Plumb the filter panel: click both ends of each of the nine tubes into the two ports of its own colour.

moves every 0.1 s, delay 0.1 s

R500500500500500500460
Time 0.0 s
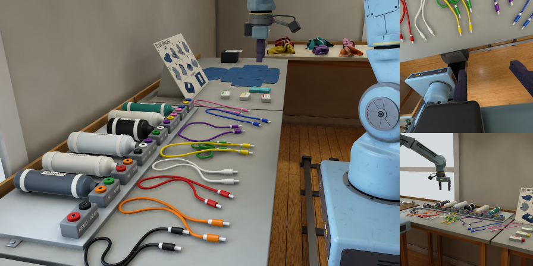C521 R540543503500600500523500597072e582455443

R497504496500500498460
R492509491499499496460
R486517484499498492460
R481524477499497489500
R477529473499496487500
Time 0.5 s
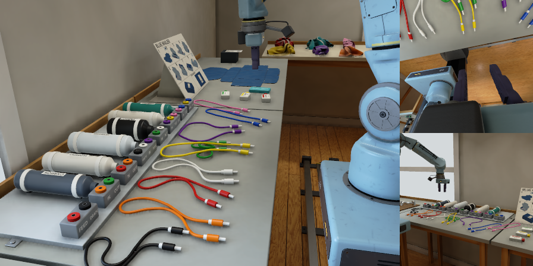C521 R535548498508600499521499598033e579455444

R476532472498496486500
R476533472498497485500
R476534471498497485500
R476536472498496485500
R477536474499496486500
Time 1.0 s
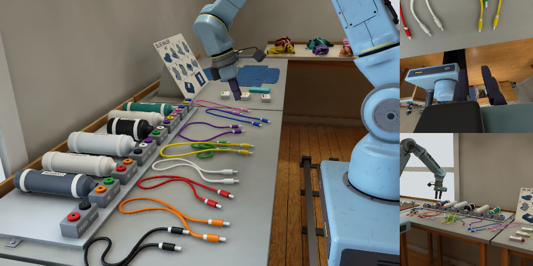C521 R522567482535594497514498599026e559463450

R478537475499496486500
R479538475498497485500
R482539479498497486500
R485540482498496487500
R488537486499497488500
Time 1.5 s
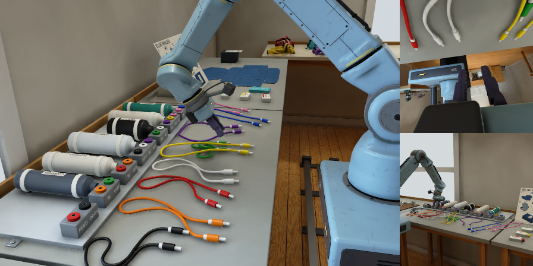C521 R511587469559581497506499600026e533481453

R492533491499498490500
R496526495499498493500
R499519498499498495500
R500511499
R500504500
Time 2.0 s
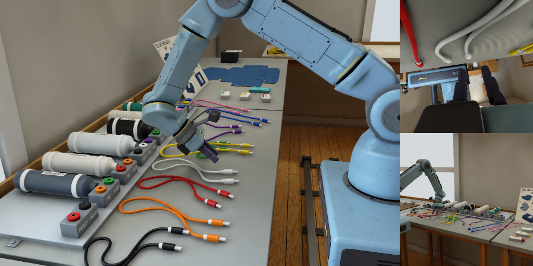C521 R508602465571571498502500600026e518498453

hold
hold
R501501500
R507503499
R514507498500501500500
R515511499
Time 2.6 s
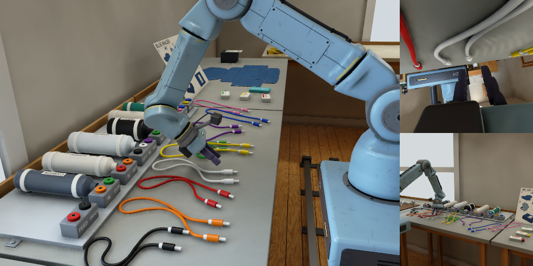C521 R510604465571571498502500600026e517499453

R513513499
R509512499
R506509499
R503508500
R502507500501500500474
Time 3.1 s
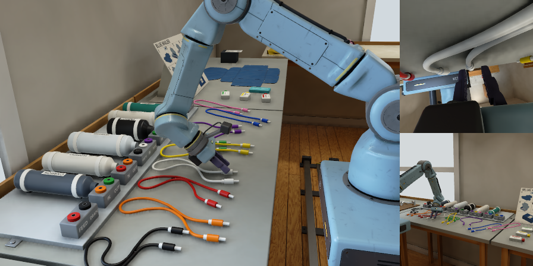C521 R516609464571571497503500600026e517501455

R501505501
R500501501500500500500
R500500501
hold
hold
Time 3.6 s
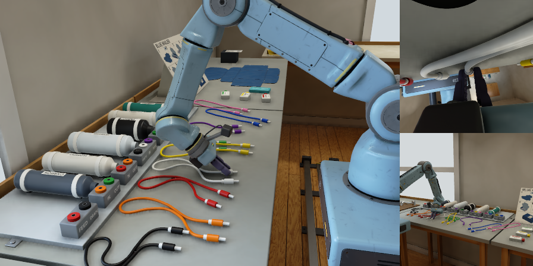C521 R516611465571571498503500600013e516502455

hold
R500493501500500501500
R499485502500500503500
R499479505501501507500
R498476509502501512500
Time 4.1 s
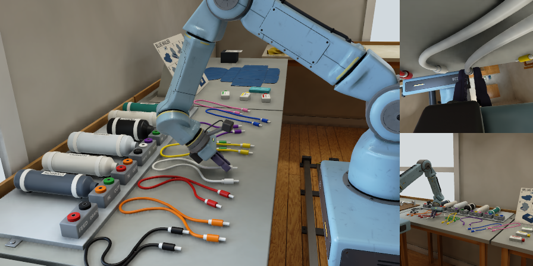C521 R516607465568573498503500600012e518499455

R497475516502502516500
R495476520502502517500
R494477526502502518500
R493479528502502519500
R491483530502502519500
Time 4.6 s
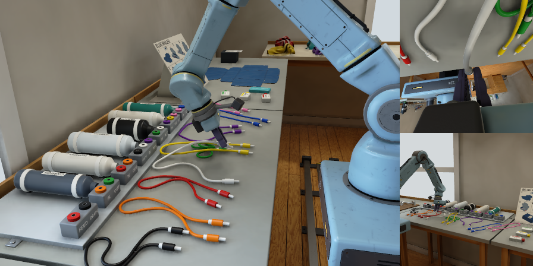C521 R513594476543590499507497600012e533482457

R489485530503502518500
R488487531503502518500
R486488532503502519500
R485491532502502518500
R482493531502501518500
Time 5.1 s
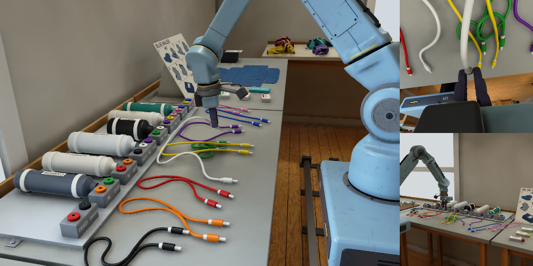C521 R507586493509599503513495599012e547474462

R480495531503501518500
R478496530503502519500
R475498528502502519500
R472499527502502519500
R470502523502502518500
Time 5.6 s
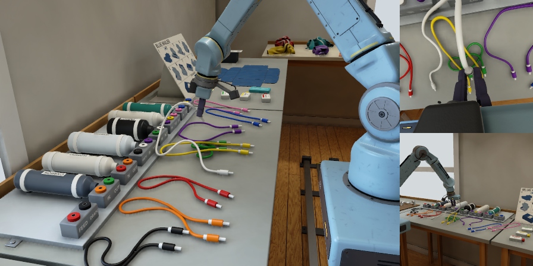C521 R495584510476597508517496598012e556476473

R468504521503502518500
R467507518503502518500
R466508515502502519500
R465510513502501519500
R467510510502501517500
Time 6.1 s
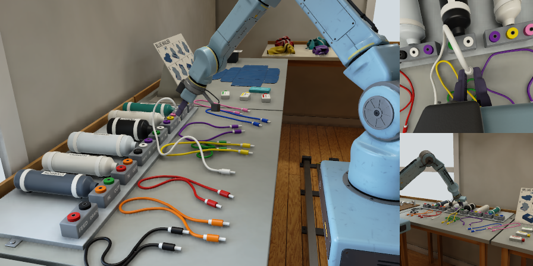C521 R477586520445582514522498598012e559486487

R472510507502501513500
R478509504501501509500
R482507502500501505500
R486506502
R492504501
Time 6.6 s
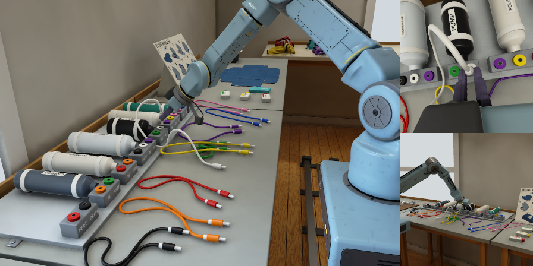C521 R465590524432571517524499597012e557498497

hold
hold
hold
hold
hold
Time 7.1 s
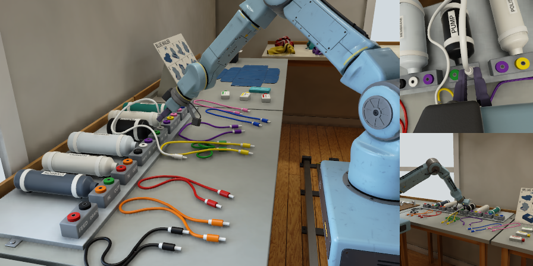C521 R464591524432571517524500597012e556499497

hold
hold
R500501501500499501500
R501502502
R501504502500500501500
R500505500
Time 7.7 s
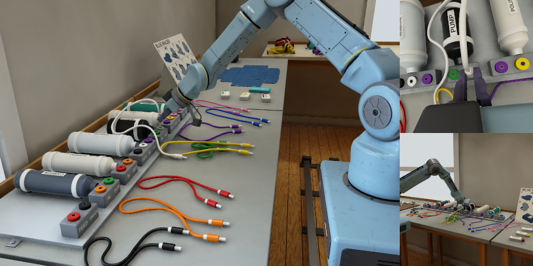C521 R464592525431570517523500597012e556500498

R500506500
R500505500
R500506500
R500506500
R500507500
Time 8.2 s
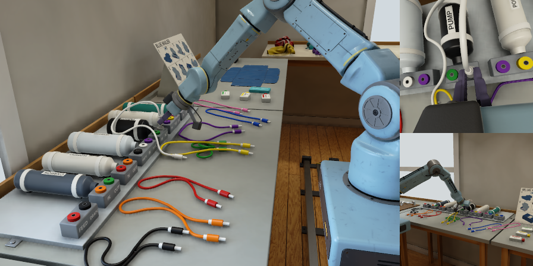C521 R464594525431570517523500597012e556502499

R500507500
R500508500
R500510500
R500510500
R500510500
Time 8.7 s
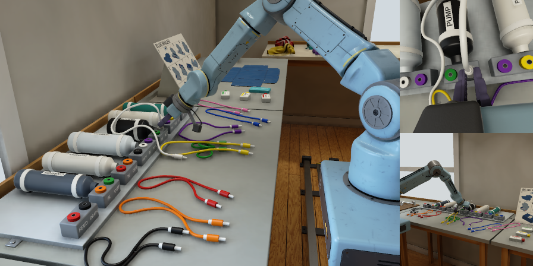C521 R464596525430569517523499597012e556504500

R500512500
R500514500
R500515500
hold
R500512500
R500510500
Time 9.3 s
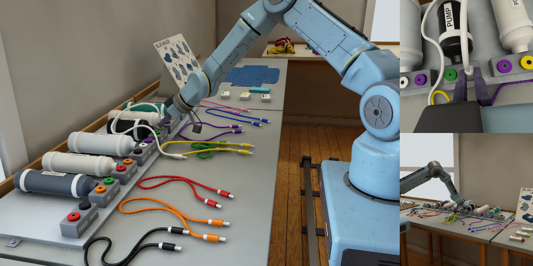C521 R464596525429568518523499597012e556505501

R500507500
R500505500
R500502500
R500500500
R500499500
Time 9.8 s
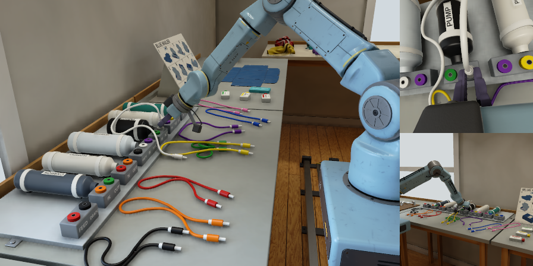C521 R464596525430569517523499597012e556504500

hold
R500498500
hold
hold
R500500500
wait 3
R500500500500500500514
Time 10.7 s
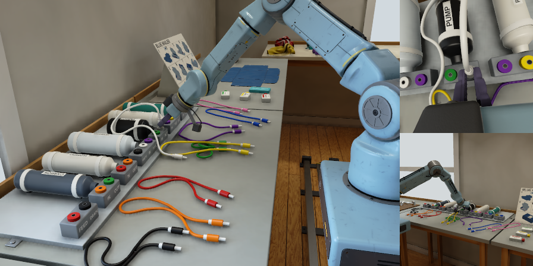C521 R464596525431570517523500597012e556504500

hold
hold
hold
R502499500
R505495497500500499500
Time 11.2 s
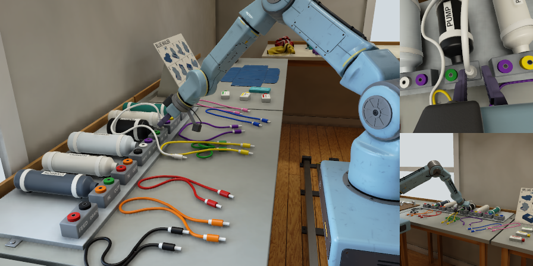C521 R464596525431570517523500597026e556504500

R509491495499500495500
R511490492498499490500
R512491490498499486500
R512492488497499483500
R511492485497499482500
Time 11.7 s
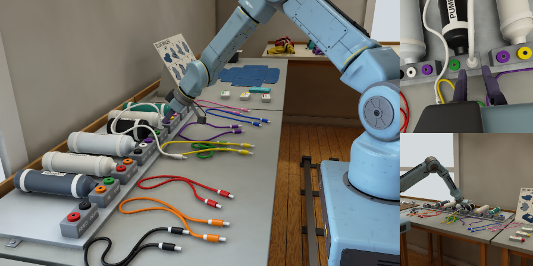C521 R468592522441579514522499598026e554495492

R509494482497499482500
R507496480497499482500
R506499480497499481500
R505501480497499482500
R503502480497499482500
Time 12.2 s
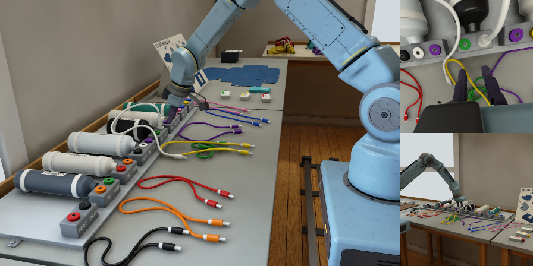C521 R473590512470595508519498598026e542488477

R502503480497498482500
R501505479497498481500
R501507480497499481500
R501507481497499482500
R501508482497499482500
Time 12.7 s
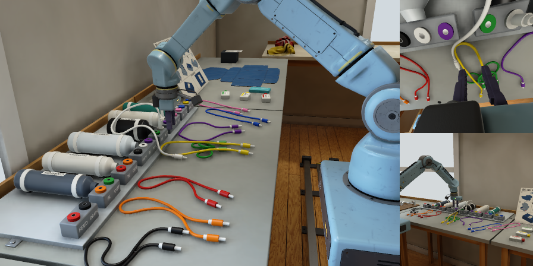C521 R474592501504600501516498599026e530492467

R500510483497499482500
R499512484496499482500
R500513487496499483500
R501514490497499484500
R501512494498499488500
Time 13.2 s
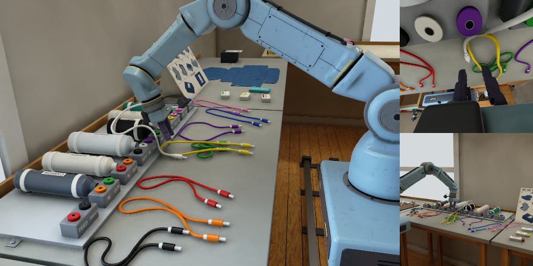C521 R475598492536593495514500599026e517506463

R501508497499499492500
R501504499
hold
hold
hold
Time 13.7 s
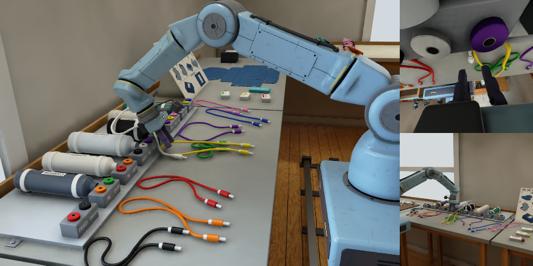C521 R475601490548588494512500599026e513514462

R505506500499502500500
R510511500499503500500
R510514500500503499500
R506513499
R504512500
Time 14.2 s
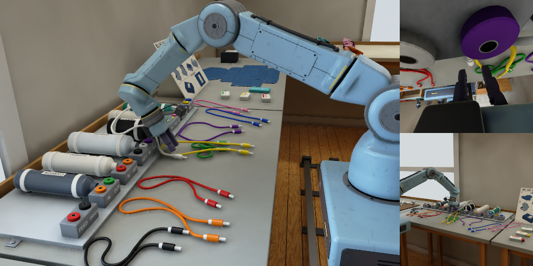C521 R478605490548587492516500599026e513514463

R503509501
R502508500
R501507500500500500474
hold
R501501501
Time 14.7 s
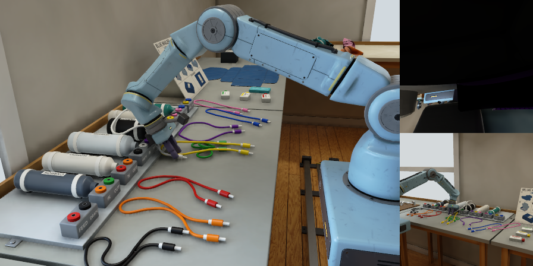C521 R480611490548587492516500599026e513516464

R500500501
hold
hold
hold
hold
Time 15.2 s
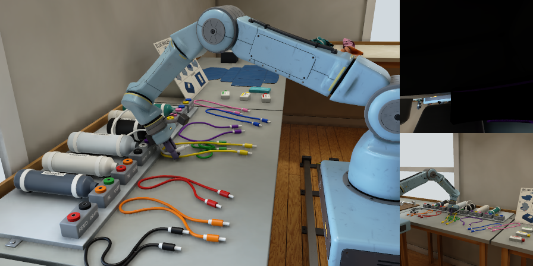C521 R480611490548587492516500599008e513517464

hold
R501495499500501502500
R503491497501501505500
R506488492502501509500
R509489487503502513500
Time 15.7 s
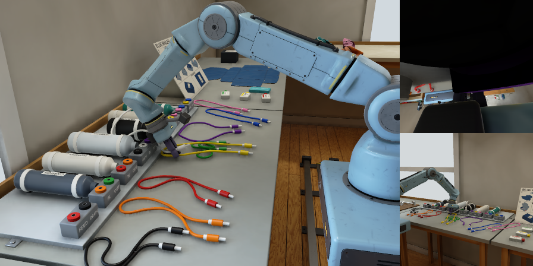C521 R480609490545589492517500599008e514513464

R513492483503503516500
R514498481503503516500
R513503481503503516500
R512507483503503515500
R509509488502502511500
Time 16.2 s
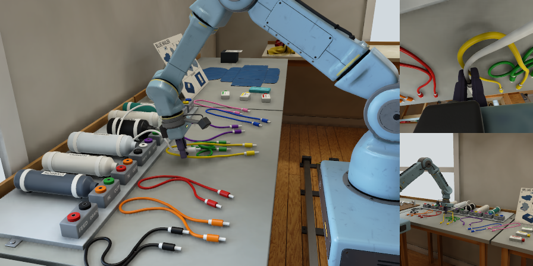C521 R486607481519598496522500598008e525494461

R506510493501501506500
R503510496500500502500
R502509498500500500514
R500505498
R500502498
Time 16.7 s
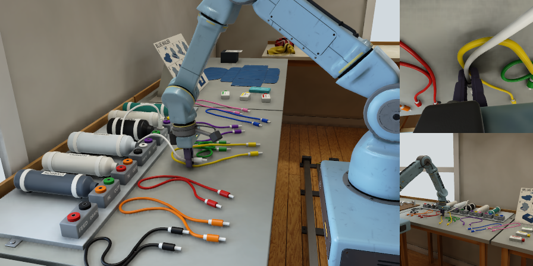C521 R489611477508600498524500597009e526492460

hold
hold
hold
hold
R500494500500500500510
R500488500499499498500
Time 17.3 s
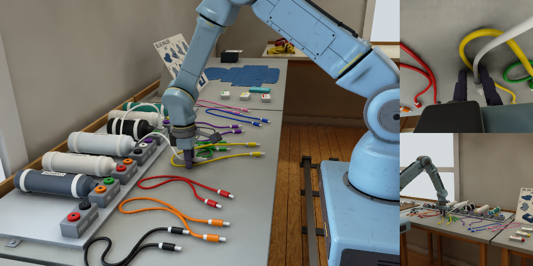C521 R489612476508600498524500597022e526492460

R501485501498499493500
R501485502498498488500
R500484503497497485500
R499482504497497484500
R498485505497498486500
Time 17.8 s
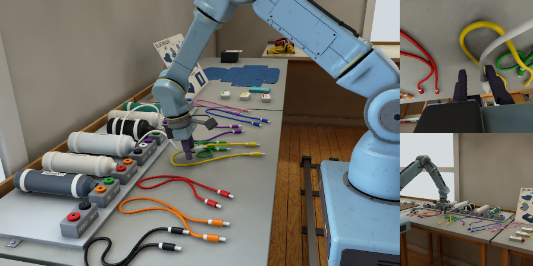C521 R490604477524597495521500598032e525491459

R498489504498499489500
R499494502499499494500
hold
hold
hold
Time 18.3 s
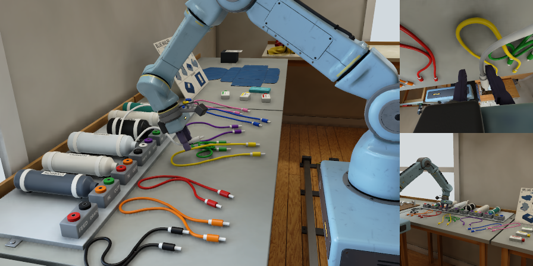C521 R489599479540592493518500598032e522495458

R501501504500500500468
R502500507
R505500502
R507500494500501502500
R508501491502503506500
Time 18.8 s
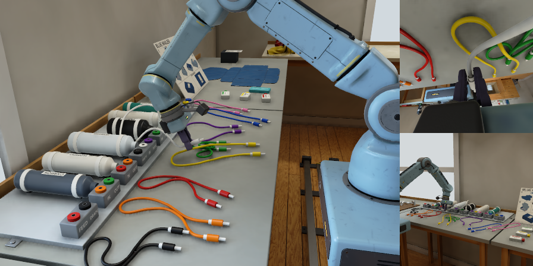C521 R491599479539592493518500598010e523495459

R508502491504506510500
R508503490504507513500
R509505490505507514500
R510506492505508515500
R509507492505508515500
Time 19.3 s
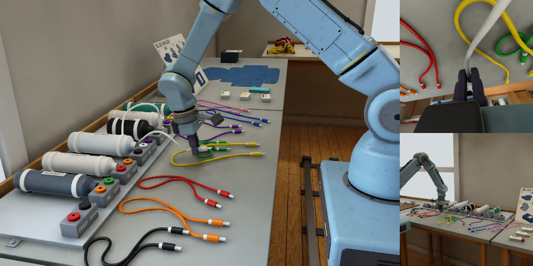C521 R495601474519598496529498596008e529486456

R508509493505508515500
R507511494505507515500
R505512496505507514500
R503511498504506512500
R502511498503504509500
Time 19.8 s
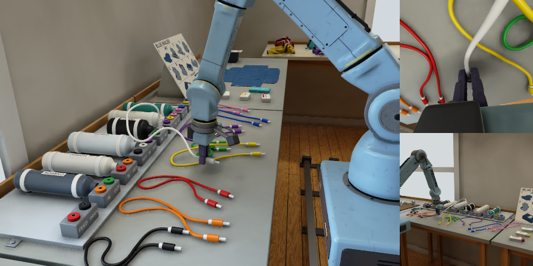C521 R499607471491600505543499590008e533481454

R502511499502502505500
R501510499501501502500
R501508500
R501505500
R500502500500500500527
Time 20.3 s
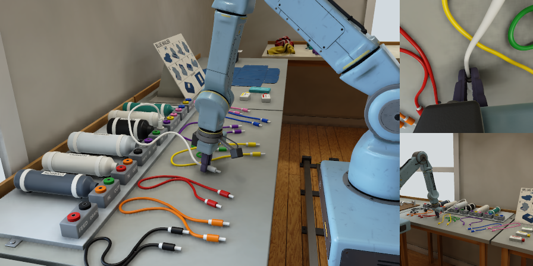C521 R500612471485599508546500589008e531484455

R499500498
R498500497
R498500495
R498500495
R498500497
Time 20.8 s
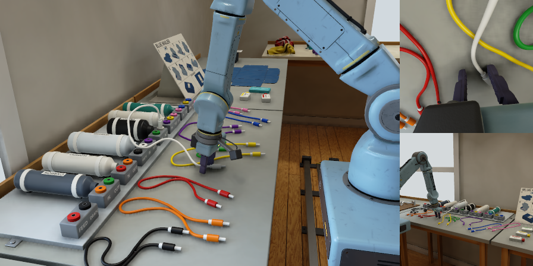C521 R499612469485599507546500589036e530484454

hold
R500500500
hold
R500500500500500500493
R502498500499498496500
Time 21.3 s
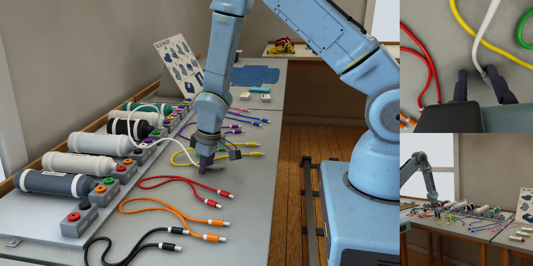C521 R498612469485599508546500589036e530484453

R504497500498495491500
R504496501497493487500
R505495501496492485500
R506494501496492484500
R507494501497491483500
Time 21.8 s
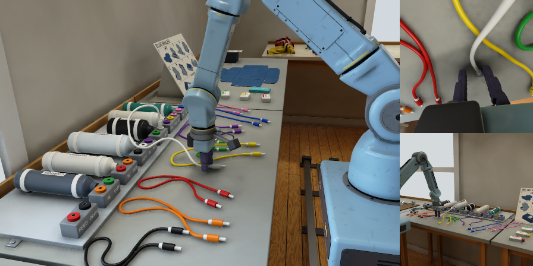C521 R501610469505600502535497594029e529484453

R506494501497491483500
R506494501496491484500
R507494502496491483500
R506494501496491483500
R506494501496491483500
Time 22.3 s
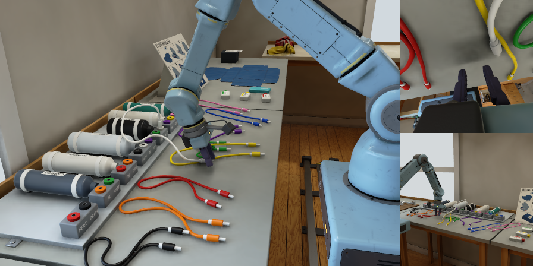C521 R504607470536593499517495598029e525488452

R507494503496491484500
R507496503497492484500
R507499502497493485500
R504505501498495490500
R502509502499497495500
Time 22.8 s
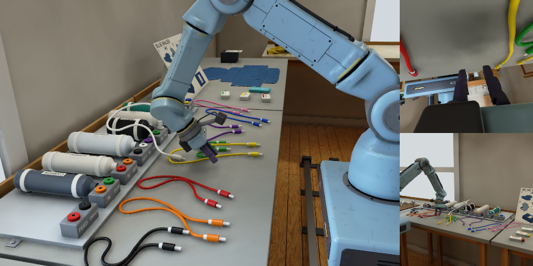C521 R508605471561580500501499600029e519496451

R501511501
R500510500
R500509500
R500509500
hold
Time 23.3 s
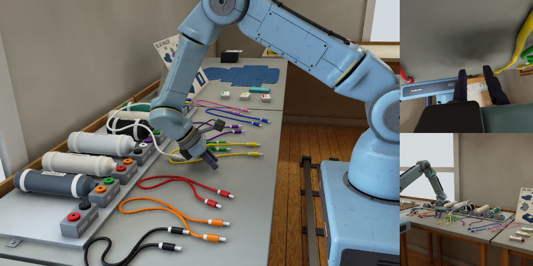C521 R508610471563578501499500600029e516501452

hold
hold
R497493501500499504500
R494485503499499508500
R488480508499498512500
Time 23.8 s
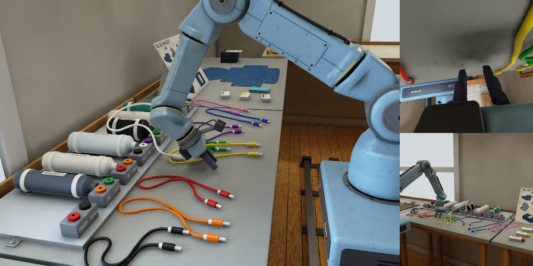C521 R507609471559580501498500600029e516500452

R480480513499498516500
R474484517499498517500
R473490518499498516500
R474495516500498513500
R478497513500499509500
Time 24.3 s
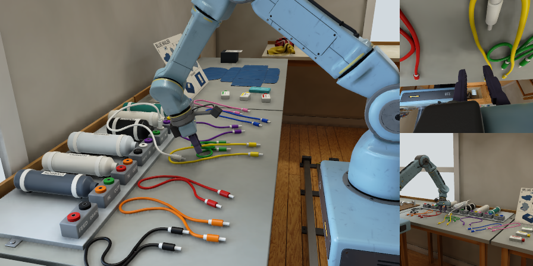C521 R495601479535594502495500600029e525490456

R478500511500499505500
R477503512
R481504509
R486504506
R493502502
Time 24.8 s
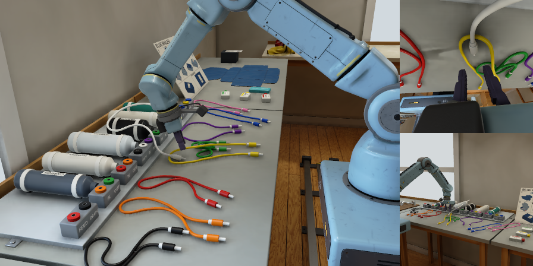C521 R484601485529596502493500600029e523495459

hold
hold
hold
R494503504500501500497
R488507506
R490514505
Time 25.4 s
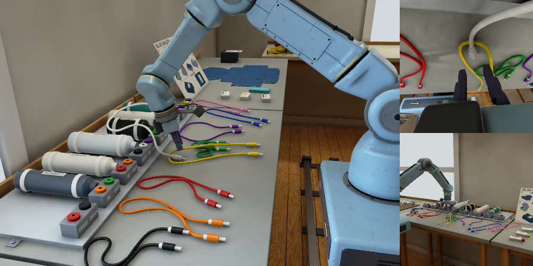C521 R482602486528596502494500600028e522497460

R497517502
R500514501
R500510501
R501508500
R501508500500500501475
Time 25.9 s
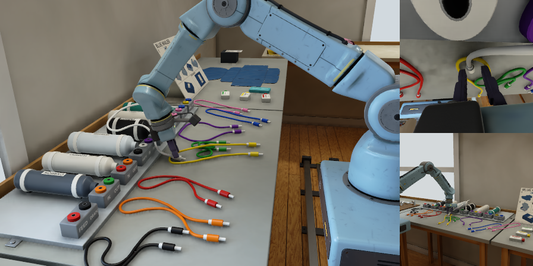C521 R480609487529596502494500600026e518503462

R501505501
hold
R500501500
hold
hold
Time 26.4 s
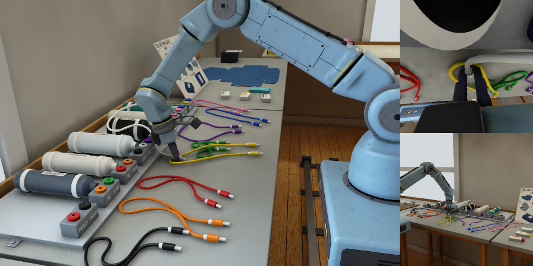C521 R480611488528596502495499600013e518504462

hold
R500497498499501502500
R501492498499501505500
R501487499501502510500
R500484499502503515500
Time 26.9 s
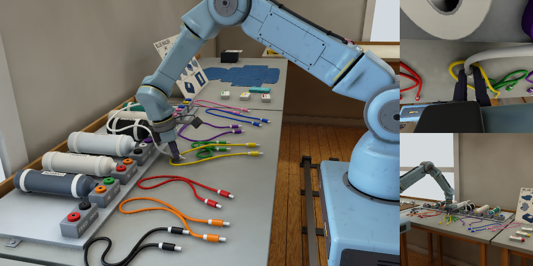C521 R480609488524597501495500600012e520502462

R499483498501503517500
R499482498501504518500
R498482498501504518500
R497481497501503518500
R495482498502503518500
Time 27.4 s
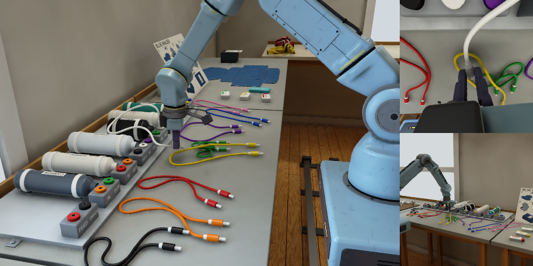C521 R479600487494600504503496600014e532487463

R492483498502504518500
R488484497501504518500
R486486499501503518500
R482489500502503518500
R480493501502504518500
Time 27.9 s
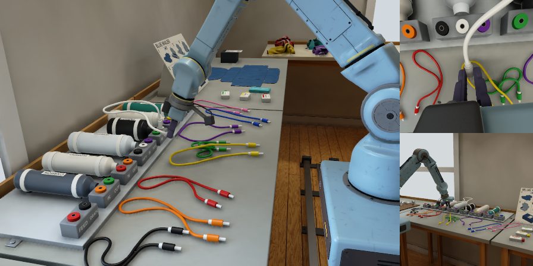C521 R474591486461592508511495599012e542479465

R479497502501503518500
R479498503501503519500
R479499504502504519500
R480501503502503518500
R482501504502503516500
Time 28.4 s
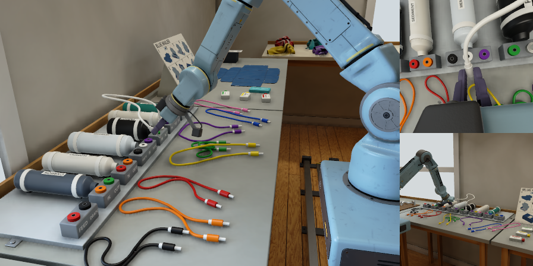C521 R463588487433573515519498598012e543484472

R485501504501503514500
R487502502501501509500
R489503502501501504500
R493502502
R498501500500500501500
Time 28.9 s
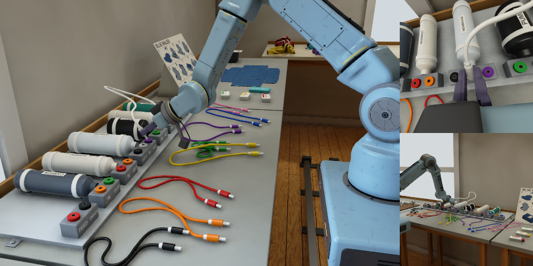C521 R455589489420557519524500597012e540491477

hold
hold
hold
hold
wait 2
R499502500501500503500
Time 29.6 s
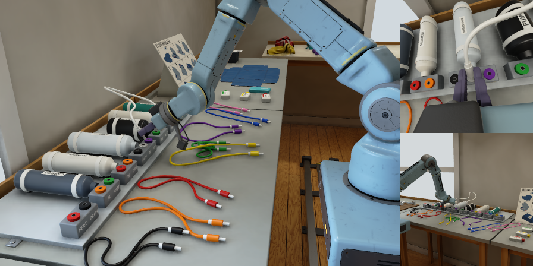C521 R454589489420557519524500597012e539491478

R498503500502500507500
R497504500502500508500
R497504500502500509500
R497504500502499509500
R498504500502499508500
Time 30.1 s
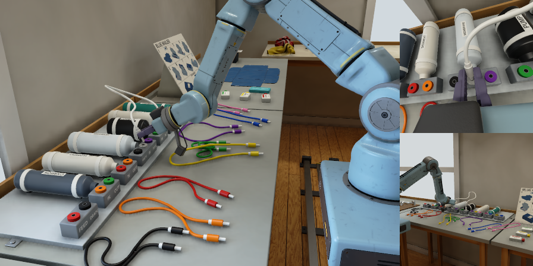C521 R453591489414547521524500597012e538496482

R500503500501500505500
R501504499
R501503499
R501503499
R501503500
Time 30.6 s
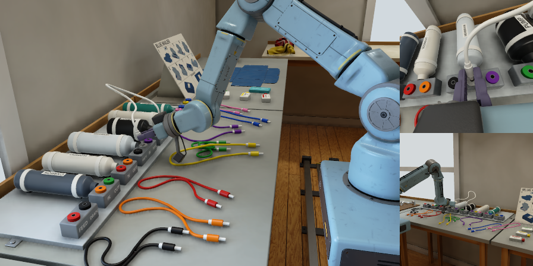C521 R453593489411540521523500597012e538501485

R501502500
R502502500500500499500
R503502499499500497500
R504502499499500495500
R504502499499500494500
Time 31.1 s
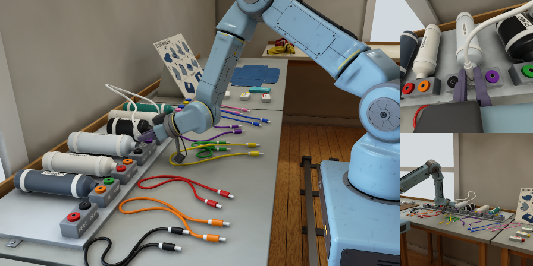C521 R453594489411540521523500597012e538501485

R505503499498500494500
R505503499497501493500
R504504500497501491500
R502504500498500490500
R501503500498500490500
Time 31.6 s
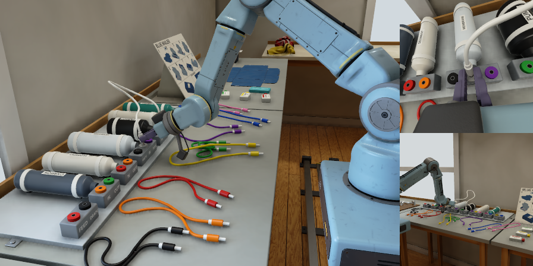C521 R455594489416550520523500597013e537497482

R501503500498500492500
R501503500499500497500
R501503500500500501500
hold
hold
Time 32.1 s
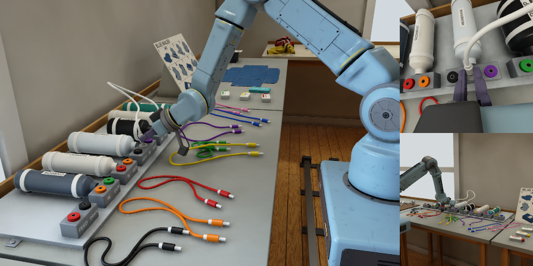C521 R455594488420556519523499597012e537495479

hold
hold
hold
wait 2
R502503500
R503503499
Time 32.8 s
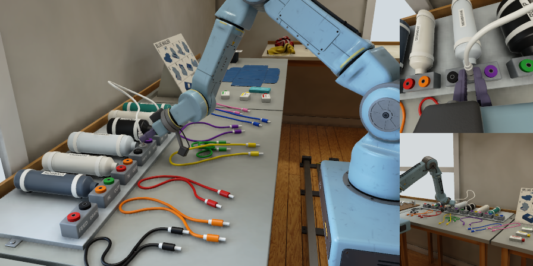C521 R455594488419556519523499597012e537495479

R504503499
R504503499
R503504500
hold
hold
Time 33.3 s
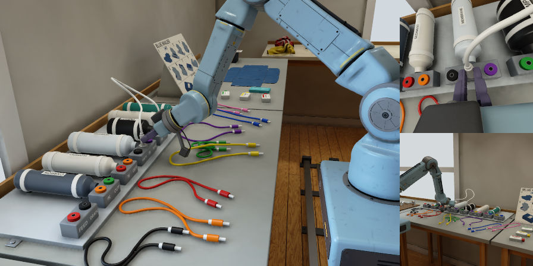C521 R456595488419556519523499597012e537495479

R501502500
hold
hold
hold
R500500500500500500500
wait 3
R500500500500500500510
R500500500500500500508
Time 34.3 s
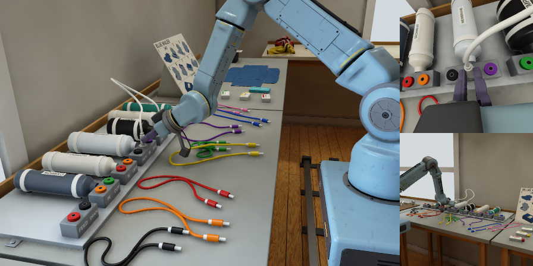C521 R456595488419556519523499597012e537495479

hold
hold
hold
R500501499
R500501498499500499500
R497500499
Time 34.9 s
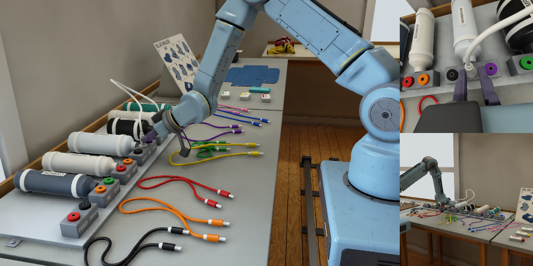C521 R456595488419556519523499597021e537495479

R493498501
R494498502
R498499502
R500500502
hold
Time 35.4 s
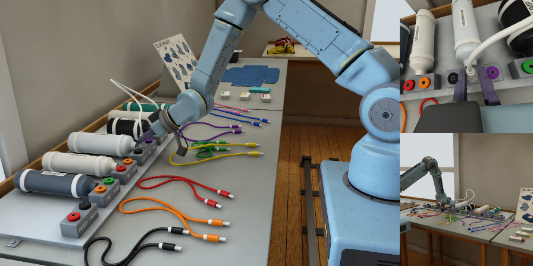C521 R454594488420557519523500597021e537495479

hold
R500500500500500500480
hold
hold
hold
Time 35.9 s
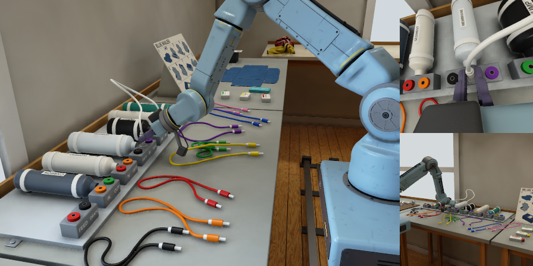C521 R454594489420557519523500597014e537495479

hold
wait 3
R500501500
R500503500
R500505500
R500507500
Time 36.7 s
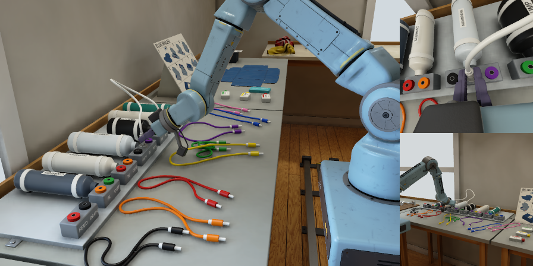C521 R454594489420557519523500597013e537495479

R500508500
R500510500
R500512500
R500513500
R500512500
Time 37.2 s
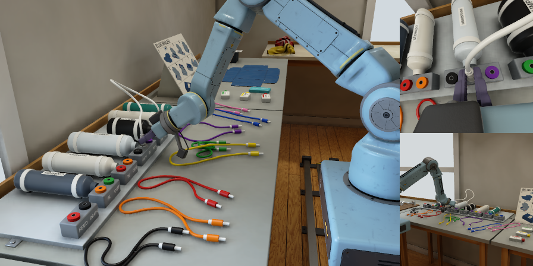C521 R454596489419556519523500597013e536497480

R500513500
R500515500
hold
R500514500
R499511500
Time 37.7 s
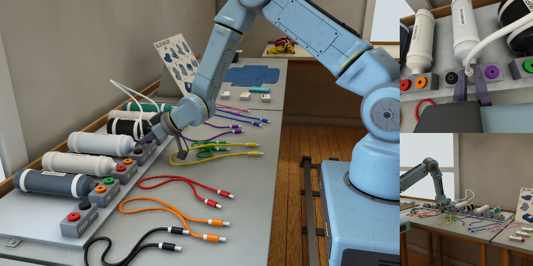C521 R454596489418554520523499597013e536498480

R499509500
R500506500
R500504500
R500502500
R500500500
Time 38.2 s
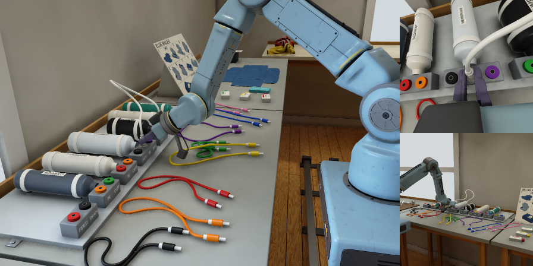C521 R454596489419556519523500597013e536497480

R500499500
R500498500
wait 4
R500497500500501499500
hold
hold
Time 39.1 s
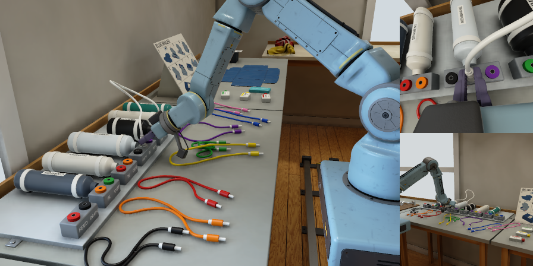C521 R454596489420557519523500597013e536496479

R500500500
hold
hold
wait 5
R500500500500500500514
hold
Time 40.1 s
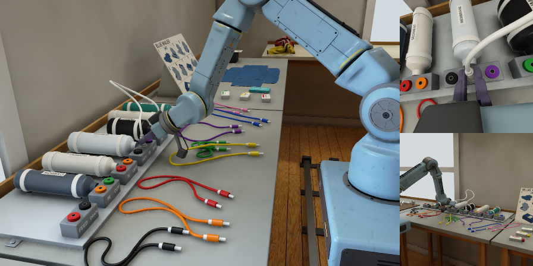C521 R454596489420557519524500597012e536496479

hold
hold
hold
R505497497
R512491493500500499500
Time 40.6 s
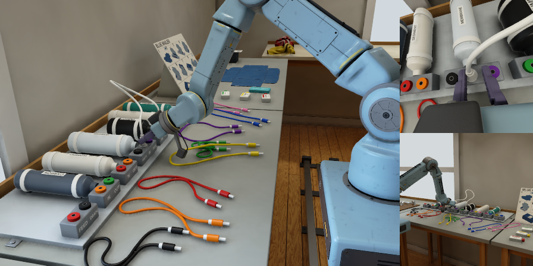C521 R454596489420557519524500597027e536496479

R516488488500499496500
R516491486498500491500
R516493482497500486500
R519493476497500483500
R520494471496500482500
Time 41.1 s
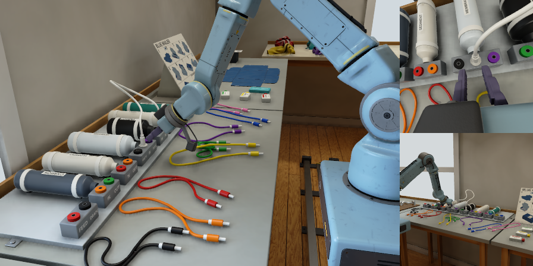C521 R462591482428567517523500597027e539486471

R519496470496500481500
R518497470496500480500
R517497468496499481500
R517498468495499481500
R517499468496500480500
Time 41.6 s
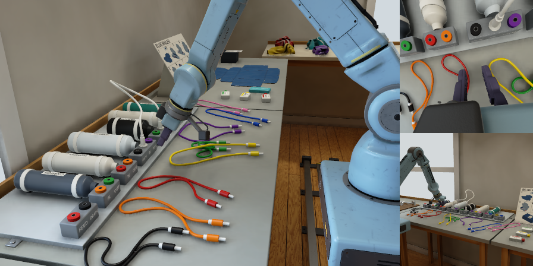C521 R472589465455589511522499598027e538475448

R516499467496500480500
R516500466496500480500
R516501468496500481500
R516502467496499481500
R515502466496499480500
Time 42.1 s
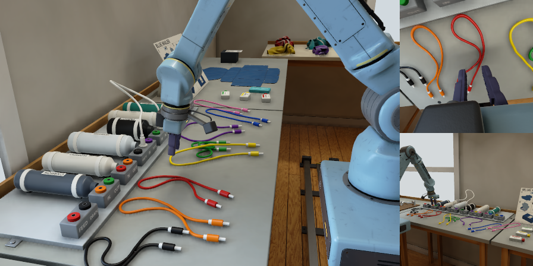C521 R481589448490599503521499598027e534474429

R515503468496500480500
R514504468496500481500
R514505466496499481500
R514506467496499481500
R514507468495500481500
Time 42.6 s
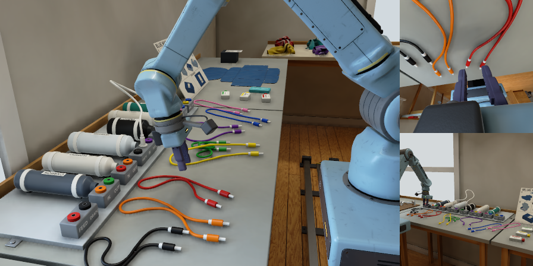C521 R489591429526597496520499598027e528479420

R513509469495500481500
R513512469496500481500
R512516472496499481500
R510519477496499482500
R506518485497500486500
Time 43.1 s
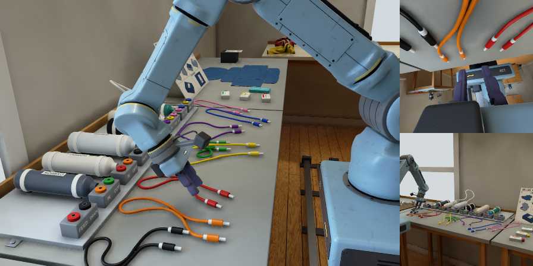C521 R496596412558581489519500598027e517491415

R503515492498500491500
R502510498499500495500
R501505500499500498500
hold
hold
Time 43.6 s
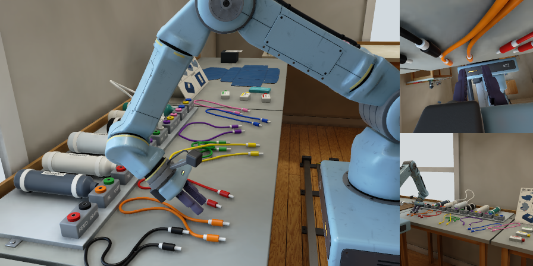C521 R498603408570570486519501598027e510501415

hold
R507502498500501501500
R514505497501502501500
R515509497
R513512498
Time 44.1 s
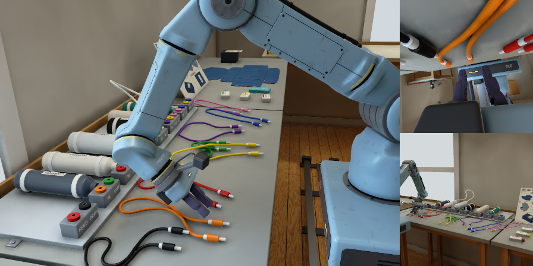C521 R502605407569571485521500598027e511500414

R509511499
R505509499
R503508499
R502507499500501500474
R502504500
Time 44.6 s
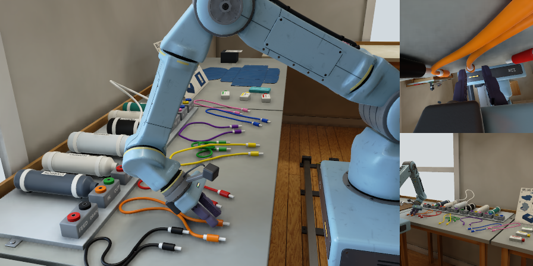C521 R506610406569571485521500598027e510502414

R501501502
hold
hold
hold
hold
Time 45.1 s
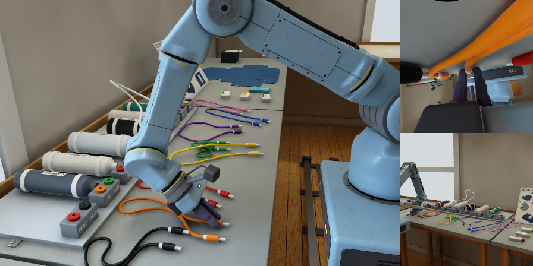C521 R506611407569570485521500598012e509502414

hold
R500493501501500501500
R499485502501500503500
R499479505501500508500
R497477509502500512500
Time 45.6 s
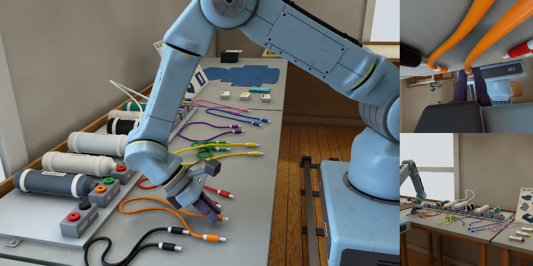C521 R506607407567573485521500598012e511499414

R496474514504500515500
R494474519505500517500
R493477523504499518500
R491479526504499518500
R489481528504500518500
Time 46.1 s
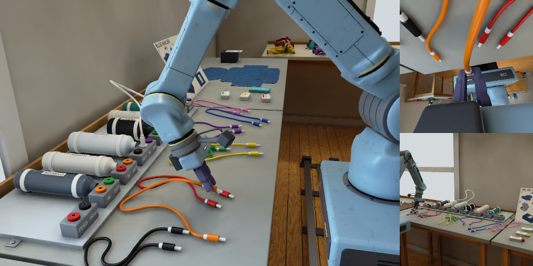C521 R503594417542591492521500598012e526481415

R486483530504501518500
R484487530504500517500
R483488530505500518500
R481490529505500518500
R478492530505500518500
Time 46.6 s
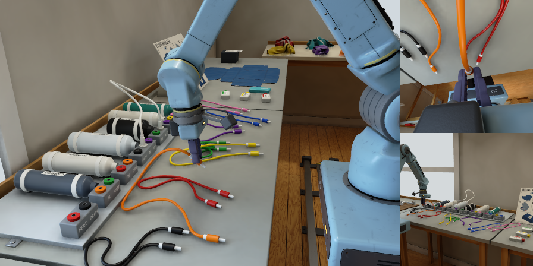C521 R495586433509600499522499598012e538470421

R475495530504500518500
R474496527504500518500
R473498525504500518500
R470500523504500519500
R468502521504500518500
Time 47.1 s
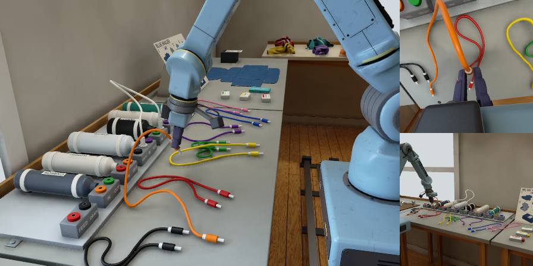C521 R481583449476597507522498598012e541469428

R467504519505500518500
R466506516505500518500
R466507514504500518500
R466508512503500518500
R467509509503500517500
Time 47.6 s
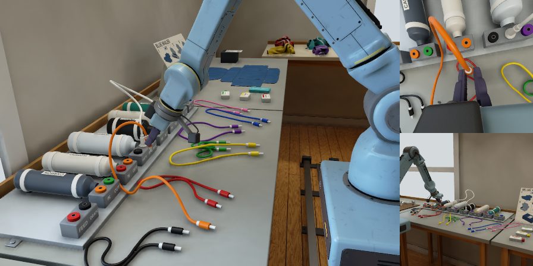C521 R463586458445582515523497597012e535474439

R473509506503500513500
R478509504502500509500
R483507503501500505500
R487506503
R492504501
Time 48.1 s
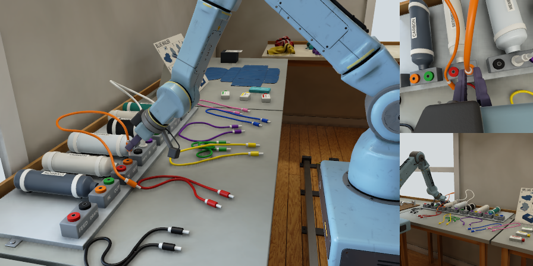C521 R450590462432571518524498597012e528483446

hold
hold
hold
hold
hold
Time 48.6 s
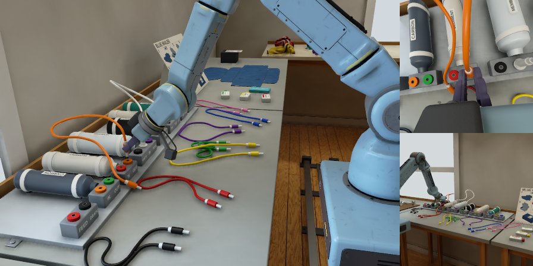C521 R449591462432571518524498597012e526485447

hold
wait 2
R500501500
R500503499499500501500
R500505499
R500505500
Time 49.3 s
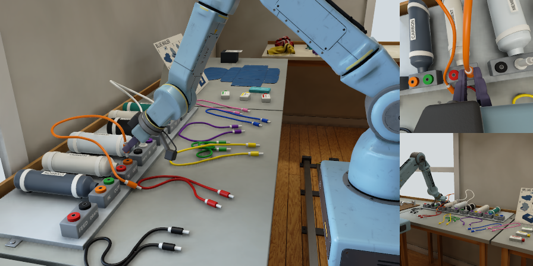C521 R449591462431571518524499597012e526485447

R500505500
R500506500
R500506500
R500506500
R500506500
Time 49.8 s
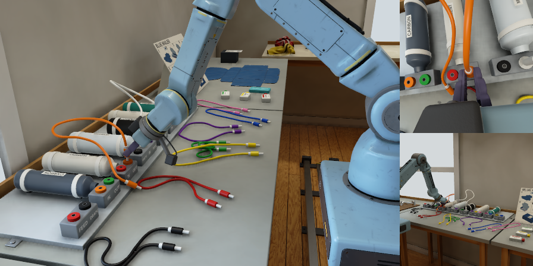C521 R449594462431570517524499597012e525487448

R500507500
R500508500
R500509500e497506507
R500510500e497507507
R500512500e496507504
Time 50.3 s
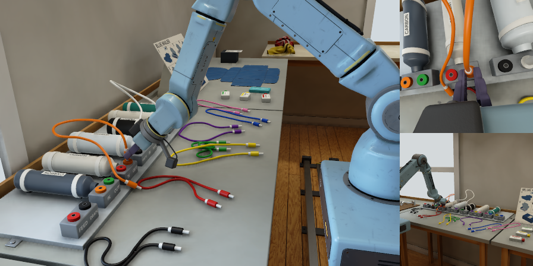C521 R449596462430569518524499597012e524489449

R500514500
R500513500
R500514500
hold
R500513500
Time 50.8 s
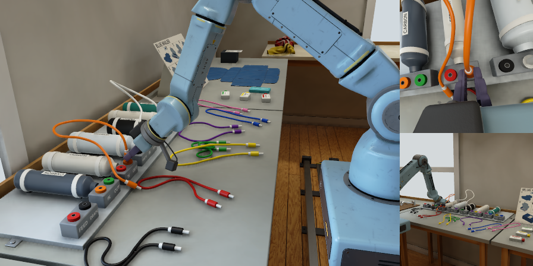C521 R449597462429568518524498597012e523490450

R500511500
R500508500
R500506500
R500503500
R500501500
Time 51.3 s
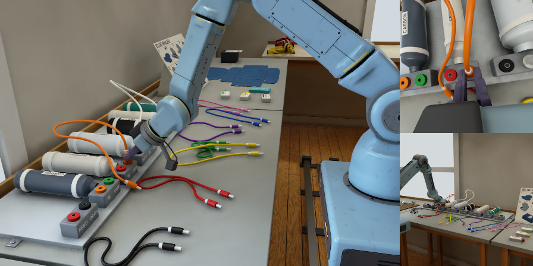C521 R449597462430569518524499597012e523490450

R500499500
R500498500
hold
hold
R500500500
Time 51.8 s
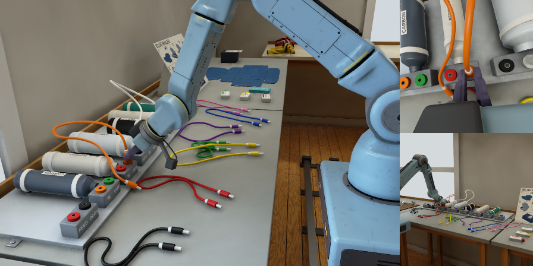C521 R449597462431571517524499597012e524489450

hold
hold
hold
R500500500500500500514
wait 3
R502499500
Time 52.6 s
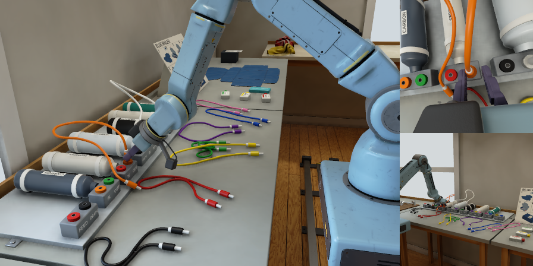C521 R449597462431570517524499597026e523489450

R505495498500500498500
R509490495499499495500
R513487491498498490500
R515487488497498486500
R513489483496498484500
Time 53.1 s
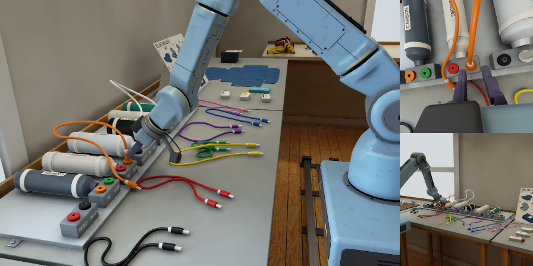C521 R452593460437576515522499598026e527484447

R509493478496498483500
R503500476497498482500
R498506475497498482500
R495513478496498483500
R495515483497498484500
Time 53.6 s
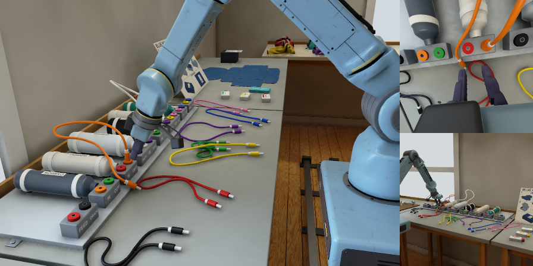C521 R456591448464593507518499598026e526481430

R496515490498498487500
R498512494498499492500
hold
R500502500500500499500
R501500500
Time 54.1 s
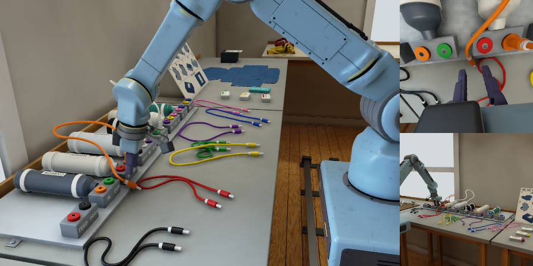C521 R454598443482598502515500599026e519489426

hold
R499501500499500499500
R497503500499502495500
R496506501498503490500
R496510500497504486500
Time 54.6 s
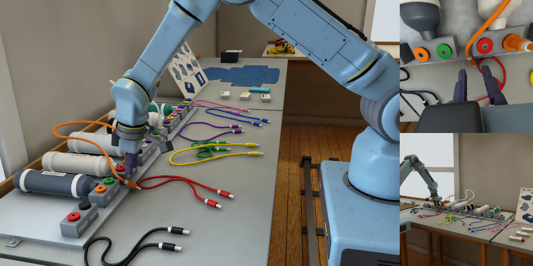C521 R454598443486599502516500599026e517490426

R497512501497505485500
R499512500498504489500
R501510499499502493500
R501510500
R500510500
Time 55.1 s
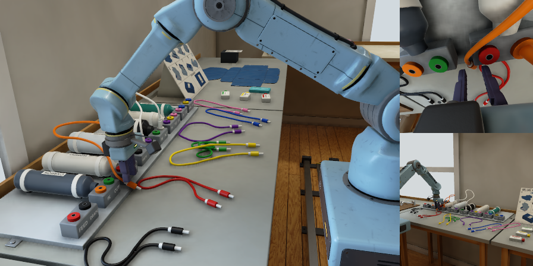C521 R453604443508600498523500597026e510501426

R501509500
R501508500500500500474
R501505501
R501501502
hold
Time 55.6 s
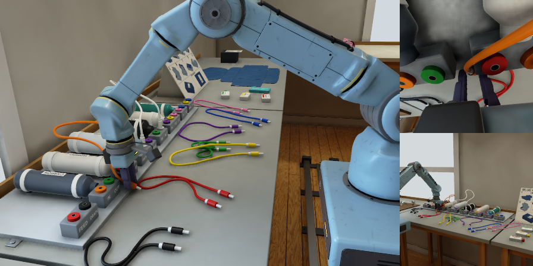C521 R453608443508600498523500597015e509504426

R500500501
hold
hold
hold
hold
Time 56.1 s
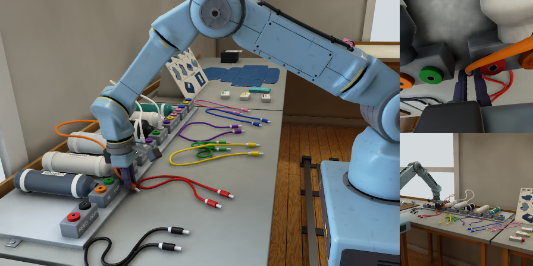C521 R454608443508600498523500597012e509503427

R501494500500501502500
R502488499501501506500
R502482496503500512500
R502479492504500516500
R502477489504500518500
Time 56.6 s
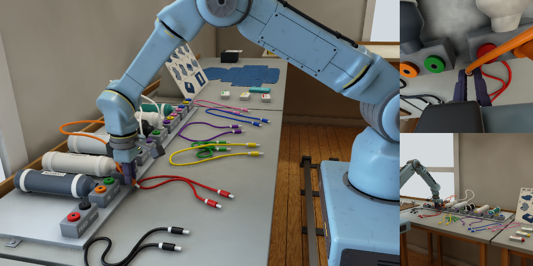C521 R454604443499600500523500597012e513497425

R501478486504500518500
R500480483505500519500
R498482481505500519500
R495485479504500519500
R491487478504500519500
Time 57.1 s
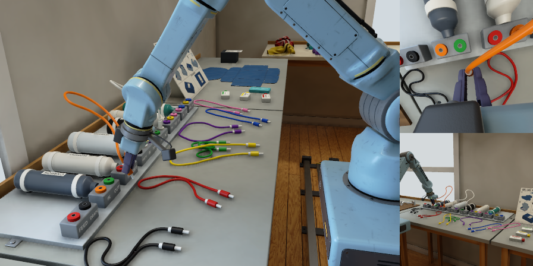C521 R454592434465593508523500597012e524482418

R485493481505499519500
R479497484505499519500
R477501492504500517500
R478503498504500515500
R481504501502500511500
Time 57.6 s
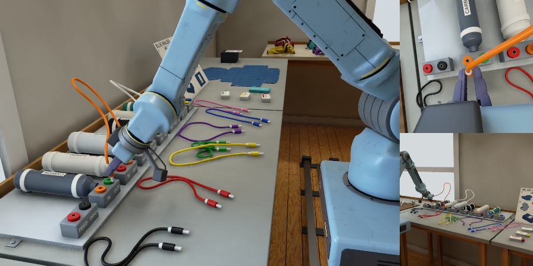C521 R446589426435575515523500597012e524483410

R486504501501500505500
R493502502501500502500
hold
hold
hold
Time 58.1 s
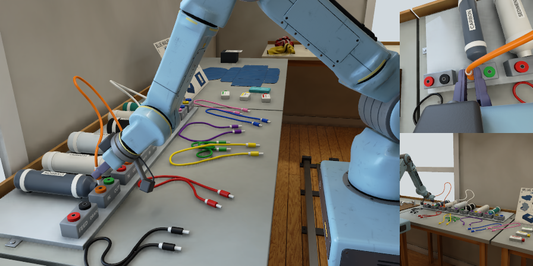C521 R440591426428567517523500597012e520487410

hold
R500501500
R501503499
R501505499
R501505500499500501500
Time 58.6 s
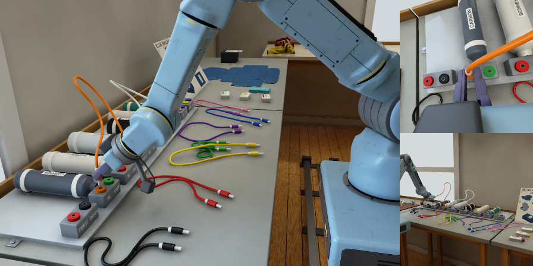C521 R440591426428567517523500597012e520488410

R500506500
R500506500500500500500
R500506500
R500506500
R500507500
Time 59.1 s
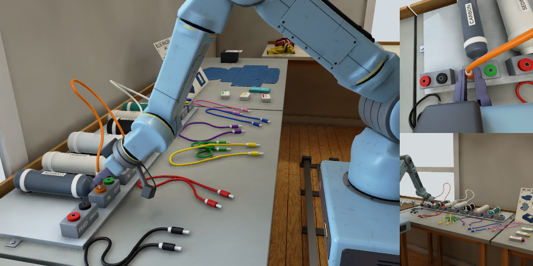C521 R440594426427567517523501597012e519489410

R500508500
R500508500
R500509500
R500511500
R499513500
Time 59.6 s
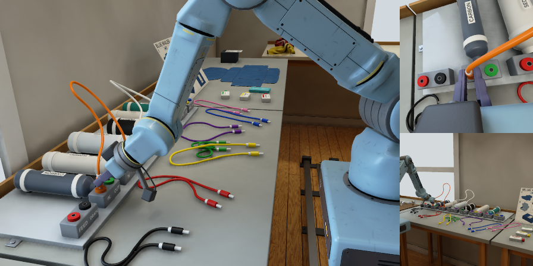C521 R440596426427566517523500597012e517491410

R499515500
R499515500
R500514500
R500515500
R500513500
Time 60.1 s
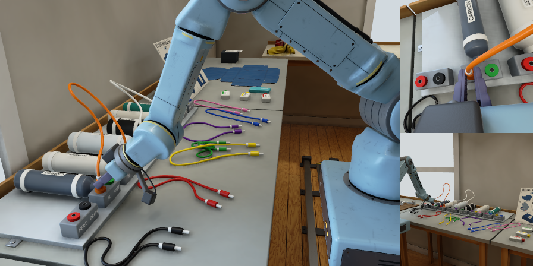C521 R440597426426565517523501597012e516492411

R500511500
R500508500
R500506500
R500503500
R500501500
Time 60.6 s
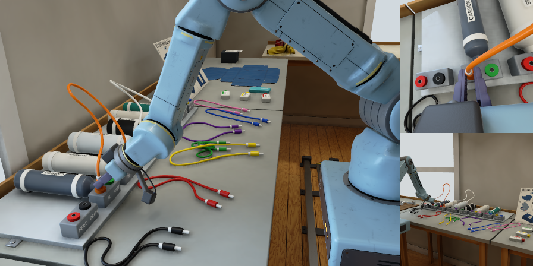C521 R440597426427566517523501597012e517492411

R500499500
R500498500
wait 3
R500500500
hold
hold
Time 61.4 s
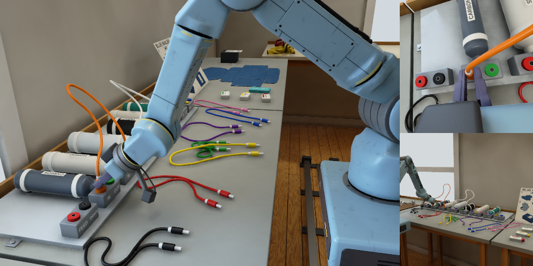C521 R440597426428567517523501597012e517491411

hold
R500500500500500500514
hold
hold
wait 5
R502499500
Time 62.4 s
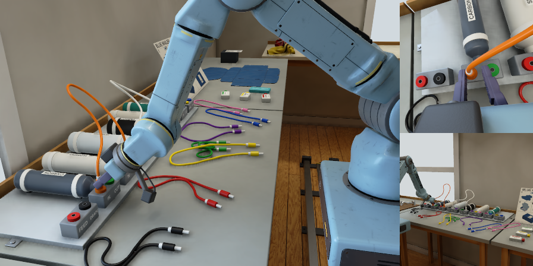C521 R440597426428567517523501597026e517491411

R507494498
R512489496499501498500
R517488497497502493500
R520491499494503488500
R524492501493503485500
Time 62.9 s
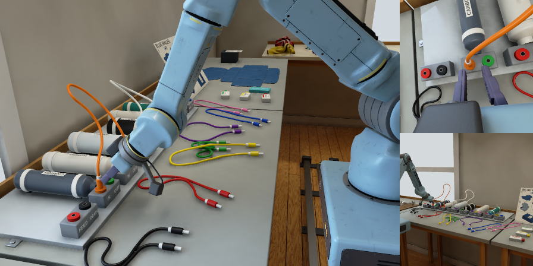C521 R446593425433572516525502597026e521487410

R527493503492504483500
R529494504492504482500
R528496506492504482500
R528497507492504482500
R529498508491504482500
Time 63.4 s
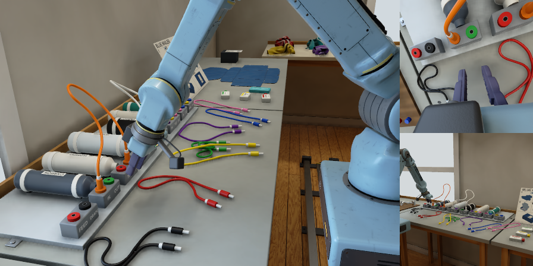C521 R460589427460591507533507594026e529478414

R530499508491504482500
R528500509492503482500
R528501509492503482500
R529502509492504482500
R528502509492504482500
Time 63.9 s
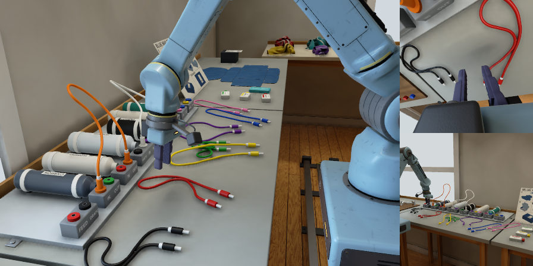C521 R476589431492599494543509590026e532475421

R527503509492504482500
R528505510492504482500
R528506509492504482500
R526507509491504482500
R525509509491503483500
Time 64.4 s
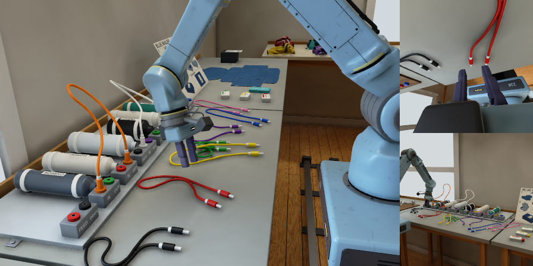C521 R492591436524595478552507585026e529478428

R524511509492503483500
R522513508493504483500
R518517506492504483500
R514519504492503484500
R508517502495502487500
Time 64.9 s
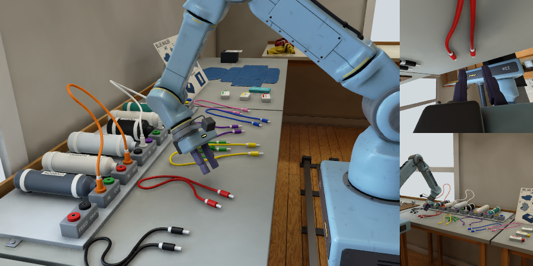C521 R503598440549578462559502581026e520489438

R504513501497502492500
R502506500498501497500
hold
hold
R505503496
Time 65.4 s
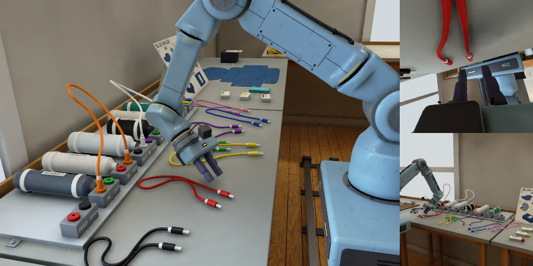C521 R505603441556571457561500579026e515497442

R510507492
R512510491
R510512493
R507512495
R504509496
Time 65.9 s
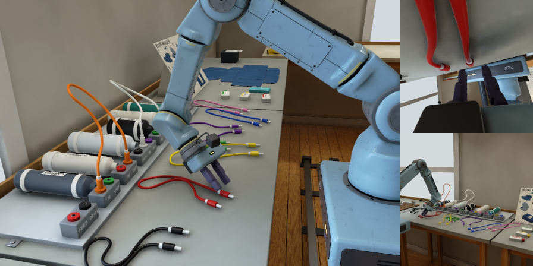C521 R510608437556571457561500579026e514498441

R502508498
R502507499500499500474
R502504500
R501501501
hold
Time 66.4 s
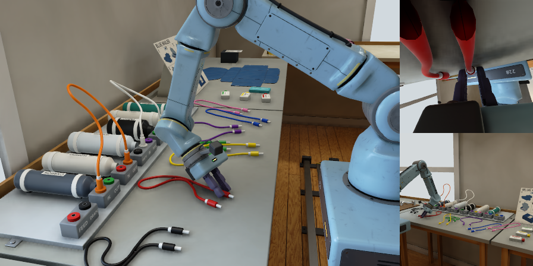C521 R511611436556571458560500580014e512500441

hold
R500500500
hold
hold
hold
R500493500501500501500
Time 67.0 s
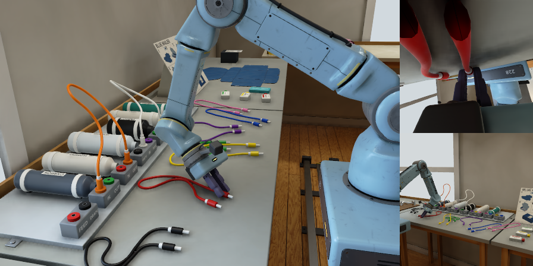C521 R511611436556571458560500580012e513500441

R499486500502500503500
R498481501504498508500
R496479502505497512500
R494476502507497515500
R491475502508496516500
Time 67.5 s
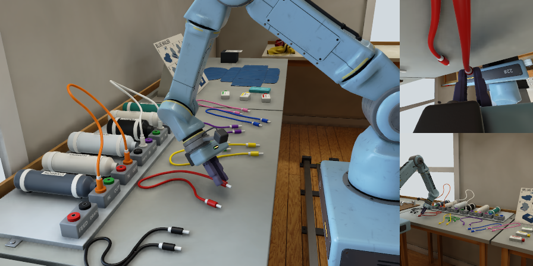C521 R510602437547581464558503582012e519491438

R488475502508496516500
R485476504508496516500
R481478505508496516500
R477481505508496516500
R474485506508496517500
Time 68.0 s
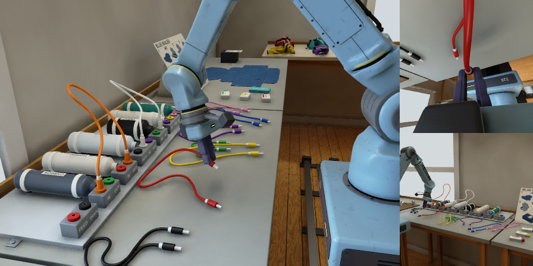C521 R501589439522596481550506586012e533475431

R472488506508496517500
R470491507507496517500
R469494507508496517500
R468497508508496517500
R468499507508496517500
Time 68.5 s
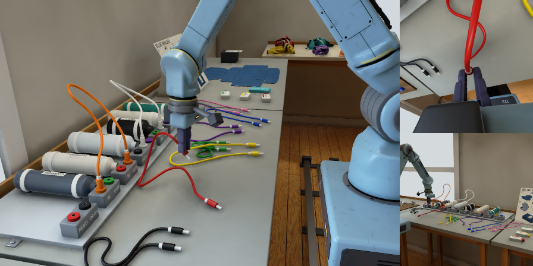C521 R486584443492600496541507591012e539470428

R469501508508497516500
R469502507508497516500
R469503507508496517500
R469505508508496517500
R471506508508496516500
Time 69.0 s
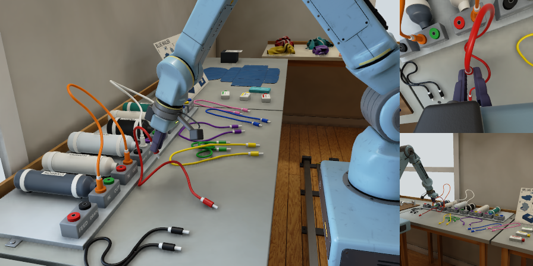C521 R468585447462592508533505594012e536472428

R470507507508496516500
R471507507508496517500
R472508507508496516500
R477507505506497513500e487516516
R482506503504498509500e490513514
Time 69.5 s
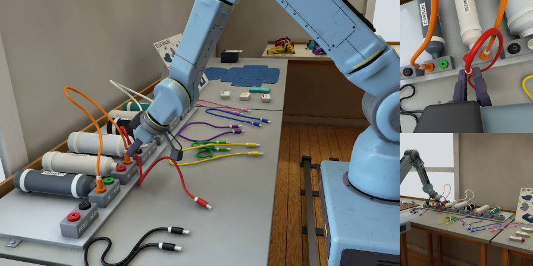C521 R453589451436575517525499597012e528479435

R485505504502498505500e490511507
R487506503501499502500e491509502
R492504502e495506501
Re499502500
hold
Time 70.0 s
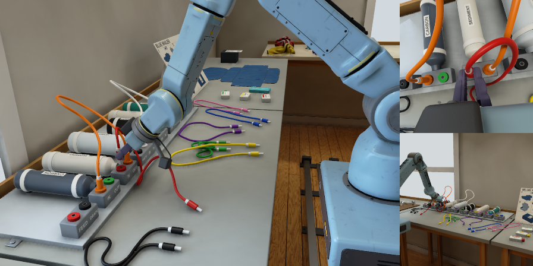C521 R446591452431570518524498597012e524485439

hold
hold
hold
hold
hold
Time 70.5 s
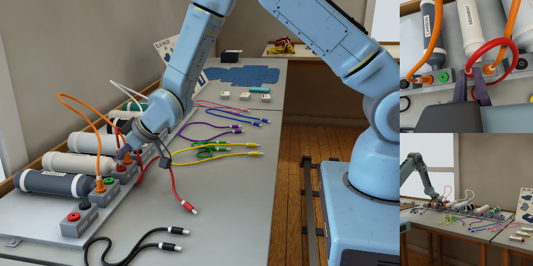C521 R446591452431570518524498597012e524485439

hold
hold
R500502500499499500500
R500505500
R500506500
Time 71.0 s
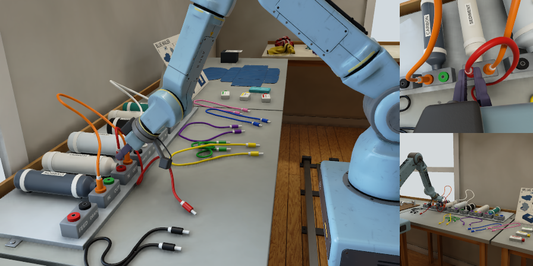C521 R446592452431570517523499597012e524485439

R500505500
R500505500
R500506500
R500506500
R500506500
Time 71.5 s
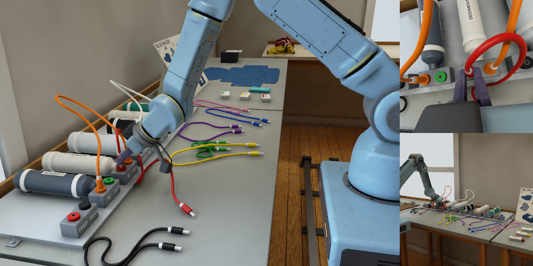C521 R447594452431570517523499597012e522487440

R500507500
R500508500
R500509500
R500510500
R500510500
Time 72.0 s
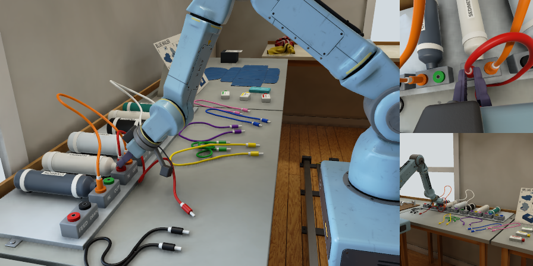C521 R447597452430570518523499597012e521489441

R500510500
R500513500
R500515500
hold
hold
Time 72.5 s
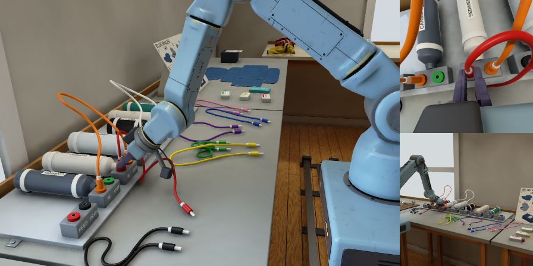C521 R447597452429568518523499597013e520490441

R500512500
R500509500
R500507500
R500504500
R500502500499500498500
R500500500
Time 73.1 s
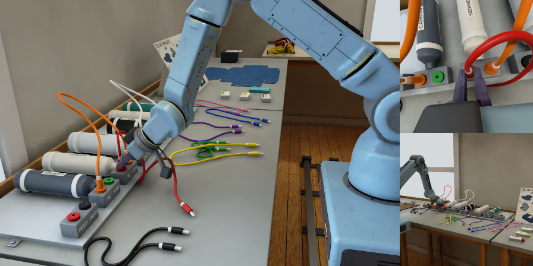C521 R447597452430569518523499597012e521489441

R500498500
hold
hold
hold
hold
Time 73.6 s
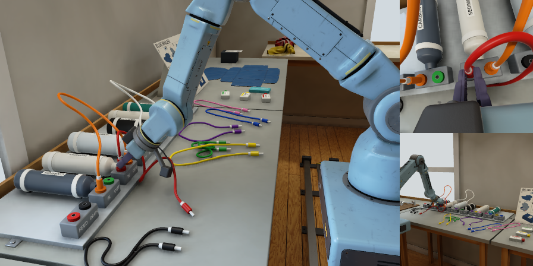C521 R447597452431570517523499597012e521489441

R500500500
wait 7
R500500500500500500514
hold
hold
hold
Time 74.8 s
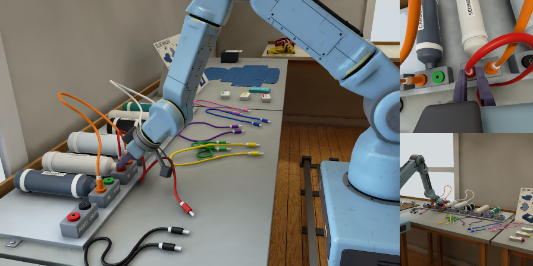C521 R446597452431570517523499597021e521489441

R501499500
R505495498499501499500
R510490495498502497500
R513489493496503493500
R515490492493505488500
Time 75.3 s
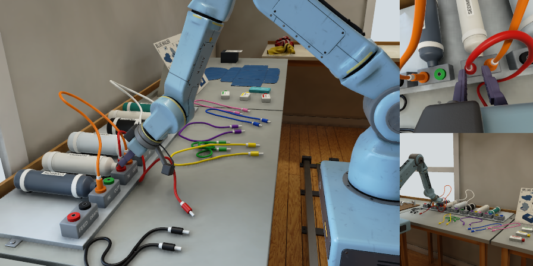C521 R449595451432572517525500597026e523486440

R518491491492507486500
R519492489491507485500
R520494487491507484500
R521495486491508484500
R521496485491508485500
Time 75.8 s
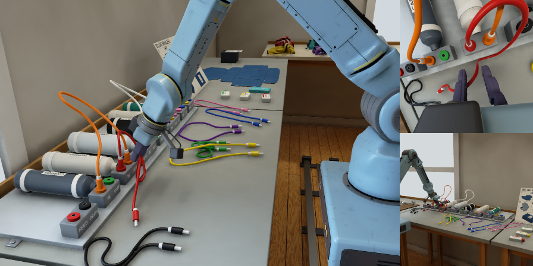C521 R458590445455589511537507593026e528479428

R520498486491507485500
R520500485490507484500
R520502484490507484500
R520503484491508484500
R520504484491507484500
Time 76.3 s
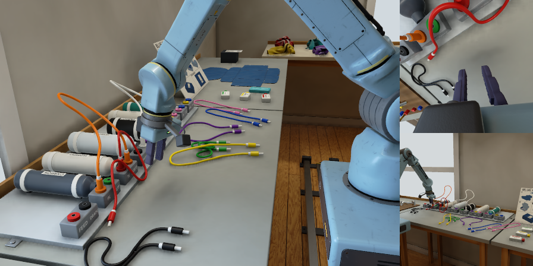C521 R470590437483599499552510585026e529478419

R519506483491507484500
R518508485491507485500
R517510484491507485500
R516512486490507484500
R513515487490507484500
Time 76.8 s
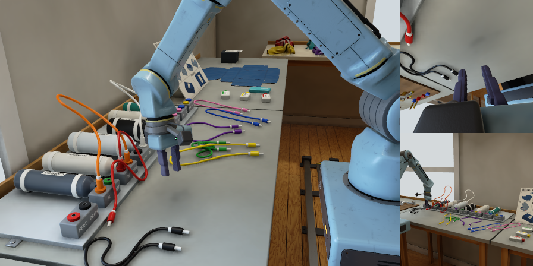C521 R480593428511598482565506575026e525481418

R510517490491507485500
R507515494494505489500
R503511497496504493500
R501506499498502497500
R500502500499500499500
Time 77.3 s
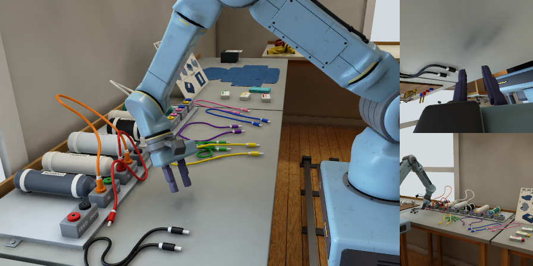C521 R485601423530590467574500567026e517491422

hold
hold
R497497495499505502496
R493494490499510504500
R488493488499513506500
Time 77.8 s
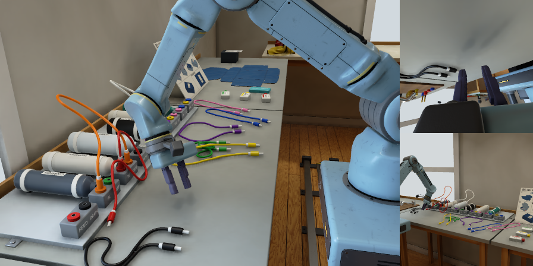C521 R484601423529589465576501565026e517491422

R483493487498516507500
R479495488497518507500
R477496490498518507500
R476497493498517507500
R475497494498518507500
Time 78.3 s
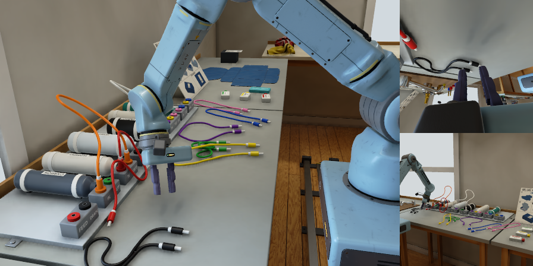C521 R475598416506590457591513539022e520487421

R475499496498518507500
R475500497498517508500
R476501499498517507500
R477502500498515506500
R478503500499510505500
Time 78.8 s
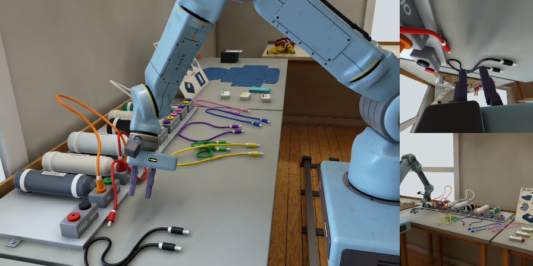C521 R461597414480587455596526507022e519488421

R479503502499506503500
R482504503
R486504504e492510497
R492503502
R497501500
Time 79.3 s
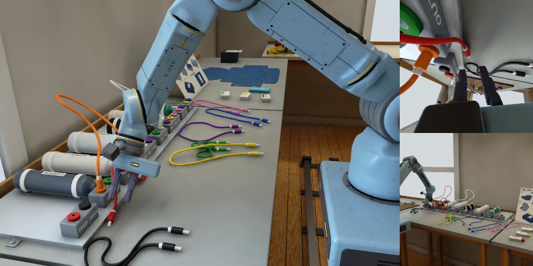C521 R451599415472585456595530496022e516492421

hold
hold
R497508498
R495516497
R494518498
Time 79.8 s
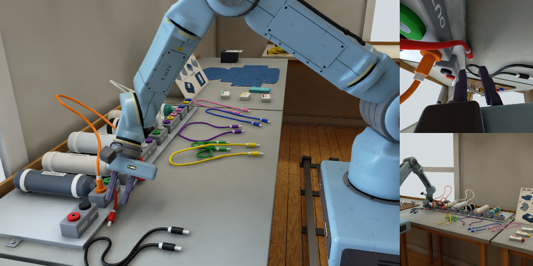C521 R449601415472585456595530496022e514494421

R495514500
R497512501
R498509501
R500505500
R503502500500500499500
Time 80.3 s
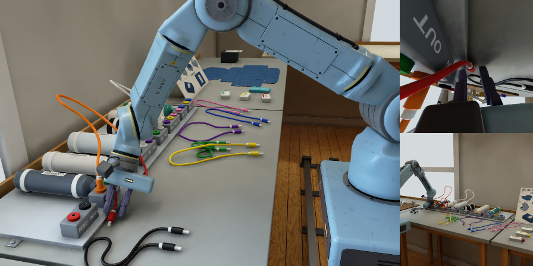C521 R447608415471585456595530496022e510500422

R505501500500501496500
R506500500500501494500
R506501499500502492500
R506502499499502491500
R504503498499502491500
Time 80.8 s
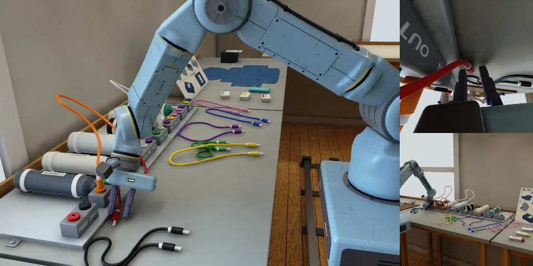C521 R450609415479588457598520494022e510501419

R503503499499502492500
R502503498499501494500
R501503499500500496500
hold
hold
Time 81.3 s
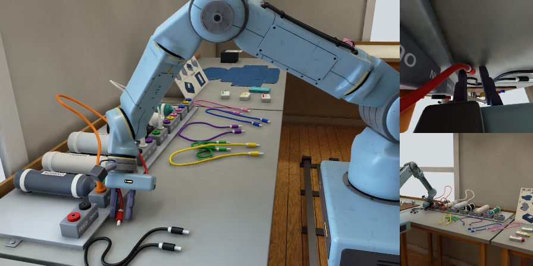C521 R451610414489589456599509492022e508504417

hold
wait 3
R500501501
R500501502500500500478
hold
R500500501
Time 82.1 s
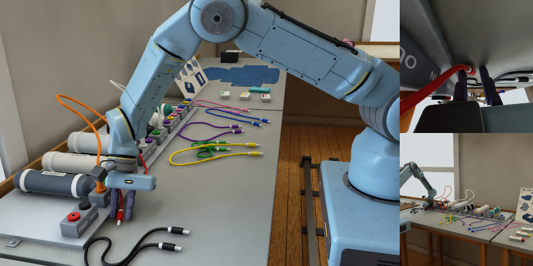C521 R451611414489589456599509492022e508504417

hold
hold
hold
hold
hold
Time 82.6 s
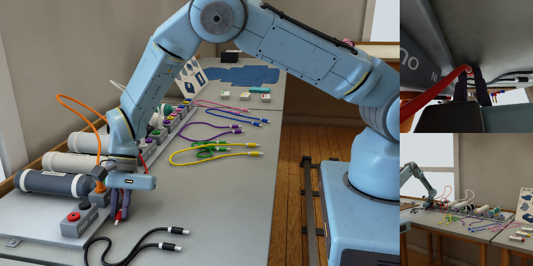C521 R451611415489589456599509492013e508504417

R501496500501499501500
R502492499504497502500
R502489499507494505500
R501489499510491507500
R501488499512489507500
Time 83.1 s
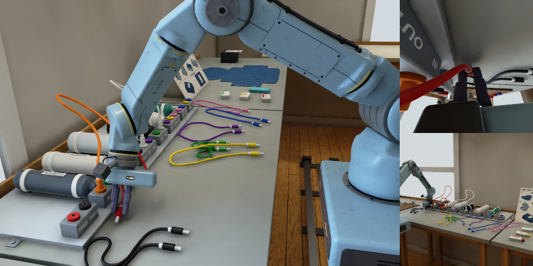C521 R452607414486591462599515500013e510501415

R501488497513489507500
R501488496513489508500
R501488496513489508500
R500489495512489508500
R500490493512489508500
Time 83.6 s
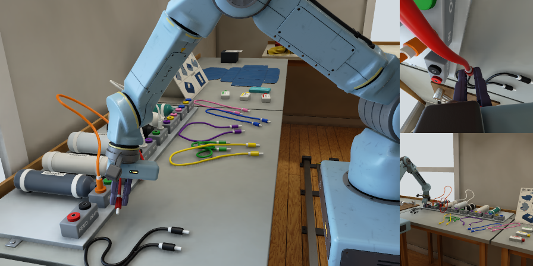C521 R452601413479596481593526526013e517493406

R499490493513489508500
R498490492513489508500
R498490491513489508500
R498491491513489508500
R497491491513489508500
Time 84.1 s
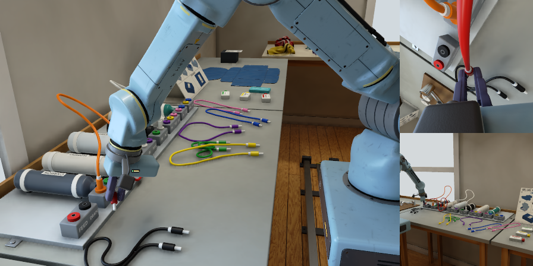C521 R452595408466594498581530551013e523488397

R495492491512489508500
R495493490512489508500
R494493490513489508500
R493493490513489508500
R492495490513489508500
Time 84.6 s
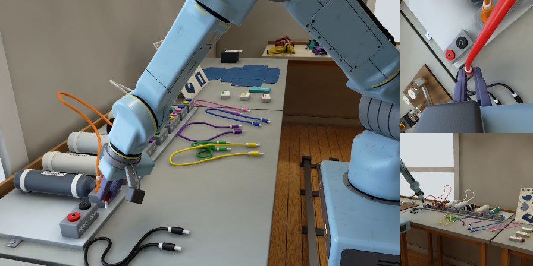C521 R449591403452587511563526573013e528486388

R490496490513489508500
R489497491513489508500
R488498494513489508500
R487500495513489508500
R485501497512489508500
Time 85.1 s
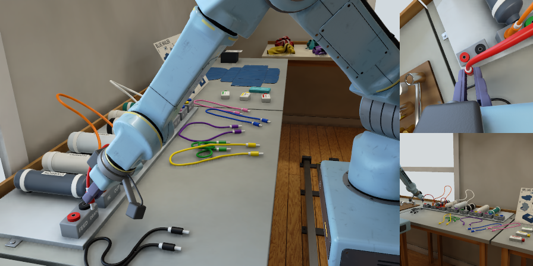C521 R443590399437575519543514589013e529489380

R485501498512489508500
R487501500511490508500
R489502500510491507500
R490503502506495504500
R491503502503498502500
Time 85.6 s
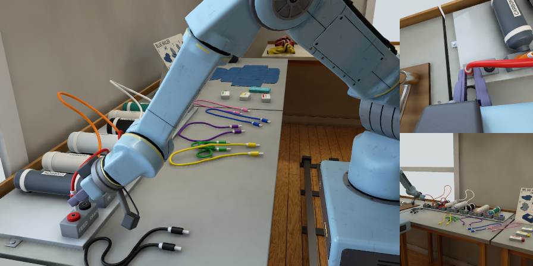C521 R436591398424562520524500597013e526495378

R495502501
hold
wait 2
R500501500
R500503501501499500500
R501505501
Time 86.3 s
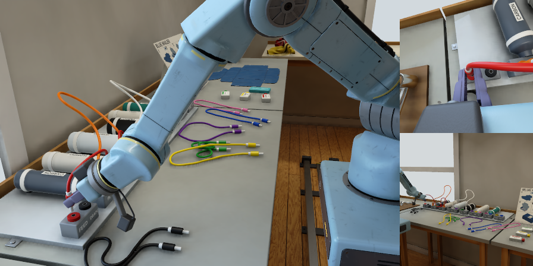C521 R434592399423561520524499597013e524497378

R501505501
R500506500
R500506500
R500506500
R500506500
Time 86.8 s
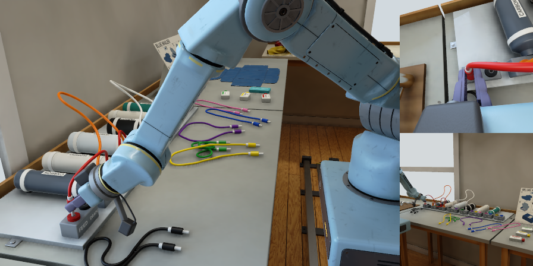C521 R434595399423560520523498597013e523499378

R500508500500500499500
R500508500
R500507500
R500509500
R500510500
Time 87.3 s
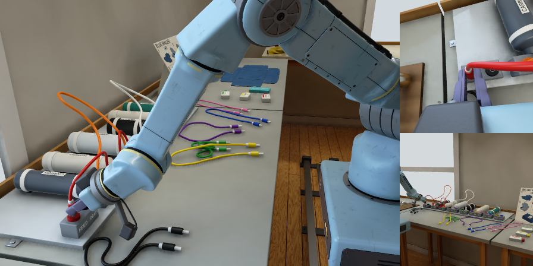C521 R434597399422560519523498597013e522500378

R500511500
R500511500
R500513500
R500514500
hold
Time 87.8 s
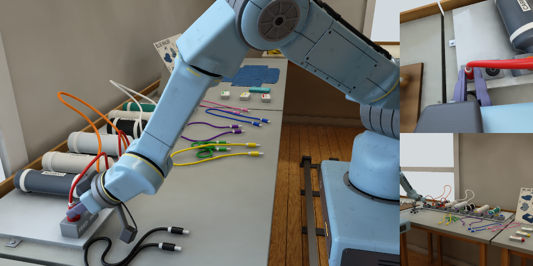C521 R434598399421559520523498597013e521502378

R500512500
R500509500
R500507500
R500504500
R500502500
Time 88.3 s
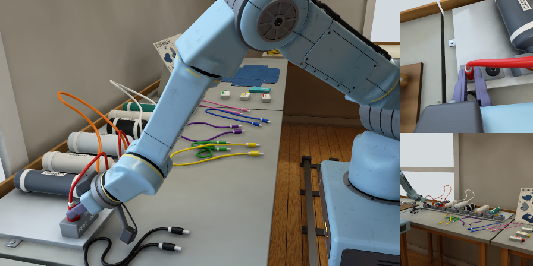C521 R434598399422559520523498597013e521502378

R500499500
R500498500
R500497500
hold
hold
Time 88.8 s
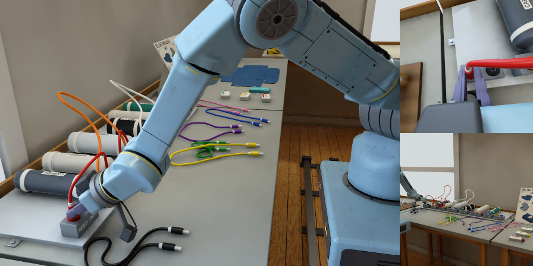C521 R434598399423561519523498597013e521501378

R500500500
hold
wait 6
R500500500500500500513
hold
hold
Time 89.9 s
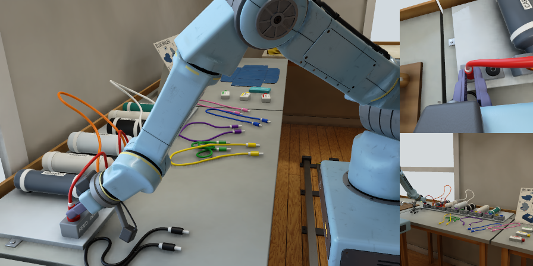C521 R434598399423561519523498597014e521501378

hold
R501499500
R505496498500500498500
R509492496499500495500
R511492496498501490500
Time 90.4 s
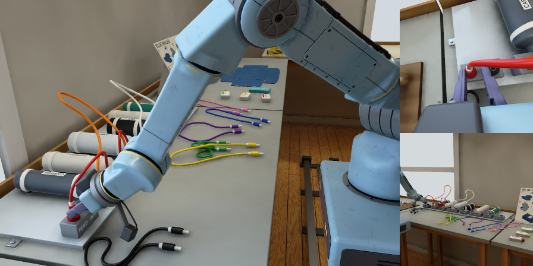C521 R435597399424562519523498597026e522500378

R513495496497501485500
R514496494496500483500
R516496496495500482500
R516496496495500481500
R517498496495500481500
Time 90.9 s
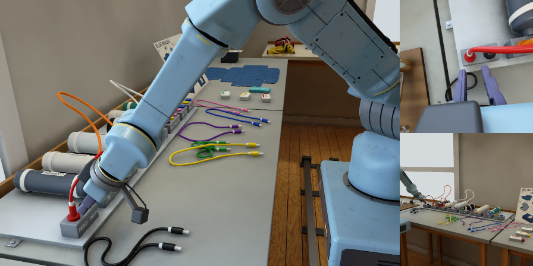C521 R442594396443581515523498597026e527493380

R517498495495501481500
R518499496495501480500
R518500496496500481500
R518501496496500481500
R518502496495500481500
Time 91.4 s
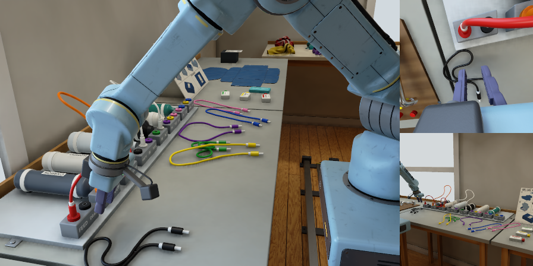C521 R452593394475597507523498597026e527490383

R518502496495501480500
R518503497495501480500
R518504496495500481500
R518505497495500481500
R517506497496500481500
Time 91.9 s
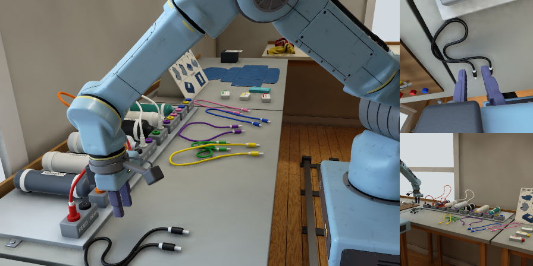C521 R462594392511599498523499597026e521494388

R517507497496500481500
R516508497495500481500
R514509497495501481500
R512510497496501481500
R511511498496500481500
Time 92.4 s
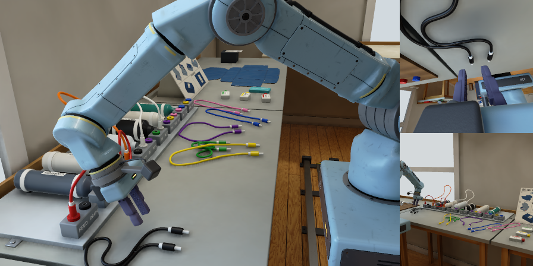C521 R470598390545589490523499597026e513503393

R509511499495500482500
R505510499496501486500
R503508499498501490500
R502504499499500495500
hold
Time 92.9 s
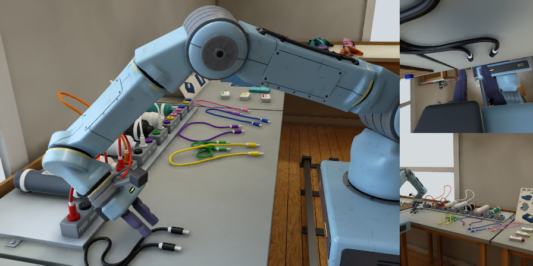C521 R474603389568571484524499597026e505517398

hold
hold
R507503499
R514506498500501500500
R515509497e504496492
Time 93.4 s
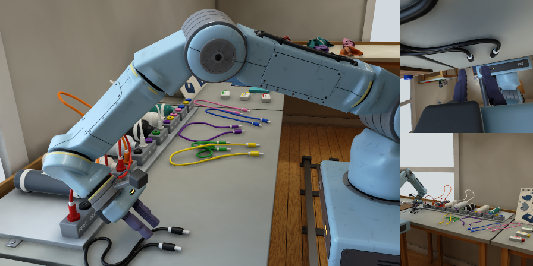C521 R476604389569571484523500597026e505517398

R512512498500501500500e502500492
R508511498
R505509499
R503508499
R502507499500500500474
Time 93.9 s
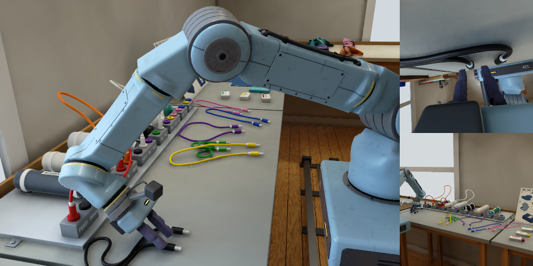C521 R482609388569571483525500597026e506517395

R502504501
hold
R500500502
hold
hold
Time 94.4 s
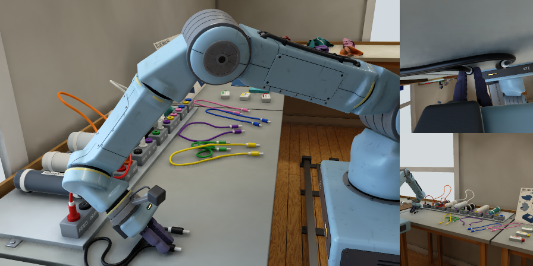C521 R482611388569571483525500597012e506517395

hold
R500494500500500502500
R499487500501500504500
R498482501502500509500
R496480502504500515500
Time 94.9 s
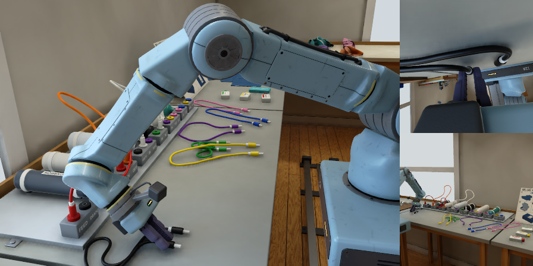C521 R482608388567573483525500597012e507514395

R496478503505500517500
R495477505505499518500
R493477507505499519500
R492477508504500519500
R490478509504500519500
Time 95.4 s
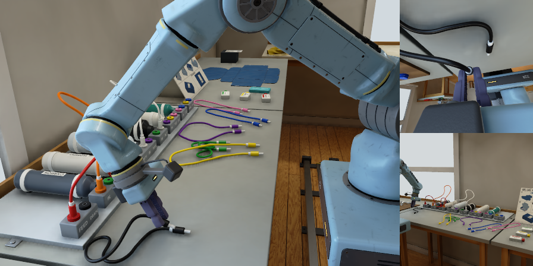C521 R479597391541591490524500597012e519495391

R488479511505499519500
R485481512505499519500
R482484513505500518500
R479488514505500518500e513490495
R477493513505500519500
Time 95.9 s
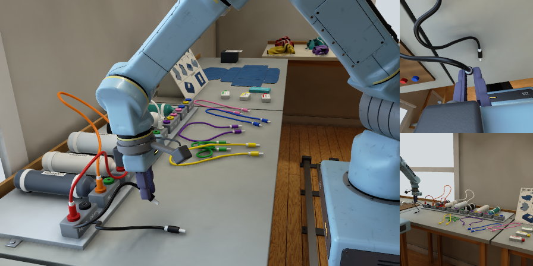C521 R472586397507600499524499597012e531482390

R475497512505500519500
R473500512505500519500
R473503511505499519500
R473504509505499519500
R474506508505500519500
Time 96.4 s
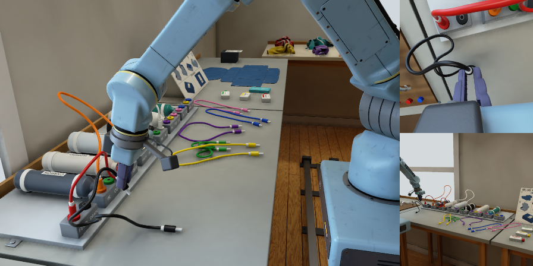C521 R458585403472596508523499597012e533481388

R474507508505500519500
R474508507505500519500
R475508506504499518500
R478507505504499517500
R482506505503500513500
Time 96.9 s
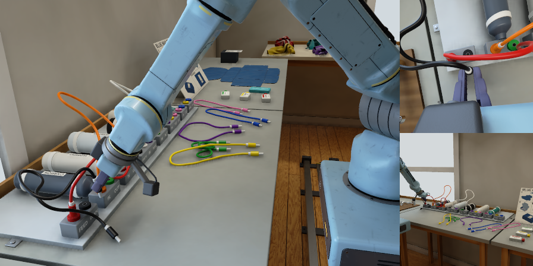C521 R444589407441579516523498597012e527486390

R484506503502500508500
R486505503
R492503501
R497501500
R500501500
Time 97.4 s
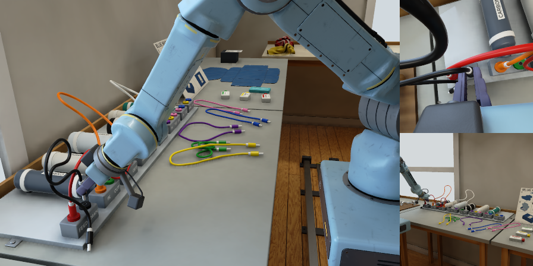C521 R437591409432571518524498597012e522491392

hold
hold
hold
hold
hold
R500502500
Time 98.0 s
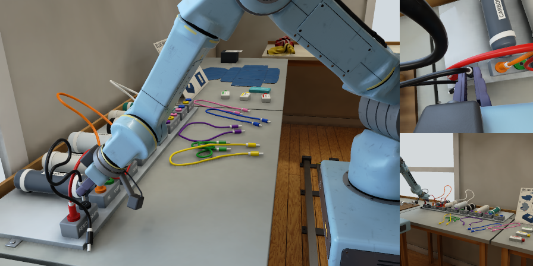C521 R437591409432571518524498597012e522491392

R501504500500499501500
R501506500
R500506501
R499506500
R499505500
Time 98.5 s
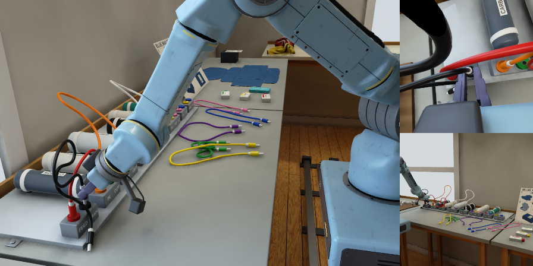C521 R437594409431570518523498597012e521492393

R500506500
R500506500
R500507500
R500507500
R500508500
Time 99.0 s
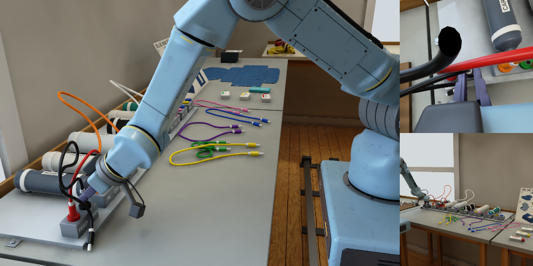C521 R437596409430570518523498597012e520494393

R500510500
R500511500
R500510500
R500513500
R500515500
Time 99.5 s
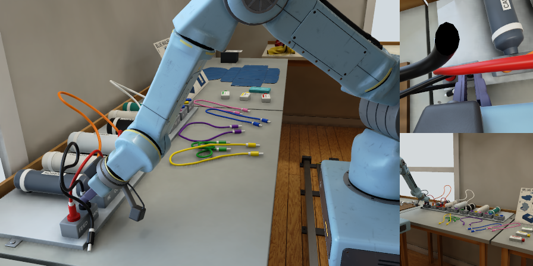C521 R437597409430569518523498597012e519495393

hold
hold
R500513500
R500510500
R500508500
R500505500
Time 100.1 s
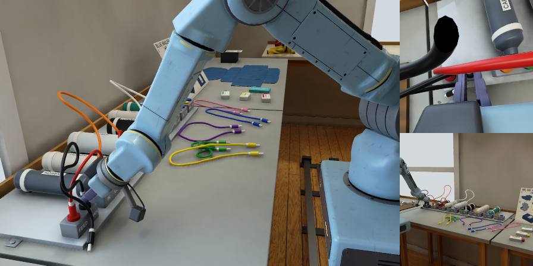C521 R437597409429568518523498597012e519495393

R500503500
R500501500
R500499500
hold
hold
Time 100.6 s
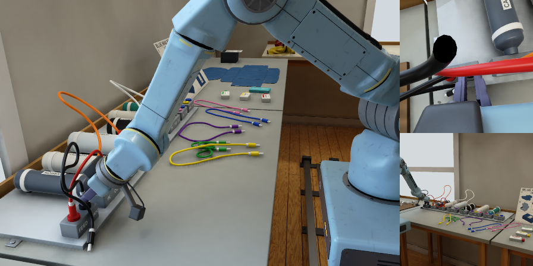C521 R437597409431570518523498597012e519494393

R500499500500500500514
hold
hold
hold
hold
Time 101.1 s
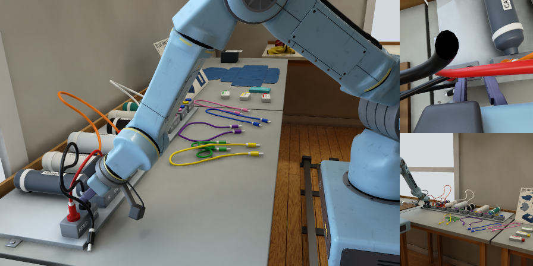C521 R437597409431570517523498597026e519494393

hold
R502499500499501500500
R504497498497502499500
R506495497494504498500
R507495496490506496500
R507495496488508495500
R508494496486509494500
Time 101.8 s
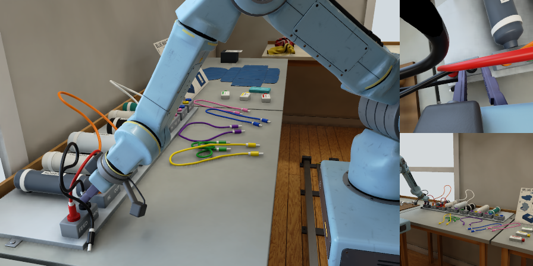C521 R439595408434574515529506596026e521491395

R509494494485509494500
R509494495485510495500
R508496493486510495500
R508497492486509494500
R508498493486509494500
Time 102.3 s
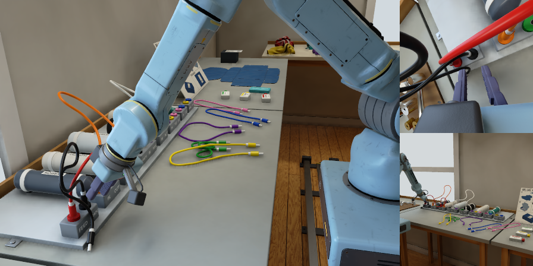C521 R443592405444582505547527584026e523486402

R507500492485509495500
R505504490485509495500
R502508491486509494500
R500510492486509494500
R500510493485509494500
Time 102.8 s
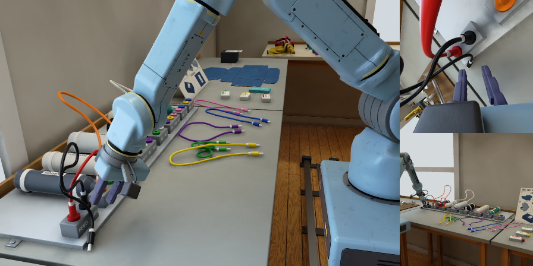C521 R446593400452587490564542564026e523485410

R499510495485509495500
R499511495486509495500
R499510496487508495500
R499508497490506496500
R500505499494504498500
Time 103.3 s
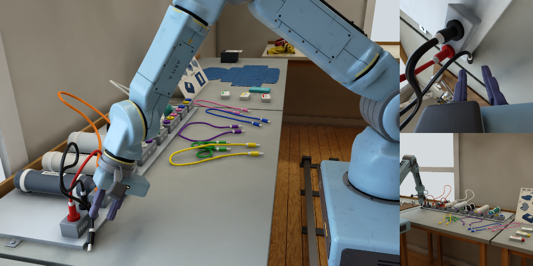C521 R446598397458587474577549540026e517490422

R500502499497502499500
R500501500
hold
hold
R496508497500499501496
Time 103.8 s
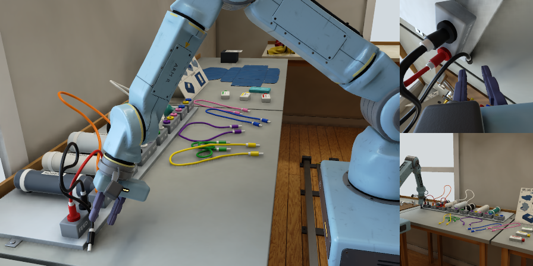C521 R446600397459586471580550534026e516492426

R492515495499499502500
R492515495499499501500
R494511496
R495509495
R496509497500500500478
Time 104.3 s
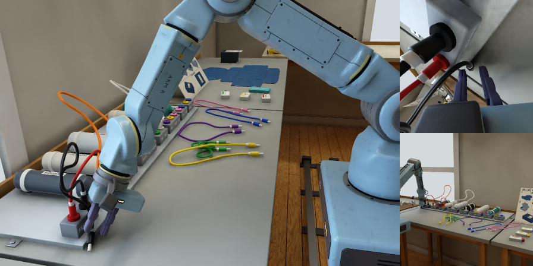C521 R443605395458585469579551534022e512498428

R498505499
R500502500
R500501501
hold
hold
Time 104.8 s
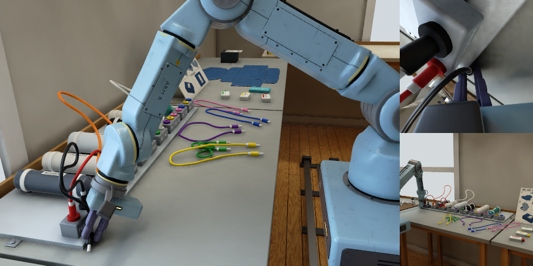C521 R442608394458585469579551534012e511500428

R504493500501500501500
R509485499502499501500
R519478499505497502500
R527475501508495503500
R534475510511494504500
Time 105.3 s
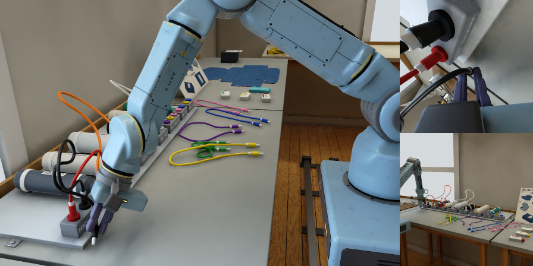C521 R446602394457586472577551538012e515493427

R539477518512493505500
R539481526513492505500
R536485534513492505500
R531489539513493505500
R528491544513493505500
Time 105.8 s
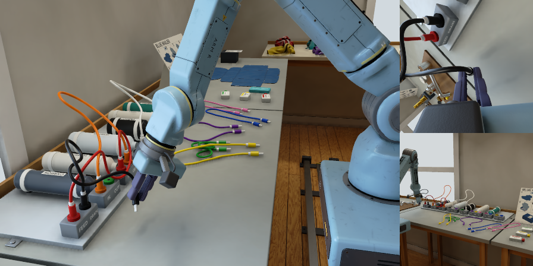C521 R466591405452586486566547559012e530477432

R524493546513492505500
R519495549513492505500e519493528
R513496550513493505500
R510496552513493505500
R505497553513492506500
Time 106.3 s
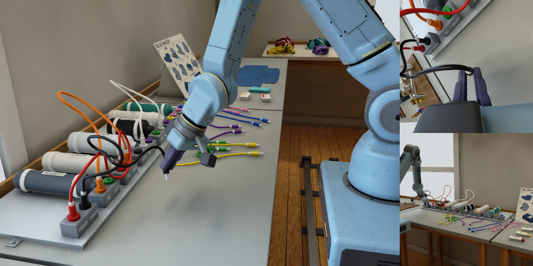C521 R478587430445583499552535578012e541472445

R499498554513492506500
R493500553513493505500
R487500550513493505500
R479502548513492506500
R472504544513493506500
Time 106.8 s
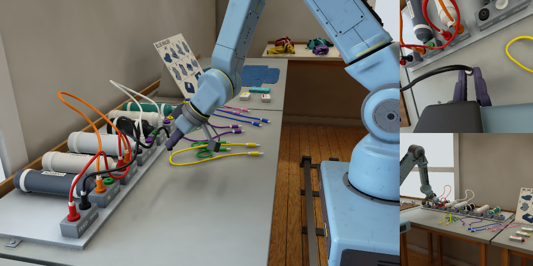C521 R476586459436576511536518591012e545474459

R466505535512493505500
R464505526511494505500
R468505517508496504500
R473505510505498502500
R479504506502499501500
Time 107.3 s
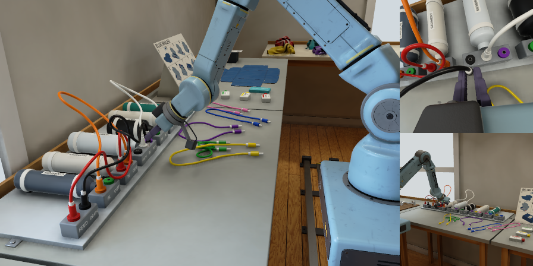C521 R459589477428567517524501597012e538484466

R485504504
R492502502
hold
hold
hold
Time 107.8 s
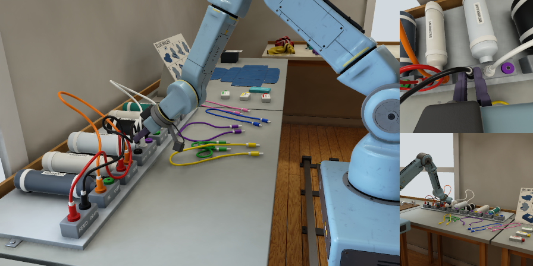C521 R452590479427566518523499597012e534488466

hold
R501502499
R501505499499500500500
R500506500
R500506501
R500505500
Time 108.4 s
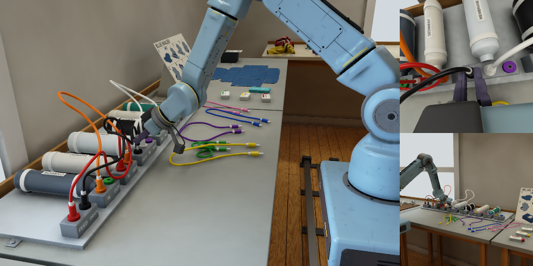C521 R453592479427566517523500597012e533489466

R500506500
R500506500
R501506500
R501507500
R500507500
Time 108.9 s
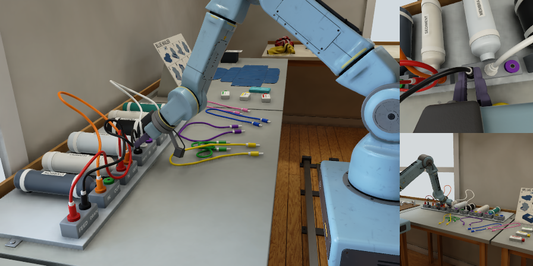C521 R452594479426565518523500597012e532490467

R500508500
R500510500
R500512500
R500511500
R501512500
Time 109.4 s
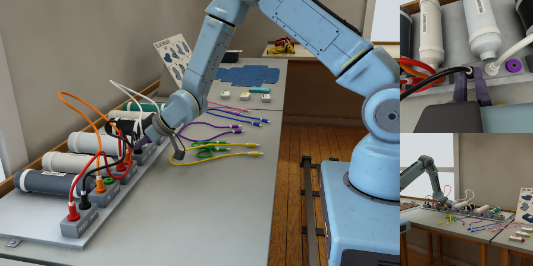C521 R452596479426565518523500597013e531492468

R501514500
R501515500
R501514500
R501512500
R501509500
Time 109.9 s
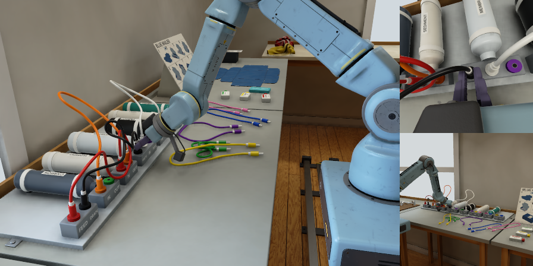C521 R452596479425563518523500597013e531493469

R501507500
R501504500
R501502500
R501499500
R501498500
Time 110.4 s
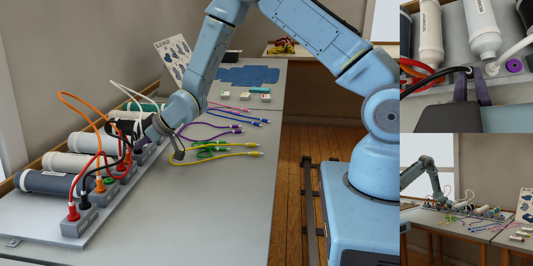C521 R452596479426565517523500597012e531492468

hold
R501497500
hold
hold
R500500500
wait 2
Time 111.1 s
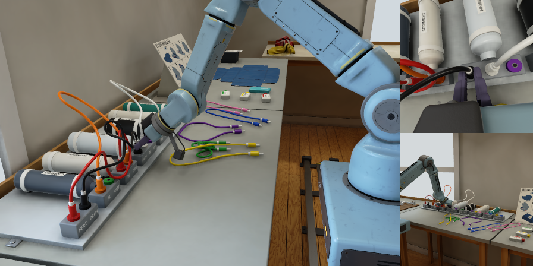C521 R452596479427566517523500597012e531492468

hold
R500500500500500500514
hold
hold
hold
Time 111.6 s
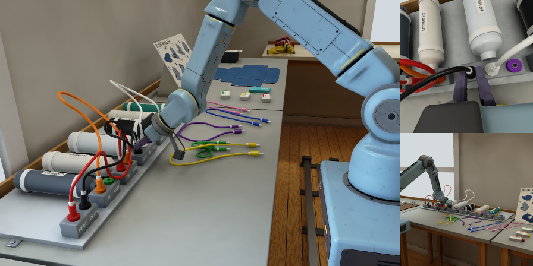C521 R452596478427566517523500597021e531492468

R503497499
R511490496
R517484494
R519485494500500497500
R520488494499499492500
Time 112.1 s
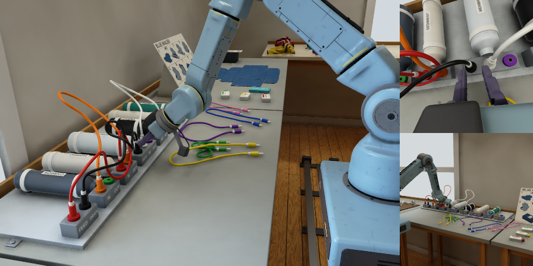C521 R457592477427566518523500597027e534487466

R522489494499498486500
R524489495499497483500
R526490494499497481500
R528491495499497480500
R528491495499497480500
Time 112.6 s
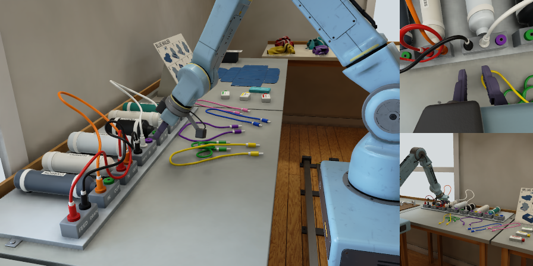C521 R469586474445582514519496598027e541476456

R528491496499497481500
R528491496499497481500
R528492496498497480500
R529492496498497480500
R529492496499497480500
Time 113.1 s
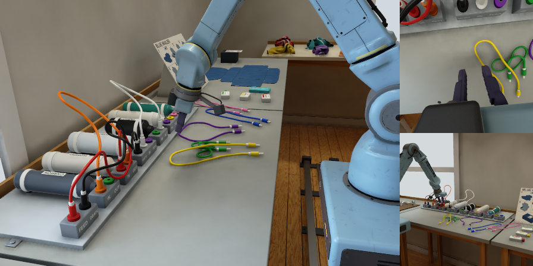C521 R484581471477597509511493599027e545469445

R529492496499496481500
R528493497499496481500
R530492497499497480500
R527493496499497481500
R522494497499497484500
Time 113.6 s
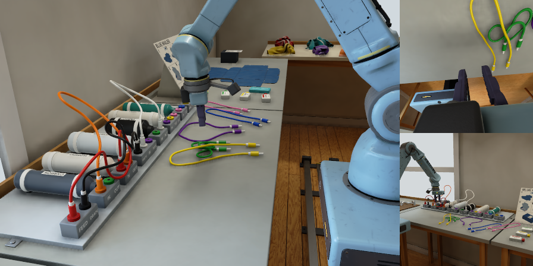C521 R501577469513599507502493600027e545468440

R517496498500498488500
hold
R502500500
hold
hold
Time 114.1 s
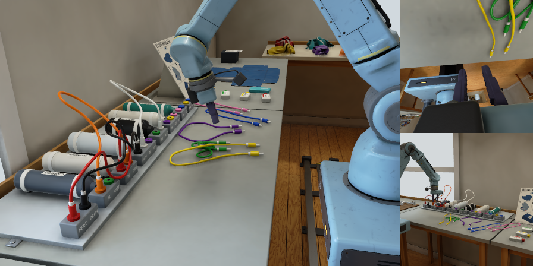C521 R508575468529596507498493600027e545468439

B500498500
B500492500
B500481500
B500469500
B500458500
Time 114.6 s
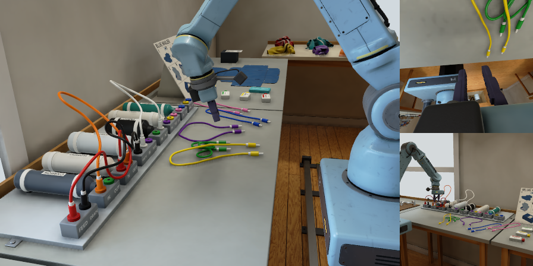C521 R509575473529596507498493600027e545468443

B500450500
B500444500
B500439500
B500437500
B500437500
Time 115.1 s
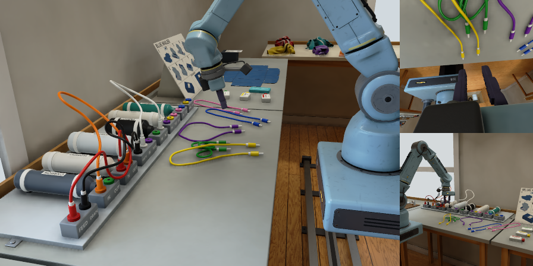C521 R516575502529596507498493600027e552468470

B500439500
B500444500
B500451500
B500460500
B500468500
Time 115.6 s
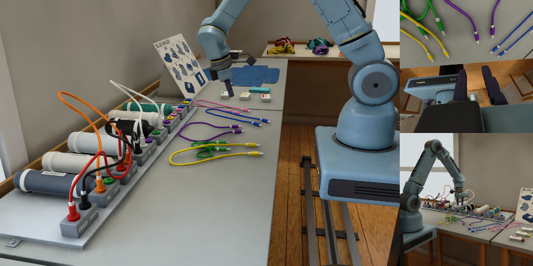C521 R523575532529596507498493600027e559468500

B500480500
B500491500
hold
hold
hold
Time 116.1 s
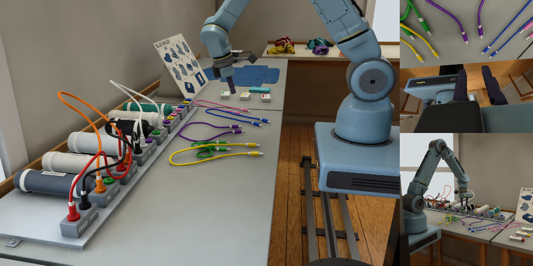C521 R525575539529596507498493600027e562468510

hold
R499508500500499496500
R497517500500499491500
R494525501499498487500
R495529501499497484500
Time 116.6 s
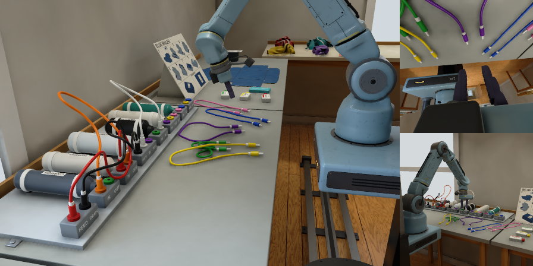C521 R524580539537593507497494600027e557471511

R495532501499497482500
R496533500499497482500
R497531500499498484500
R498527500500498486500
R499520500500498489500
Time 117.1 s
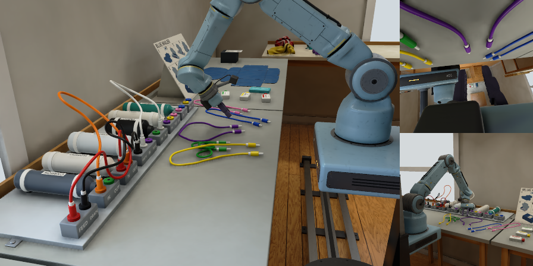C521 R522597539564577507490499600027e536491513

R501515500500499492500
R501508501
hold
hold
hold
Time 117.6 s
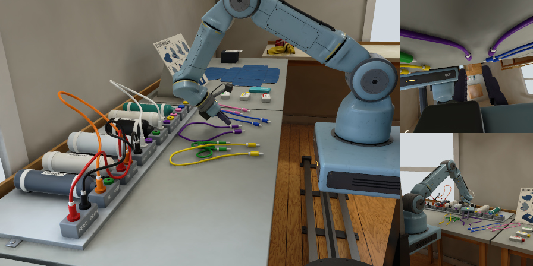C521 R522602539571570508489500599027e530501513

R507503500
R514507500499499500500
R516511500
R513512500
R509511500
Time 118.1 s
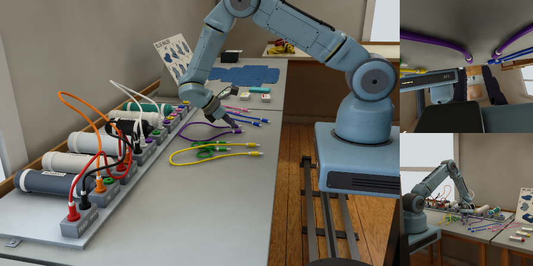C521 R527606539570570508488501599027e530501514

R505509500
R503508500
R502507500500500500474
R501505501
R500502502
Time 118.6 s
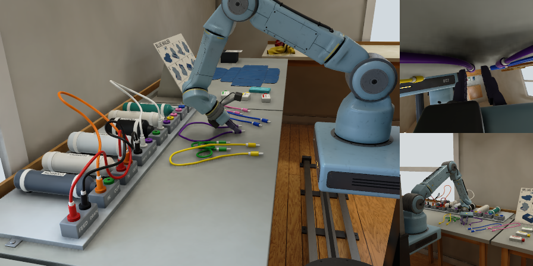C521 R530611539570570508488501599021e529503515

hold
hold
hold
hold
hold
R500492499500500501500
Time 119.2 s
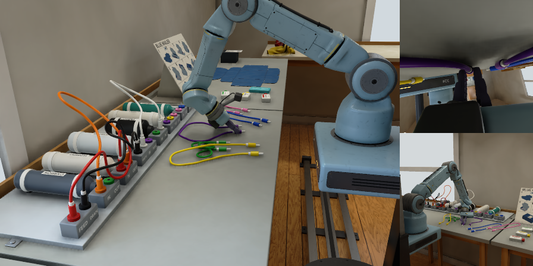C521 R530611540570571508488501599012e529503515

R499484497500500503500
R496479493501501508500
R493477489501502513500
R490475484501503516500
R486475479501503518500
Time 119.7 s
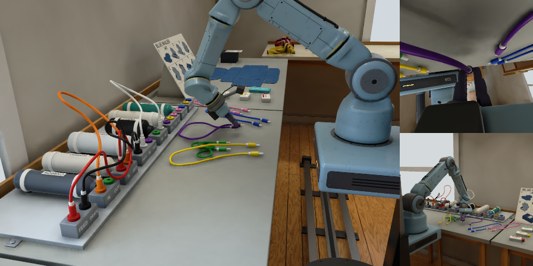C521 R528603537562578508489498599012e535493513

R483478475501503518500
R482481473501503518500
R480484473501503519500
R479486472501503519500
R477487471501503518500
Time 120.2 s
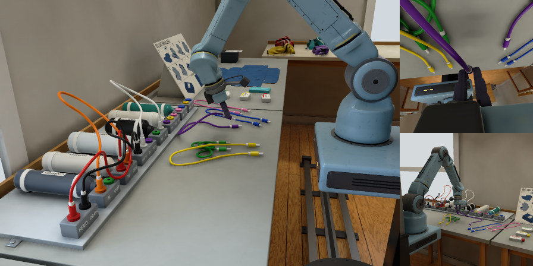C521 R519591524533594507497493600012e548477506

R476489472501503518500
R475491474501503518500
R473491474501503518500
R470492474501503519500
R469494475501503519500
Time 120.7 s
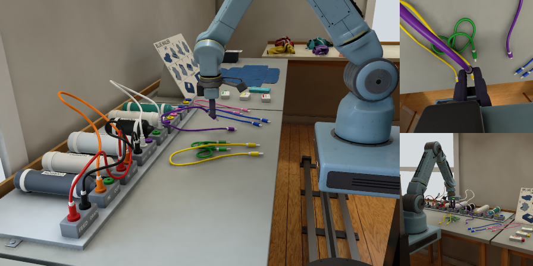C521 R505585509500600509505491599012e556470497

R468496478501503519500
R466498480501503519500
R464500484502503519500
R462502488502503519500
R461504492501502518500
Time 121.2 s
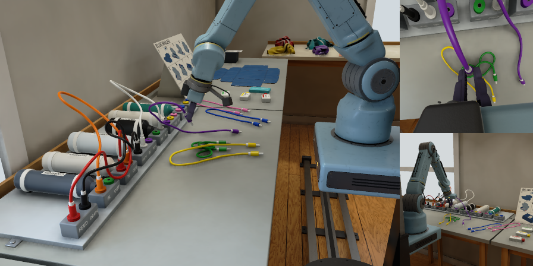C521 R487583497466593512514493599012e555471484

R461506497501503519500
R463508501502503518500
R464508503502503518500
R471508505501502514500
R477508505501501509500
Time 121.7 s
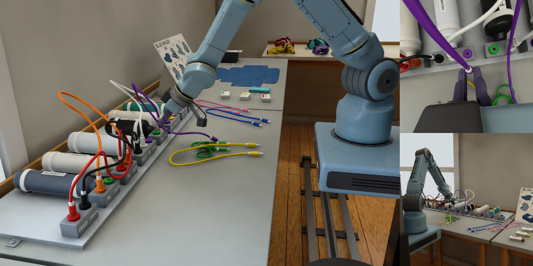C521 R467587496438577517522496598012e545482471

R483507506501501504500
R486506504
R493504502
hold
hold
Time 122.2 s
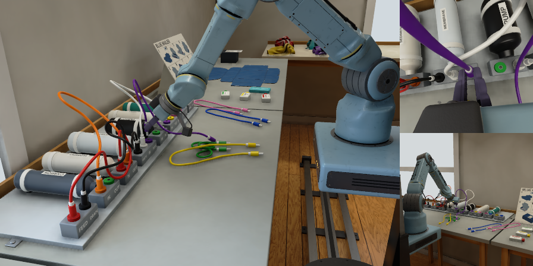C521 R458590498432571518523497597012e539489470

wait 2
R500501500
R501503500
R501504500500500501500
R501505500
R501505500
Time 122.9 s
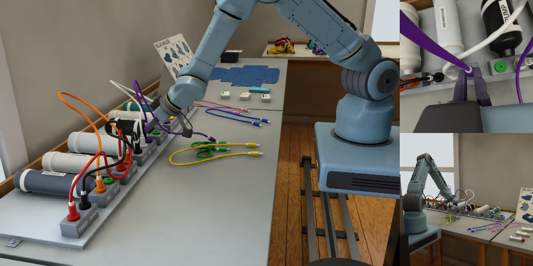C521 R458591498432571518523498597012e538489470

R501505500499500500500
R501505500
R500505500
R500505499
R500507500
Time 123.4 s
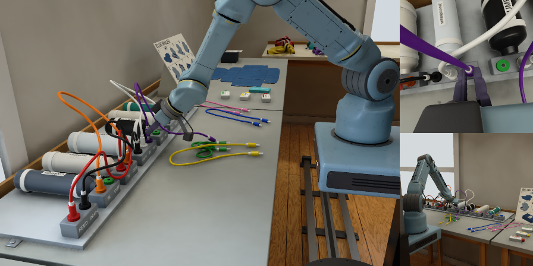C521 R458594497431571517523499597012e537491470

R500507500
R500507500
R500507500
R500509500
R500510500
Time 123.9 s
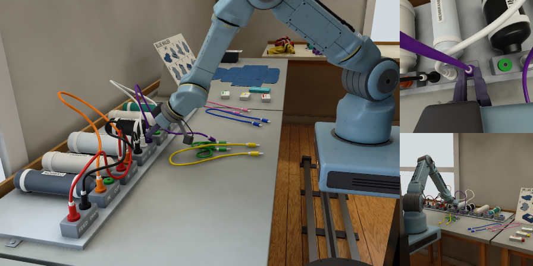C521 R458596497431570518523499597012e536493469

R500510500
R500511500
R500513500
R500514500
hold
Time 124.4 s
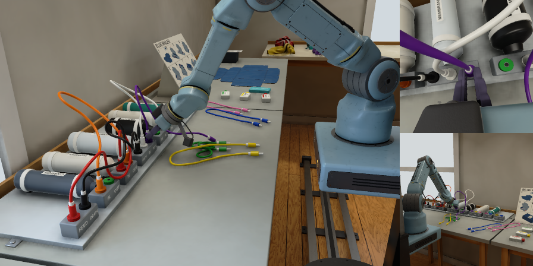C521 R458597497430569518523499597012e535494469

R500512500
R500509500
R500507500
R500504500
R500502500
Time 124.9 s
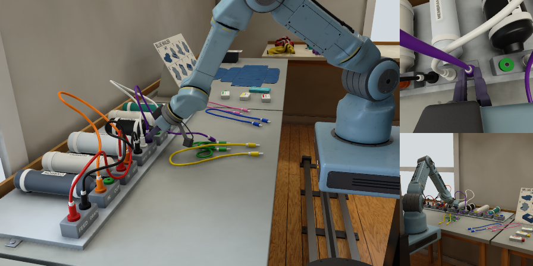C521 R458598497430569518523498597012e535494469

R500499500
R500497500
hold
R500496500
hold
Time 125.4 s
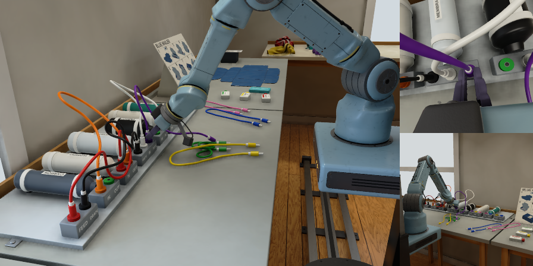C521 R458598497432571517523499597012e535493470

hold
R501500500500500500500
hold
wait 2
R500500500500500500514
hold
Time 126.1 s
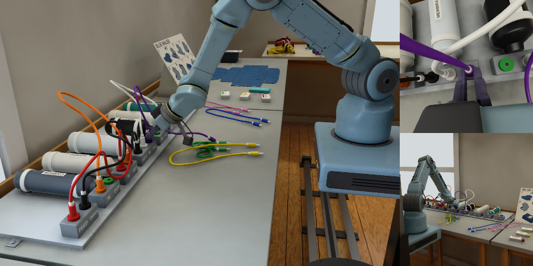C521 R458597497432571517523499597012e535493470

hold
hold
R503498500
R507492498501500500500
R513487496501498497500
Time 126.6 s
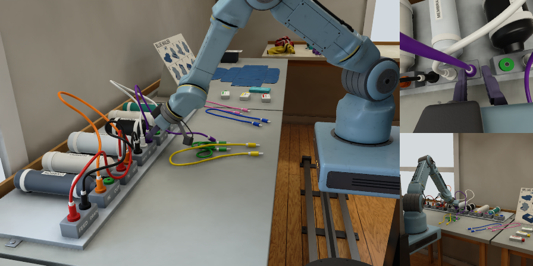C521 R459597497432571517523499597026e536493470

R519486497501495491500
R524487501500493486500
R528489505500491484500
R531490509501490483500
R533493512501490483500
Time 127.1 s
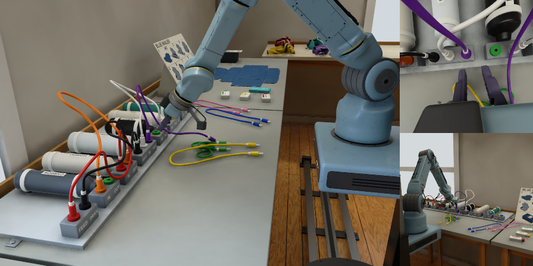C521 R469590497444582512513494599026e544481479

R532496513501490483500
R532498515500490482500
R532499517500489482500
R532501518501489482500
R531505518501490483500
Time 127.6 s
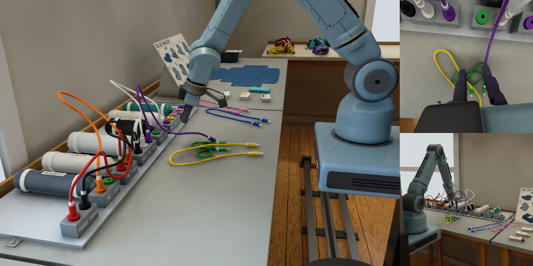C521 R487587505471596505491492599026e552473501

R530509518500490483500
R528513518500490482500
R524518516501491483500
R518519512501492485500
R511517507501494489500
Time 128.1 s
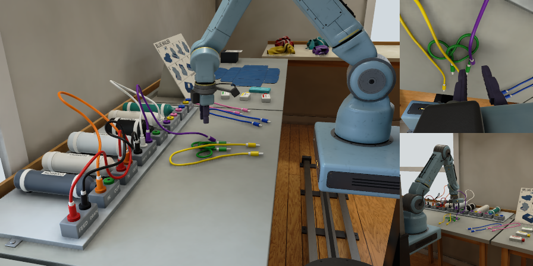C521 R502593514501600504471497596026e551476513

R505513503501496493500
R501507501
hold
R500500500
hold
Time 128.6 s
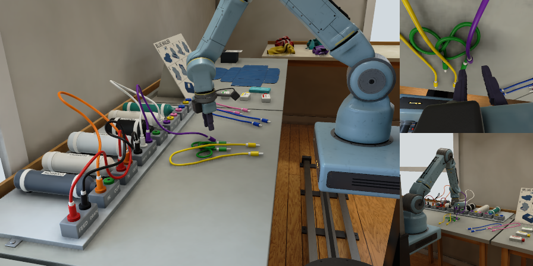C521 R505599516513599506464499593026e546481515

R501502500
R501509500499501500500
R502514500
R502515500500502500500
R502512500
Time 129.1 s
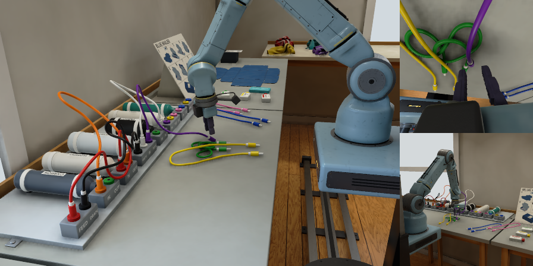C521 R506603516513599505466500594026e544483515

R501510500
R501508501
R501507501
R500506501500500500474
hold
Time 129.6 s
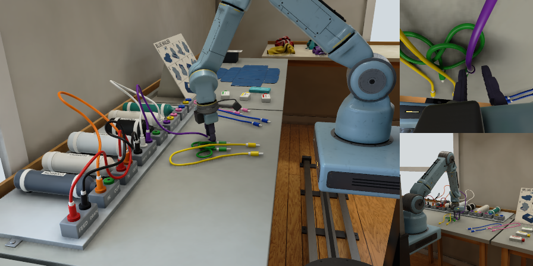C521 R507608516513599505466500594026e542486515

R500501501
hold
hold
hold
hold
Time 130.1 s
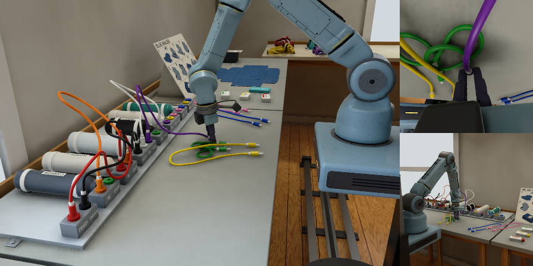C521 R507608517513599505467500594012e541487516

hold
R499493500500501501500
R499486501500502504500
R498478502499504509500
R496472503499507513500
R495469506499509515500
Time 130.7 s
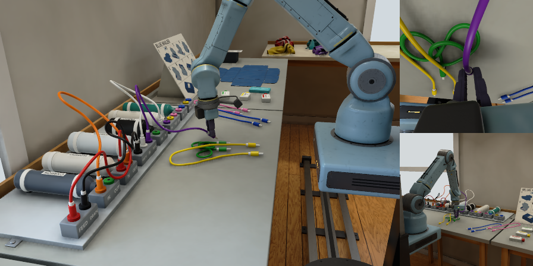C521 R506603517506600504470498595012e546482516

R493468509499509516500
R491470514499509516500
R487473517499509516500
R482479520499509516500
R477485522499509516500
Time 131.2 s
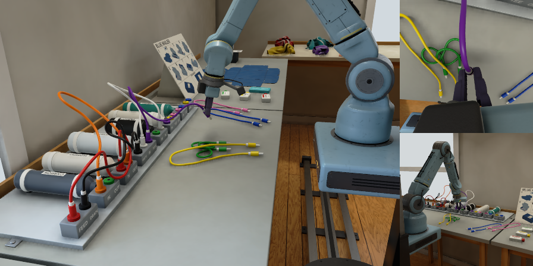C521 R502586523478597504488493599012e561470516

R473493521499509517500
R470500519499509517500
R469505516499509516500
R467508513500509517500
R467510510500509517500
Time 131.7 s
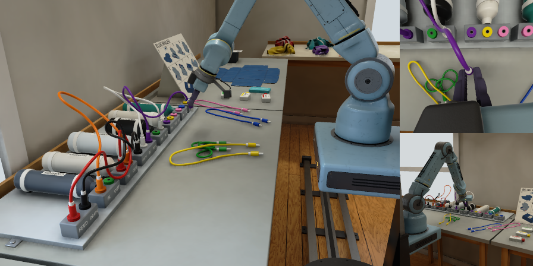C521 R487583534450586508507495600012e559472520

R469511509500509516500
R473510508500508514500
R477509506500506511500
R482507504500503506500
R486506503
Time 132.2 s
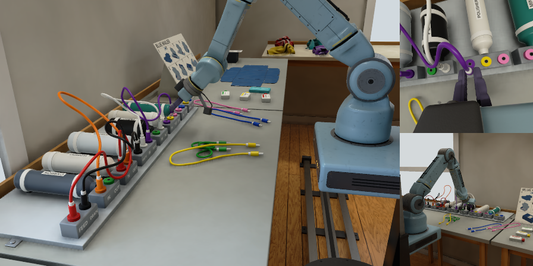C521 R471589539431570517522499597012e547482518

R493503501500500501500
R498501500
hold
hold
hold
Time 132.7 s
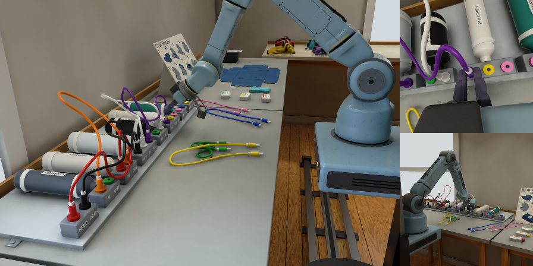C521 R468590540429569517523500597012e544485519

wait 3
R500501500
R499504500499500500500
R499506499
R500506500
R500505500
R500505500
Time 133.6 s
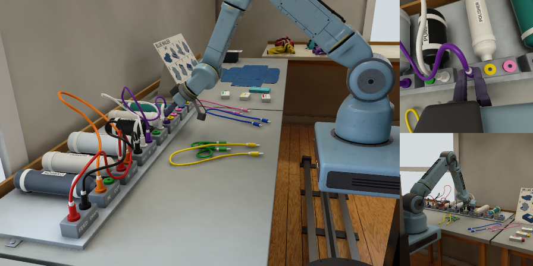C521 R468592539429569516523501597012e543486520

R500506500
R500506500
R500507500
R500507500
R500507500
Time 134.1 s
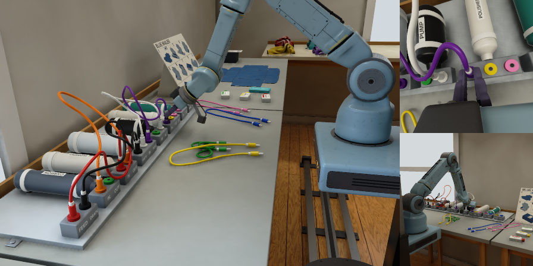C521 R468595540429568517523500597012e542488520

R500509500
R500510500
R500511500
R500511500
R500514500
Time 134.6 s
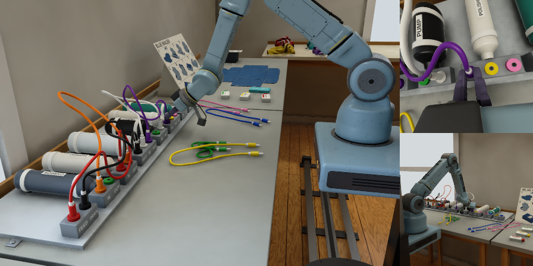C521 R468596540428568517523500597012e541489521

R500515500
hold
R500514500
R500511500
R500509499
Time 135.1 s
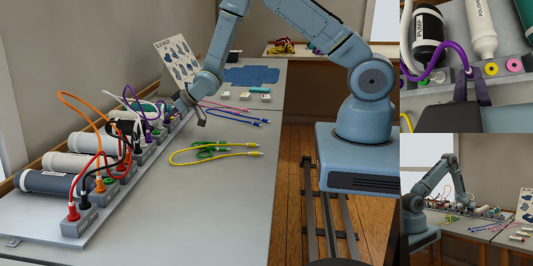C521 R468596540427566517523500597012e540490521

R500506499
R500504499
R500501499
R500500499
R500499499
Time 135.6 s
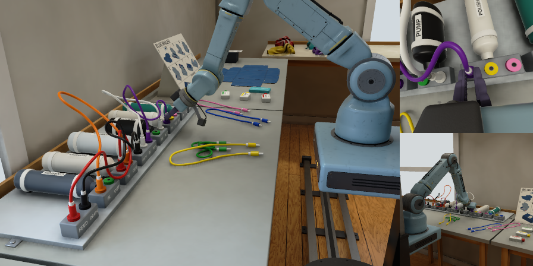C521 R468596540429568517523500597012e541489520

R500498499
hold
hold
R500500500
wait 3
R500500500500500500514
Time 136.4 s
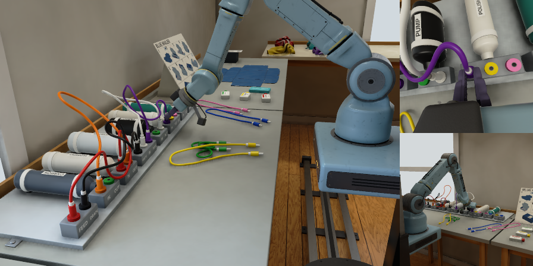C521 R468596540429569517523500597012e541489521

hold
hold
hold
R502498500
R509492498
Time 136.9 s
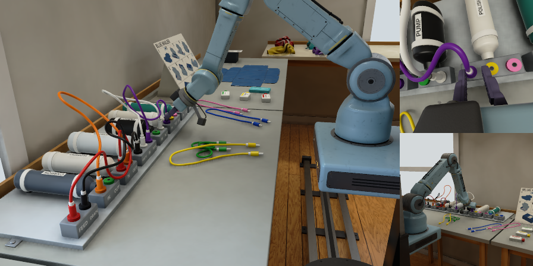C521 R468596539429569516523500597026e541489521

R515488497499501499500
R519488499497502495500
R522492502495503490500
R528492507493504487500
R532493509491505485500
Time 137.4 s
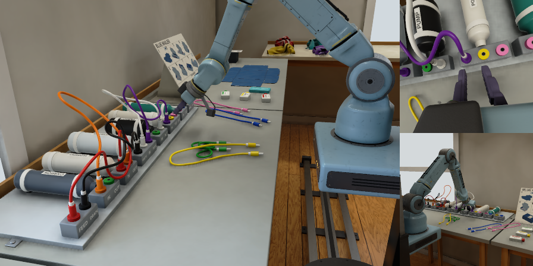C521 R477591539437576515527503596026e548482520

R533495512491505484500
R533496513491504484500
R533497513491504484500
R533498514491505484500
R533499514491505484500
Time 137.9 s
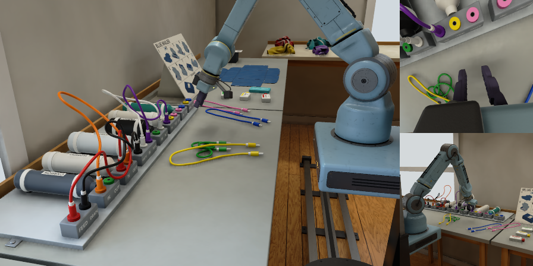C521 R495588546463593505537510592026e561475530

R533499515491505484500
R533500516491505484500
R532501515491505484500
R532501516490505484500
R533502516490505483500
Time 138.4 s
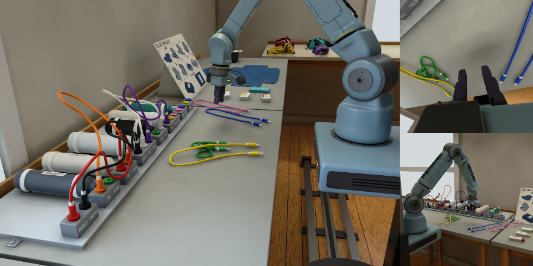C521 R513588554492599491549512586026e568475539

R532503515491505484500
R531504515492505484500
R532504516491504484500
R531505516491504484500
R531507516491505484500
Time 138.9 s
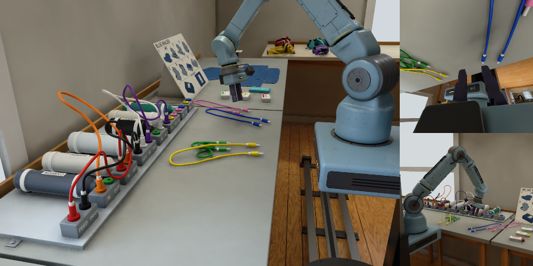C521 R531590563519594473560510579026e569480547

R530509516491505484500
R528511515491505484500
R526514513491505484500
R522518511492504485500
R517519509493504487500
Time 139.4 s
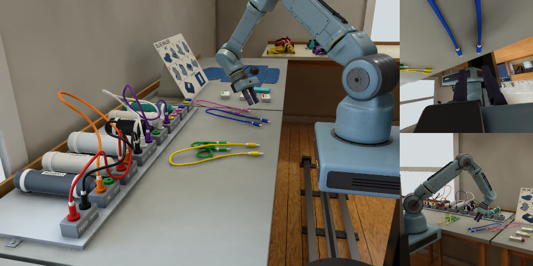C521 R547596571542579455569504572026e566492557

R510517505495503490500
R505513502497501494500
R501506499
R500502499
hold
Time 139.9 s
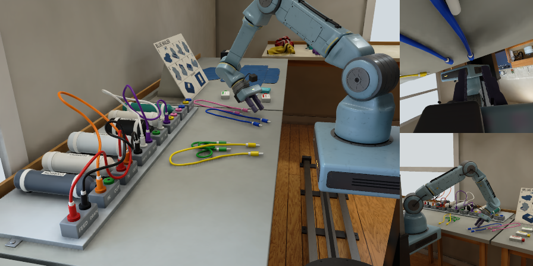C521 R550603573550570448572500569026e561503563

hold
R505503496
R510507492501500501500
R512510491
R509512492
R506511495
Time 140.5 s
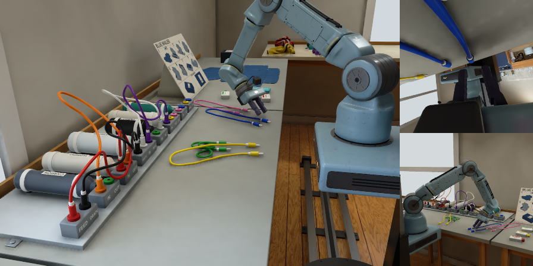C521 R554605570549571449572500569026e562502563

R504509497
R503508498
R502507498500500500474
R501504500
R501501501
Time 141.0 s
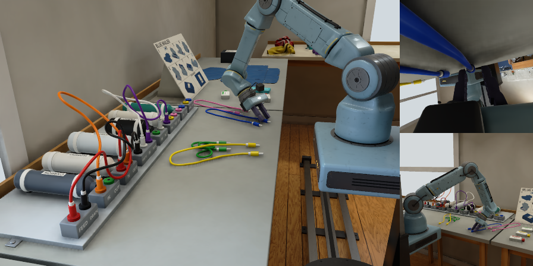C521 R556611568549571449572500569026e562504564

R501500501
hold
hold
hold
hold
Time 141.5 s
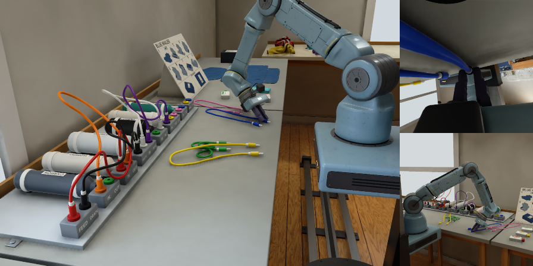C521 R556611568549571449572500569012e562505565

hold
R500493500501499501500
R499485501502499503500
R497478504504498507500
R496475507506496511500
R493472510508495514500e523467487
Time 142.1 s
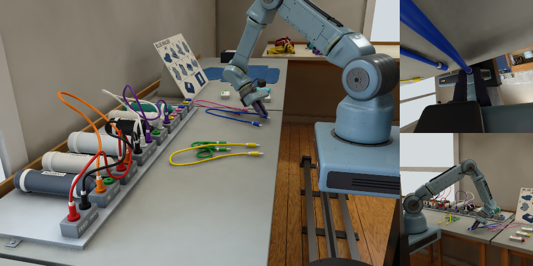C521 R556605569546575452571501571012e564498562

R489472513509495516500
R486474518509495516500
R482476520509495516500
R478480522509495516500
R475485522509495516500
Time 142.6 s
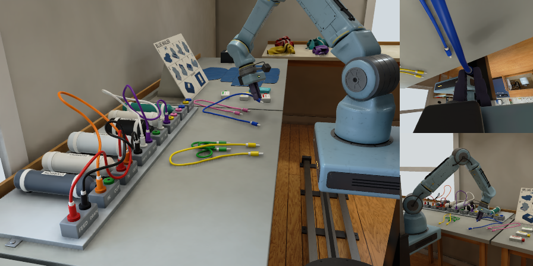C521 R549591577526592470562508578012e576483555

R472488522509495516500
R471490522509495516500
R469493521509495516500
R467495521509495517500
R467497519509494516500
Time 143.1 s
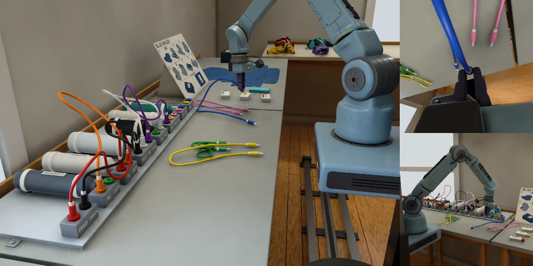C521 R534584589499599488551511585012e580480554

R467499517509495516500
R465501515509495516500
R465502515510495516500
R465504514510495517500
R465505513509495517500
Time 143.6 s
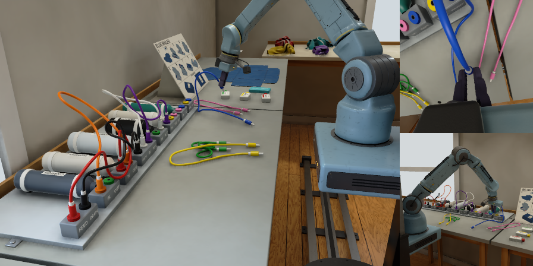C521 R515583599470595503539509592012e582483558

R465506512509495516500
R464507511509494516500
R465508509509494516500
R466510509508495516500
R471509506507496513500
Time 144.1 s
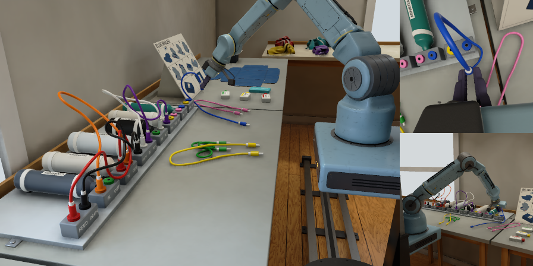C521 R497586605443581514528503596012e582494568

R477508505505498509500
R482507503
R485507503
R492504501500499500500
hold
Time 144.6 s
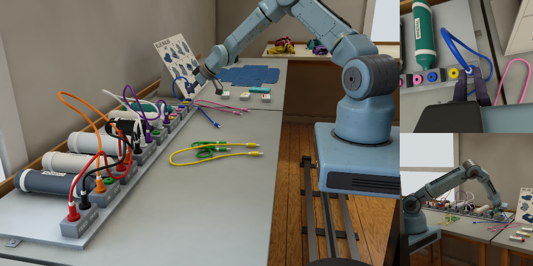C521 R484590608432571518524499597012e579504574

R500500500
hold
R500501500
R501503500500500501500
R501504501
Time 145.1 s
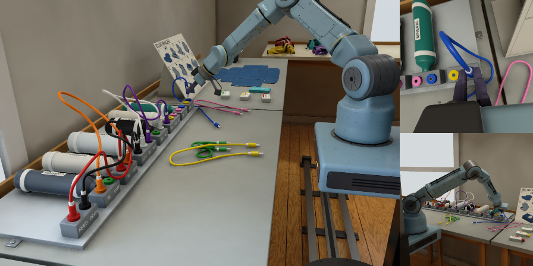C521 R484590608432571517523499597012e579505574

R501505501
R501505500
R501506500
R500506500
R500506500
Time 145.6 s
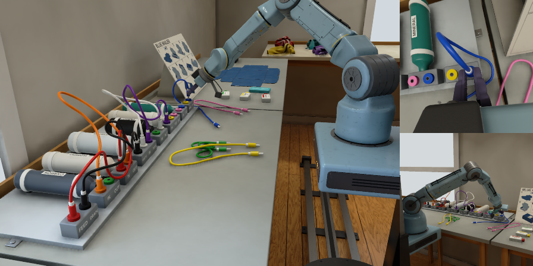C521 R484593609431570518523499597012e579507575

R500507500500500500500
R500508500
R500508500
R500509500
R500511500
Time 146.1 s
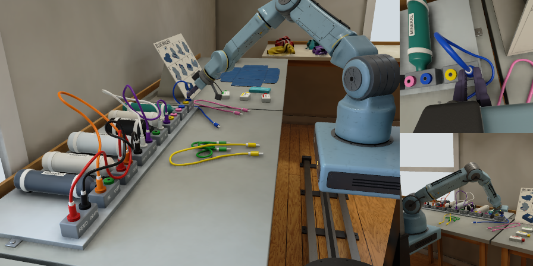C521 R484595609430569518523498597012e579508576

R500513500
R499512500
R500513500
R500515500
hold
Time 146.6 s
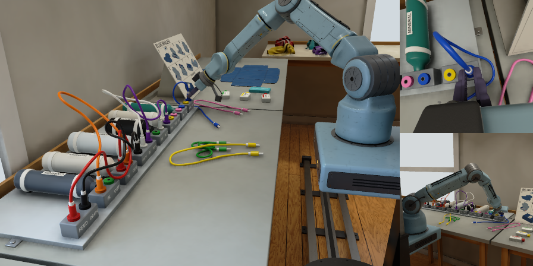C521 R484596609430569519524498597012e579509577

hold
R500513500
R500511500
R500508500
R500506500
R500503500
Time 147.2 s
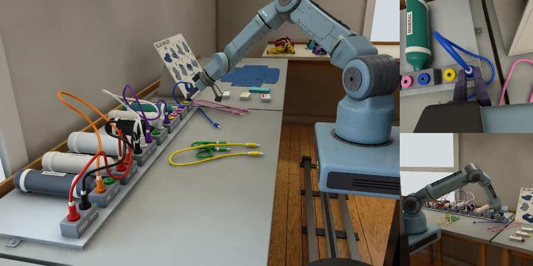C521 R484596609430569519523498597012e579509577

R500501500
R500500500
R500499500
hold
hold
hold
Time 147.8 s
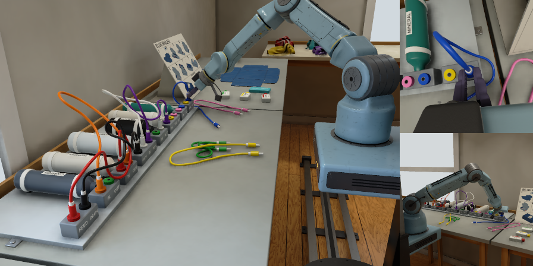C521 R484596609431570518524499597012e579509576

R500498500
hold
hold
hold
R500500500500500500500
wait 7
R500500500500500500514
hold
hold
hold
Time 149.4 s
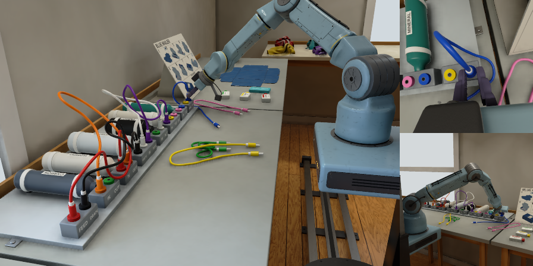C521 R484596609431570517523499597023e578508576

R501499500
R505495498500501499500
R509491495498502498500
R511490493495504494500
R511492493492506490500
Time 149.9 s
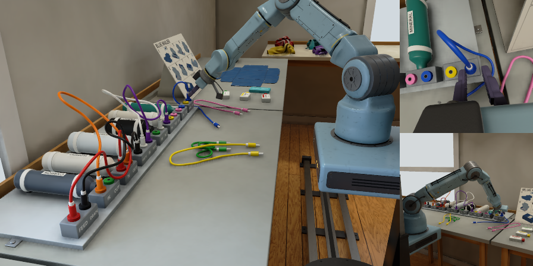C521 R486594607432572518525500597026e579505575

R511493489490507488500
R513493488489508487500
R513494486488508486500
R511496485489507486500
R511497484489507486500
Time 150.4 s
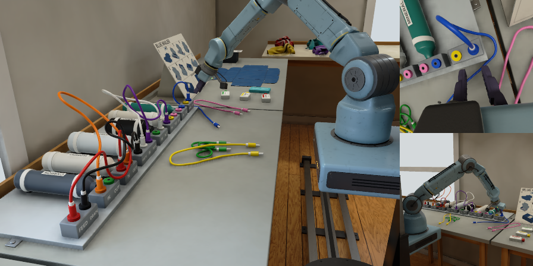C521 R493590601452587510538511592026e572494564

R510499482488508486500
R509499482489508486500
R509501482489508486500
R509502481489507486500
R508503481488507486500
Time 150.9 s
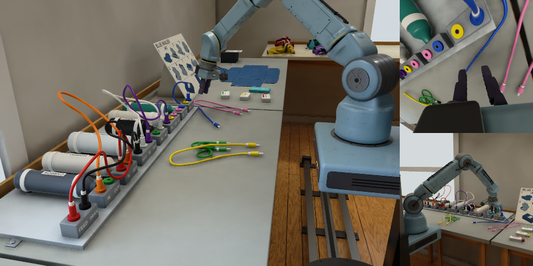C521 R498589592476597495555518582026e564492556

R507503481488508486500
R507503481489508487500
R507504482489507487500
R506506482489507486500
R505507482489508486500
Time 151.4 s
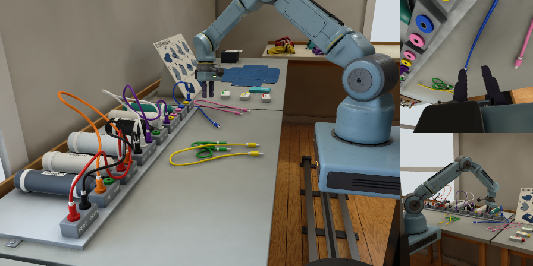C521 R502591581499597475570519569026e557496554

R505507481488508487500
R505507483488507487500
R504509484489507486500
R503510484489507487500
R503511486489508487500
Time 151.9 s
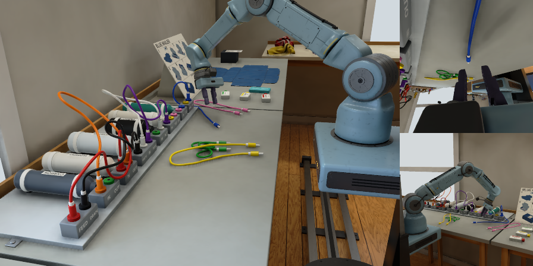C521 R505595572518587454583512554026e550505555

R503512488489508487500
R502513490489507488500
R501512494492505490500
R501509497495503493500
R500504498497502497500
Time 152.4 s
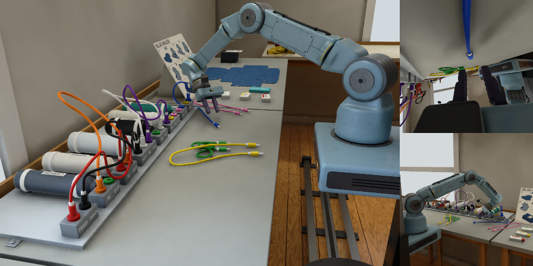C521 R506602566528571435591501541026e545519558

hold
R500500500
hold
R501501499
R504503494501499501500
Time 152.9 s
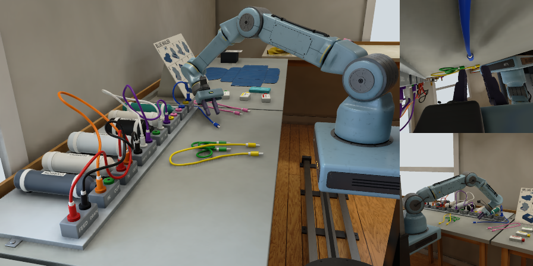C521 R506603565529568433592500540026e545521559

R506506488502499501500
R507510487503499501500
R506513490
R504511493
R502509495
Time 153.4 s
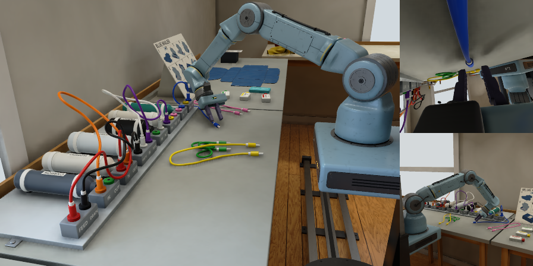C521 R509608560529571436591500541026e544517557

R501508497
R501507498500500500474
R502504500
hold
hold
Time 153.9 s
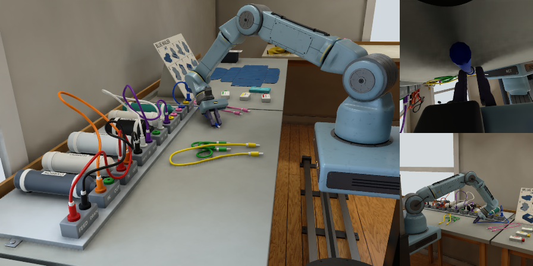C521 R510611559529571435591500541014e544519557

hold
hold
hold
R501495500502499502500
R502490501503498504500
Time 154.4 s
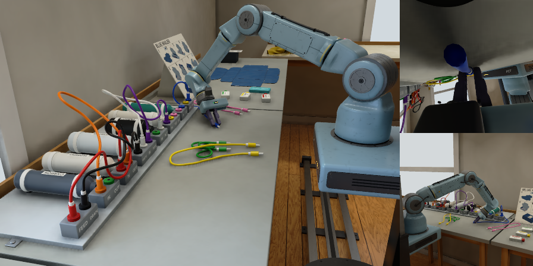C521 R510611559529571436591500541013e544519557

R503486502506496508500
R503486503509494511500
R503484505511492513500
R501484507511492513500
R500484509512492514500
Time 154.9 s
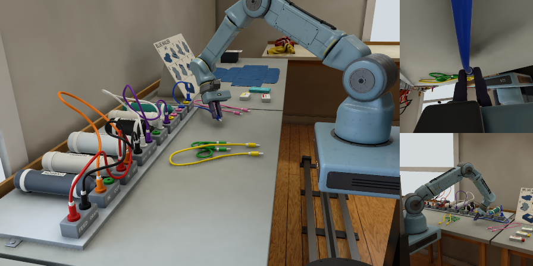C521 R511603561520584450585510551013e549505553

R500485509512492514500
R498484511512492513500
R495486512511492513500
R492487513511492514500
R491489514511492514500
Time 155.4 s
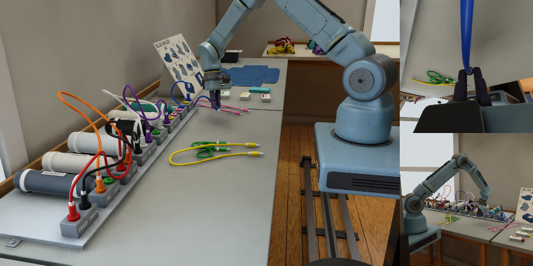C521 R510595566503596472573517566013e557490548

R488490514512492514500e514488500
R486492514512492513500
R485494513511493513500
R483495512511492514500
R483497511511492514500
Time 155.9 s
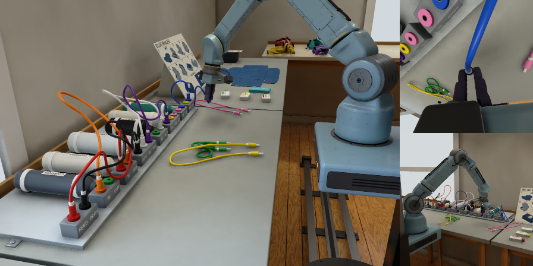C521 R503590574481598492557518580013e563484547

R482498511512492514500
R481498510512492514500
R481499509511492514500
R480500508511492514500
R480500508511492514500
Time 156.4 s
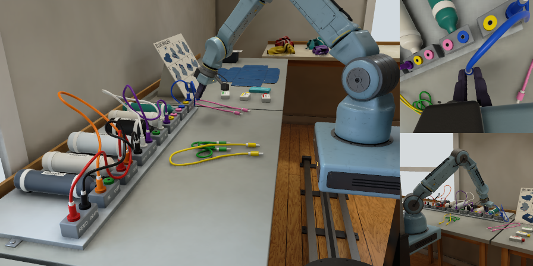C521 R492589579456589508540512591013e567485551

R480500507511492514500
R481501507511493514500
R482501505511493513500
R484501504509494511500
R487502504505497506500
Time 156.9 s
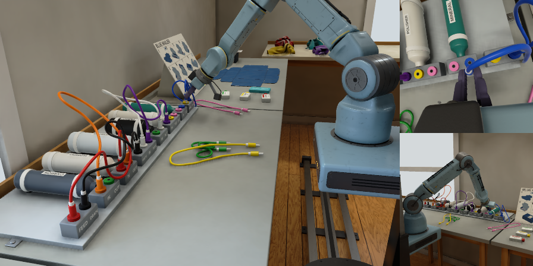C521 R482589583434573517525500597013e569491559

R488503503502498503500
R493502501501499501500
hold
hold
R500500500
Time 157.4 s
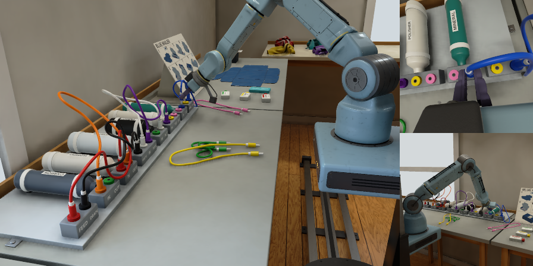C521 R478590584430569518523498597013e568495561

R499503500
R499505499
R500505499
R500505500
R500505500
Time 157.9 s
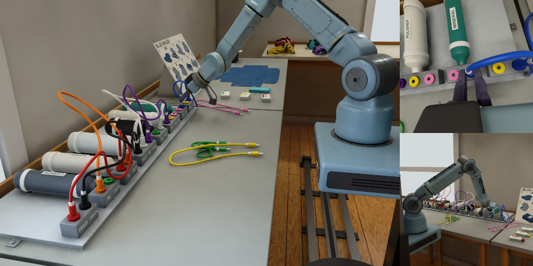C521 R478592584430569518523498597013e567496561

R500506500
R500506500
R500507500
R500507500
R500508500
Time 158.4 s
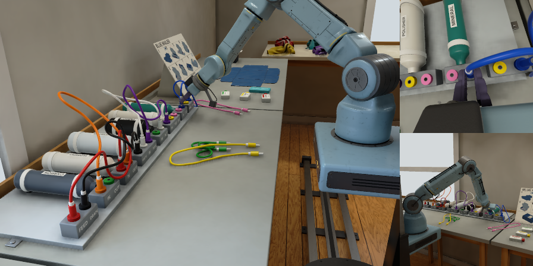C521 R478595584430569518523498597013e566497562

R500509500
R500511500
R500512500
R500514500
R500516500
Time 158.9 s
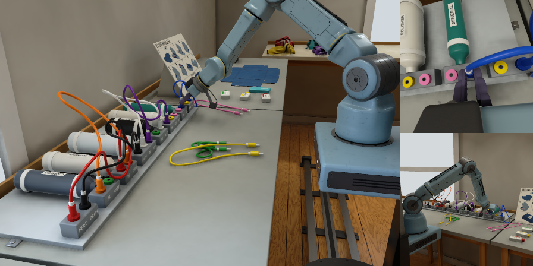C521 R478596584429568519523497597013e566498563

R500514500
R500514500
hold
R500512500
R500509500
R500507500
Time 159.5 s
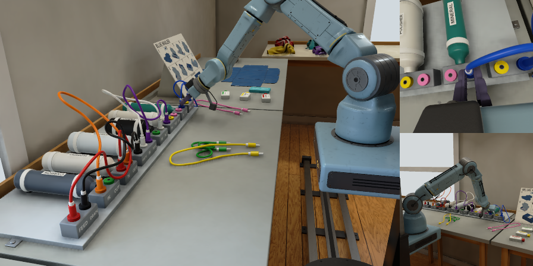C521 R478596584429567519523497597013e566499563

R500504500
R500502500
R500500500
R500499500
R500498500
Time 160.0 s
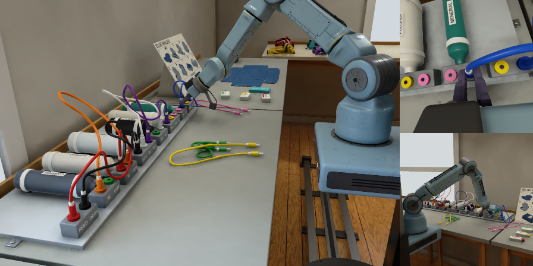C521 R478596584430569518523498597013e566499563

hold
hold
R500500500
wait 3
R500500500500500500513
hold
hold
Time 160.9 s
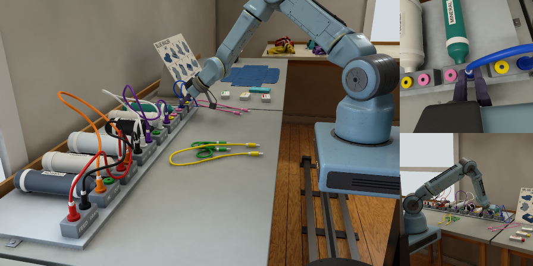C521 R478596584430569518523498597014e565499563

hold
R502498499
R507493498499501499500
R511490497498502497500
R514491497496503492500
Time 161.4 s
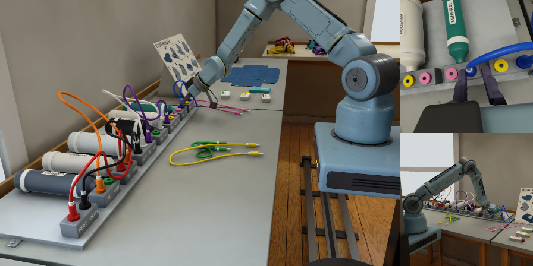C521 R479595583431570518524499597026e566497562

R516492498493504487500
R519492500492504485500
R522493503491505484500
R523494505491505483500
R522496505491505483500
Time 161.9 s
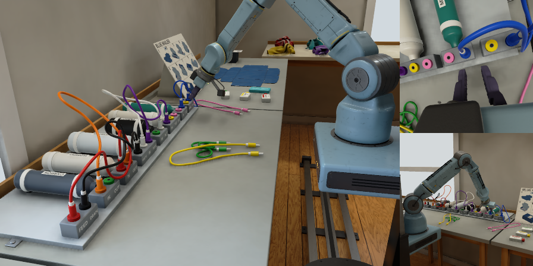C521 R489590583449585512531505595026e567488554

R522498506491505483500
R522499507491505484500
R522500508491505484500
R522501508491505483500
R521502508491505483500
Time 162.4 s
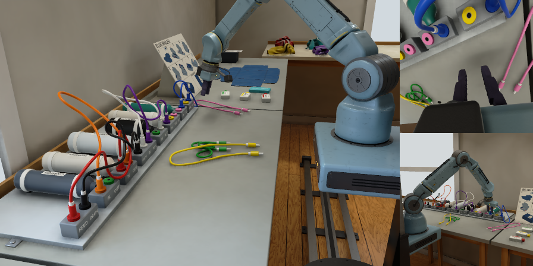C521 R501589586478598500542510590026e564487551

R521502509491505483500
R520504509491505484500
R520505508491505484500
R520505509491504483500
R519506509491505483500
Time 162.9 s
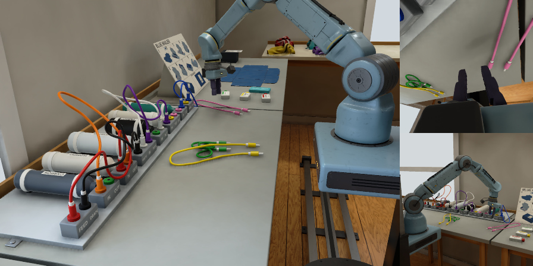C521 R512591591508598483554510584026e559495555

R518508508491505483500
R518509508491505484500
R516510508491505484500
R514512506491505484500
R512514504491505483500
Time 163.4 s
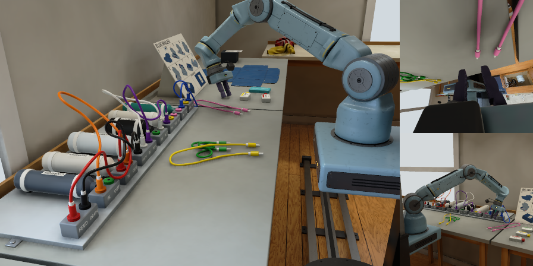C521 R522595596535587465564506577026e553511561

R509515503492504485500
R505513502494503489500
R503509500496502493500
hold
hold
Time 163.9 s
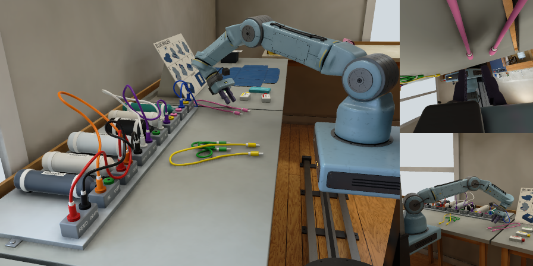C521 R527602597551572452569500572026e548530565

hold
hold
R505503495
R511507491499501500500
R513511490
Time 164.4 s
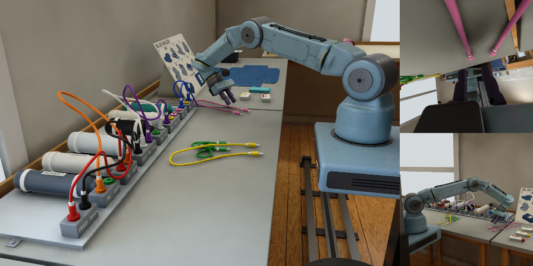C521 R528603597551571451569500572026e548529565

R510513492
R506512493
R504509496
R503508498
R502507498500500500475
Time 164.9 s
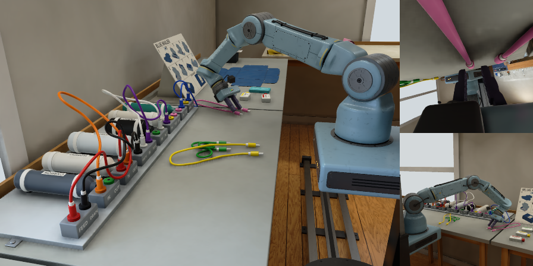C521 R532609592551571450570500572026e549526565

R501505499
R501502501
hold
hold
hold
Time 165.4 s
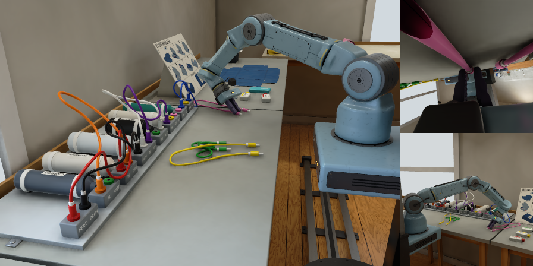C521 R533611592551571450570500572013e549527566

hold
hold
R499493500500500501500
R499485499501499503500
R498480496504498507500
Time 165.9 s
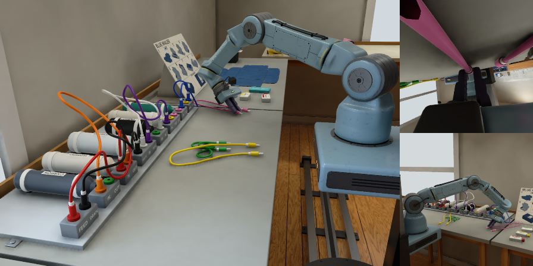C521 R533609592550571451570501572012e549526566

R496478493507497511500
R492476489508496514500
R490477486508495515500
R488479482509495516500
R487480480509495516500
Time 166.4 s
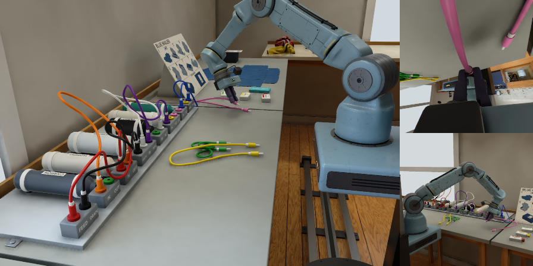C521 R529597587534587465563506577012e555505559

R485482479509495516500
R483485478509495516500
R483487478508495516500
R481488477509495516500
R480490478509495516500
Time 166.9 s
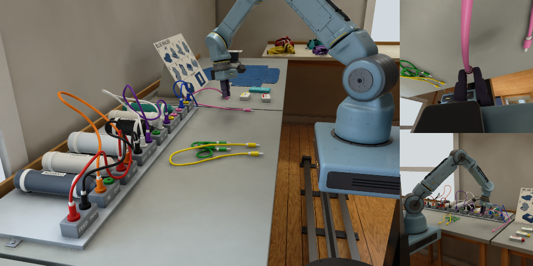C521 R520588575509598482553510584012e563485547

R479491478509495516500
R477492478509495516500
R475494479509495516500
R473496481509495516500
R471498483509494517500
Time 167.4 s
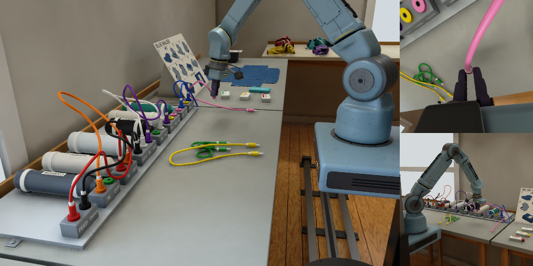C521 R507584563480598499542510590012e567475537

R469500486509494517500
R468503490509495516500
R466505493509495516500
R466507497509495516500
R468509502509495516500
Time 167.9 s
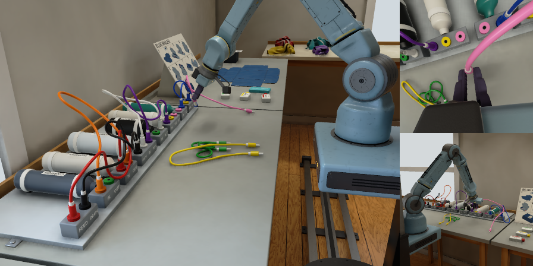C521 R490585557451587511530505595012e564476535

R468510504508495516500
R474509505507496513500
R479507505505497509500
R483506504
R486506504501500501500
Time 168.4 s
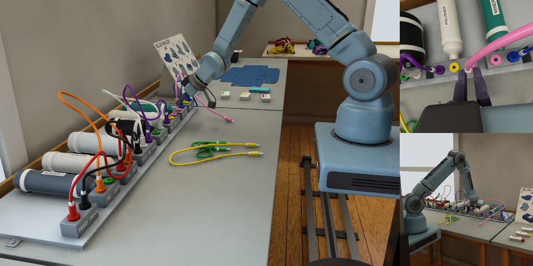C521 R476589559432572517523499597012e557485541

R492504502
hold
hold
hold
hold
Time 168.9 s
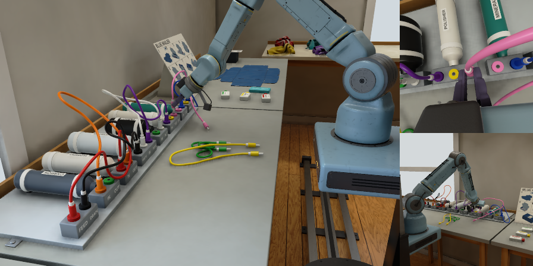C521 R473591559432571517523499597012e554488542

hold
hold
hold
R500502500500500501500
R500504499
R500506499501500501500
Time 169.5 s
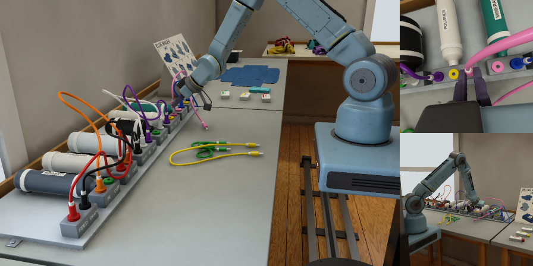C521 R473591559432571517523499597012e554488542

R500506500
R500506500
R500505500
R500505500
R500506500
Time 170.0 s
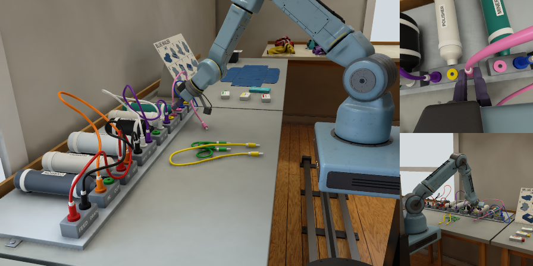C521 R473594559431570518523499597012e553490543

R500507500
R500507500
R500508500
R500509500
R500510500499500499500
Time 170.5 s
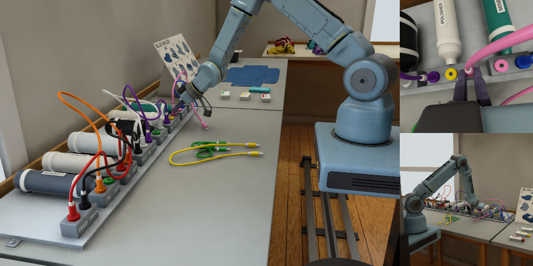C521 R473596559430570518523498597012e552491543

R500510500
R500512500
R500514500
R500515500
hold
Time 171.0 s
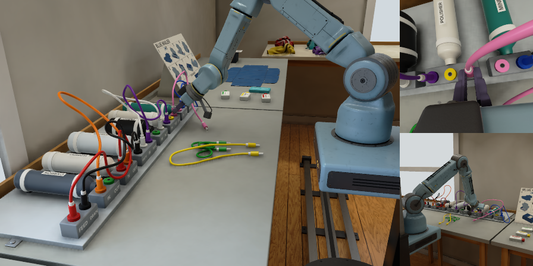C521 R473597559429568518523498597012e551493544

R501510500
R501507500
R501504499
R500502499
R500499500
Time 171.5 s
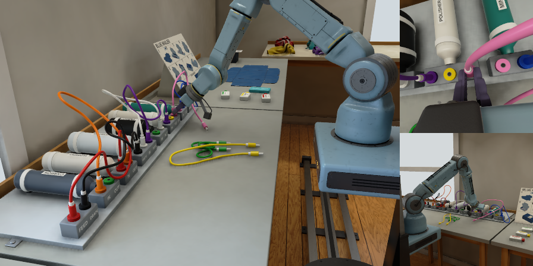C521 R473597559430569518523498597012e551493544

R500497500
R500496500
R501495499
hold
hold
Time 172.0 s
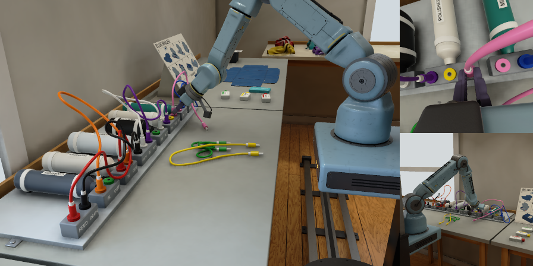C521 R472597559432571517523499597012e552492544

hold
R501499500500500500500
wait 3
R500500500
hold
hold
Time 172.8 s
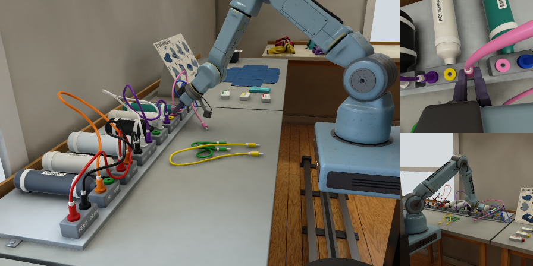C521 R472597559431571517523499597012e551492544

hold
R500500500500500500510
R500500500500500500508
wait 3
R500498499
R500496498
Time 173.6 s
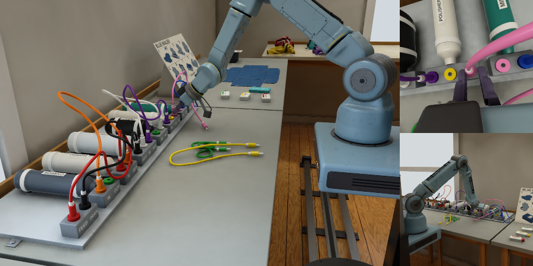C521 R472597559431571517523499597020e551492544

R498495499
R495495501
hold
R499499502
R500500501500500501500
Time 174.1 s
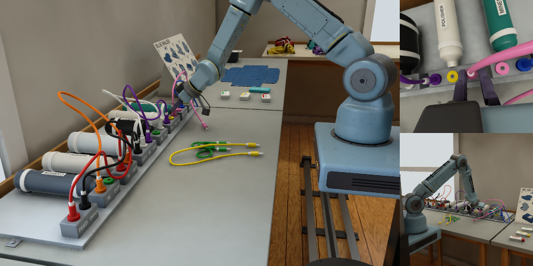C521 R471595559431571517524499597020e552491543

R500500500500500501480
hold
hold
hold
hold
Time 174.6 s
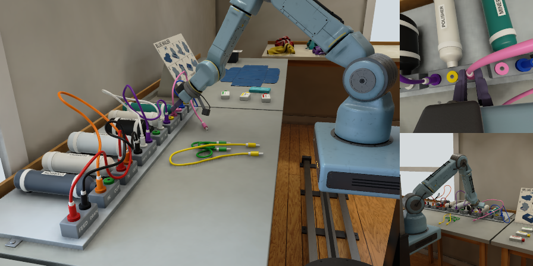C521 R471595559431570517524499597013e552491543

hold
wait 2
R500501500
R500503500
R500505500
R500507500
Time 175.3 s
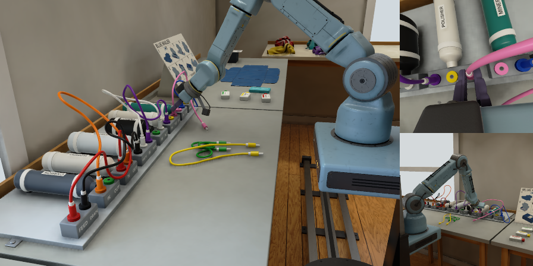C521 R471595560431570517524499597012e552491543

R500509500500500499500
R500510500
R500512500
R500514500
R500516500
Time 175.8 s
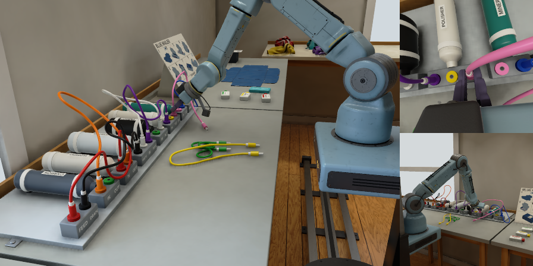C521 R471595559430569518523499597012e551492544

R500518500
R500518500
hold
R500515500
R500513500
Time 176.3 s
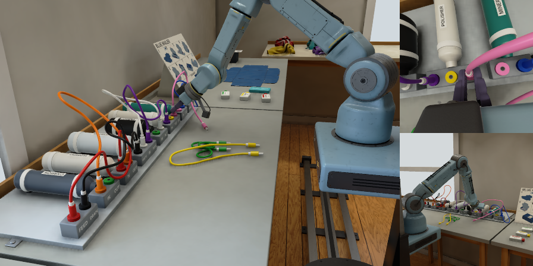C521 R471596560429568518523498597012e551493544

R500510500
R500508500
R500505500
R500503500
R500500500
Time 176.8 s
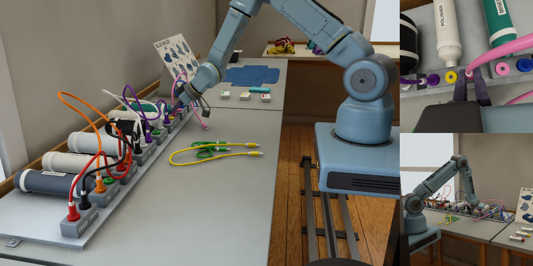C521 R471596560430569518523499597012e551492544

R500498500
R500496500
hold
R500495500
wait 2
R500500500500500500500
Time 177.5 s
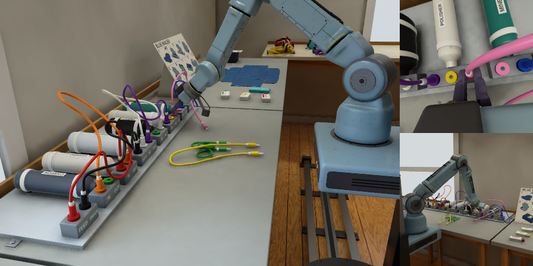C521 R471596560431571517524499597012e551492543

hold
hold
hold
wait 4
R500500500500500500514
hold
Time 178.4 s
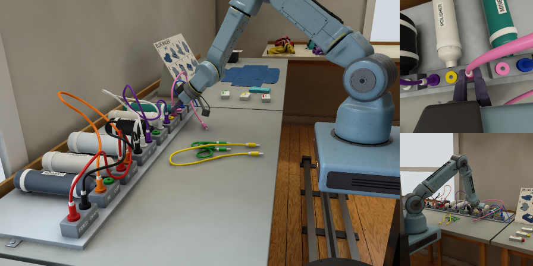C521 R471596560431571517524500597012e551492543

hold
hold
R502500500
R504496499499501499500
R507491497498503497500
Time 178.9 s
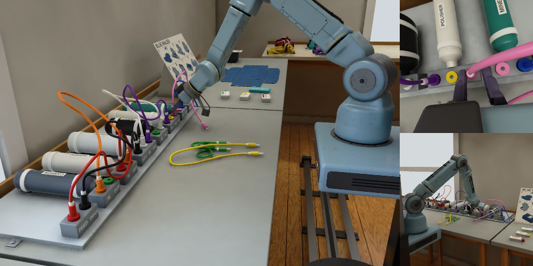C521 R471595559431571517524500597026e552492543

R509491497495505493500
R509493496492508490500
R511494498491510489500
R511494497490510488500
R512494498490510488500
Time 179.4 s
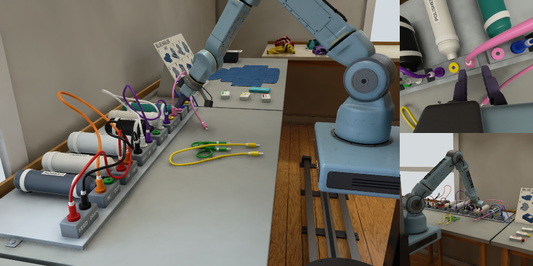C521 R477591558445582515537507593026e553485536

R513496498491510488500
R514497498490510488500
R513498500490509488500
R514500502490510487500
R514501501490510488500
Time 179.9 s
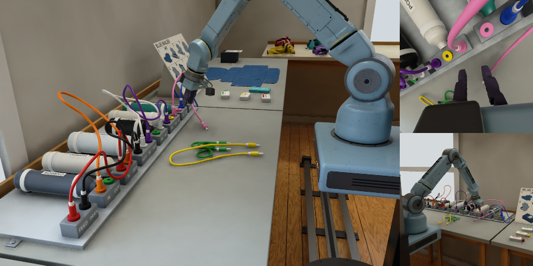C521 R484589557468594506555513582026e552482529

R514503501490510488500
R513505503490510488500
R511506503490509488500
R511507503490509488500
R510508503490510488500
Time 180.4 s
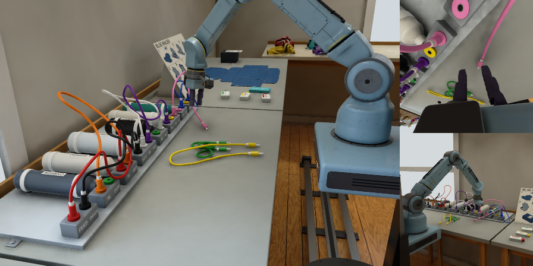C521 R491592558490599491573513567026e548486530

R509509502490510488500
R508510502490510488500
R507510502490510488500
R505510501490509488500
R504510500491509488500
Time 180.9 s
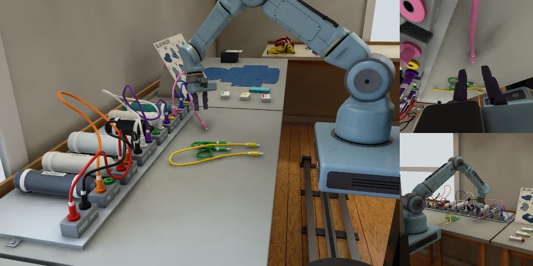C521 R495597559509596473586506550026e543495535

R503509499493507491500
R502507499495505494500
hold
hold
hold
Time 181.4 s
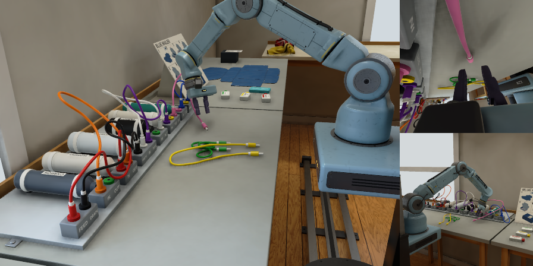C521 R497600559517591462591500541026e539503539

R502507496
R504514492500501500500
R504517491
R503516494
R502514496
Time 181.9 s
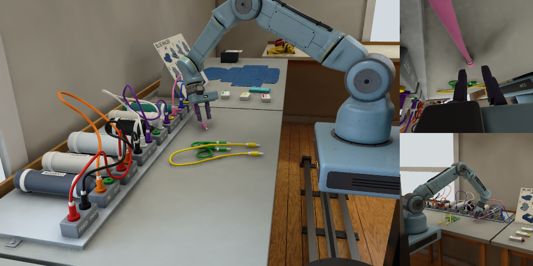C521 R498606556517591462591500541026e538504538

R501511497
R501508498
R501507498500500500474
R501504499
R501501501
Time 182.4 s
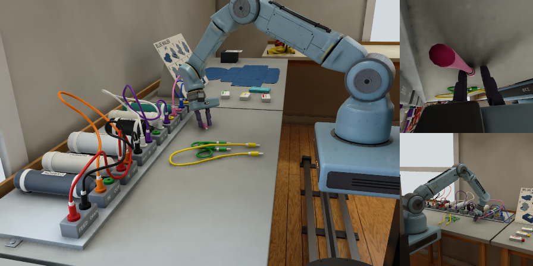C521 R499611555517591462591500541020e537507539

hold
hold
R500500500
hold
R500499500
R501495500501499502500
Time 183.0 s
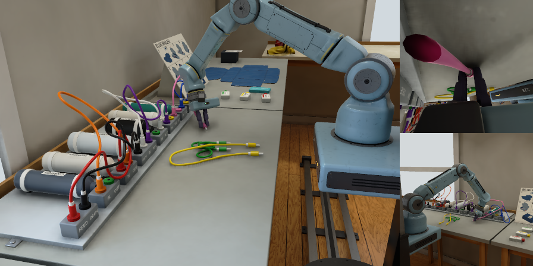C521 R499611555517591462591500541012e537507539

R502491500503498504500
R502487501506495507500
R502486503508492509500
R502485504509491511500
R501485505510491512500
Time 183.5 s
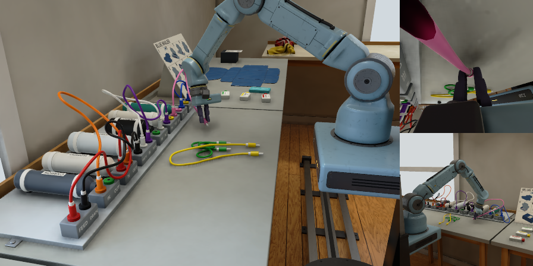C521 R500606556510595471588505547012e540499536

R501484506510491512500
R501484507510490512500
R499485508510490512500
R497486509510491512500
R495486510510491512500
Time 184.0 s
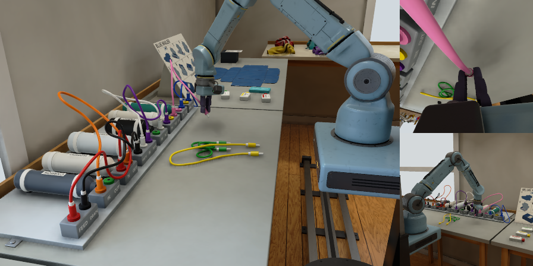C521 R500598559491599490575513564012e549486533

R494487512510491512500
R491489512510491512500
R489491512510491512500
R486493512510491512500
R485496511510490512500
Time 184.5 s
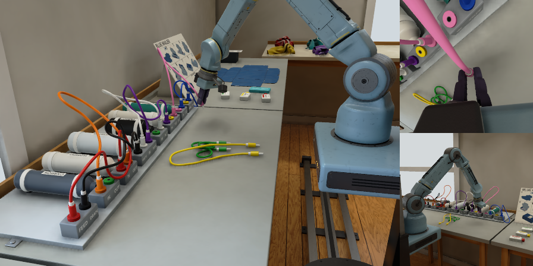C521 R496591565470595505560515579012e557481535

R484498509509490512500
R483498508509491512500
R483499508510491512500
R483501507510491512500
R482501506510491513500
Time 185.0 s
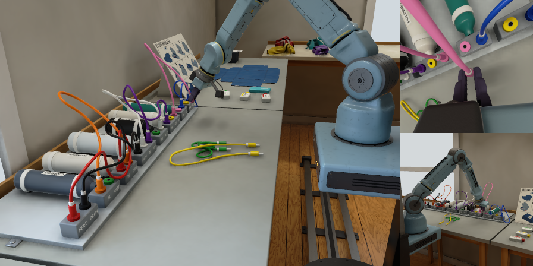C521 R487589571447584515541510590012e563484545

R482502505510491513500
R484501504509491511500
R486501503507492509500
R488502503504495506500
R490504503502498503500
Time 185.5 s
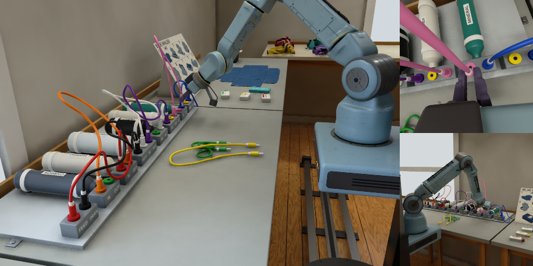C521 R478590574429568518525501597012e566492557

R493503501
hold
hold
hold
hold
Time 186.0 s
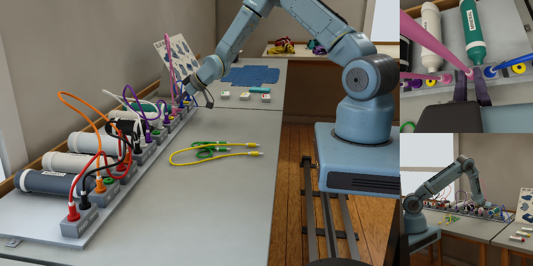C521 R475591574427565518523500597012e565495559

hold
hold
hold
hold
hold
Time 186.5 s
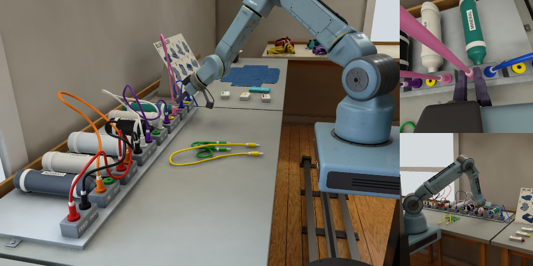C521 R475591574427566518523500597012e565495559

hold
hold
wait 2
R500502500500500501500
R500504500
R500505500500501501500
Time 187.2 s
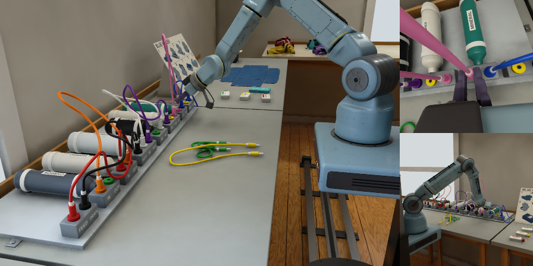C521 R475591574426565518523500597012e565495559

R500505500
R500506500500500500500
R500506500
R500505500
R500506500
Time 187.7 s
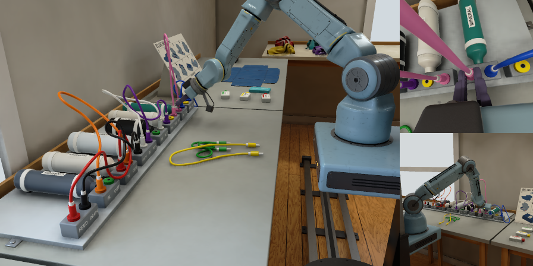C521 R475594574426565518524500597012e564497560

R500507500
R500507500
R500509500
R500510500
R500511500
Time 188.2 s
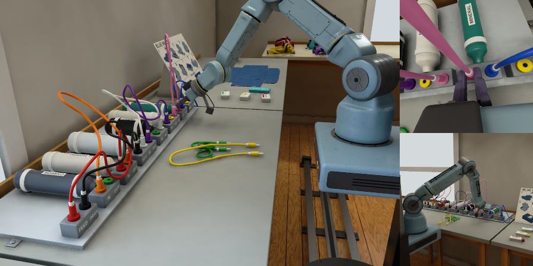C521 R475595574425564519524499597012e563499561

R500511500
R500512500
R500515500
hold
hold
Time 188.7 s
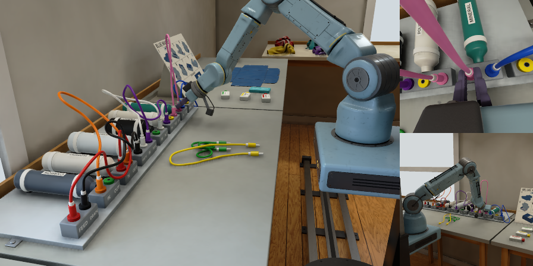C521 R475596574425563519524499597012e563500562

R500513500
R500511500
R500508500
R500506500
R500503500
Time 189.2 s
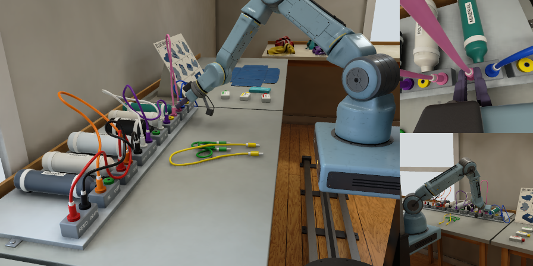C521 R475596574425563519524499597012e563500562

R500501500
R500499500
hold
hold
hold
R501499500500500500514
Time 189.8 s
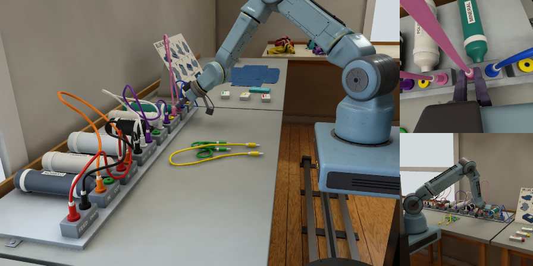C521 R475596574426565518524500597012e563499561

hold
hold
R500500501
R503498499
R509493495
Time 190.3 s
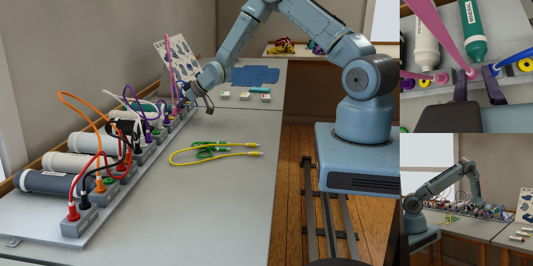C521 R475596574426565518524500597027e563499561

R514489491500500497500
R517490487499499492500
R519492483498499487500
R523492480497499483500
R525493476497499481500
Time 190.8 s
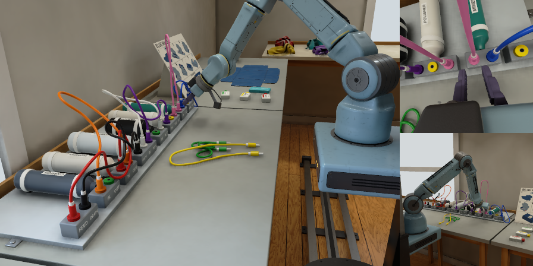C521 R483592569433573516523499597027e565489553

R525494474497498481500
R524495473497498481500
R524496472497498480500
R524497472497499480500
R524498472497499480500
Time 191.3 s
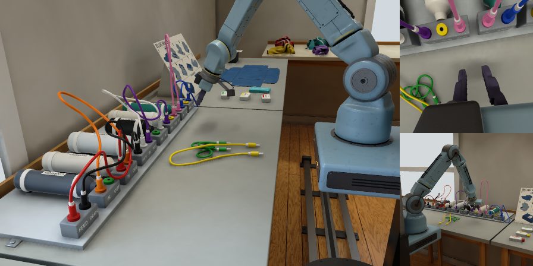C521 R496589554462592510519497598027e560476531

R524499471497498480500
R523500471498498480500
R524501470498498480500
R523502469497499480500
R522503471497499480500
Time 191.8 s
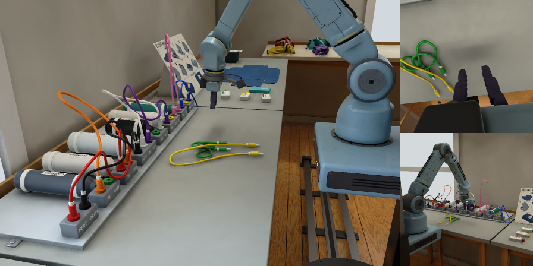C521 R509588538497600504515496599027e556473514

R522505470497498479500
R522506470497498480500
R522507471497498480500
R521509471497498480500e481514485
R520513472497498480500e478518485
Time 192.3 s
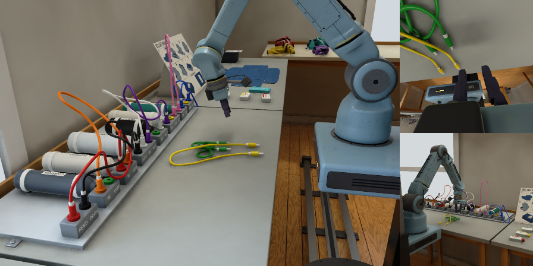C521 R521591522533594499510497599027e549476505

R518516476497499481500
R515519480497499482500
R510520485498499485500
R506517492498499490500
R503511497499499494500
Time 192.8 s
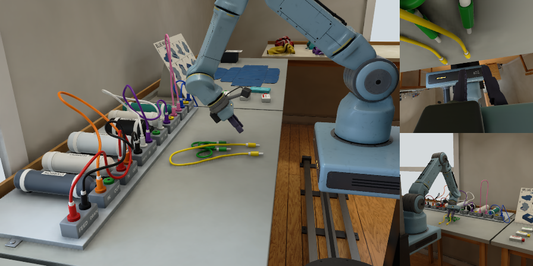C521 R530600510563577496507499600027e536489500

R501505499
hold
hold
hold
R507503500500499501500
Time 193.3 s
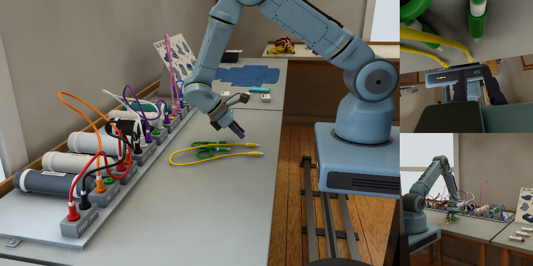C521 R531603509567574496506500600027e533493500

R514507500500499502500
R515510500500499502500
R512512500500499502500
R508512499
R505509500
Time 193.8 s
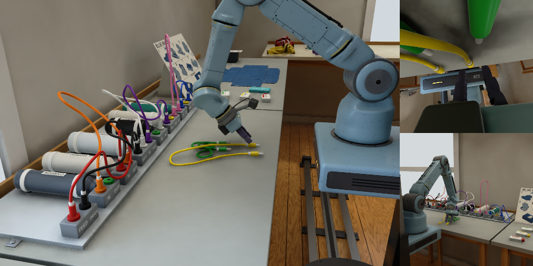C521 R537608509565576497505500600027e533493500

R503508500
R502507500500500500474
R501504501
hold
R500500501
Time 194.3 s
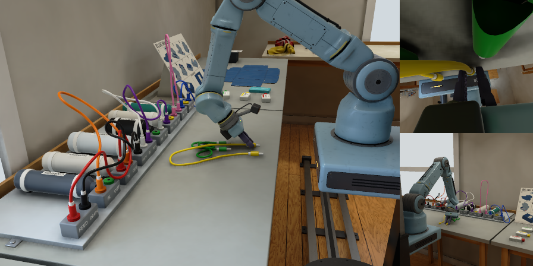C521 R538611509565576497505500600013e531495500

hold
hold
hold
hold
R500491501
R500482502500500501500
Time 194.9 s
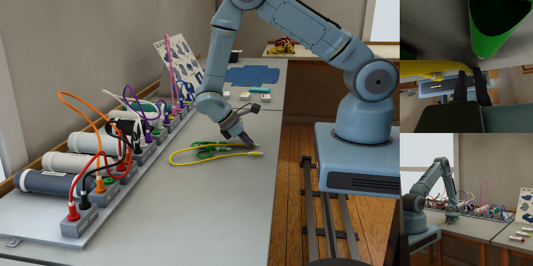C521 R538611509565576497505500600012e531495500

R500474506501501506500
R499469511501501511500
R498465520501501515500
R497464529502502517500
R495466536503502518500
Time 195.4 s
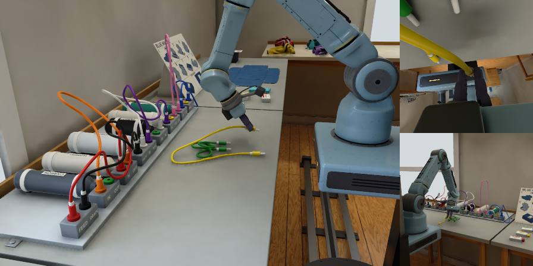C521 R537597515553585498506499600012e544480502

R494470539503502518500
R492474544502502518500
R492478545502502518500
R489481546503502518500
R487484547503501518500
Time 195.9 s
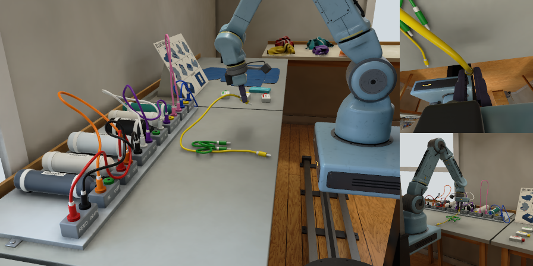C521 R534581537521598500511497599012e565466510

R484487549503501518500
R482490548503502518500
R478492548502502518500
R476495547502502518500
R472499546503502519500
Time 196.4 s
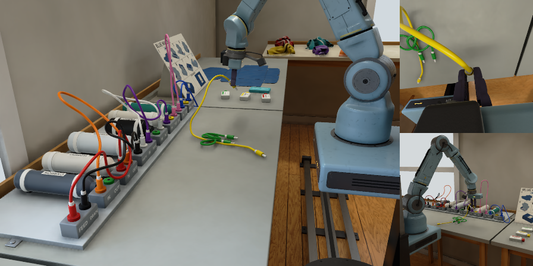C521 R525574563488599505514496599012e574465522

R469502543503502519500
R465507540502502519500
R461512537502502519500
R458517531502502519500
R456521524503502519500
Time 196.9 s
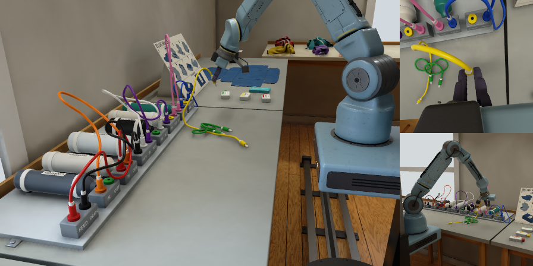C521 R508576587456589511519497598012e577474544

R458523518502501518500
R462523513502501516500
R469519508501501511500
R475516504500501507500
R480512501
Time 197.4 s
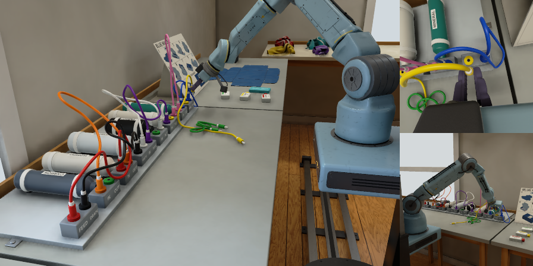C521 R488586598433572517523499597012e580495569

R486509501
R492505500
hold
hold
hold
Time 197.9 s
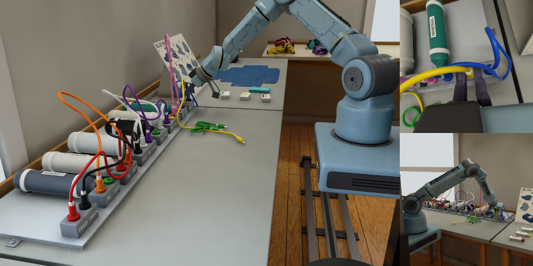C521 R481590598431570517523500597012e576501571

R500501499
R500504499
R500506499500500501500
R500506499
R500505500
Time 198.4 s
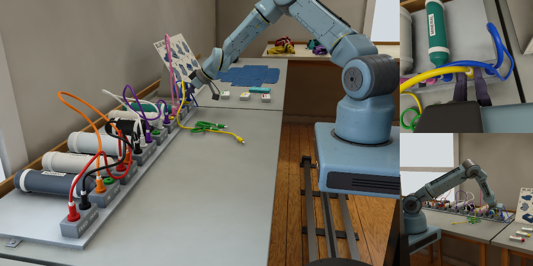C521 R481592598430570517523500597012e576503572

R500505500
R500506500
R500508500
R500507499
R500507499
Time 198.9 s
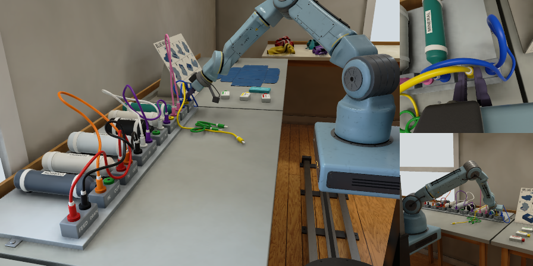C521 R481594598430569517523500597013e577505574

R500508499
R500510499
R499512499
R499512499
R500512499
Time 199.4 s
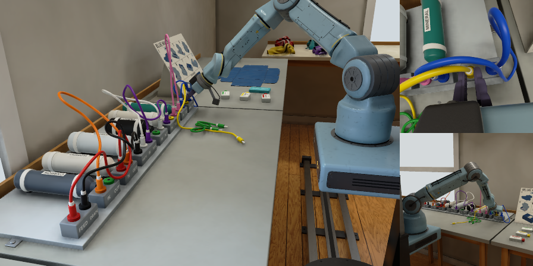C521 R481596598429568518524499597013e577507575

R500515499
R499516499
hold
R500514499
R500511499
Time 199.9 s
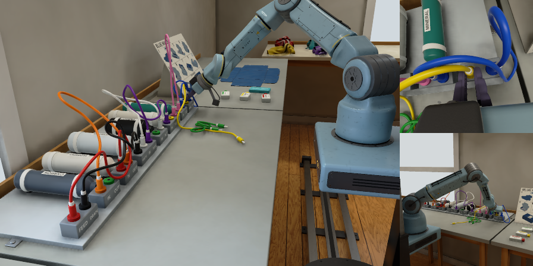C521 R481596598428567518524499597013e578509576

R500509499
R500506499
R500504499
R500501499
R500499499
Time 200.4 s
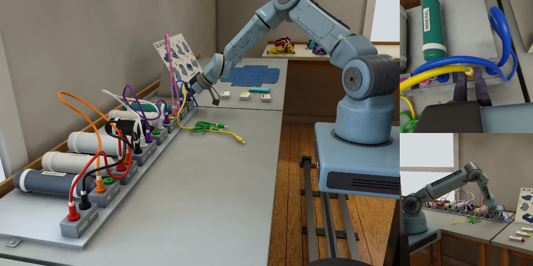C521 R481596598429568517523500597013e577508575

hold
R500498499
hold
hold
R500500500
hold
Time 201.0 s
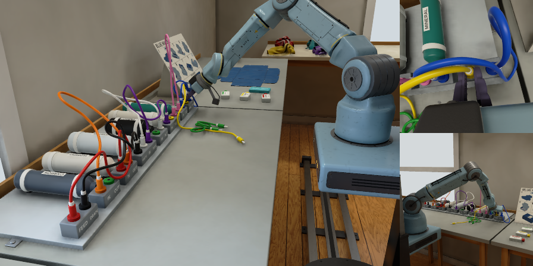C521 R481596598430569517523500597013e576507574

hold
hold
R500500500500500500513
hold
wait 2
R503498498
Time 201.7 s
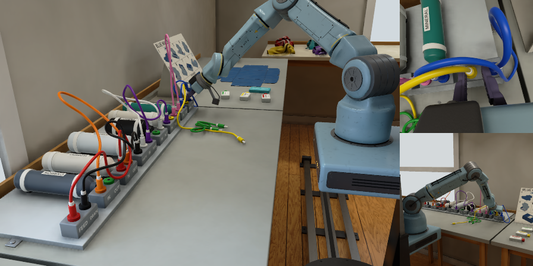C521 R481596598430569517523500597026e576507574

R508492495
R512488491498501498500
R514488488495503495500
R515491485493505491500
R517492482491507488500
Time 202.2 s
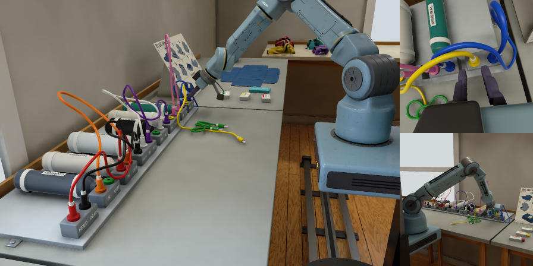C521 R487592594434574515526504596026e578499570

R519491477490508487500
R520492475490508487500
R519493475490508487500
R518495473490508486500
R518497472489508486500
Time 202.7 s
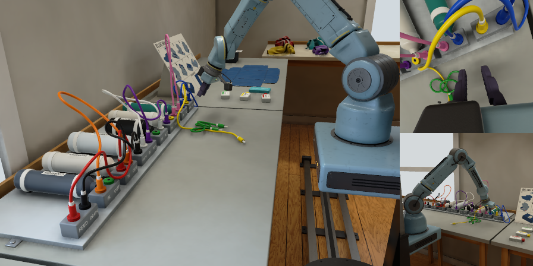C521 R497588581455589508542513590026e566483548

R518498472489508486500
R517499472489507486500
R517499470489507486500
R517500470490508486500
R516502470490508486500
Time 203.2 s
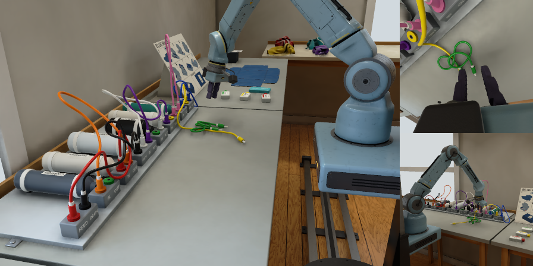C521 R506587565479598493558518579026e558478531

R515503470489507486500
R516504470489507486500
R516504469489508486500
R515506470489508486500
R514507471489507487500
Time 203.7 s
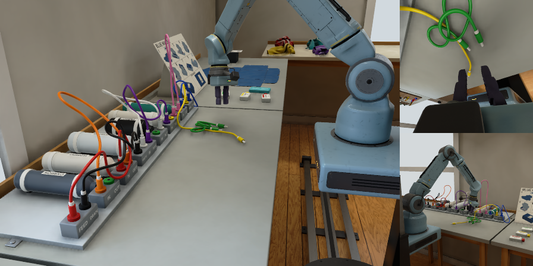C521 R515589548502597475574516566026e553478523

R514508470489507487500
R514509471489508486500
R513512473489508486500
R511515475489507487500
R509519479490507488500
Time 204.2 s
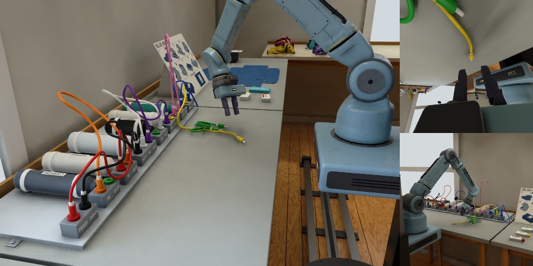C521 R522594533520586454585508552026e547483522

R506520485491507489500
R504517491494504492500
R502511497497502496500
R501505499
hold
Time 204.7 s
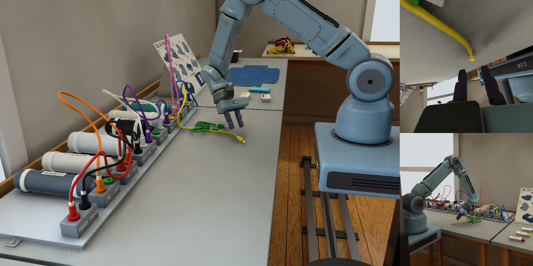C521 R525603527528577442590500544026e540493526

hold
R503503495499500499500
R507507490498500499500
R508511489498499499500
R506513492498499499500
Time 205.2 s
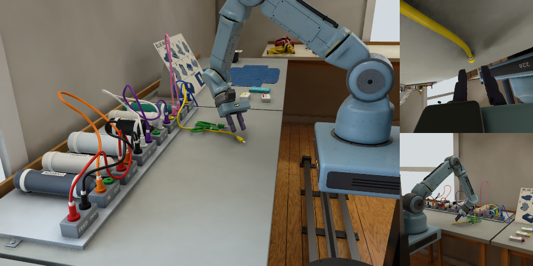C521 R527605524529575441590500544026e539494526

R503511494
R502509497
R502508498
R501507498500500500475
R501504499
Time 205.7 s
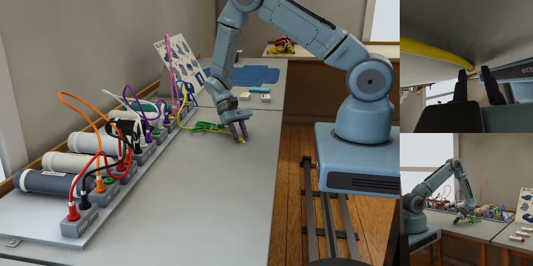C521 R528610522530574440590500544026e537498527

R502501500
hold
hold
hold
hold
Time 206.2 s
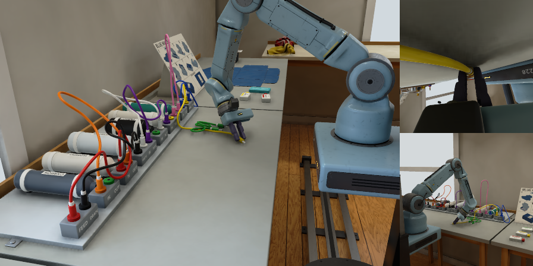C521 R529611521530574440590500544013e537498528

hold
R498495499501499502500
R496490497503498504500
R490487493506496507500
R484488488508495509500
R480490484509494511500
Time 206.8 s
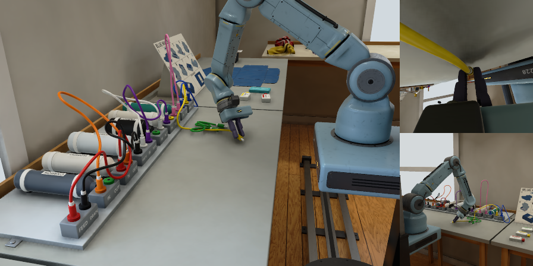C521 R527607520527579444588503547012e539493524

R477493483510493512500
R476496482510492513500e503487471
R476498482509493512500
R477499483509493512500
R478499484509494511500
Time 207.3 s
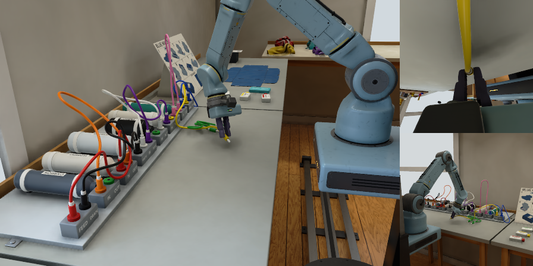C521 R514604511514591462579512560012e541485509

R483499487507495509500
R488500491505496506500
R494500496503498504500
R498500498
hold
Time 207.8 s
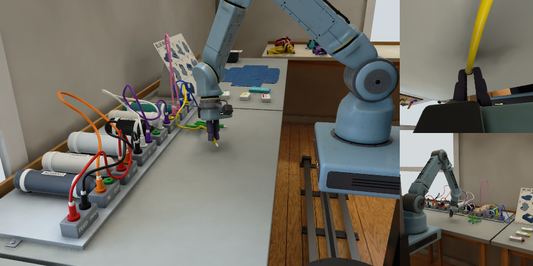C521 R506604505503597474572516568013e541483502

hold
R500493501501499501500
R499484503502498503500
R499476508505496506500
R498472515508494510500
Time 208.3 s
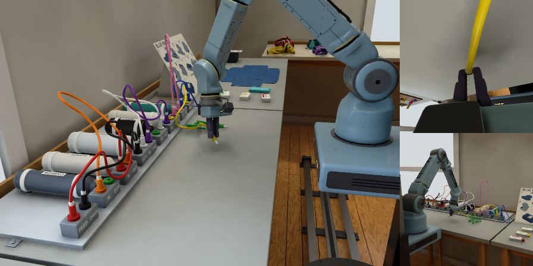C521 R506600505501597476571516569013e544480501

R496471523510493512500
R495473529511493513500
R493478534511492514500
R492482537511492514500
R488488538511492513500
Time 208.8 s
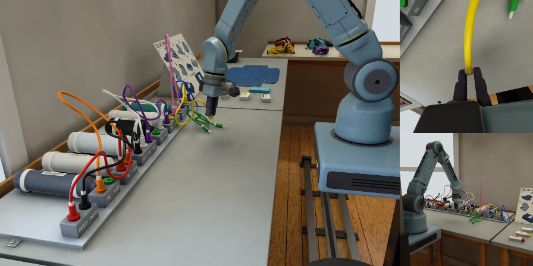C521 R504586518481598492557517580012e557470502

R484492537511492513500
R480497536510492513500
R475502534510492514500
R470506528511492514500
R467509523511492514500
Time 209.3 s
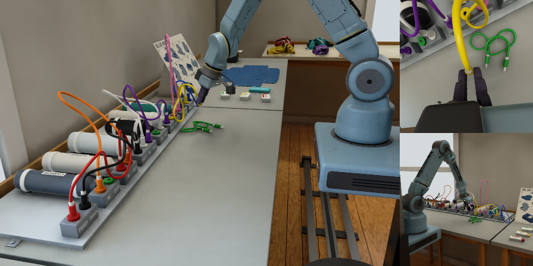C521 R494583538458590507540512591013e562470519

R465512517510492513500
R465513513510493513500
R468512509509494512500
R475510505506495509500
R481509503503497505500
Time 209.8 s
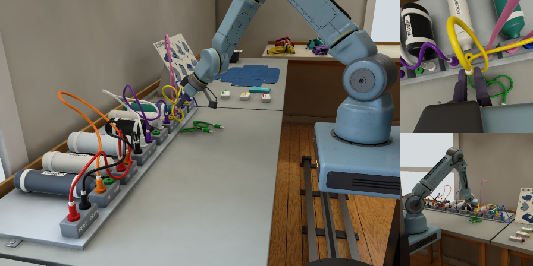C521 R476588548436575516526501597013e557484540

R484507503
R491504501
hold
hold
hold
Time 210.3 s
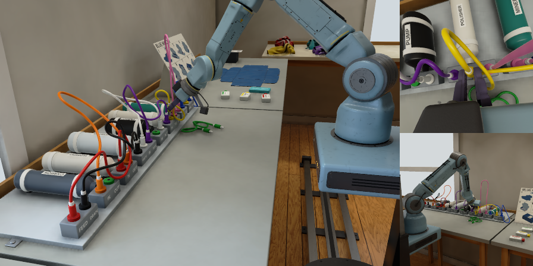C521 R470591550432572517524500597013e554489543

R500501500
R500503500500500501500
R500505500
R500505500
R500505500
R500506500501500500500
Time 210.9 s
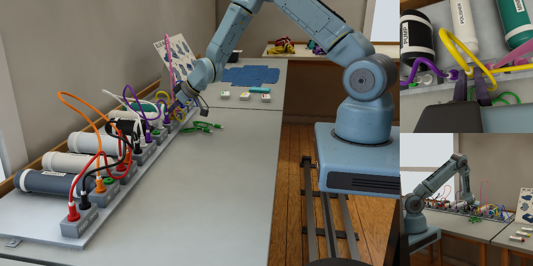C521 R470593549432571517524500597013e553490544

R500506500
R500506500
R500507500
R500507500e500507508
R500507500e500507508
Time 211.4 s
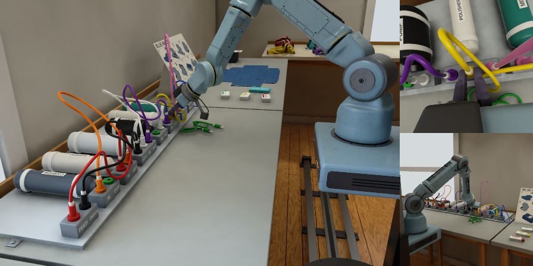C521 R470595550431570518524499597013e552492545

R500509500e498507505
R500510500e497507503
R500511500e497507503
R500511500e496507502
R500513500e496507503
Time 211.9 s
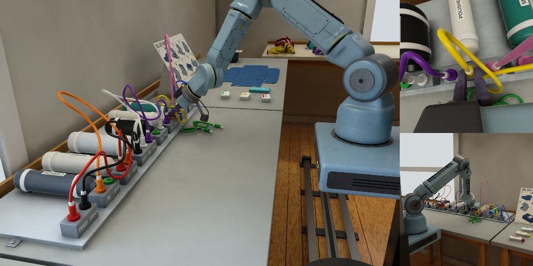C521 R470596550430569518524499597013e552495547

R500515500e495508503
Re495508502
R500513500498500497500
R500510500
R500507500
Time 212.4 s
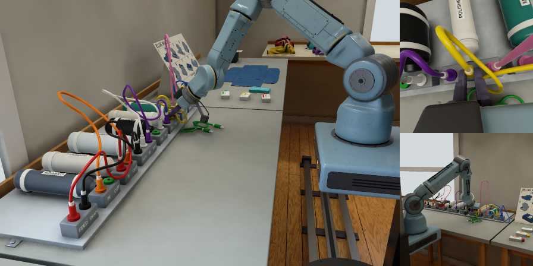C521 R470597550430569518523499597013e552496548

R500505500
R501502499
R501500499
R501498499
R500497500
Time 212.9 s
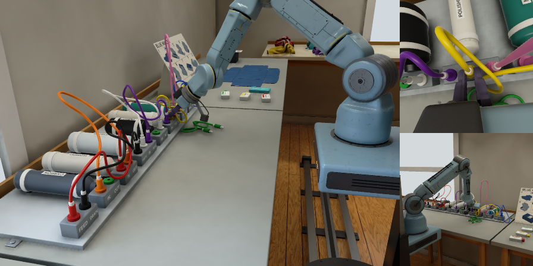C521 R470597550431570517523499597013e553495548

R501496500
hold
hold
R501499500500500500500
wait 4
R500500500
hold
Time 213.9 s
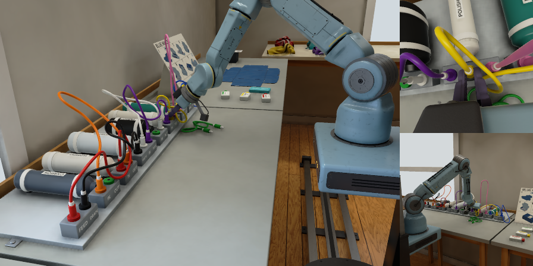C521 R470597550432571517523500597012e552494547

hold
hold
R500500500500500500514
hold
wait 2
R502498500
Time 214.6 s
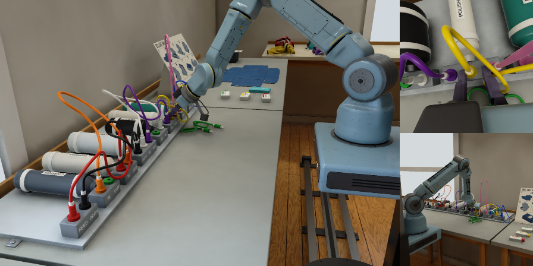C521 R470597550432571517523500597027e552494547

R506493498500501499500
R509490497499501496500
R512491496496502491500
R514493498494504487500
R516492499493505485500
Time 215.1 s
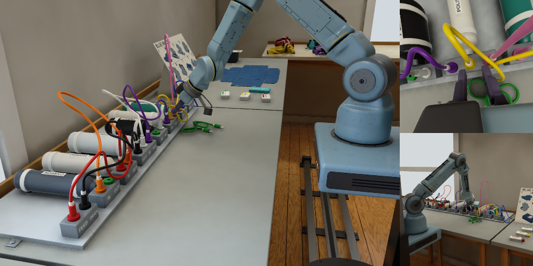C521 R474593548439578515526501597027e553488541

R517492499492505485500
R518493502492505484500e489489457
R519496504492504483500e488496465
R519498505493504483500
R519500506493505484500
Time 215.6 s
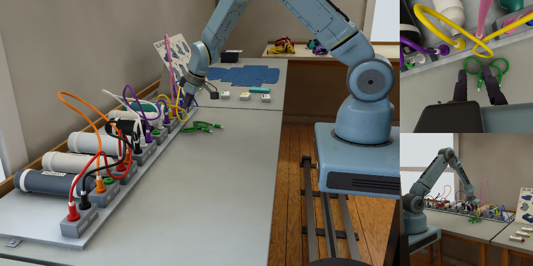C521 R484590549466594506535507594027e549481520

R519502507492505483500
R518503507492504483500
R518504507493504484500
R518505507493505484500
R517507507492505483500
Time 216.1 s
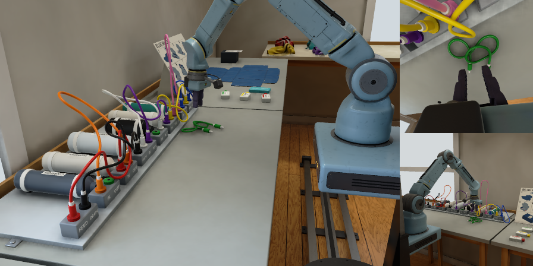C521 R494592552496600494545507589027e543485516

R515508507492504483500
R515509507492504484500
R514509507492505484500
R513510506492505484500
R511512505492504483500
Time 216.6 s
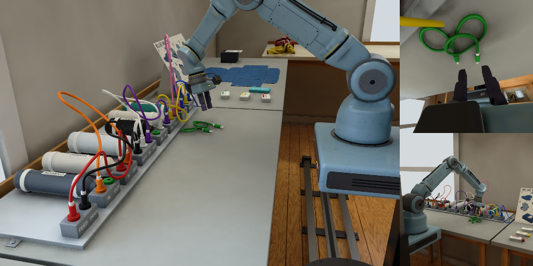C521 R502596556525594478555505584027e536495521

R509513504492504484500
R507513503493504486500
R505511502495503489500
R503508500497502493500
hold
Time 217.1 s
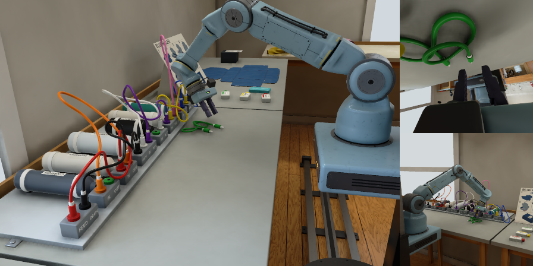C521 R506603558546582465561500579027e530511529

hold
R500500500
hold
hold
hold
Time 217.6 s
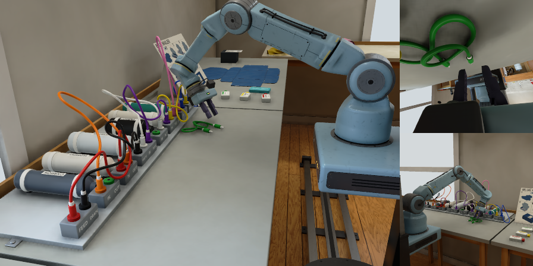C521 R507603558546581464561500579027e529512530

hold
hold
hold
R505504496499500499500
R509508493
R509511493499499499500
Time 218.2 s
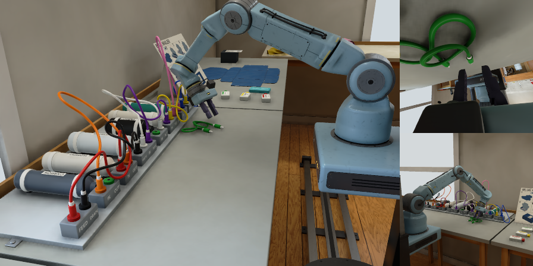C521 R508604557547581464561500579027e529512530

R507512495499499499500
R504511496
R503509497
R502508498
R501507499500500500474
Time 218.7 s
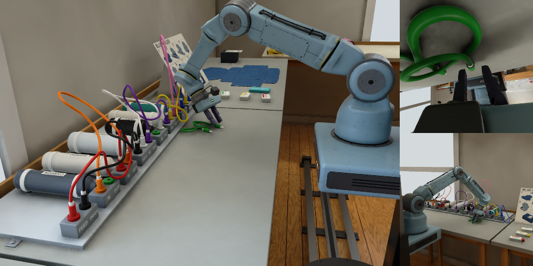C521 R511609555548580463561500580027e528514529

R501504500
R501501501
hold
R500500501
hold
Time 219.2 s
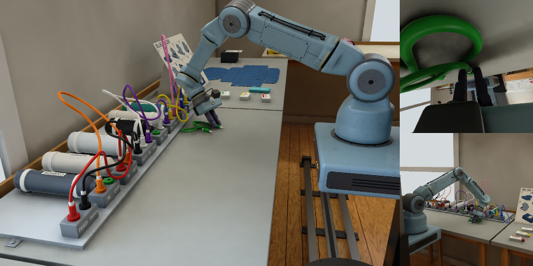C521 R511611555548580463561500580013e528515529

hold
hold
hold
R503493499
R507486498501500502500
R510481497503498507500
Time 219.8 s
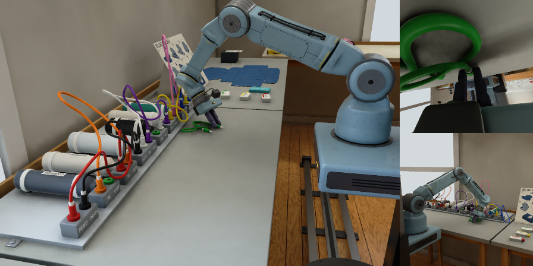C521 R512610555548580463561500580012e529514529

R511478495505497511500
R512475490507497514500
R512476484508497516500e525452474
R509478478508496517500
R504481473508496516500
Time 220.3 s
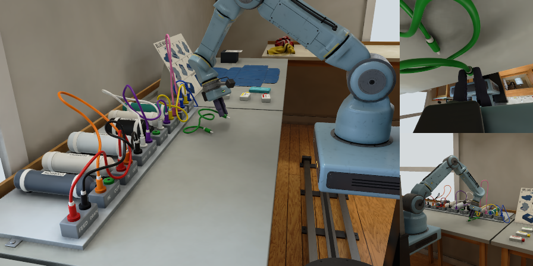C521 R518598550531592474556504583012e538492520

R498485471508496516500
R493488468508496516500
R488491468508496516500
R484493469507496517500
R480494470507496517500
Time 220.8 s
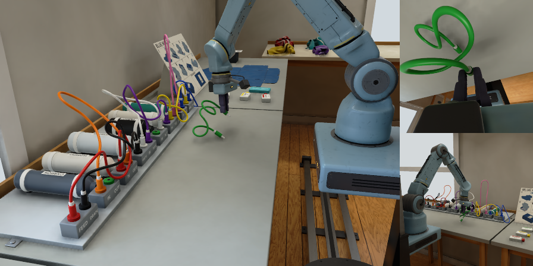C521 R516591534503599490548507587012e552474507

R477495472508496517500
R472497474508496517500
R470498477508496517500
R468499480508496516500
R466500483508496516500
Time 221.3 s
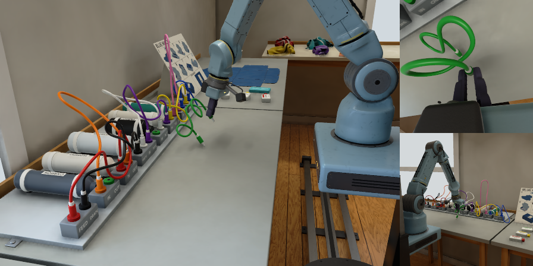C521 R503588519472596504539508592012e557470501

R464501487508495517500
R463501490508496517500
R461501493508496517500
R460501496508496517500
R461503501508496517500
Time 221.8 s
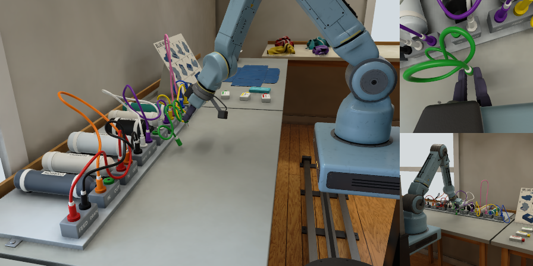C521 R483589512444582514530504595012e551475507

R463504503507496516500
R469504504505496513500
R475504505504498508500
R481503504502499504500
R485503503
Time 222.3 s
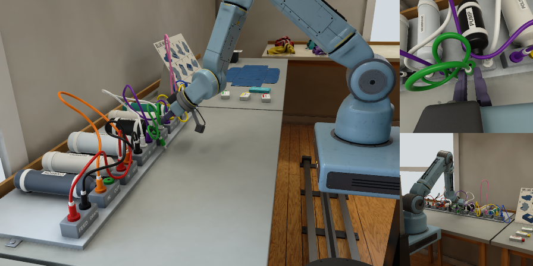C521 R465590513425563519524499597012e541486513

R492503503
R497501501
hold
hold
hold
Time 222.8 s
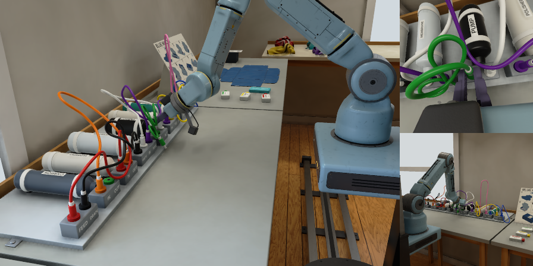C521 R461591514424562519523499597012e539488513

hold
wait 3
R500502500500500501500
R501504501500500502500
R501506501e497506508
R500506500
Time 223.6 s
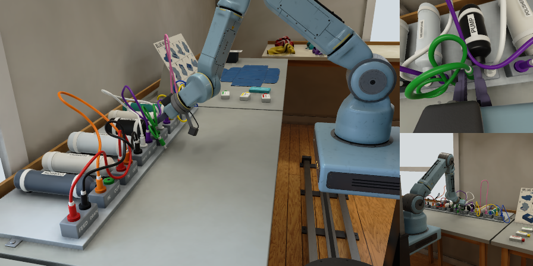C521 R461592514423561519523500597012e539489514

R500506500
R500505500
R500505500
R500506500
R500508500
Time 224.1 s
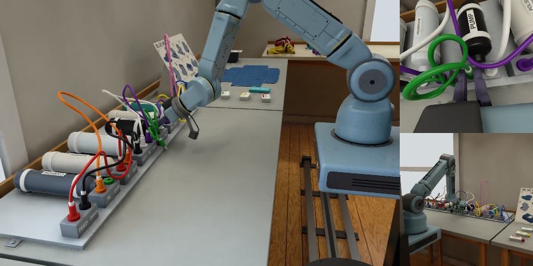C521 R462594514423561519523500597012e538491516

R500508500
R500509500
R500511500
R500512500
R500513500
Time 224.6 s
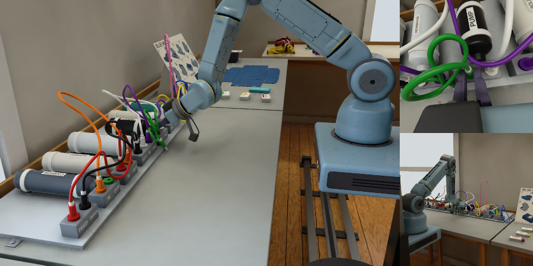C521 R462596514422560519523499597012e536493516

R500513500
R500515500
R500516500
R500515500
R500512500
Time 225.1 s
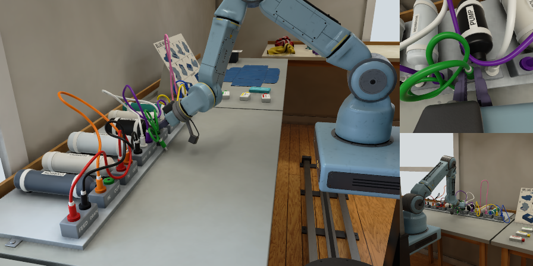C521 R461597514421558520523499597013e535494516

R500508500
R500506500
R500503500
R500501500
R500499500
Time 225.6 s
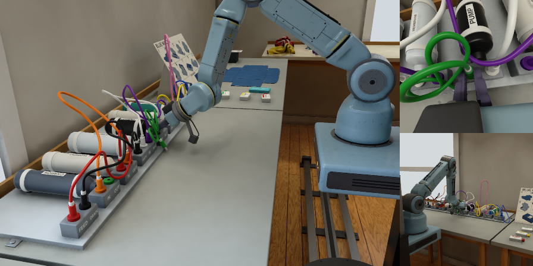C521 R461597514422560519524500597012e536494516

R500497500
hold
R500496500
hold
hold
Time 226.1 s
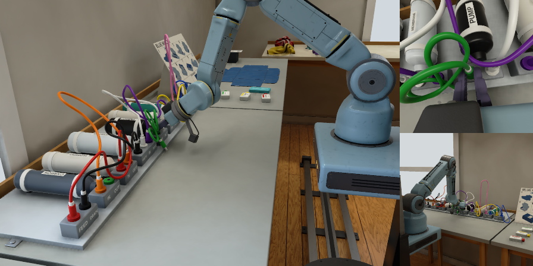C521 R461597514423562519523500597012e536493516

R501499500500500500500
hold
hold
hold
R500500500
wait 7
R500500500500500500512
hold
hold
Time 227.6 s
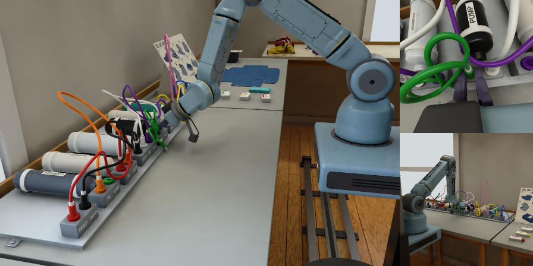C521 R461597514424562518523500597018e536493516

hold
hold
R504496499501500500500
R509491497
R514488494501500496500
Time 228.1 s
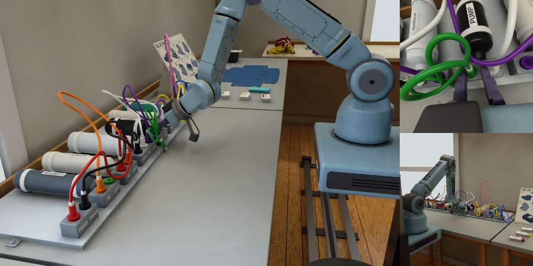C521 R462596514424562519523499597025e537492515

R518488491503500491500
R521490486504500486500
R521496481504500484500
R514505480504500484500
R505515481504500485500
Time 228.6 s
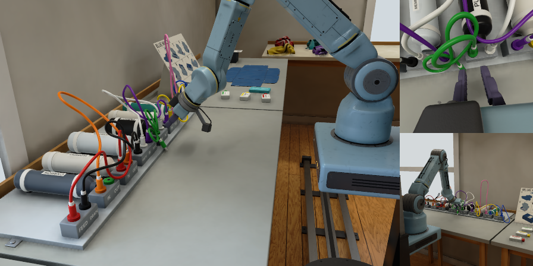C521 R472592507438575522522489597025e543482501

R497518486504500488500
R495514492503500491500
R496507496
hold
hold
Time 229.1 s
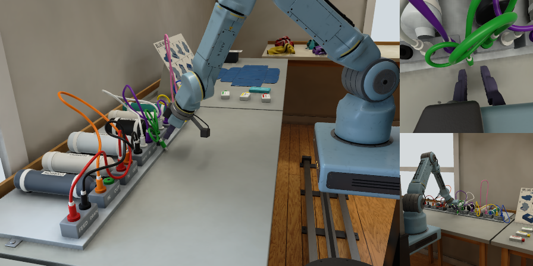C521 R471599501451583526519481596025e539487479

hold
R497507501500500499500
R494512502499501499500
R493513503
R494511504
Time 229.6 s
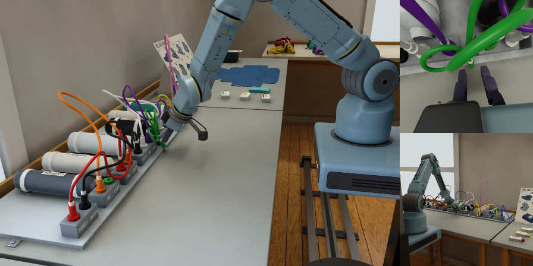C521 R470602502452584526520482596025e537489478

R494510502
R495508502
R496507502
R496506502500500500476
R498503502
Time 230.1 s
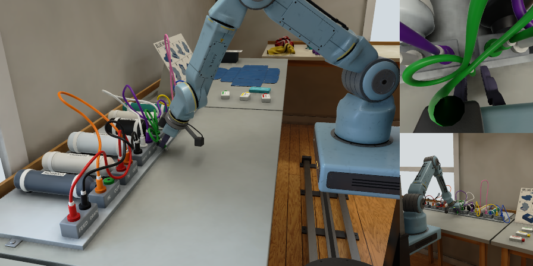C521 R467607504452584526520482596025e533494481

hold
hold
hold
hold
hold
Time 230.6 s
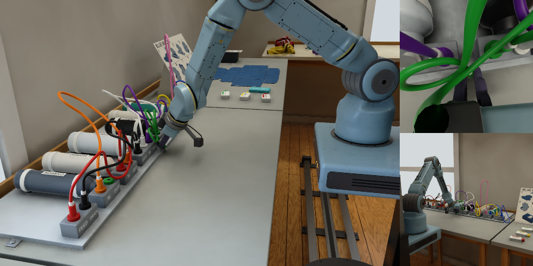C521 R467607504452584526520482596013e532494481

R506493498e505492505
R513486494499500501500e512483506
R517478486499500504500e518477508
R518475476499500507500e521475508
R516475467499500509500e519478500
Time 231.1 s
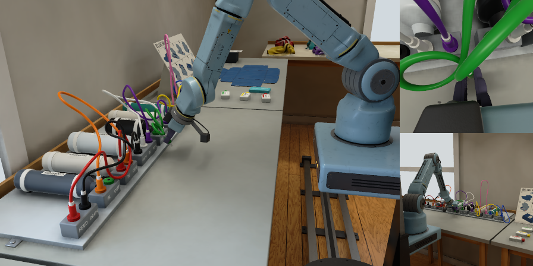C521 R472600499449582525520483596013e537488484

R510479460498499510500e516484491
R504483455498499510500e512491483
R500487455498500510500
R496489453498500510500
R493491451498500510500
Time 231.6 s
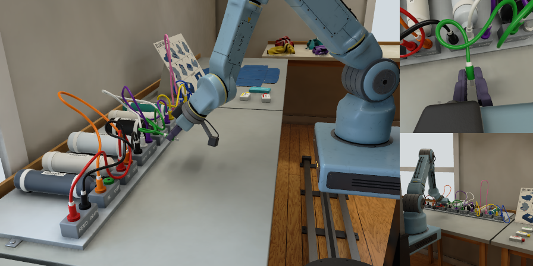C521 R476590477434572522523491597013e545481478

R490493452499500510500
R487494452499499510500
R485496454498499510500e496513476
R484497456498500510500e495515477
R481498457499500507500
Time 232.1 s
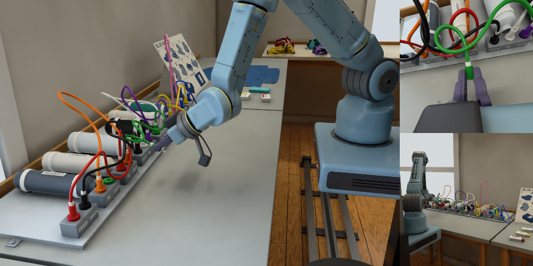C521 R469587451422559520524498597012e545485463

R480499460500499504500
R478501468
R478502474
R482501482
R486501490
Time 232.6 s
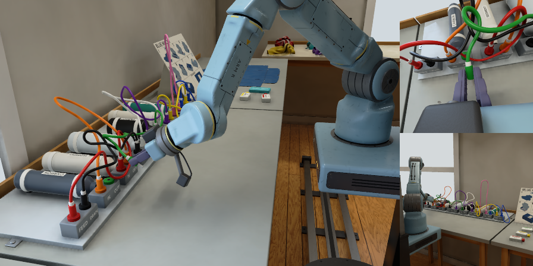C521 R458587433419555520524500597012e542494452

R492501496
R497500499
hold
hold
hold
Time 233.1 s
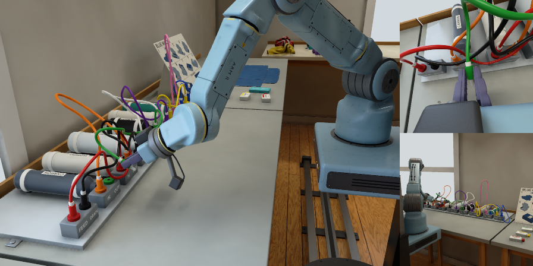C521 R455587432419555520524500597012e541497451

hold
hold
hold
R501501499500495500500
R502501497500490500500
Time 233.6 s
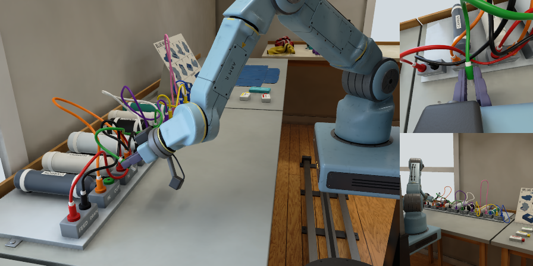C521 R455587432419555519523500597012e541497451

R502500497500485500500
R504501496500482500500
R504501496500481500500
R504501495500481500500
R504501496500481500500
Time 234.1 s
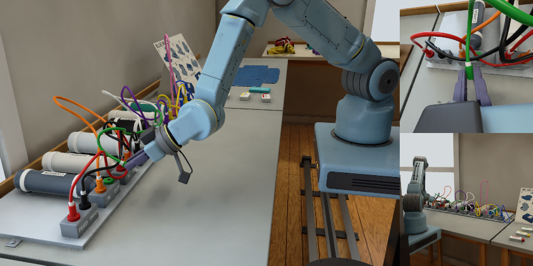C521 R457588430417555494493500600012e539494460

R505501496500481500500
R505501496500481500500
R505501496500481500500
R506502496500480500500
R506502497500480500500
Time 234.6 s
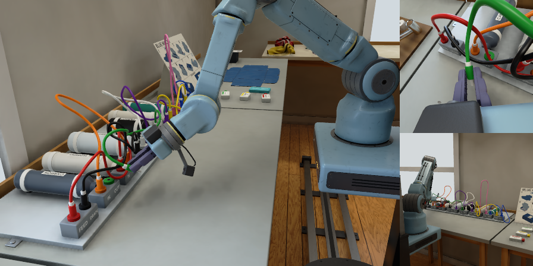C521 R460588428423555466459500591012e534493476

R506502498500481500500
R505502498500482500500
R504501499499484500500
R503501500500487500500
R502501500500493500500
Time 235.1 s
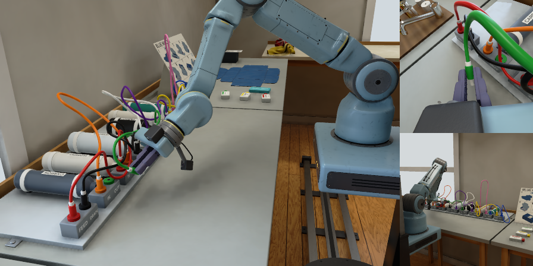C521 R462588427438554443433500574012e529498495

hold
hold
hold
R502500493500496500500
R503500486501492500500
R504500482501490500500
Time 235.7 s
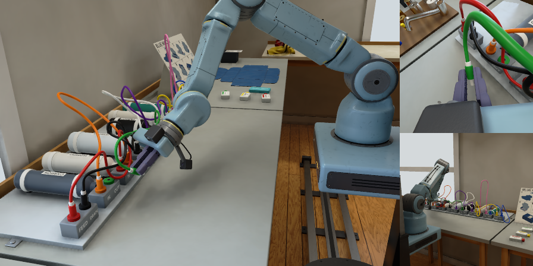C521 R463588426441554439428500570012e528501500

R505500480500490500500
R505500480500490500500
R505501480500489499500
R505500482500490499500
R504500486500492500500
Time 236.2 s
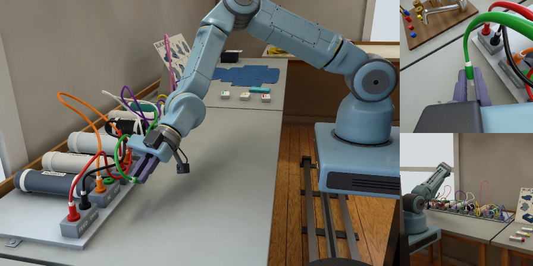C521 R465588416454554430417500555012e524508503

R502500491
hold
hold
hold
R500500500501500500510
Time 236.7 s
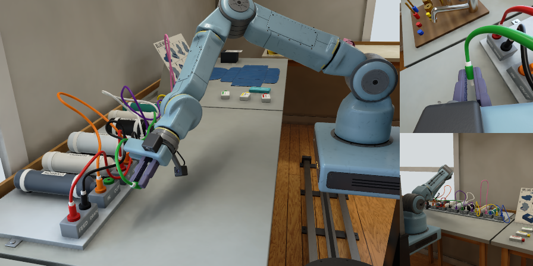C521 R466588412459554427413500549012e522512504

hold
hold
R500500500500499500490
R500500500500499500491
R500500500500500500500
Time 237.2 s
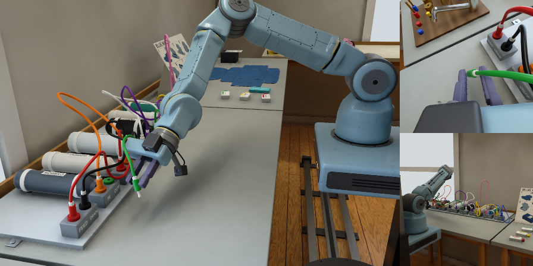C521 R466588412459555427413500549020e523512504

R500500500500500500494
hold
hold
hold
R500500499500500500509
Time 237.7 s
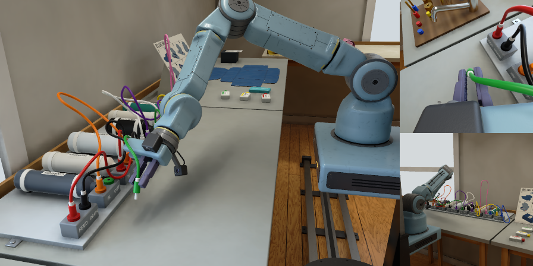C521 R466588412459555427413500549014e522512504

R500500500500500500490
R500500500
hold
hold
R500500500500501500500
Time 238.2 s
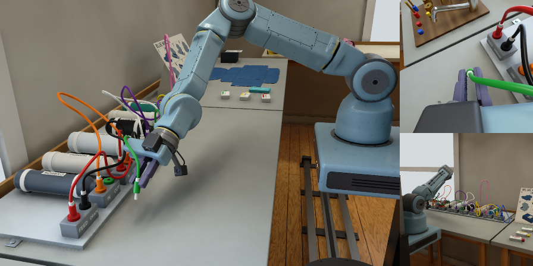C521 R466588412459555427413500549013e522512504

R500499504501505499500
R499499508502509497500
R498498511503513495500
R497498514504516494500
R497497515504517495500
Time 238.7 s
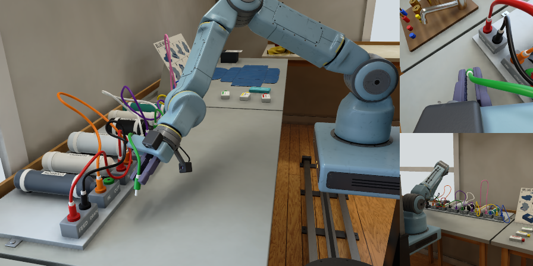C521 R465588416452559435422504562012e526504498

R497497516504518495500
R496498516504518494500
R496498516504518494500
R496498516504518494500
R496498515504518494500
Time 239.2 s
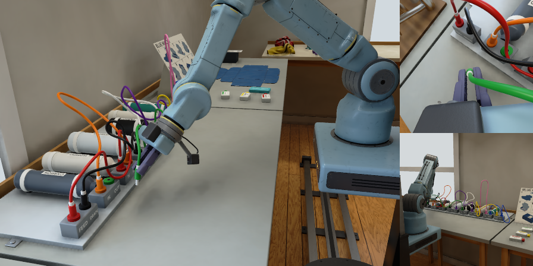C521 R464588424441569457446506584012e535491480

R495499515504518494500
R494499515503518494500
R493499514503518494500
R493500514504518494500
R492500513504518494500
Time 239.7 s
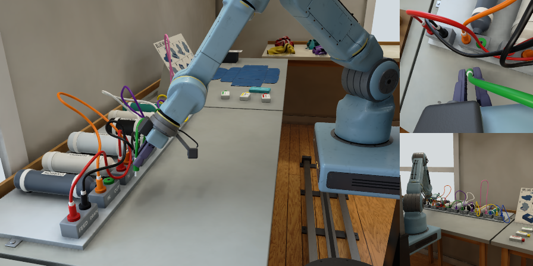C521 R461587432440578481477505597012e544487462

R492500512504517494500
R492500510503515495500
R492500508503513496500
R488501508502508498500
R483502509
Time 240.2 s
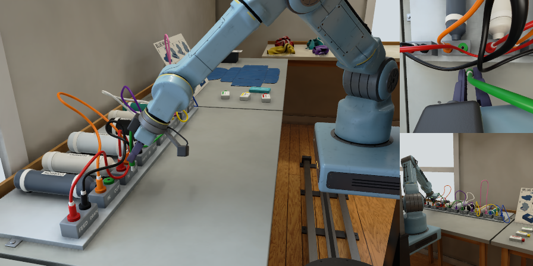C521 R457588438445584502504500600012e549493442

R477503509
R476503504
R477504496
R481503489
R487502486
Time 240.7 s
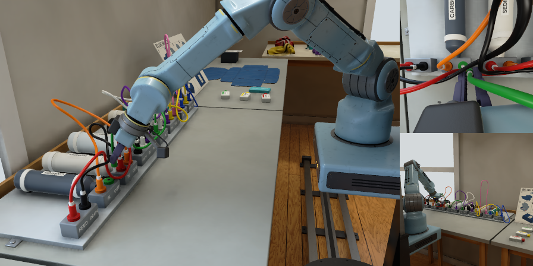C521 R445589439446584503506500600012e542501443

R494501485
R498501490
hold
hold
hold
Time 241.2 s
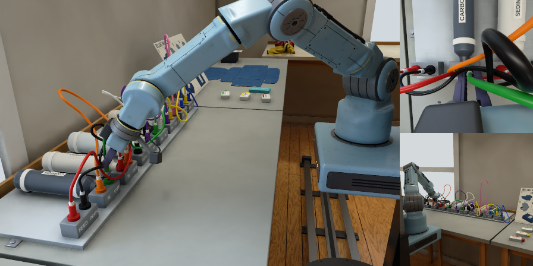C521 R442590435445584503506500600012e541506440

hold
hold
hold
hold
hold
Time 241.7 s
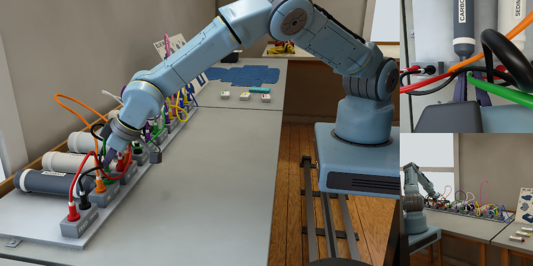C521 R442590435445584503506500600012e541506440

hold
R501501499502500500500
R501502500503500499500
R501502499504500499500e503507490
R501503500504500500500e503507490
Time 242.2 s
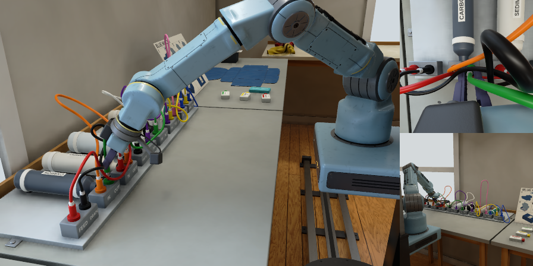C521 R443590435446584506506497600012e542507438

R501505499e501505494
R500506501e499504498
R500506501e498503500
R500506500e498503500
R500506500e498504499
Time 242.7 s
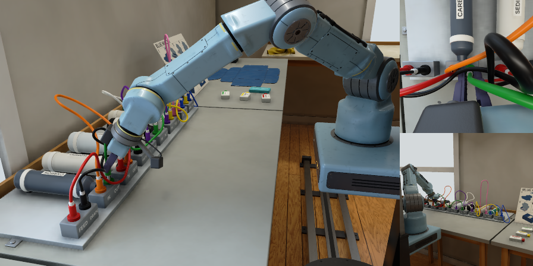C521 R443593435446584508506495600012e542509436

R500507499e498504499
R500509499e497505500
R500509499e497504500
R500509499e497504500
R500510499e497505500
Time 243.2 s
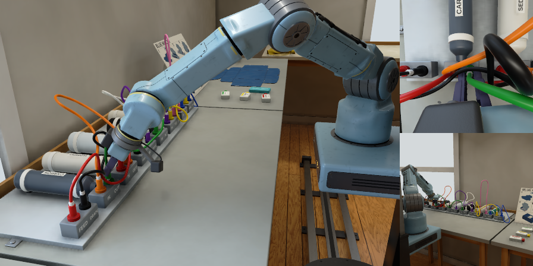C521 R443595435445583508506494600012e541511436

R500512499e497506500
R500514499e497507500
R500516499e496508500
R500516499e496508500
R500514499e496507500
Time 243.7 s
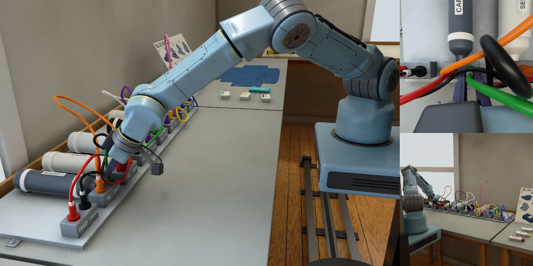C521 R443596435445583508506494600012e541512435

Re496507500
R500512499
R500509499
R500507499
R501504499
R501502499
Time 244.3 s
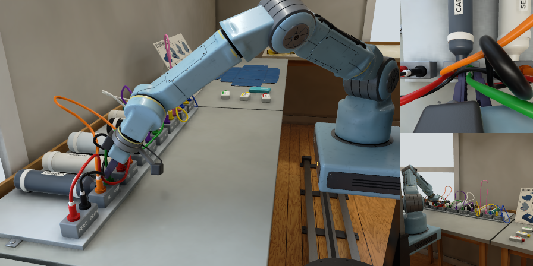C521 R443596435445583508506494600012e541512435

R501499499
R501498499
hold
hold
R500500500500500500500
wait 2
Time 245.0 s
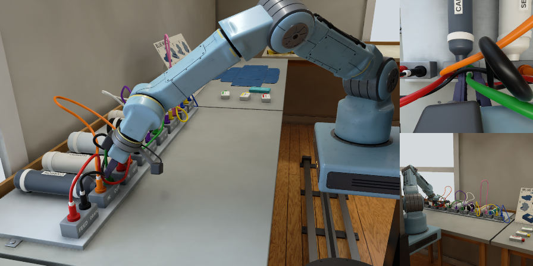C521 R443596436446584508506495600012e541511436

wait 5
R500500500500500500511
hold
hold
hold
R501499499
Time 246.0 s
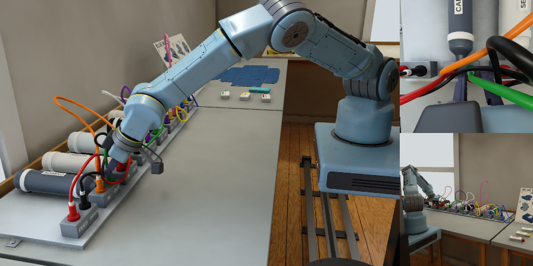C521 R443596435446584508506495600023e541511436

R506492496500500499500
R511485493
R517483489
R521485484
R522487481
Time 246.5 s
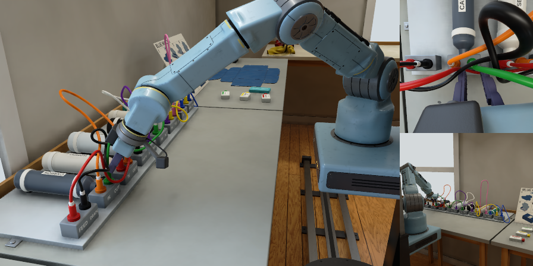C521 R448591433446584508506495600023e546506434

R522488481
R522490481
R521491480500500500522
R522491479
R522491481
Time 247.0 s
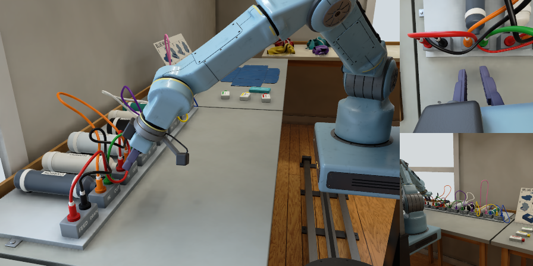C521 R459585422446584508506495600024e557500427

R522489483
R521489486
R517490490
R511493495
R506497498
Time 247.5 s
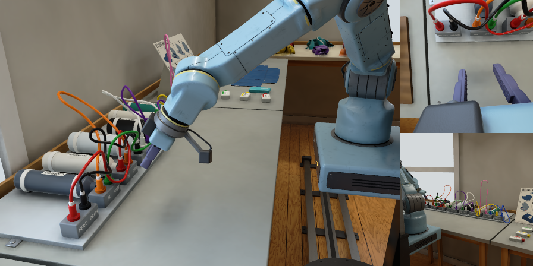C521 R471579413446584508506495600045e569496422

hold
hold
hold
hold
hold
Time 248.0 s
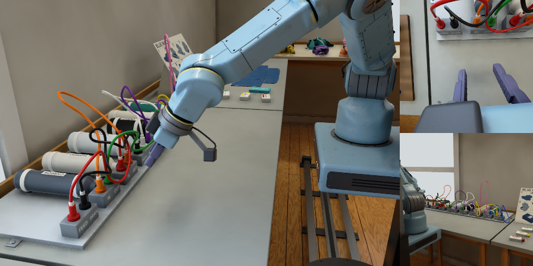C521 R472578413446584508506494600045e570495421

hold
hold
hold
hold
hold
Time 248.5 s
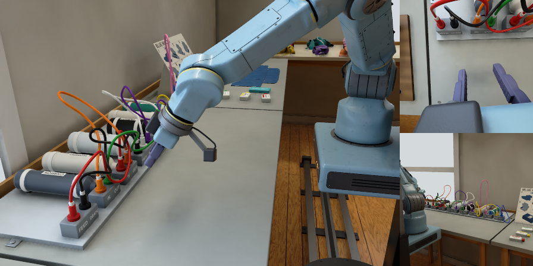C521 R472578413446584508506494600045e570495421

done
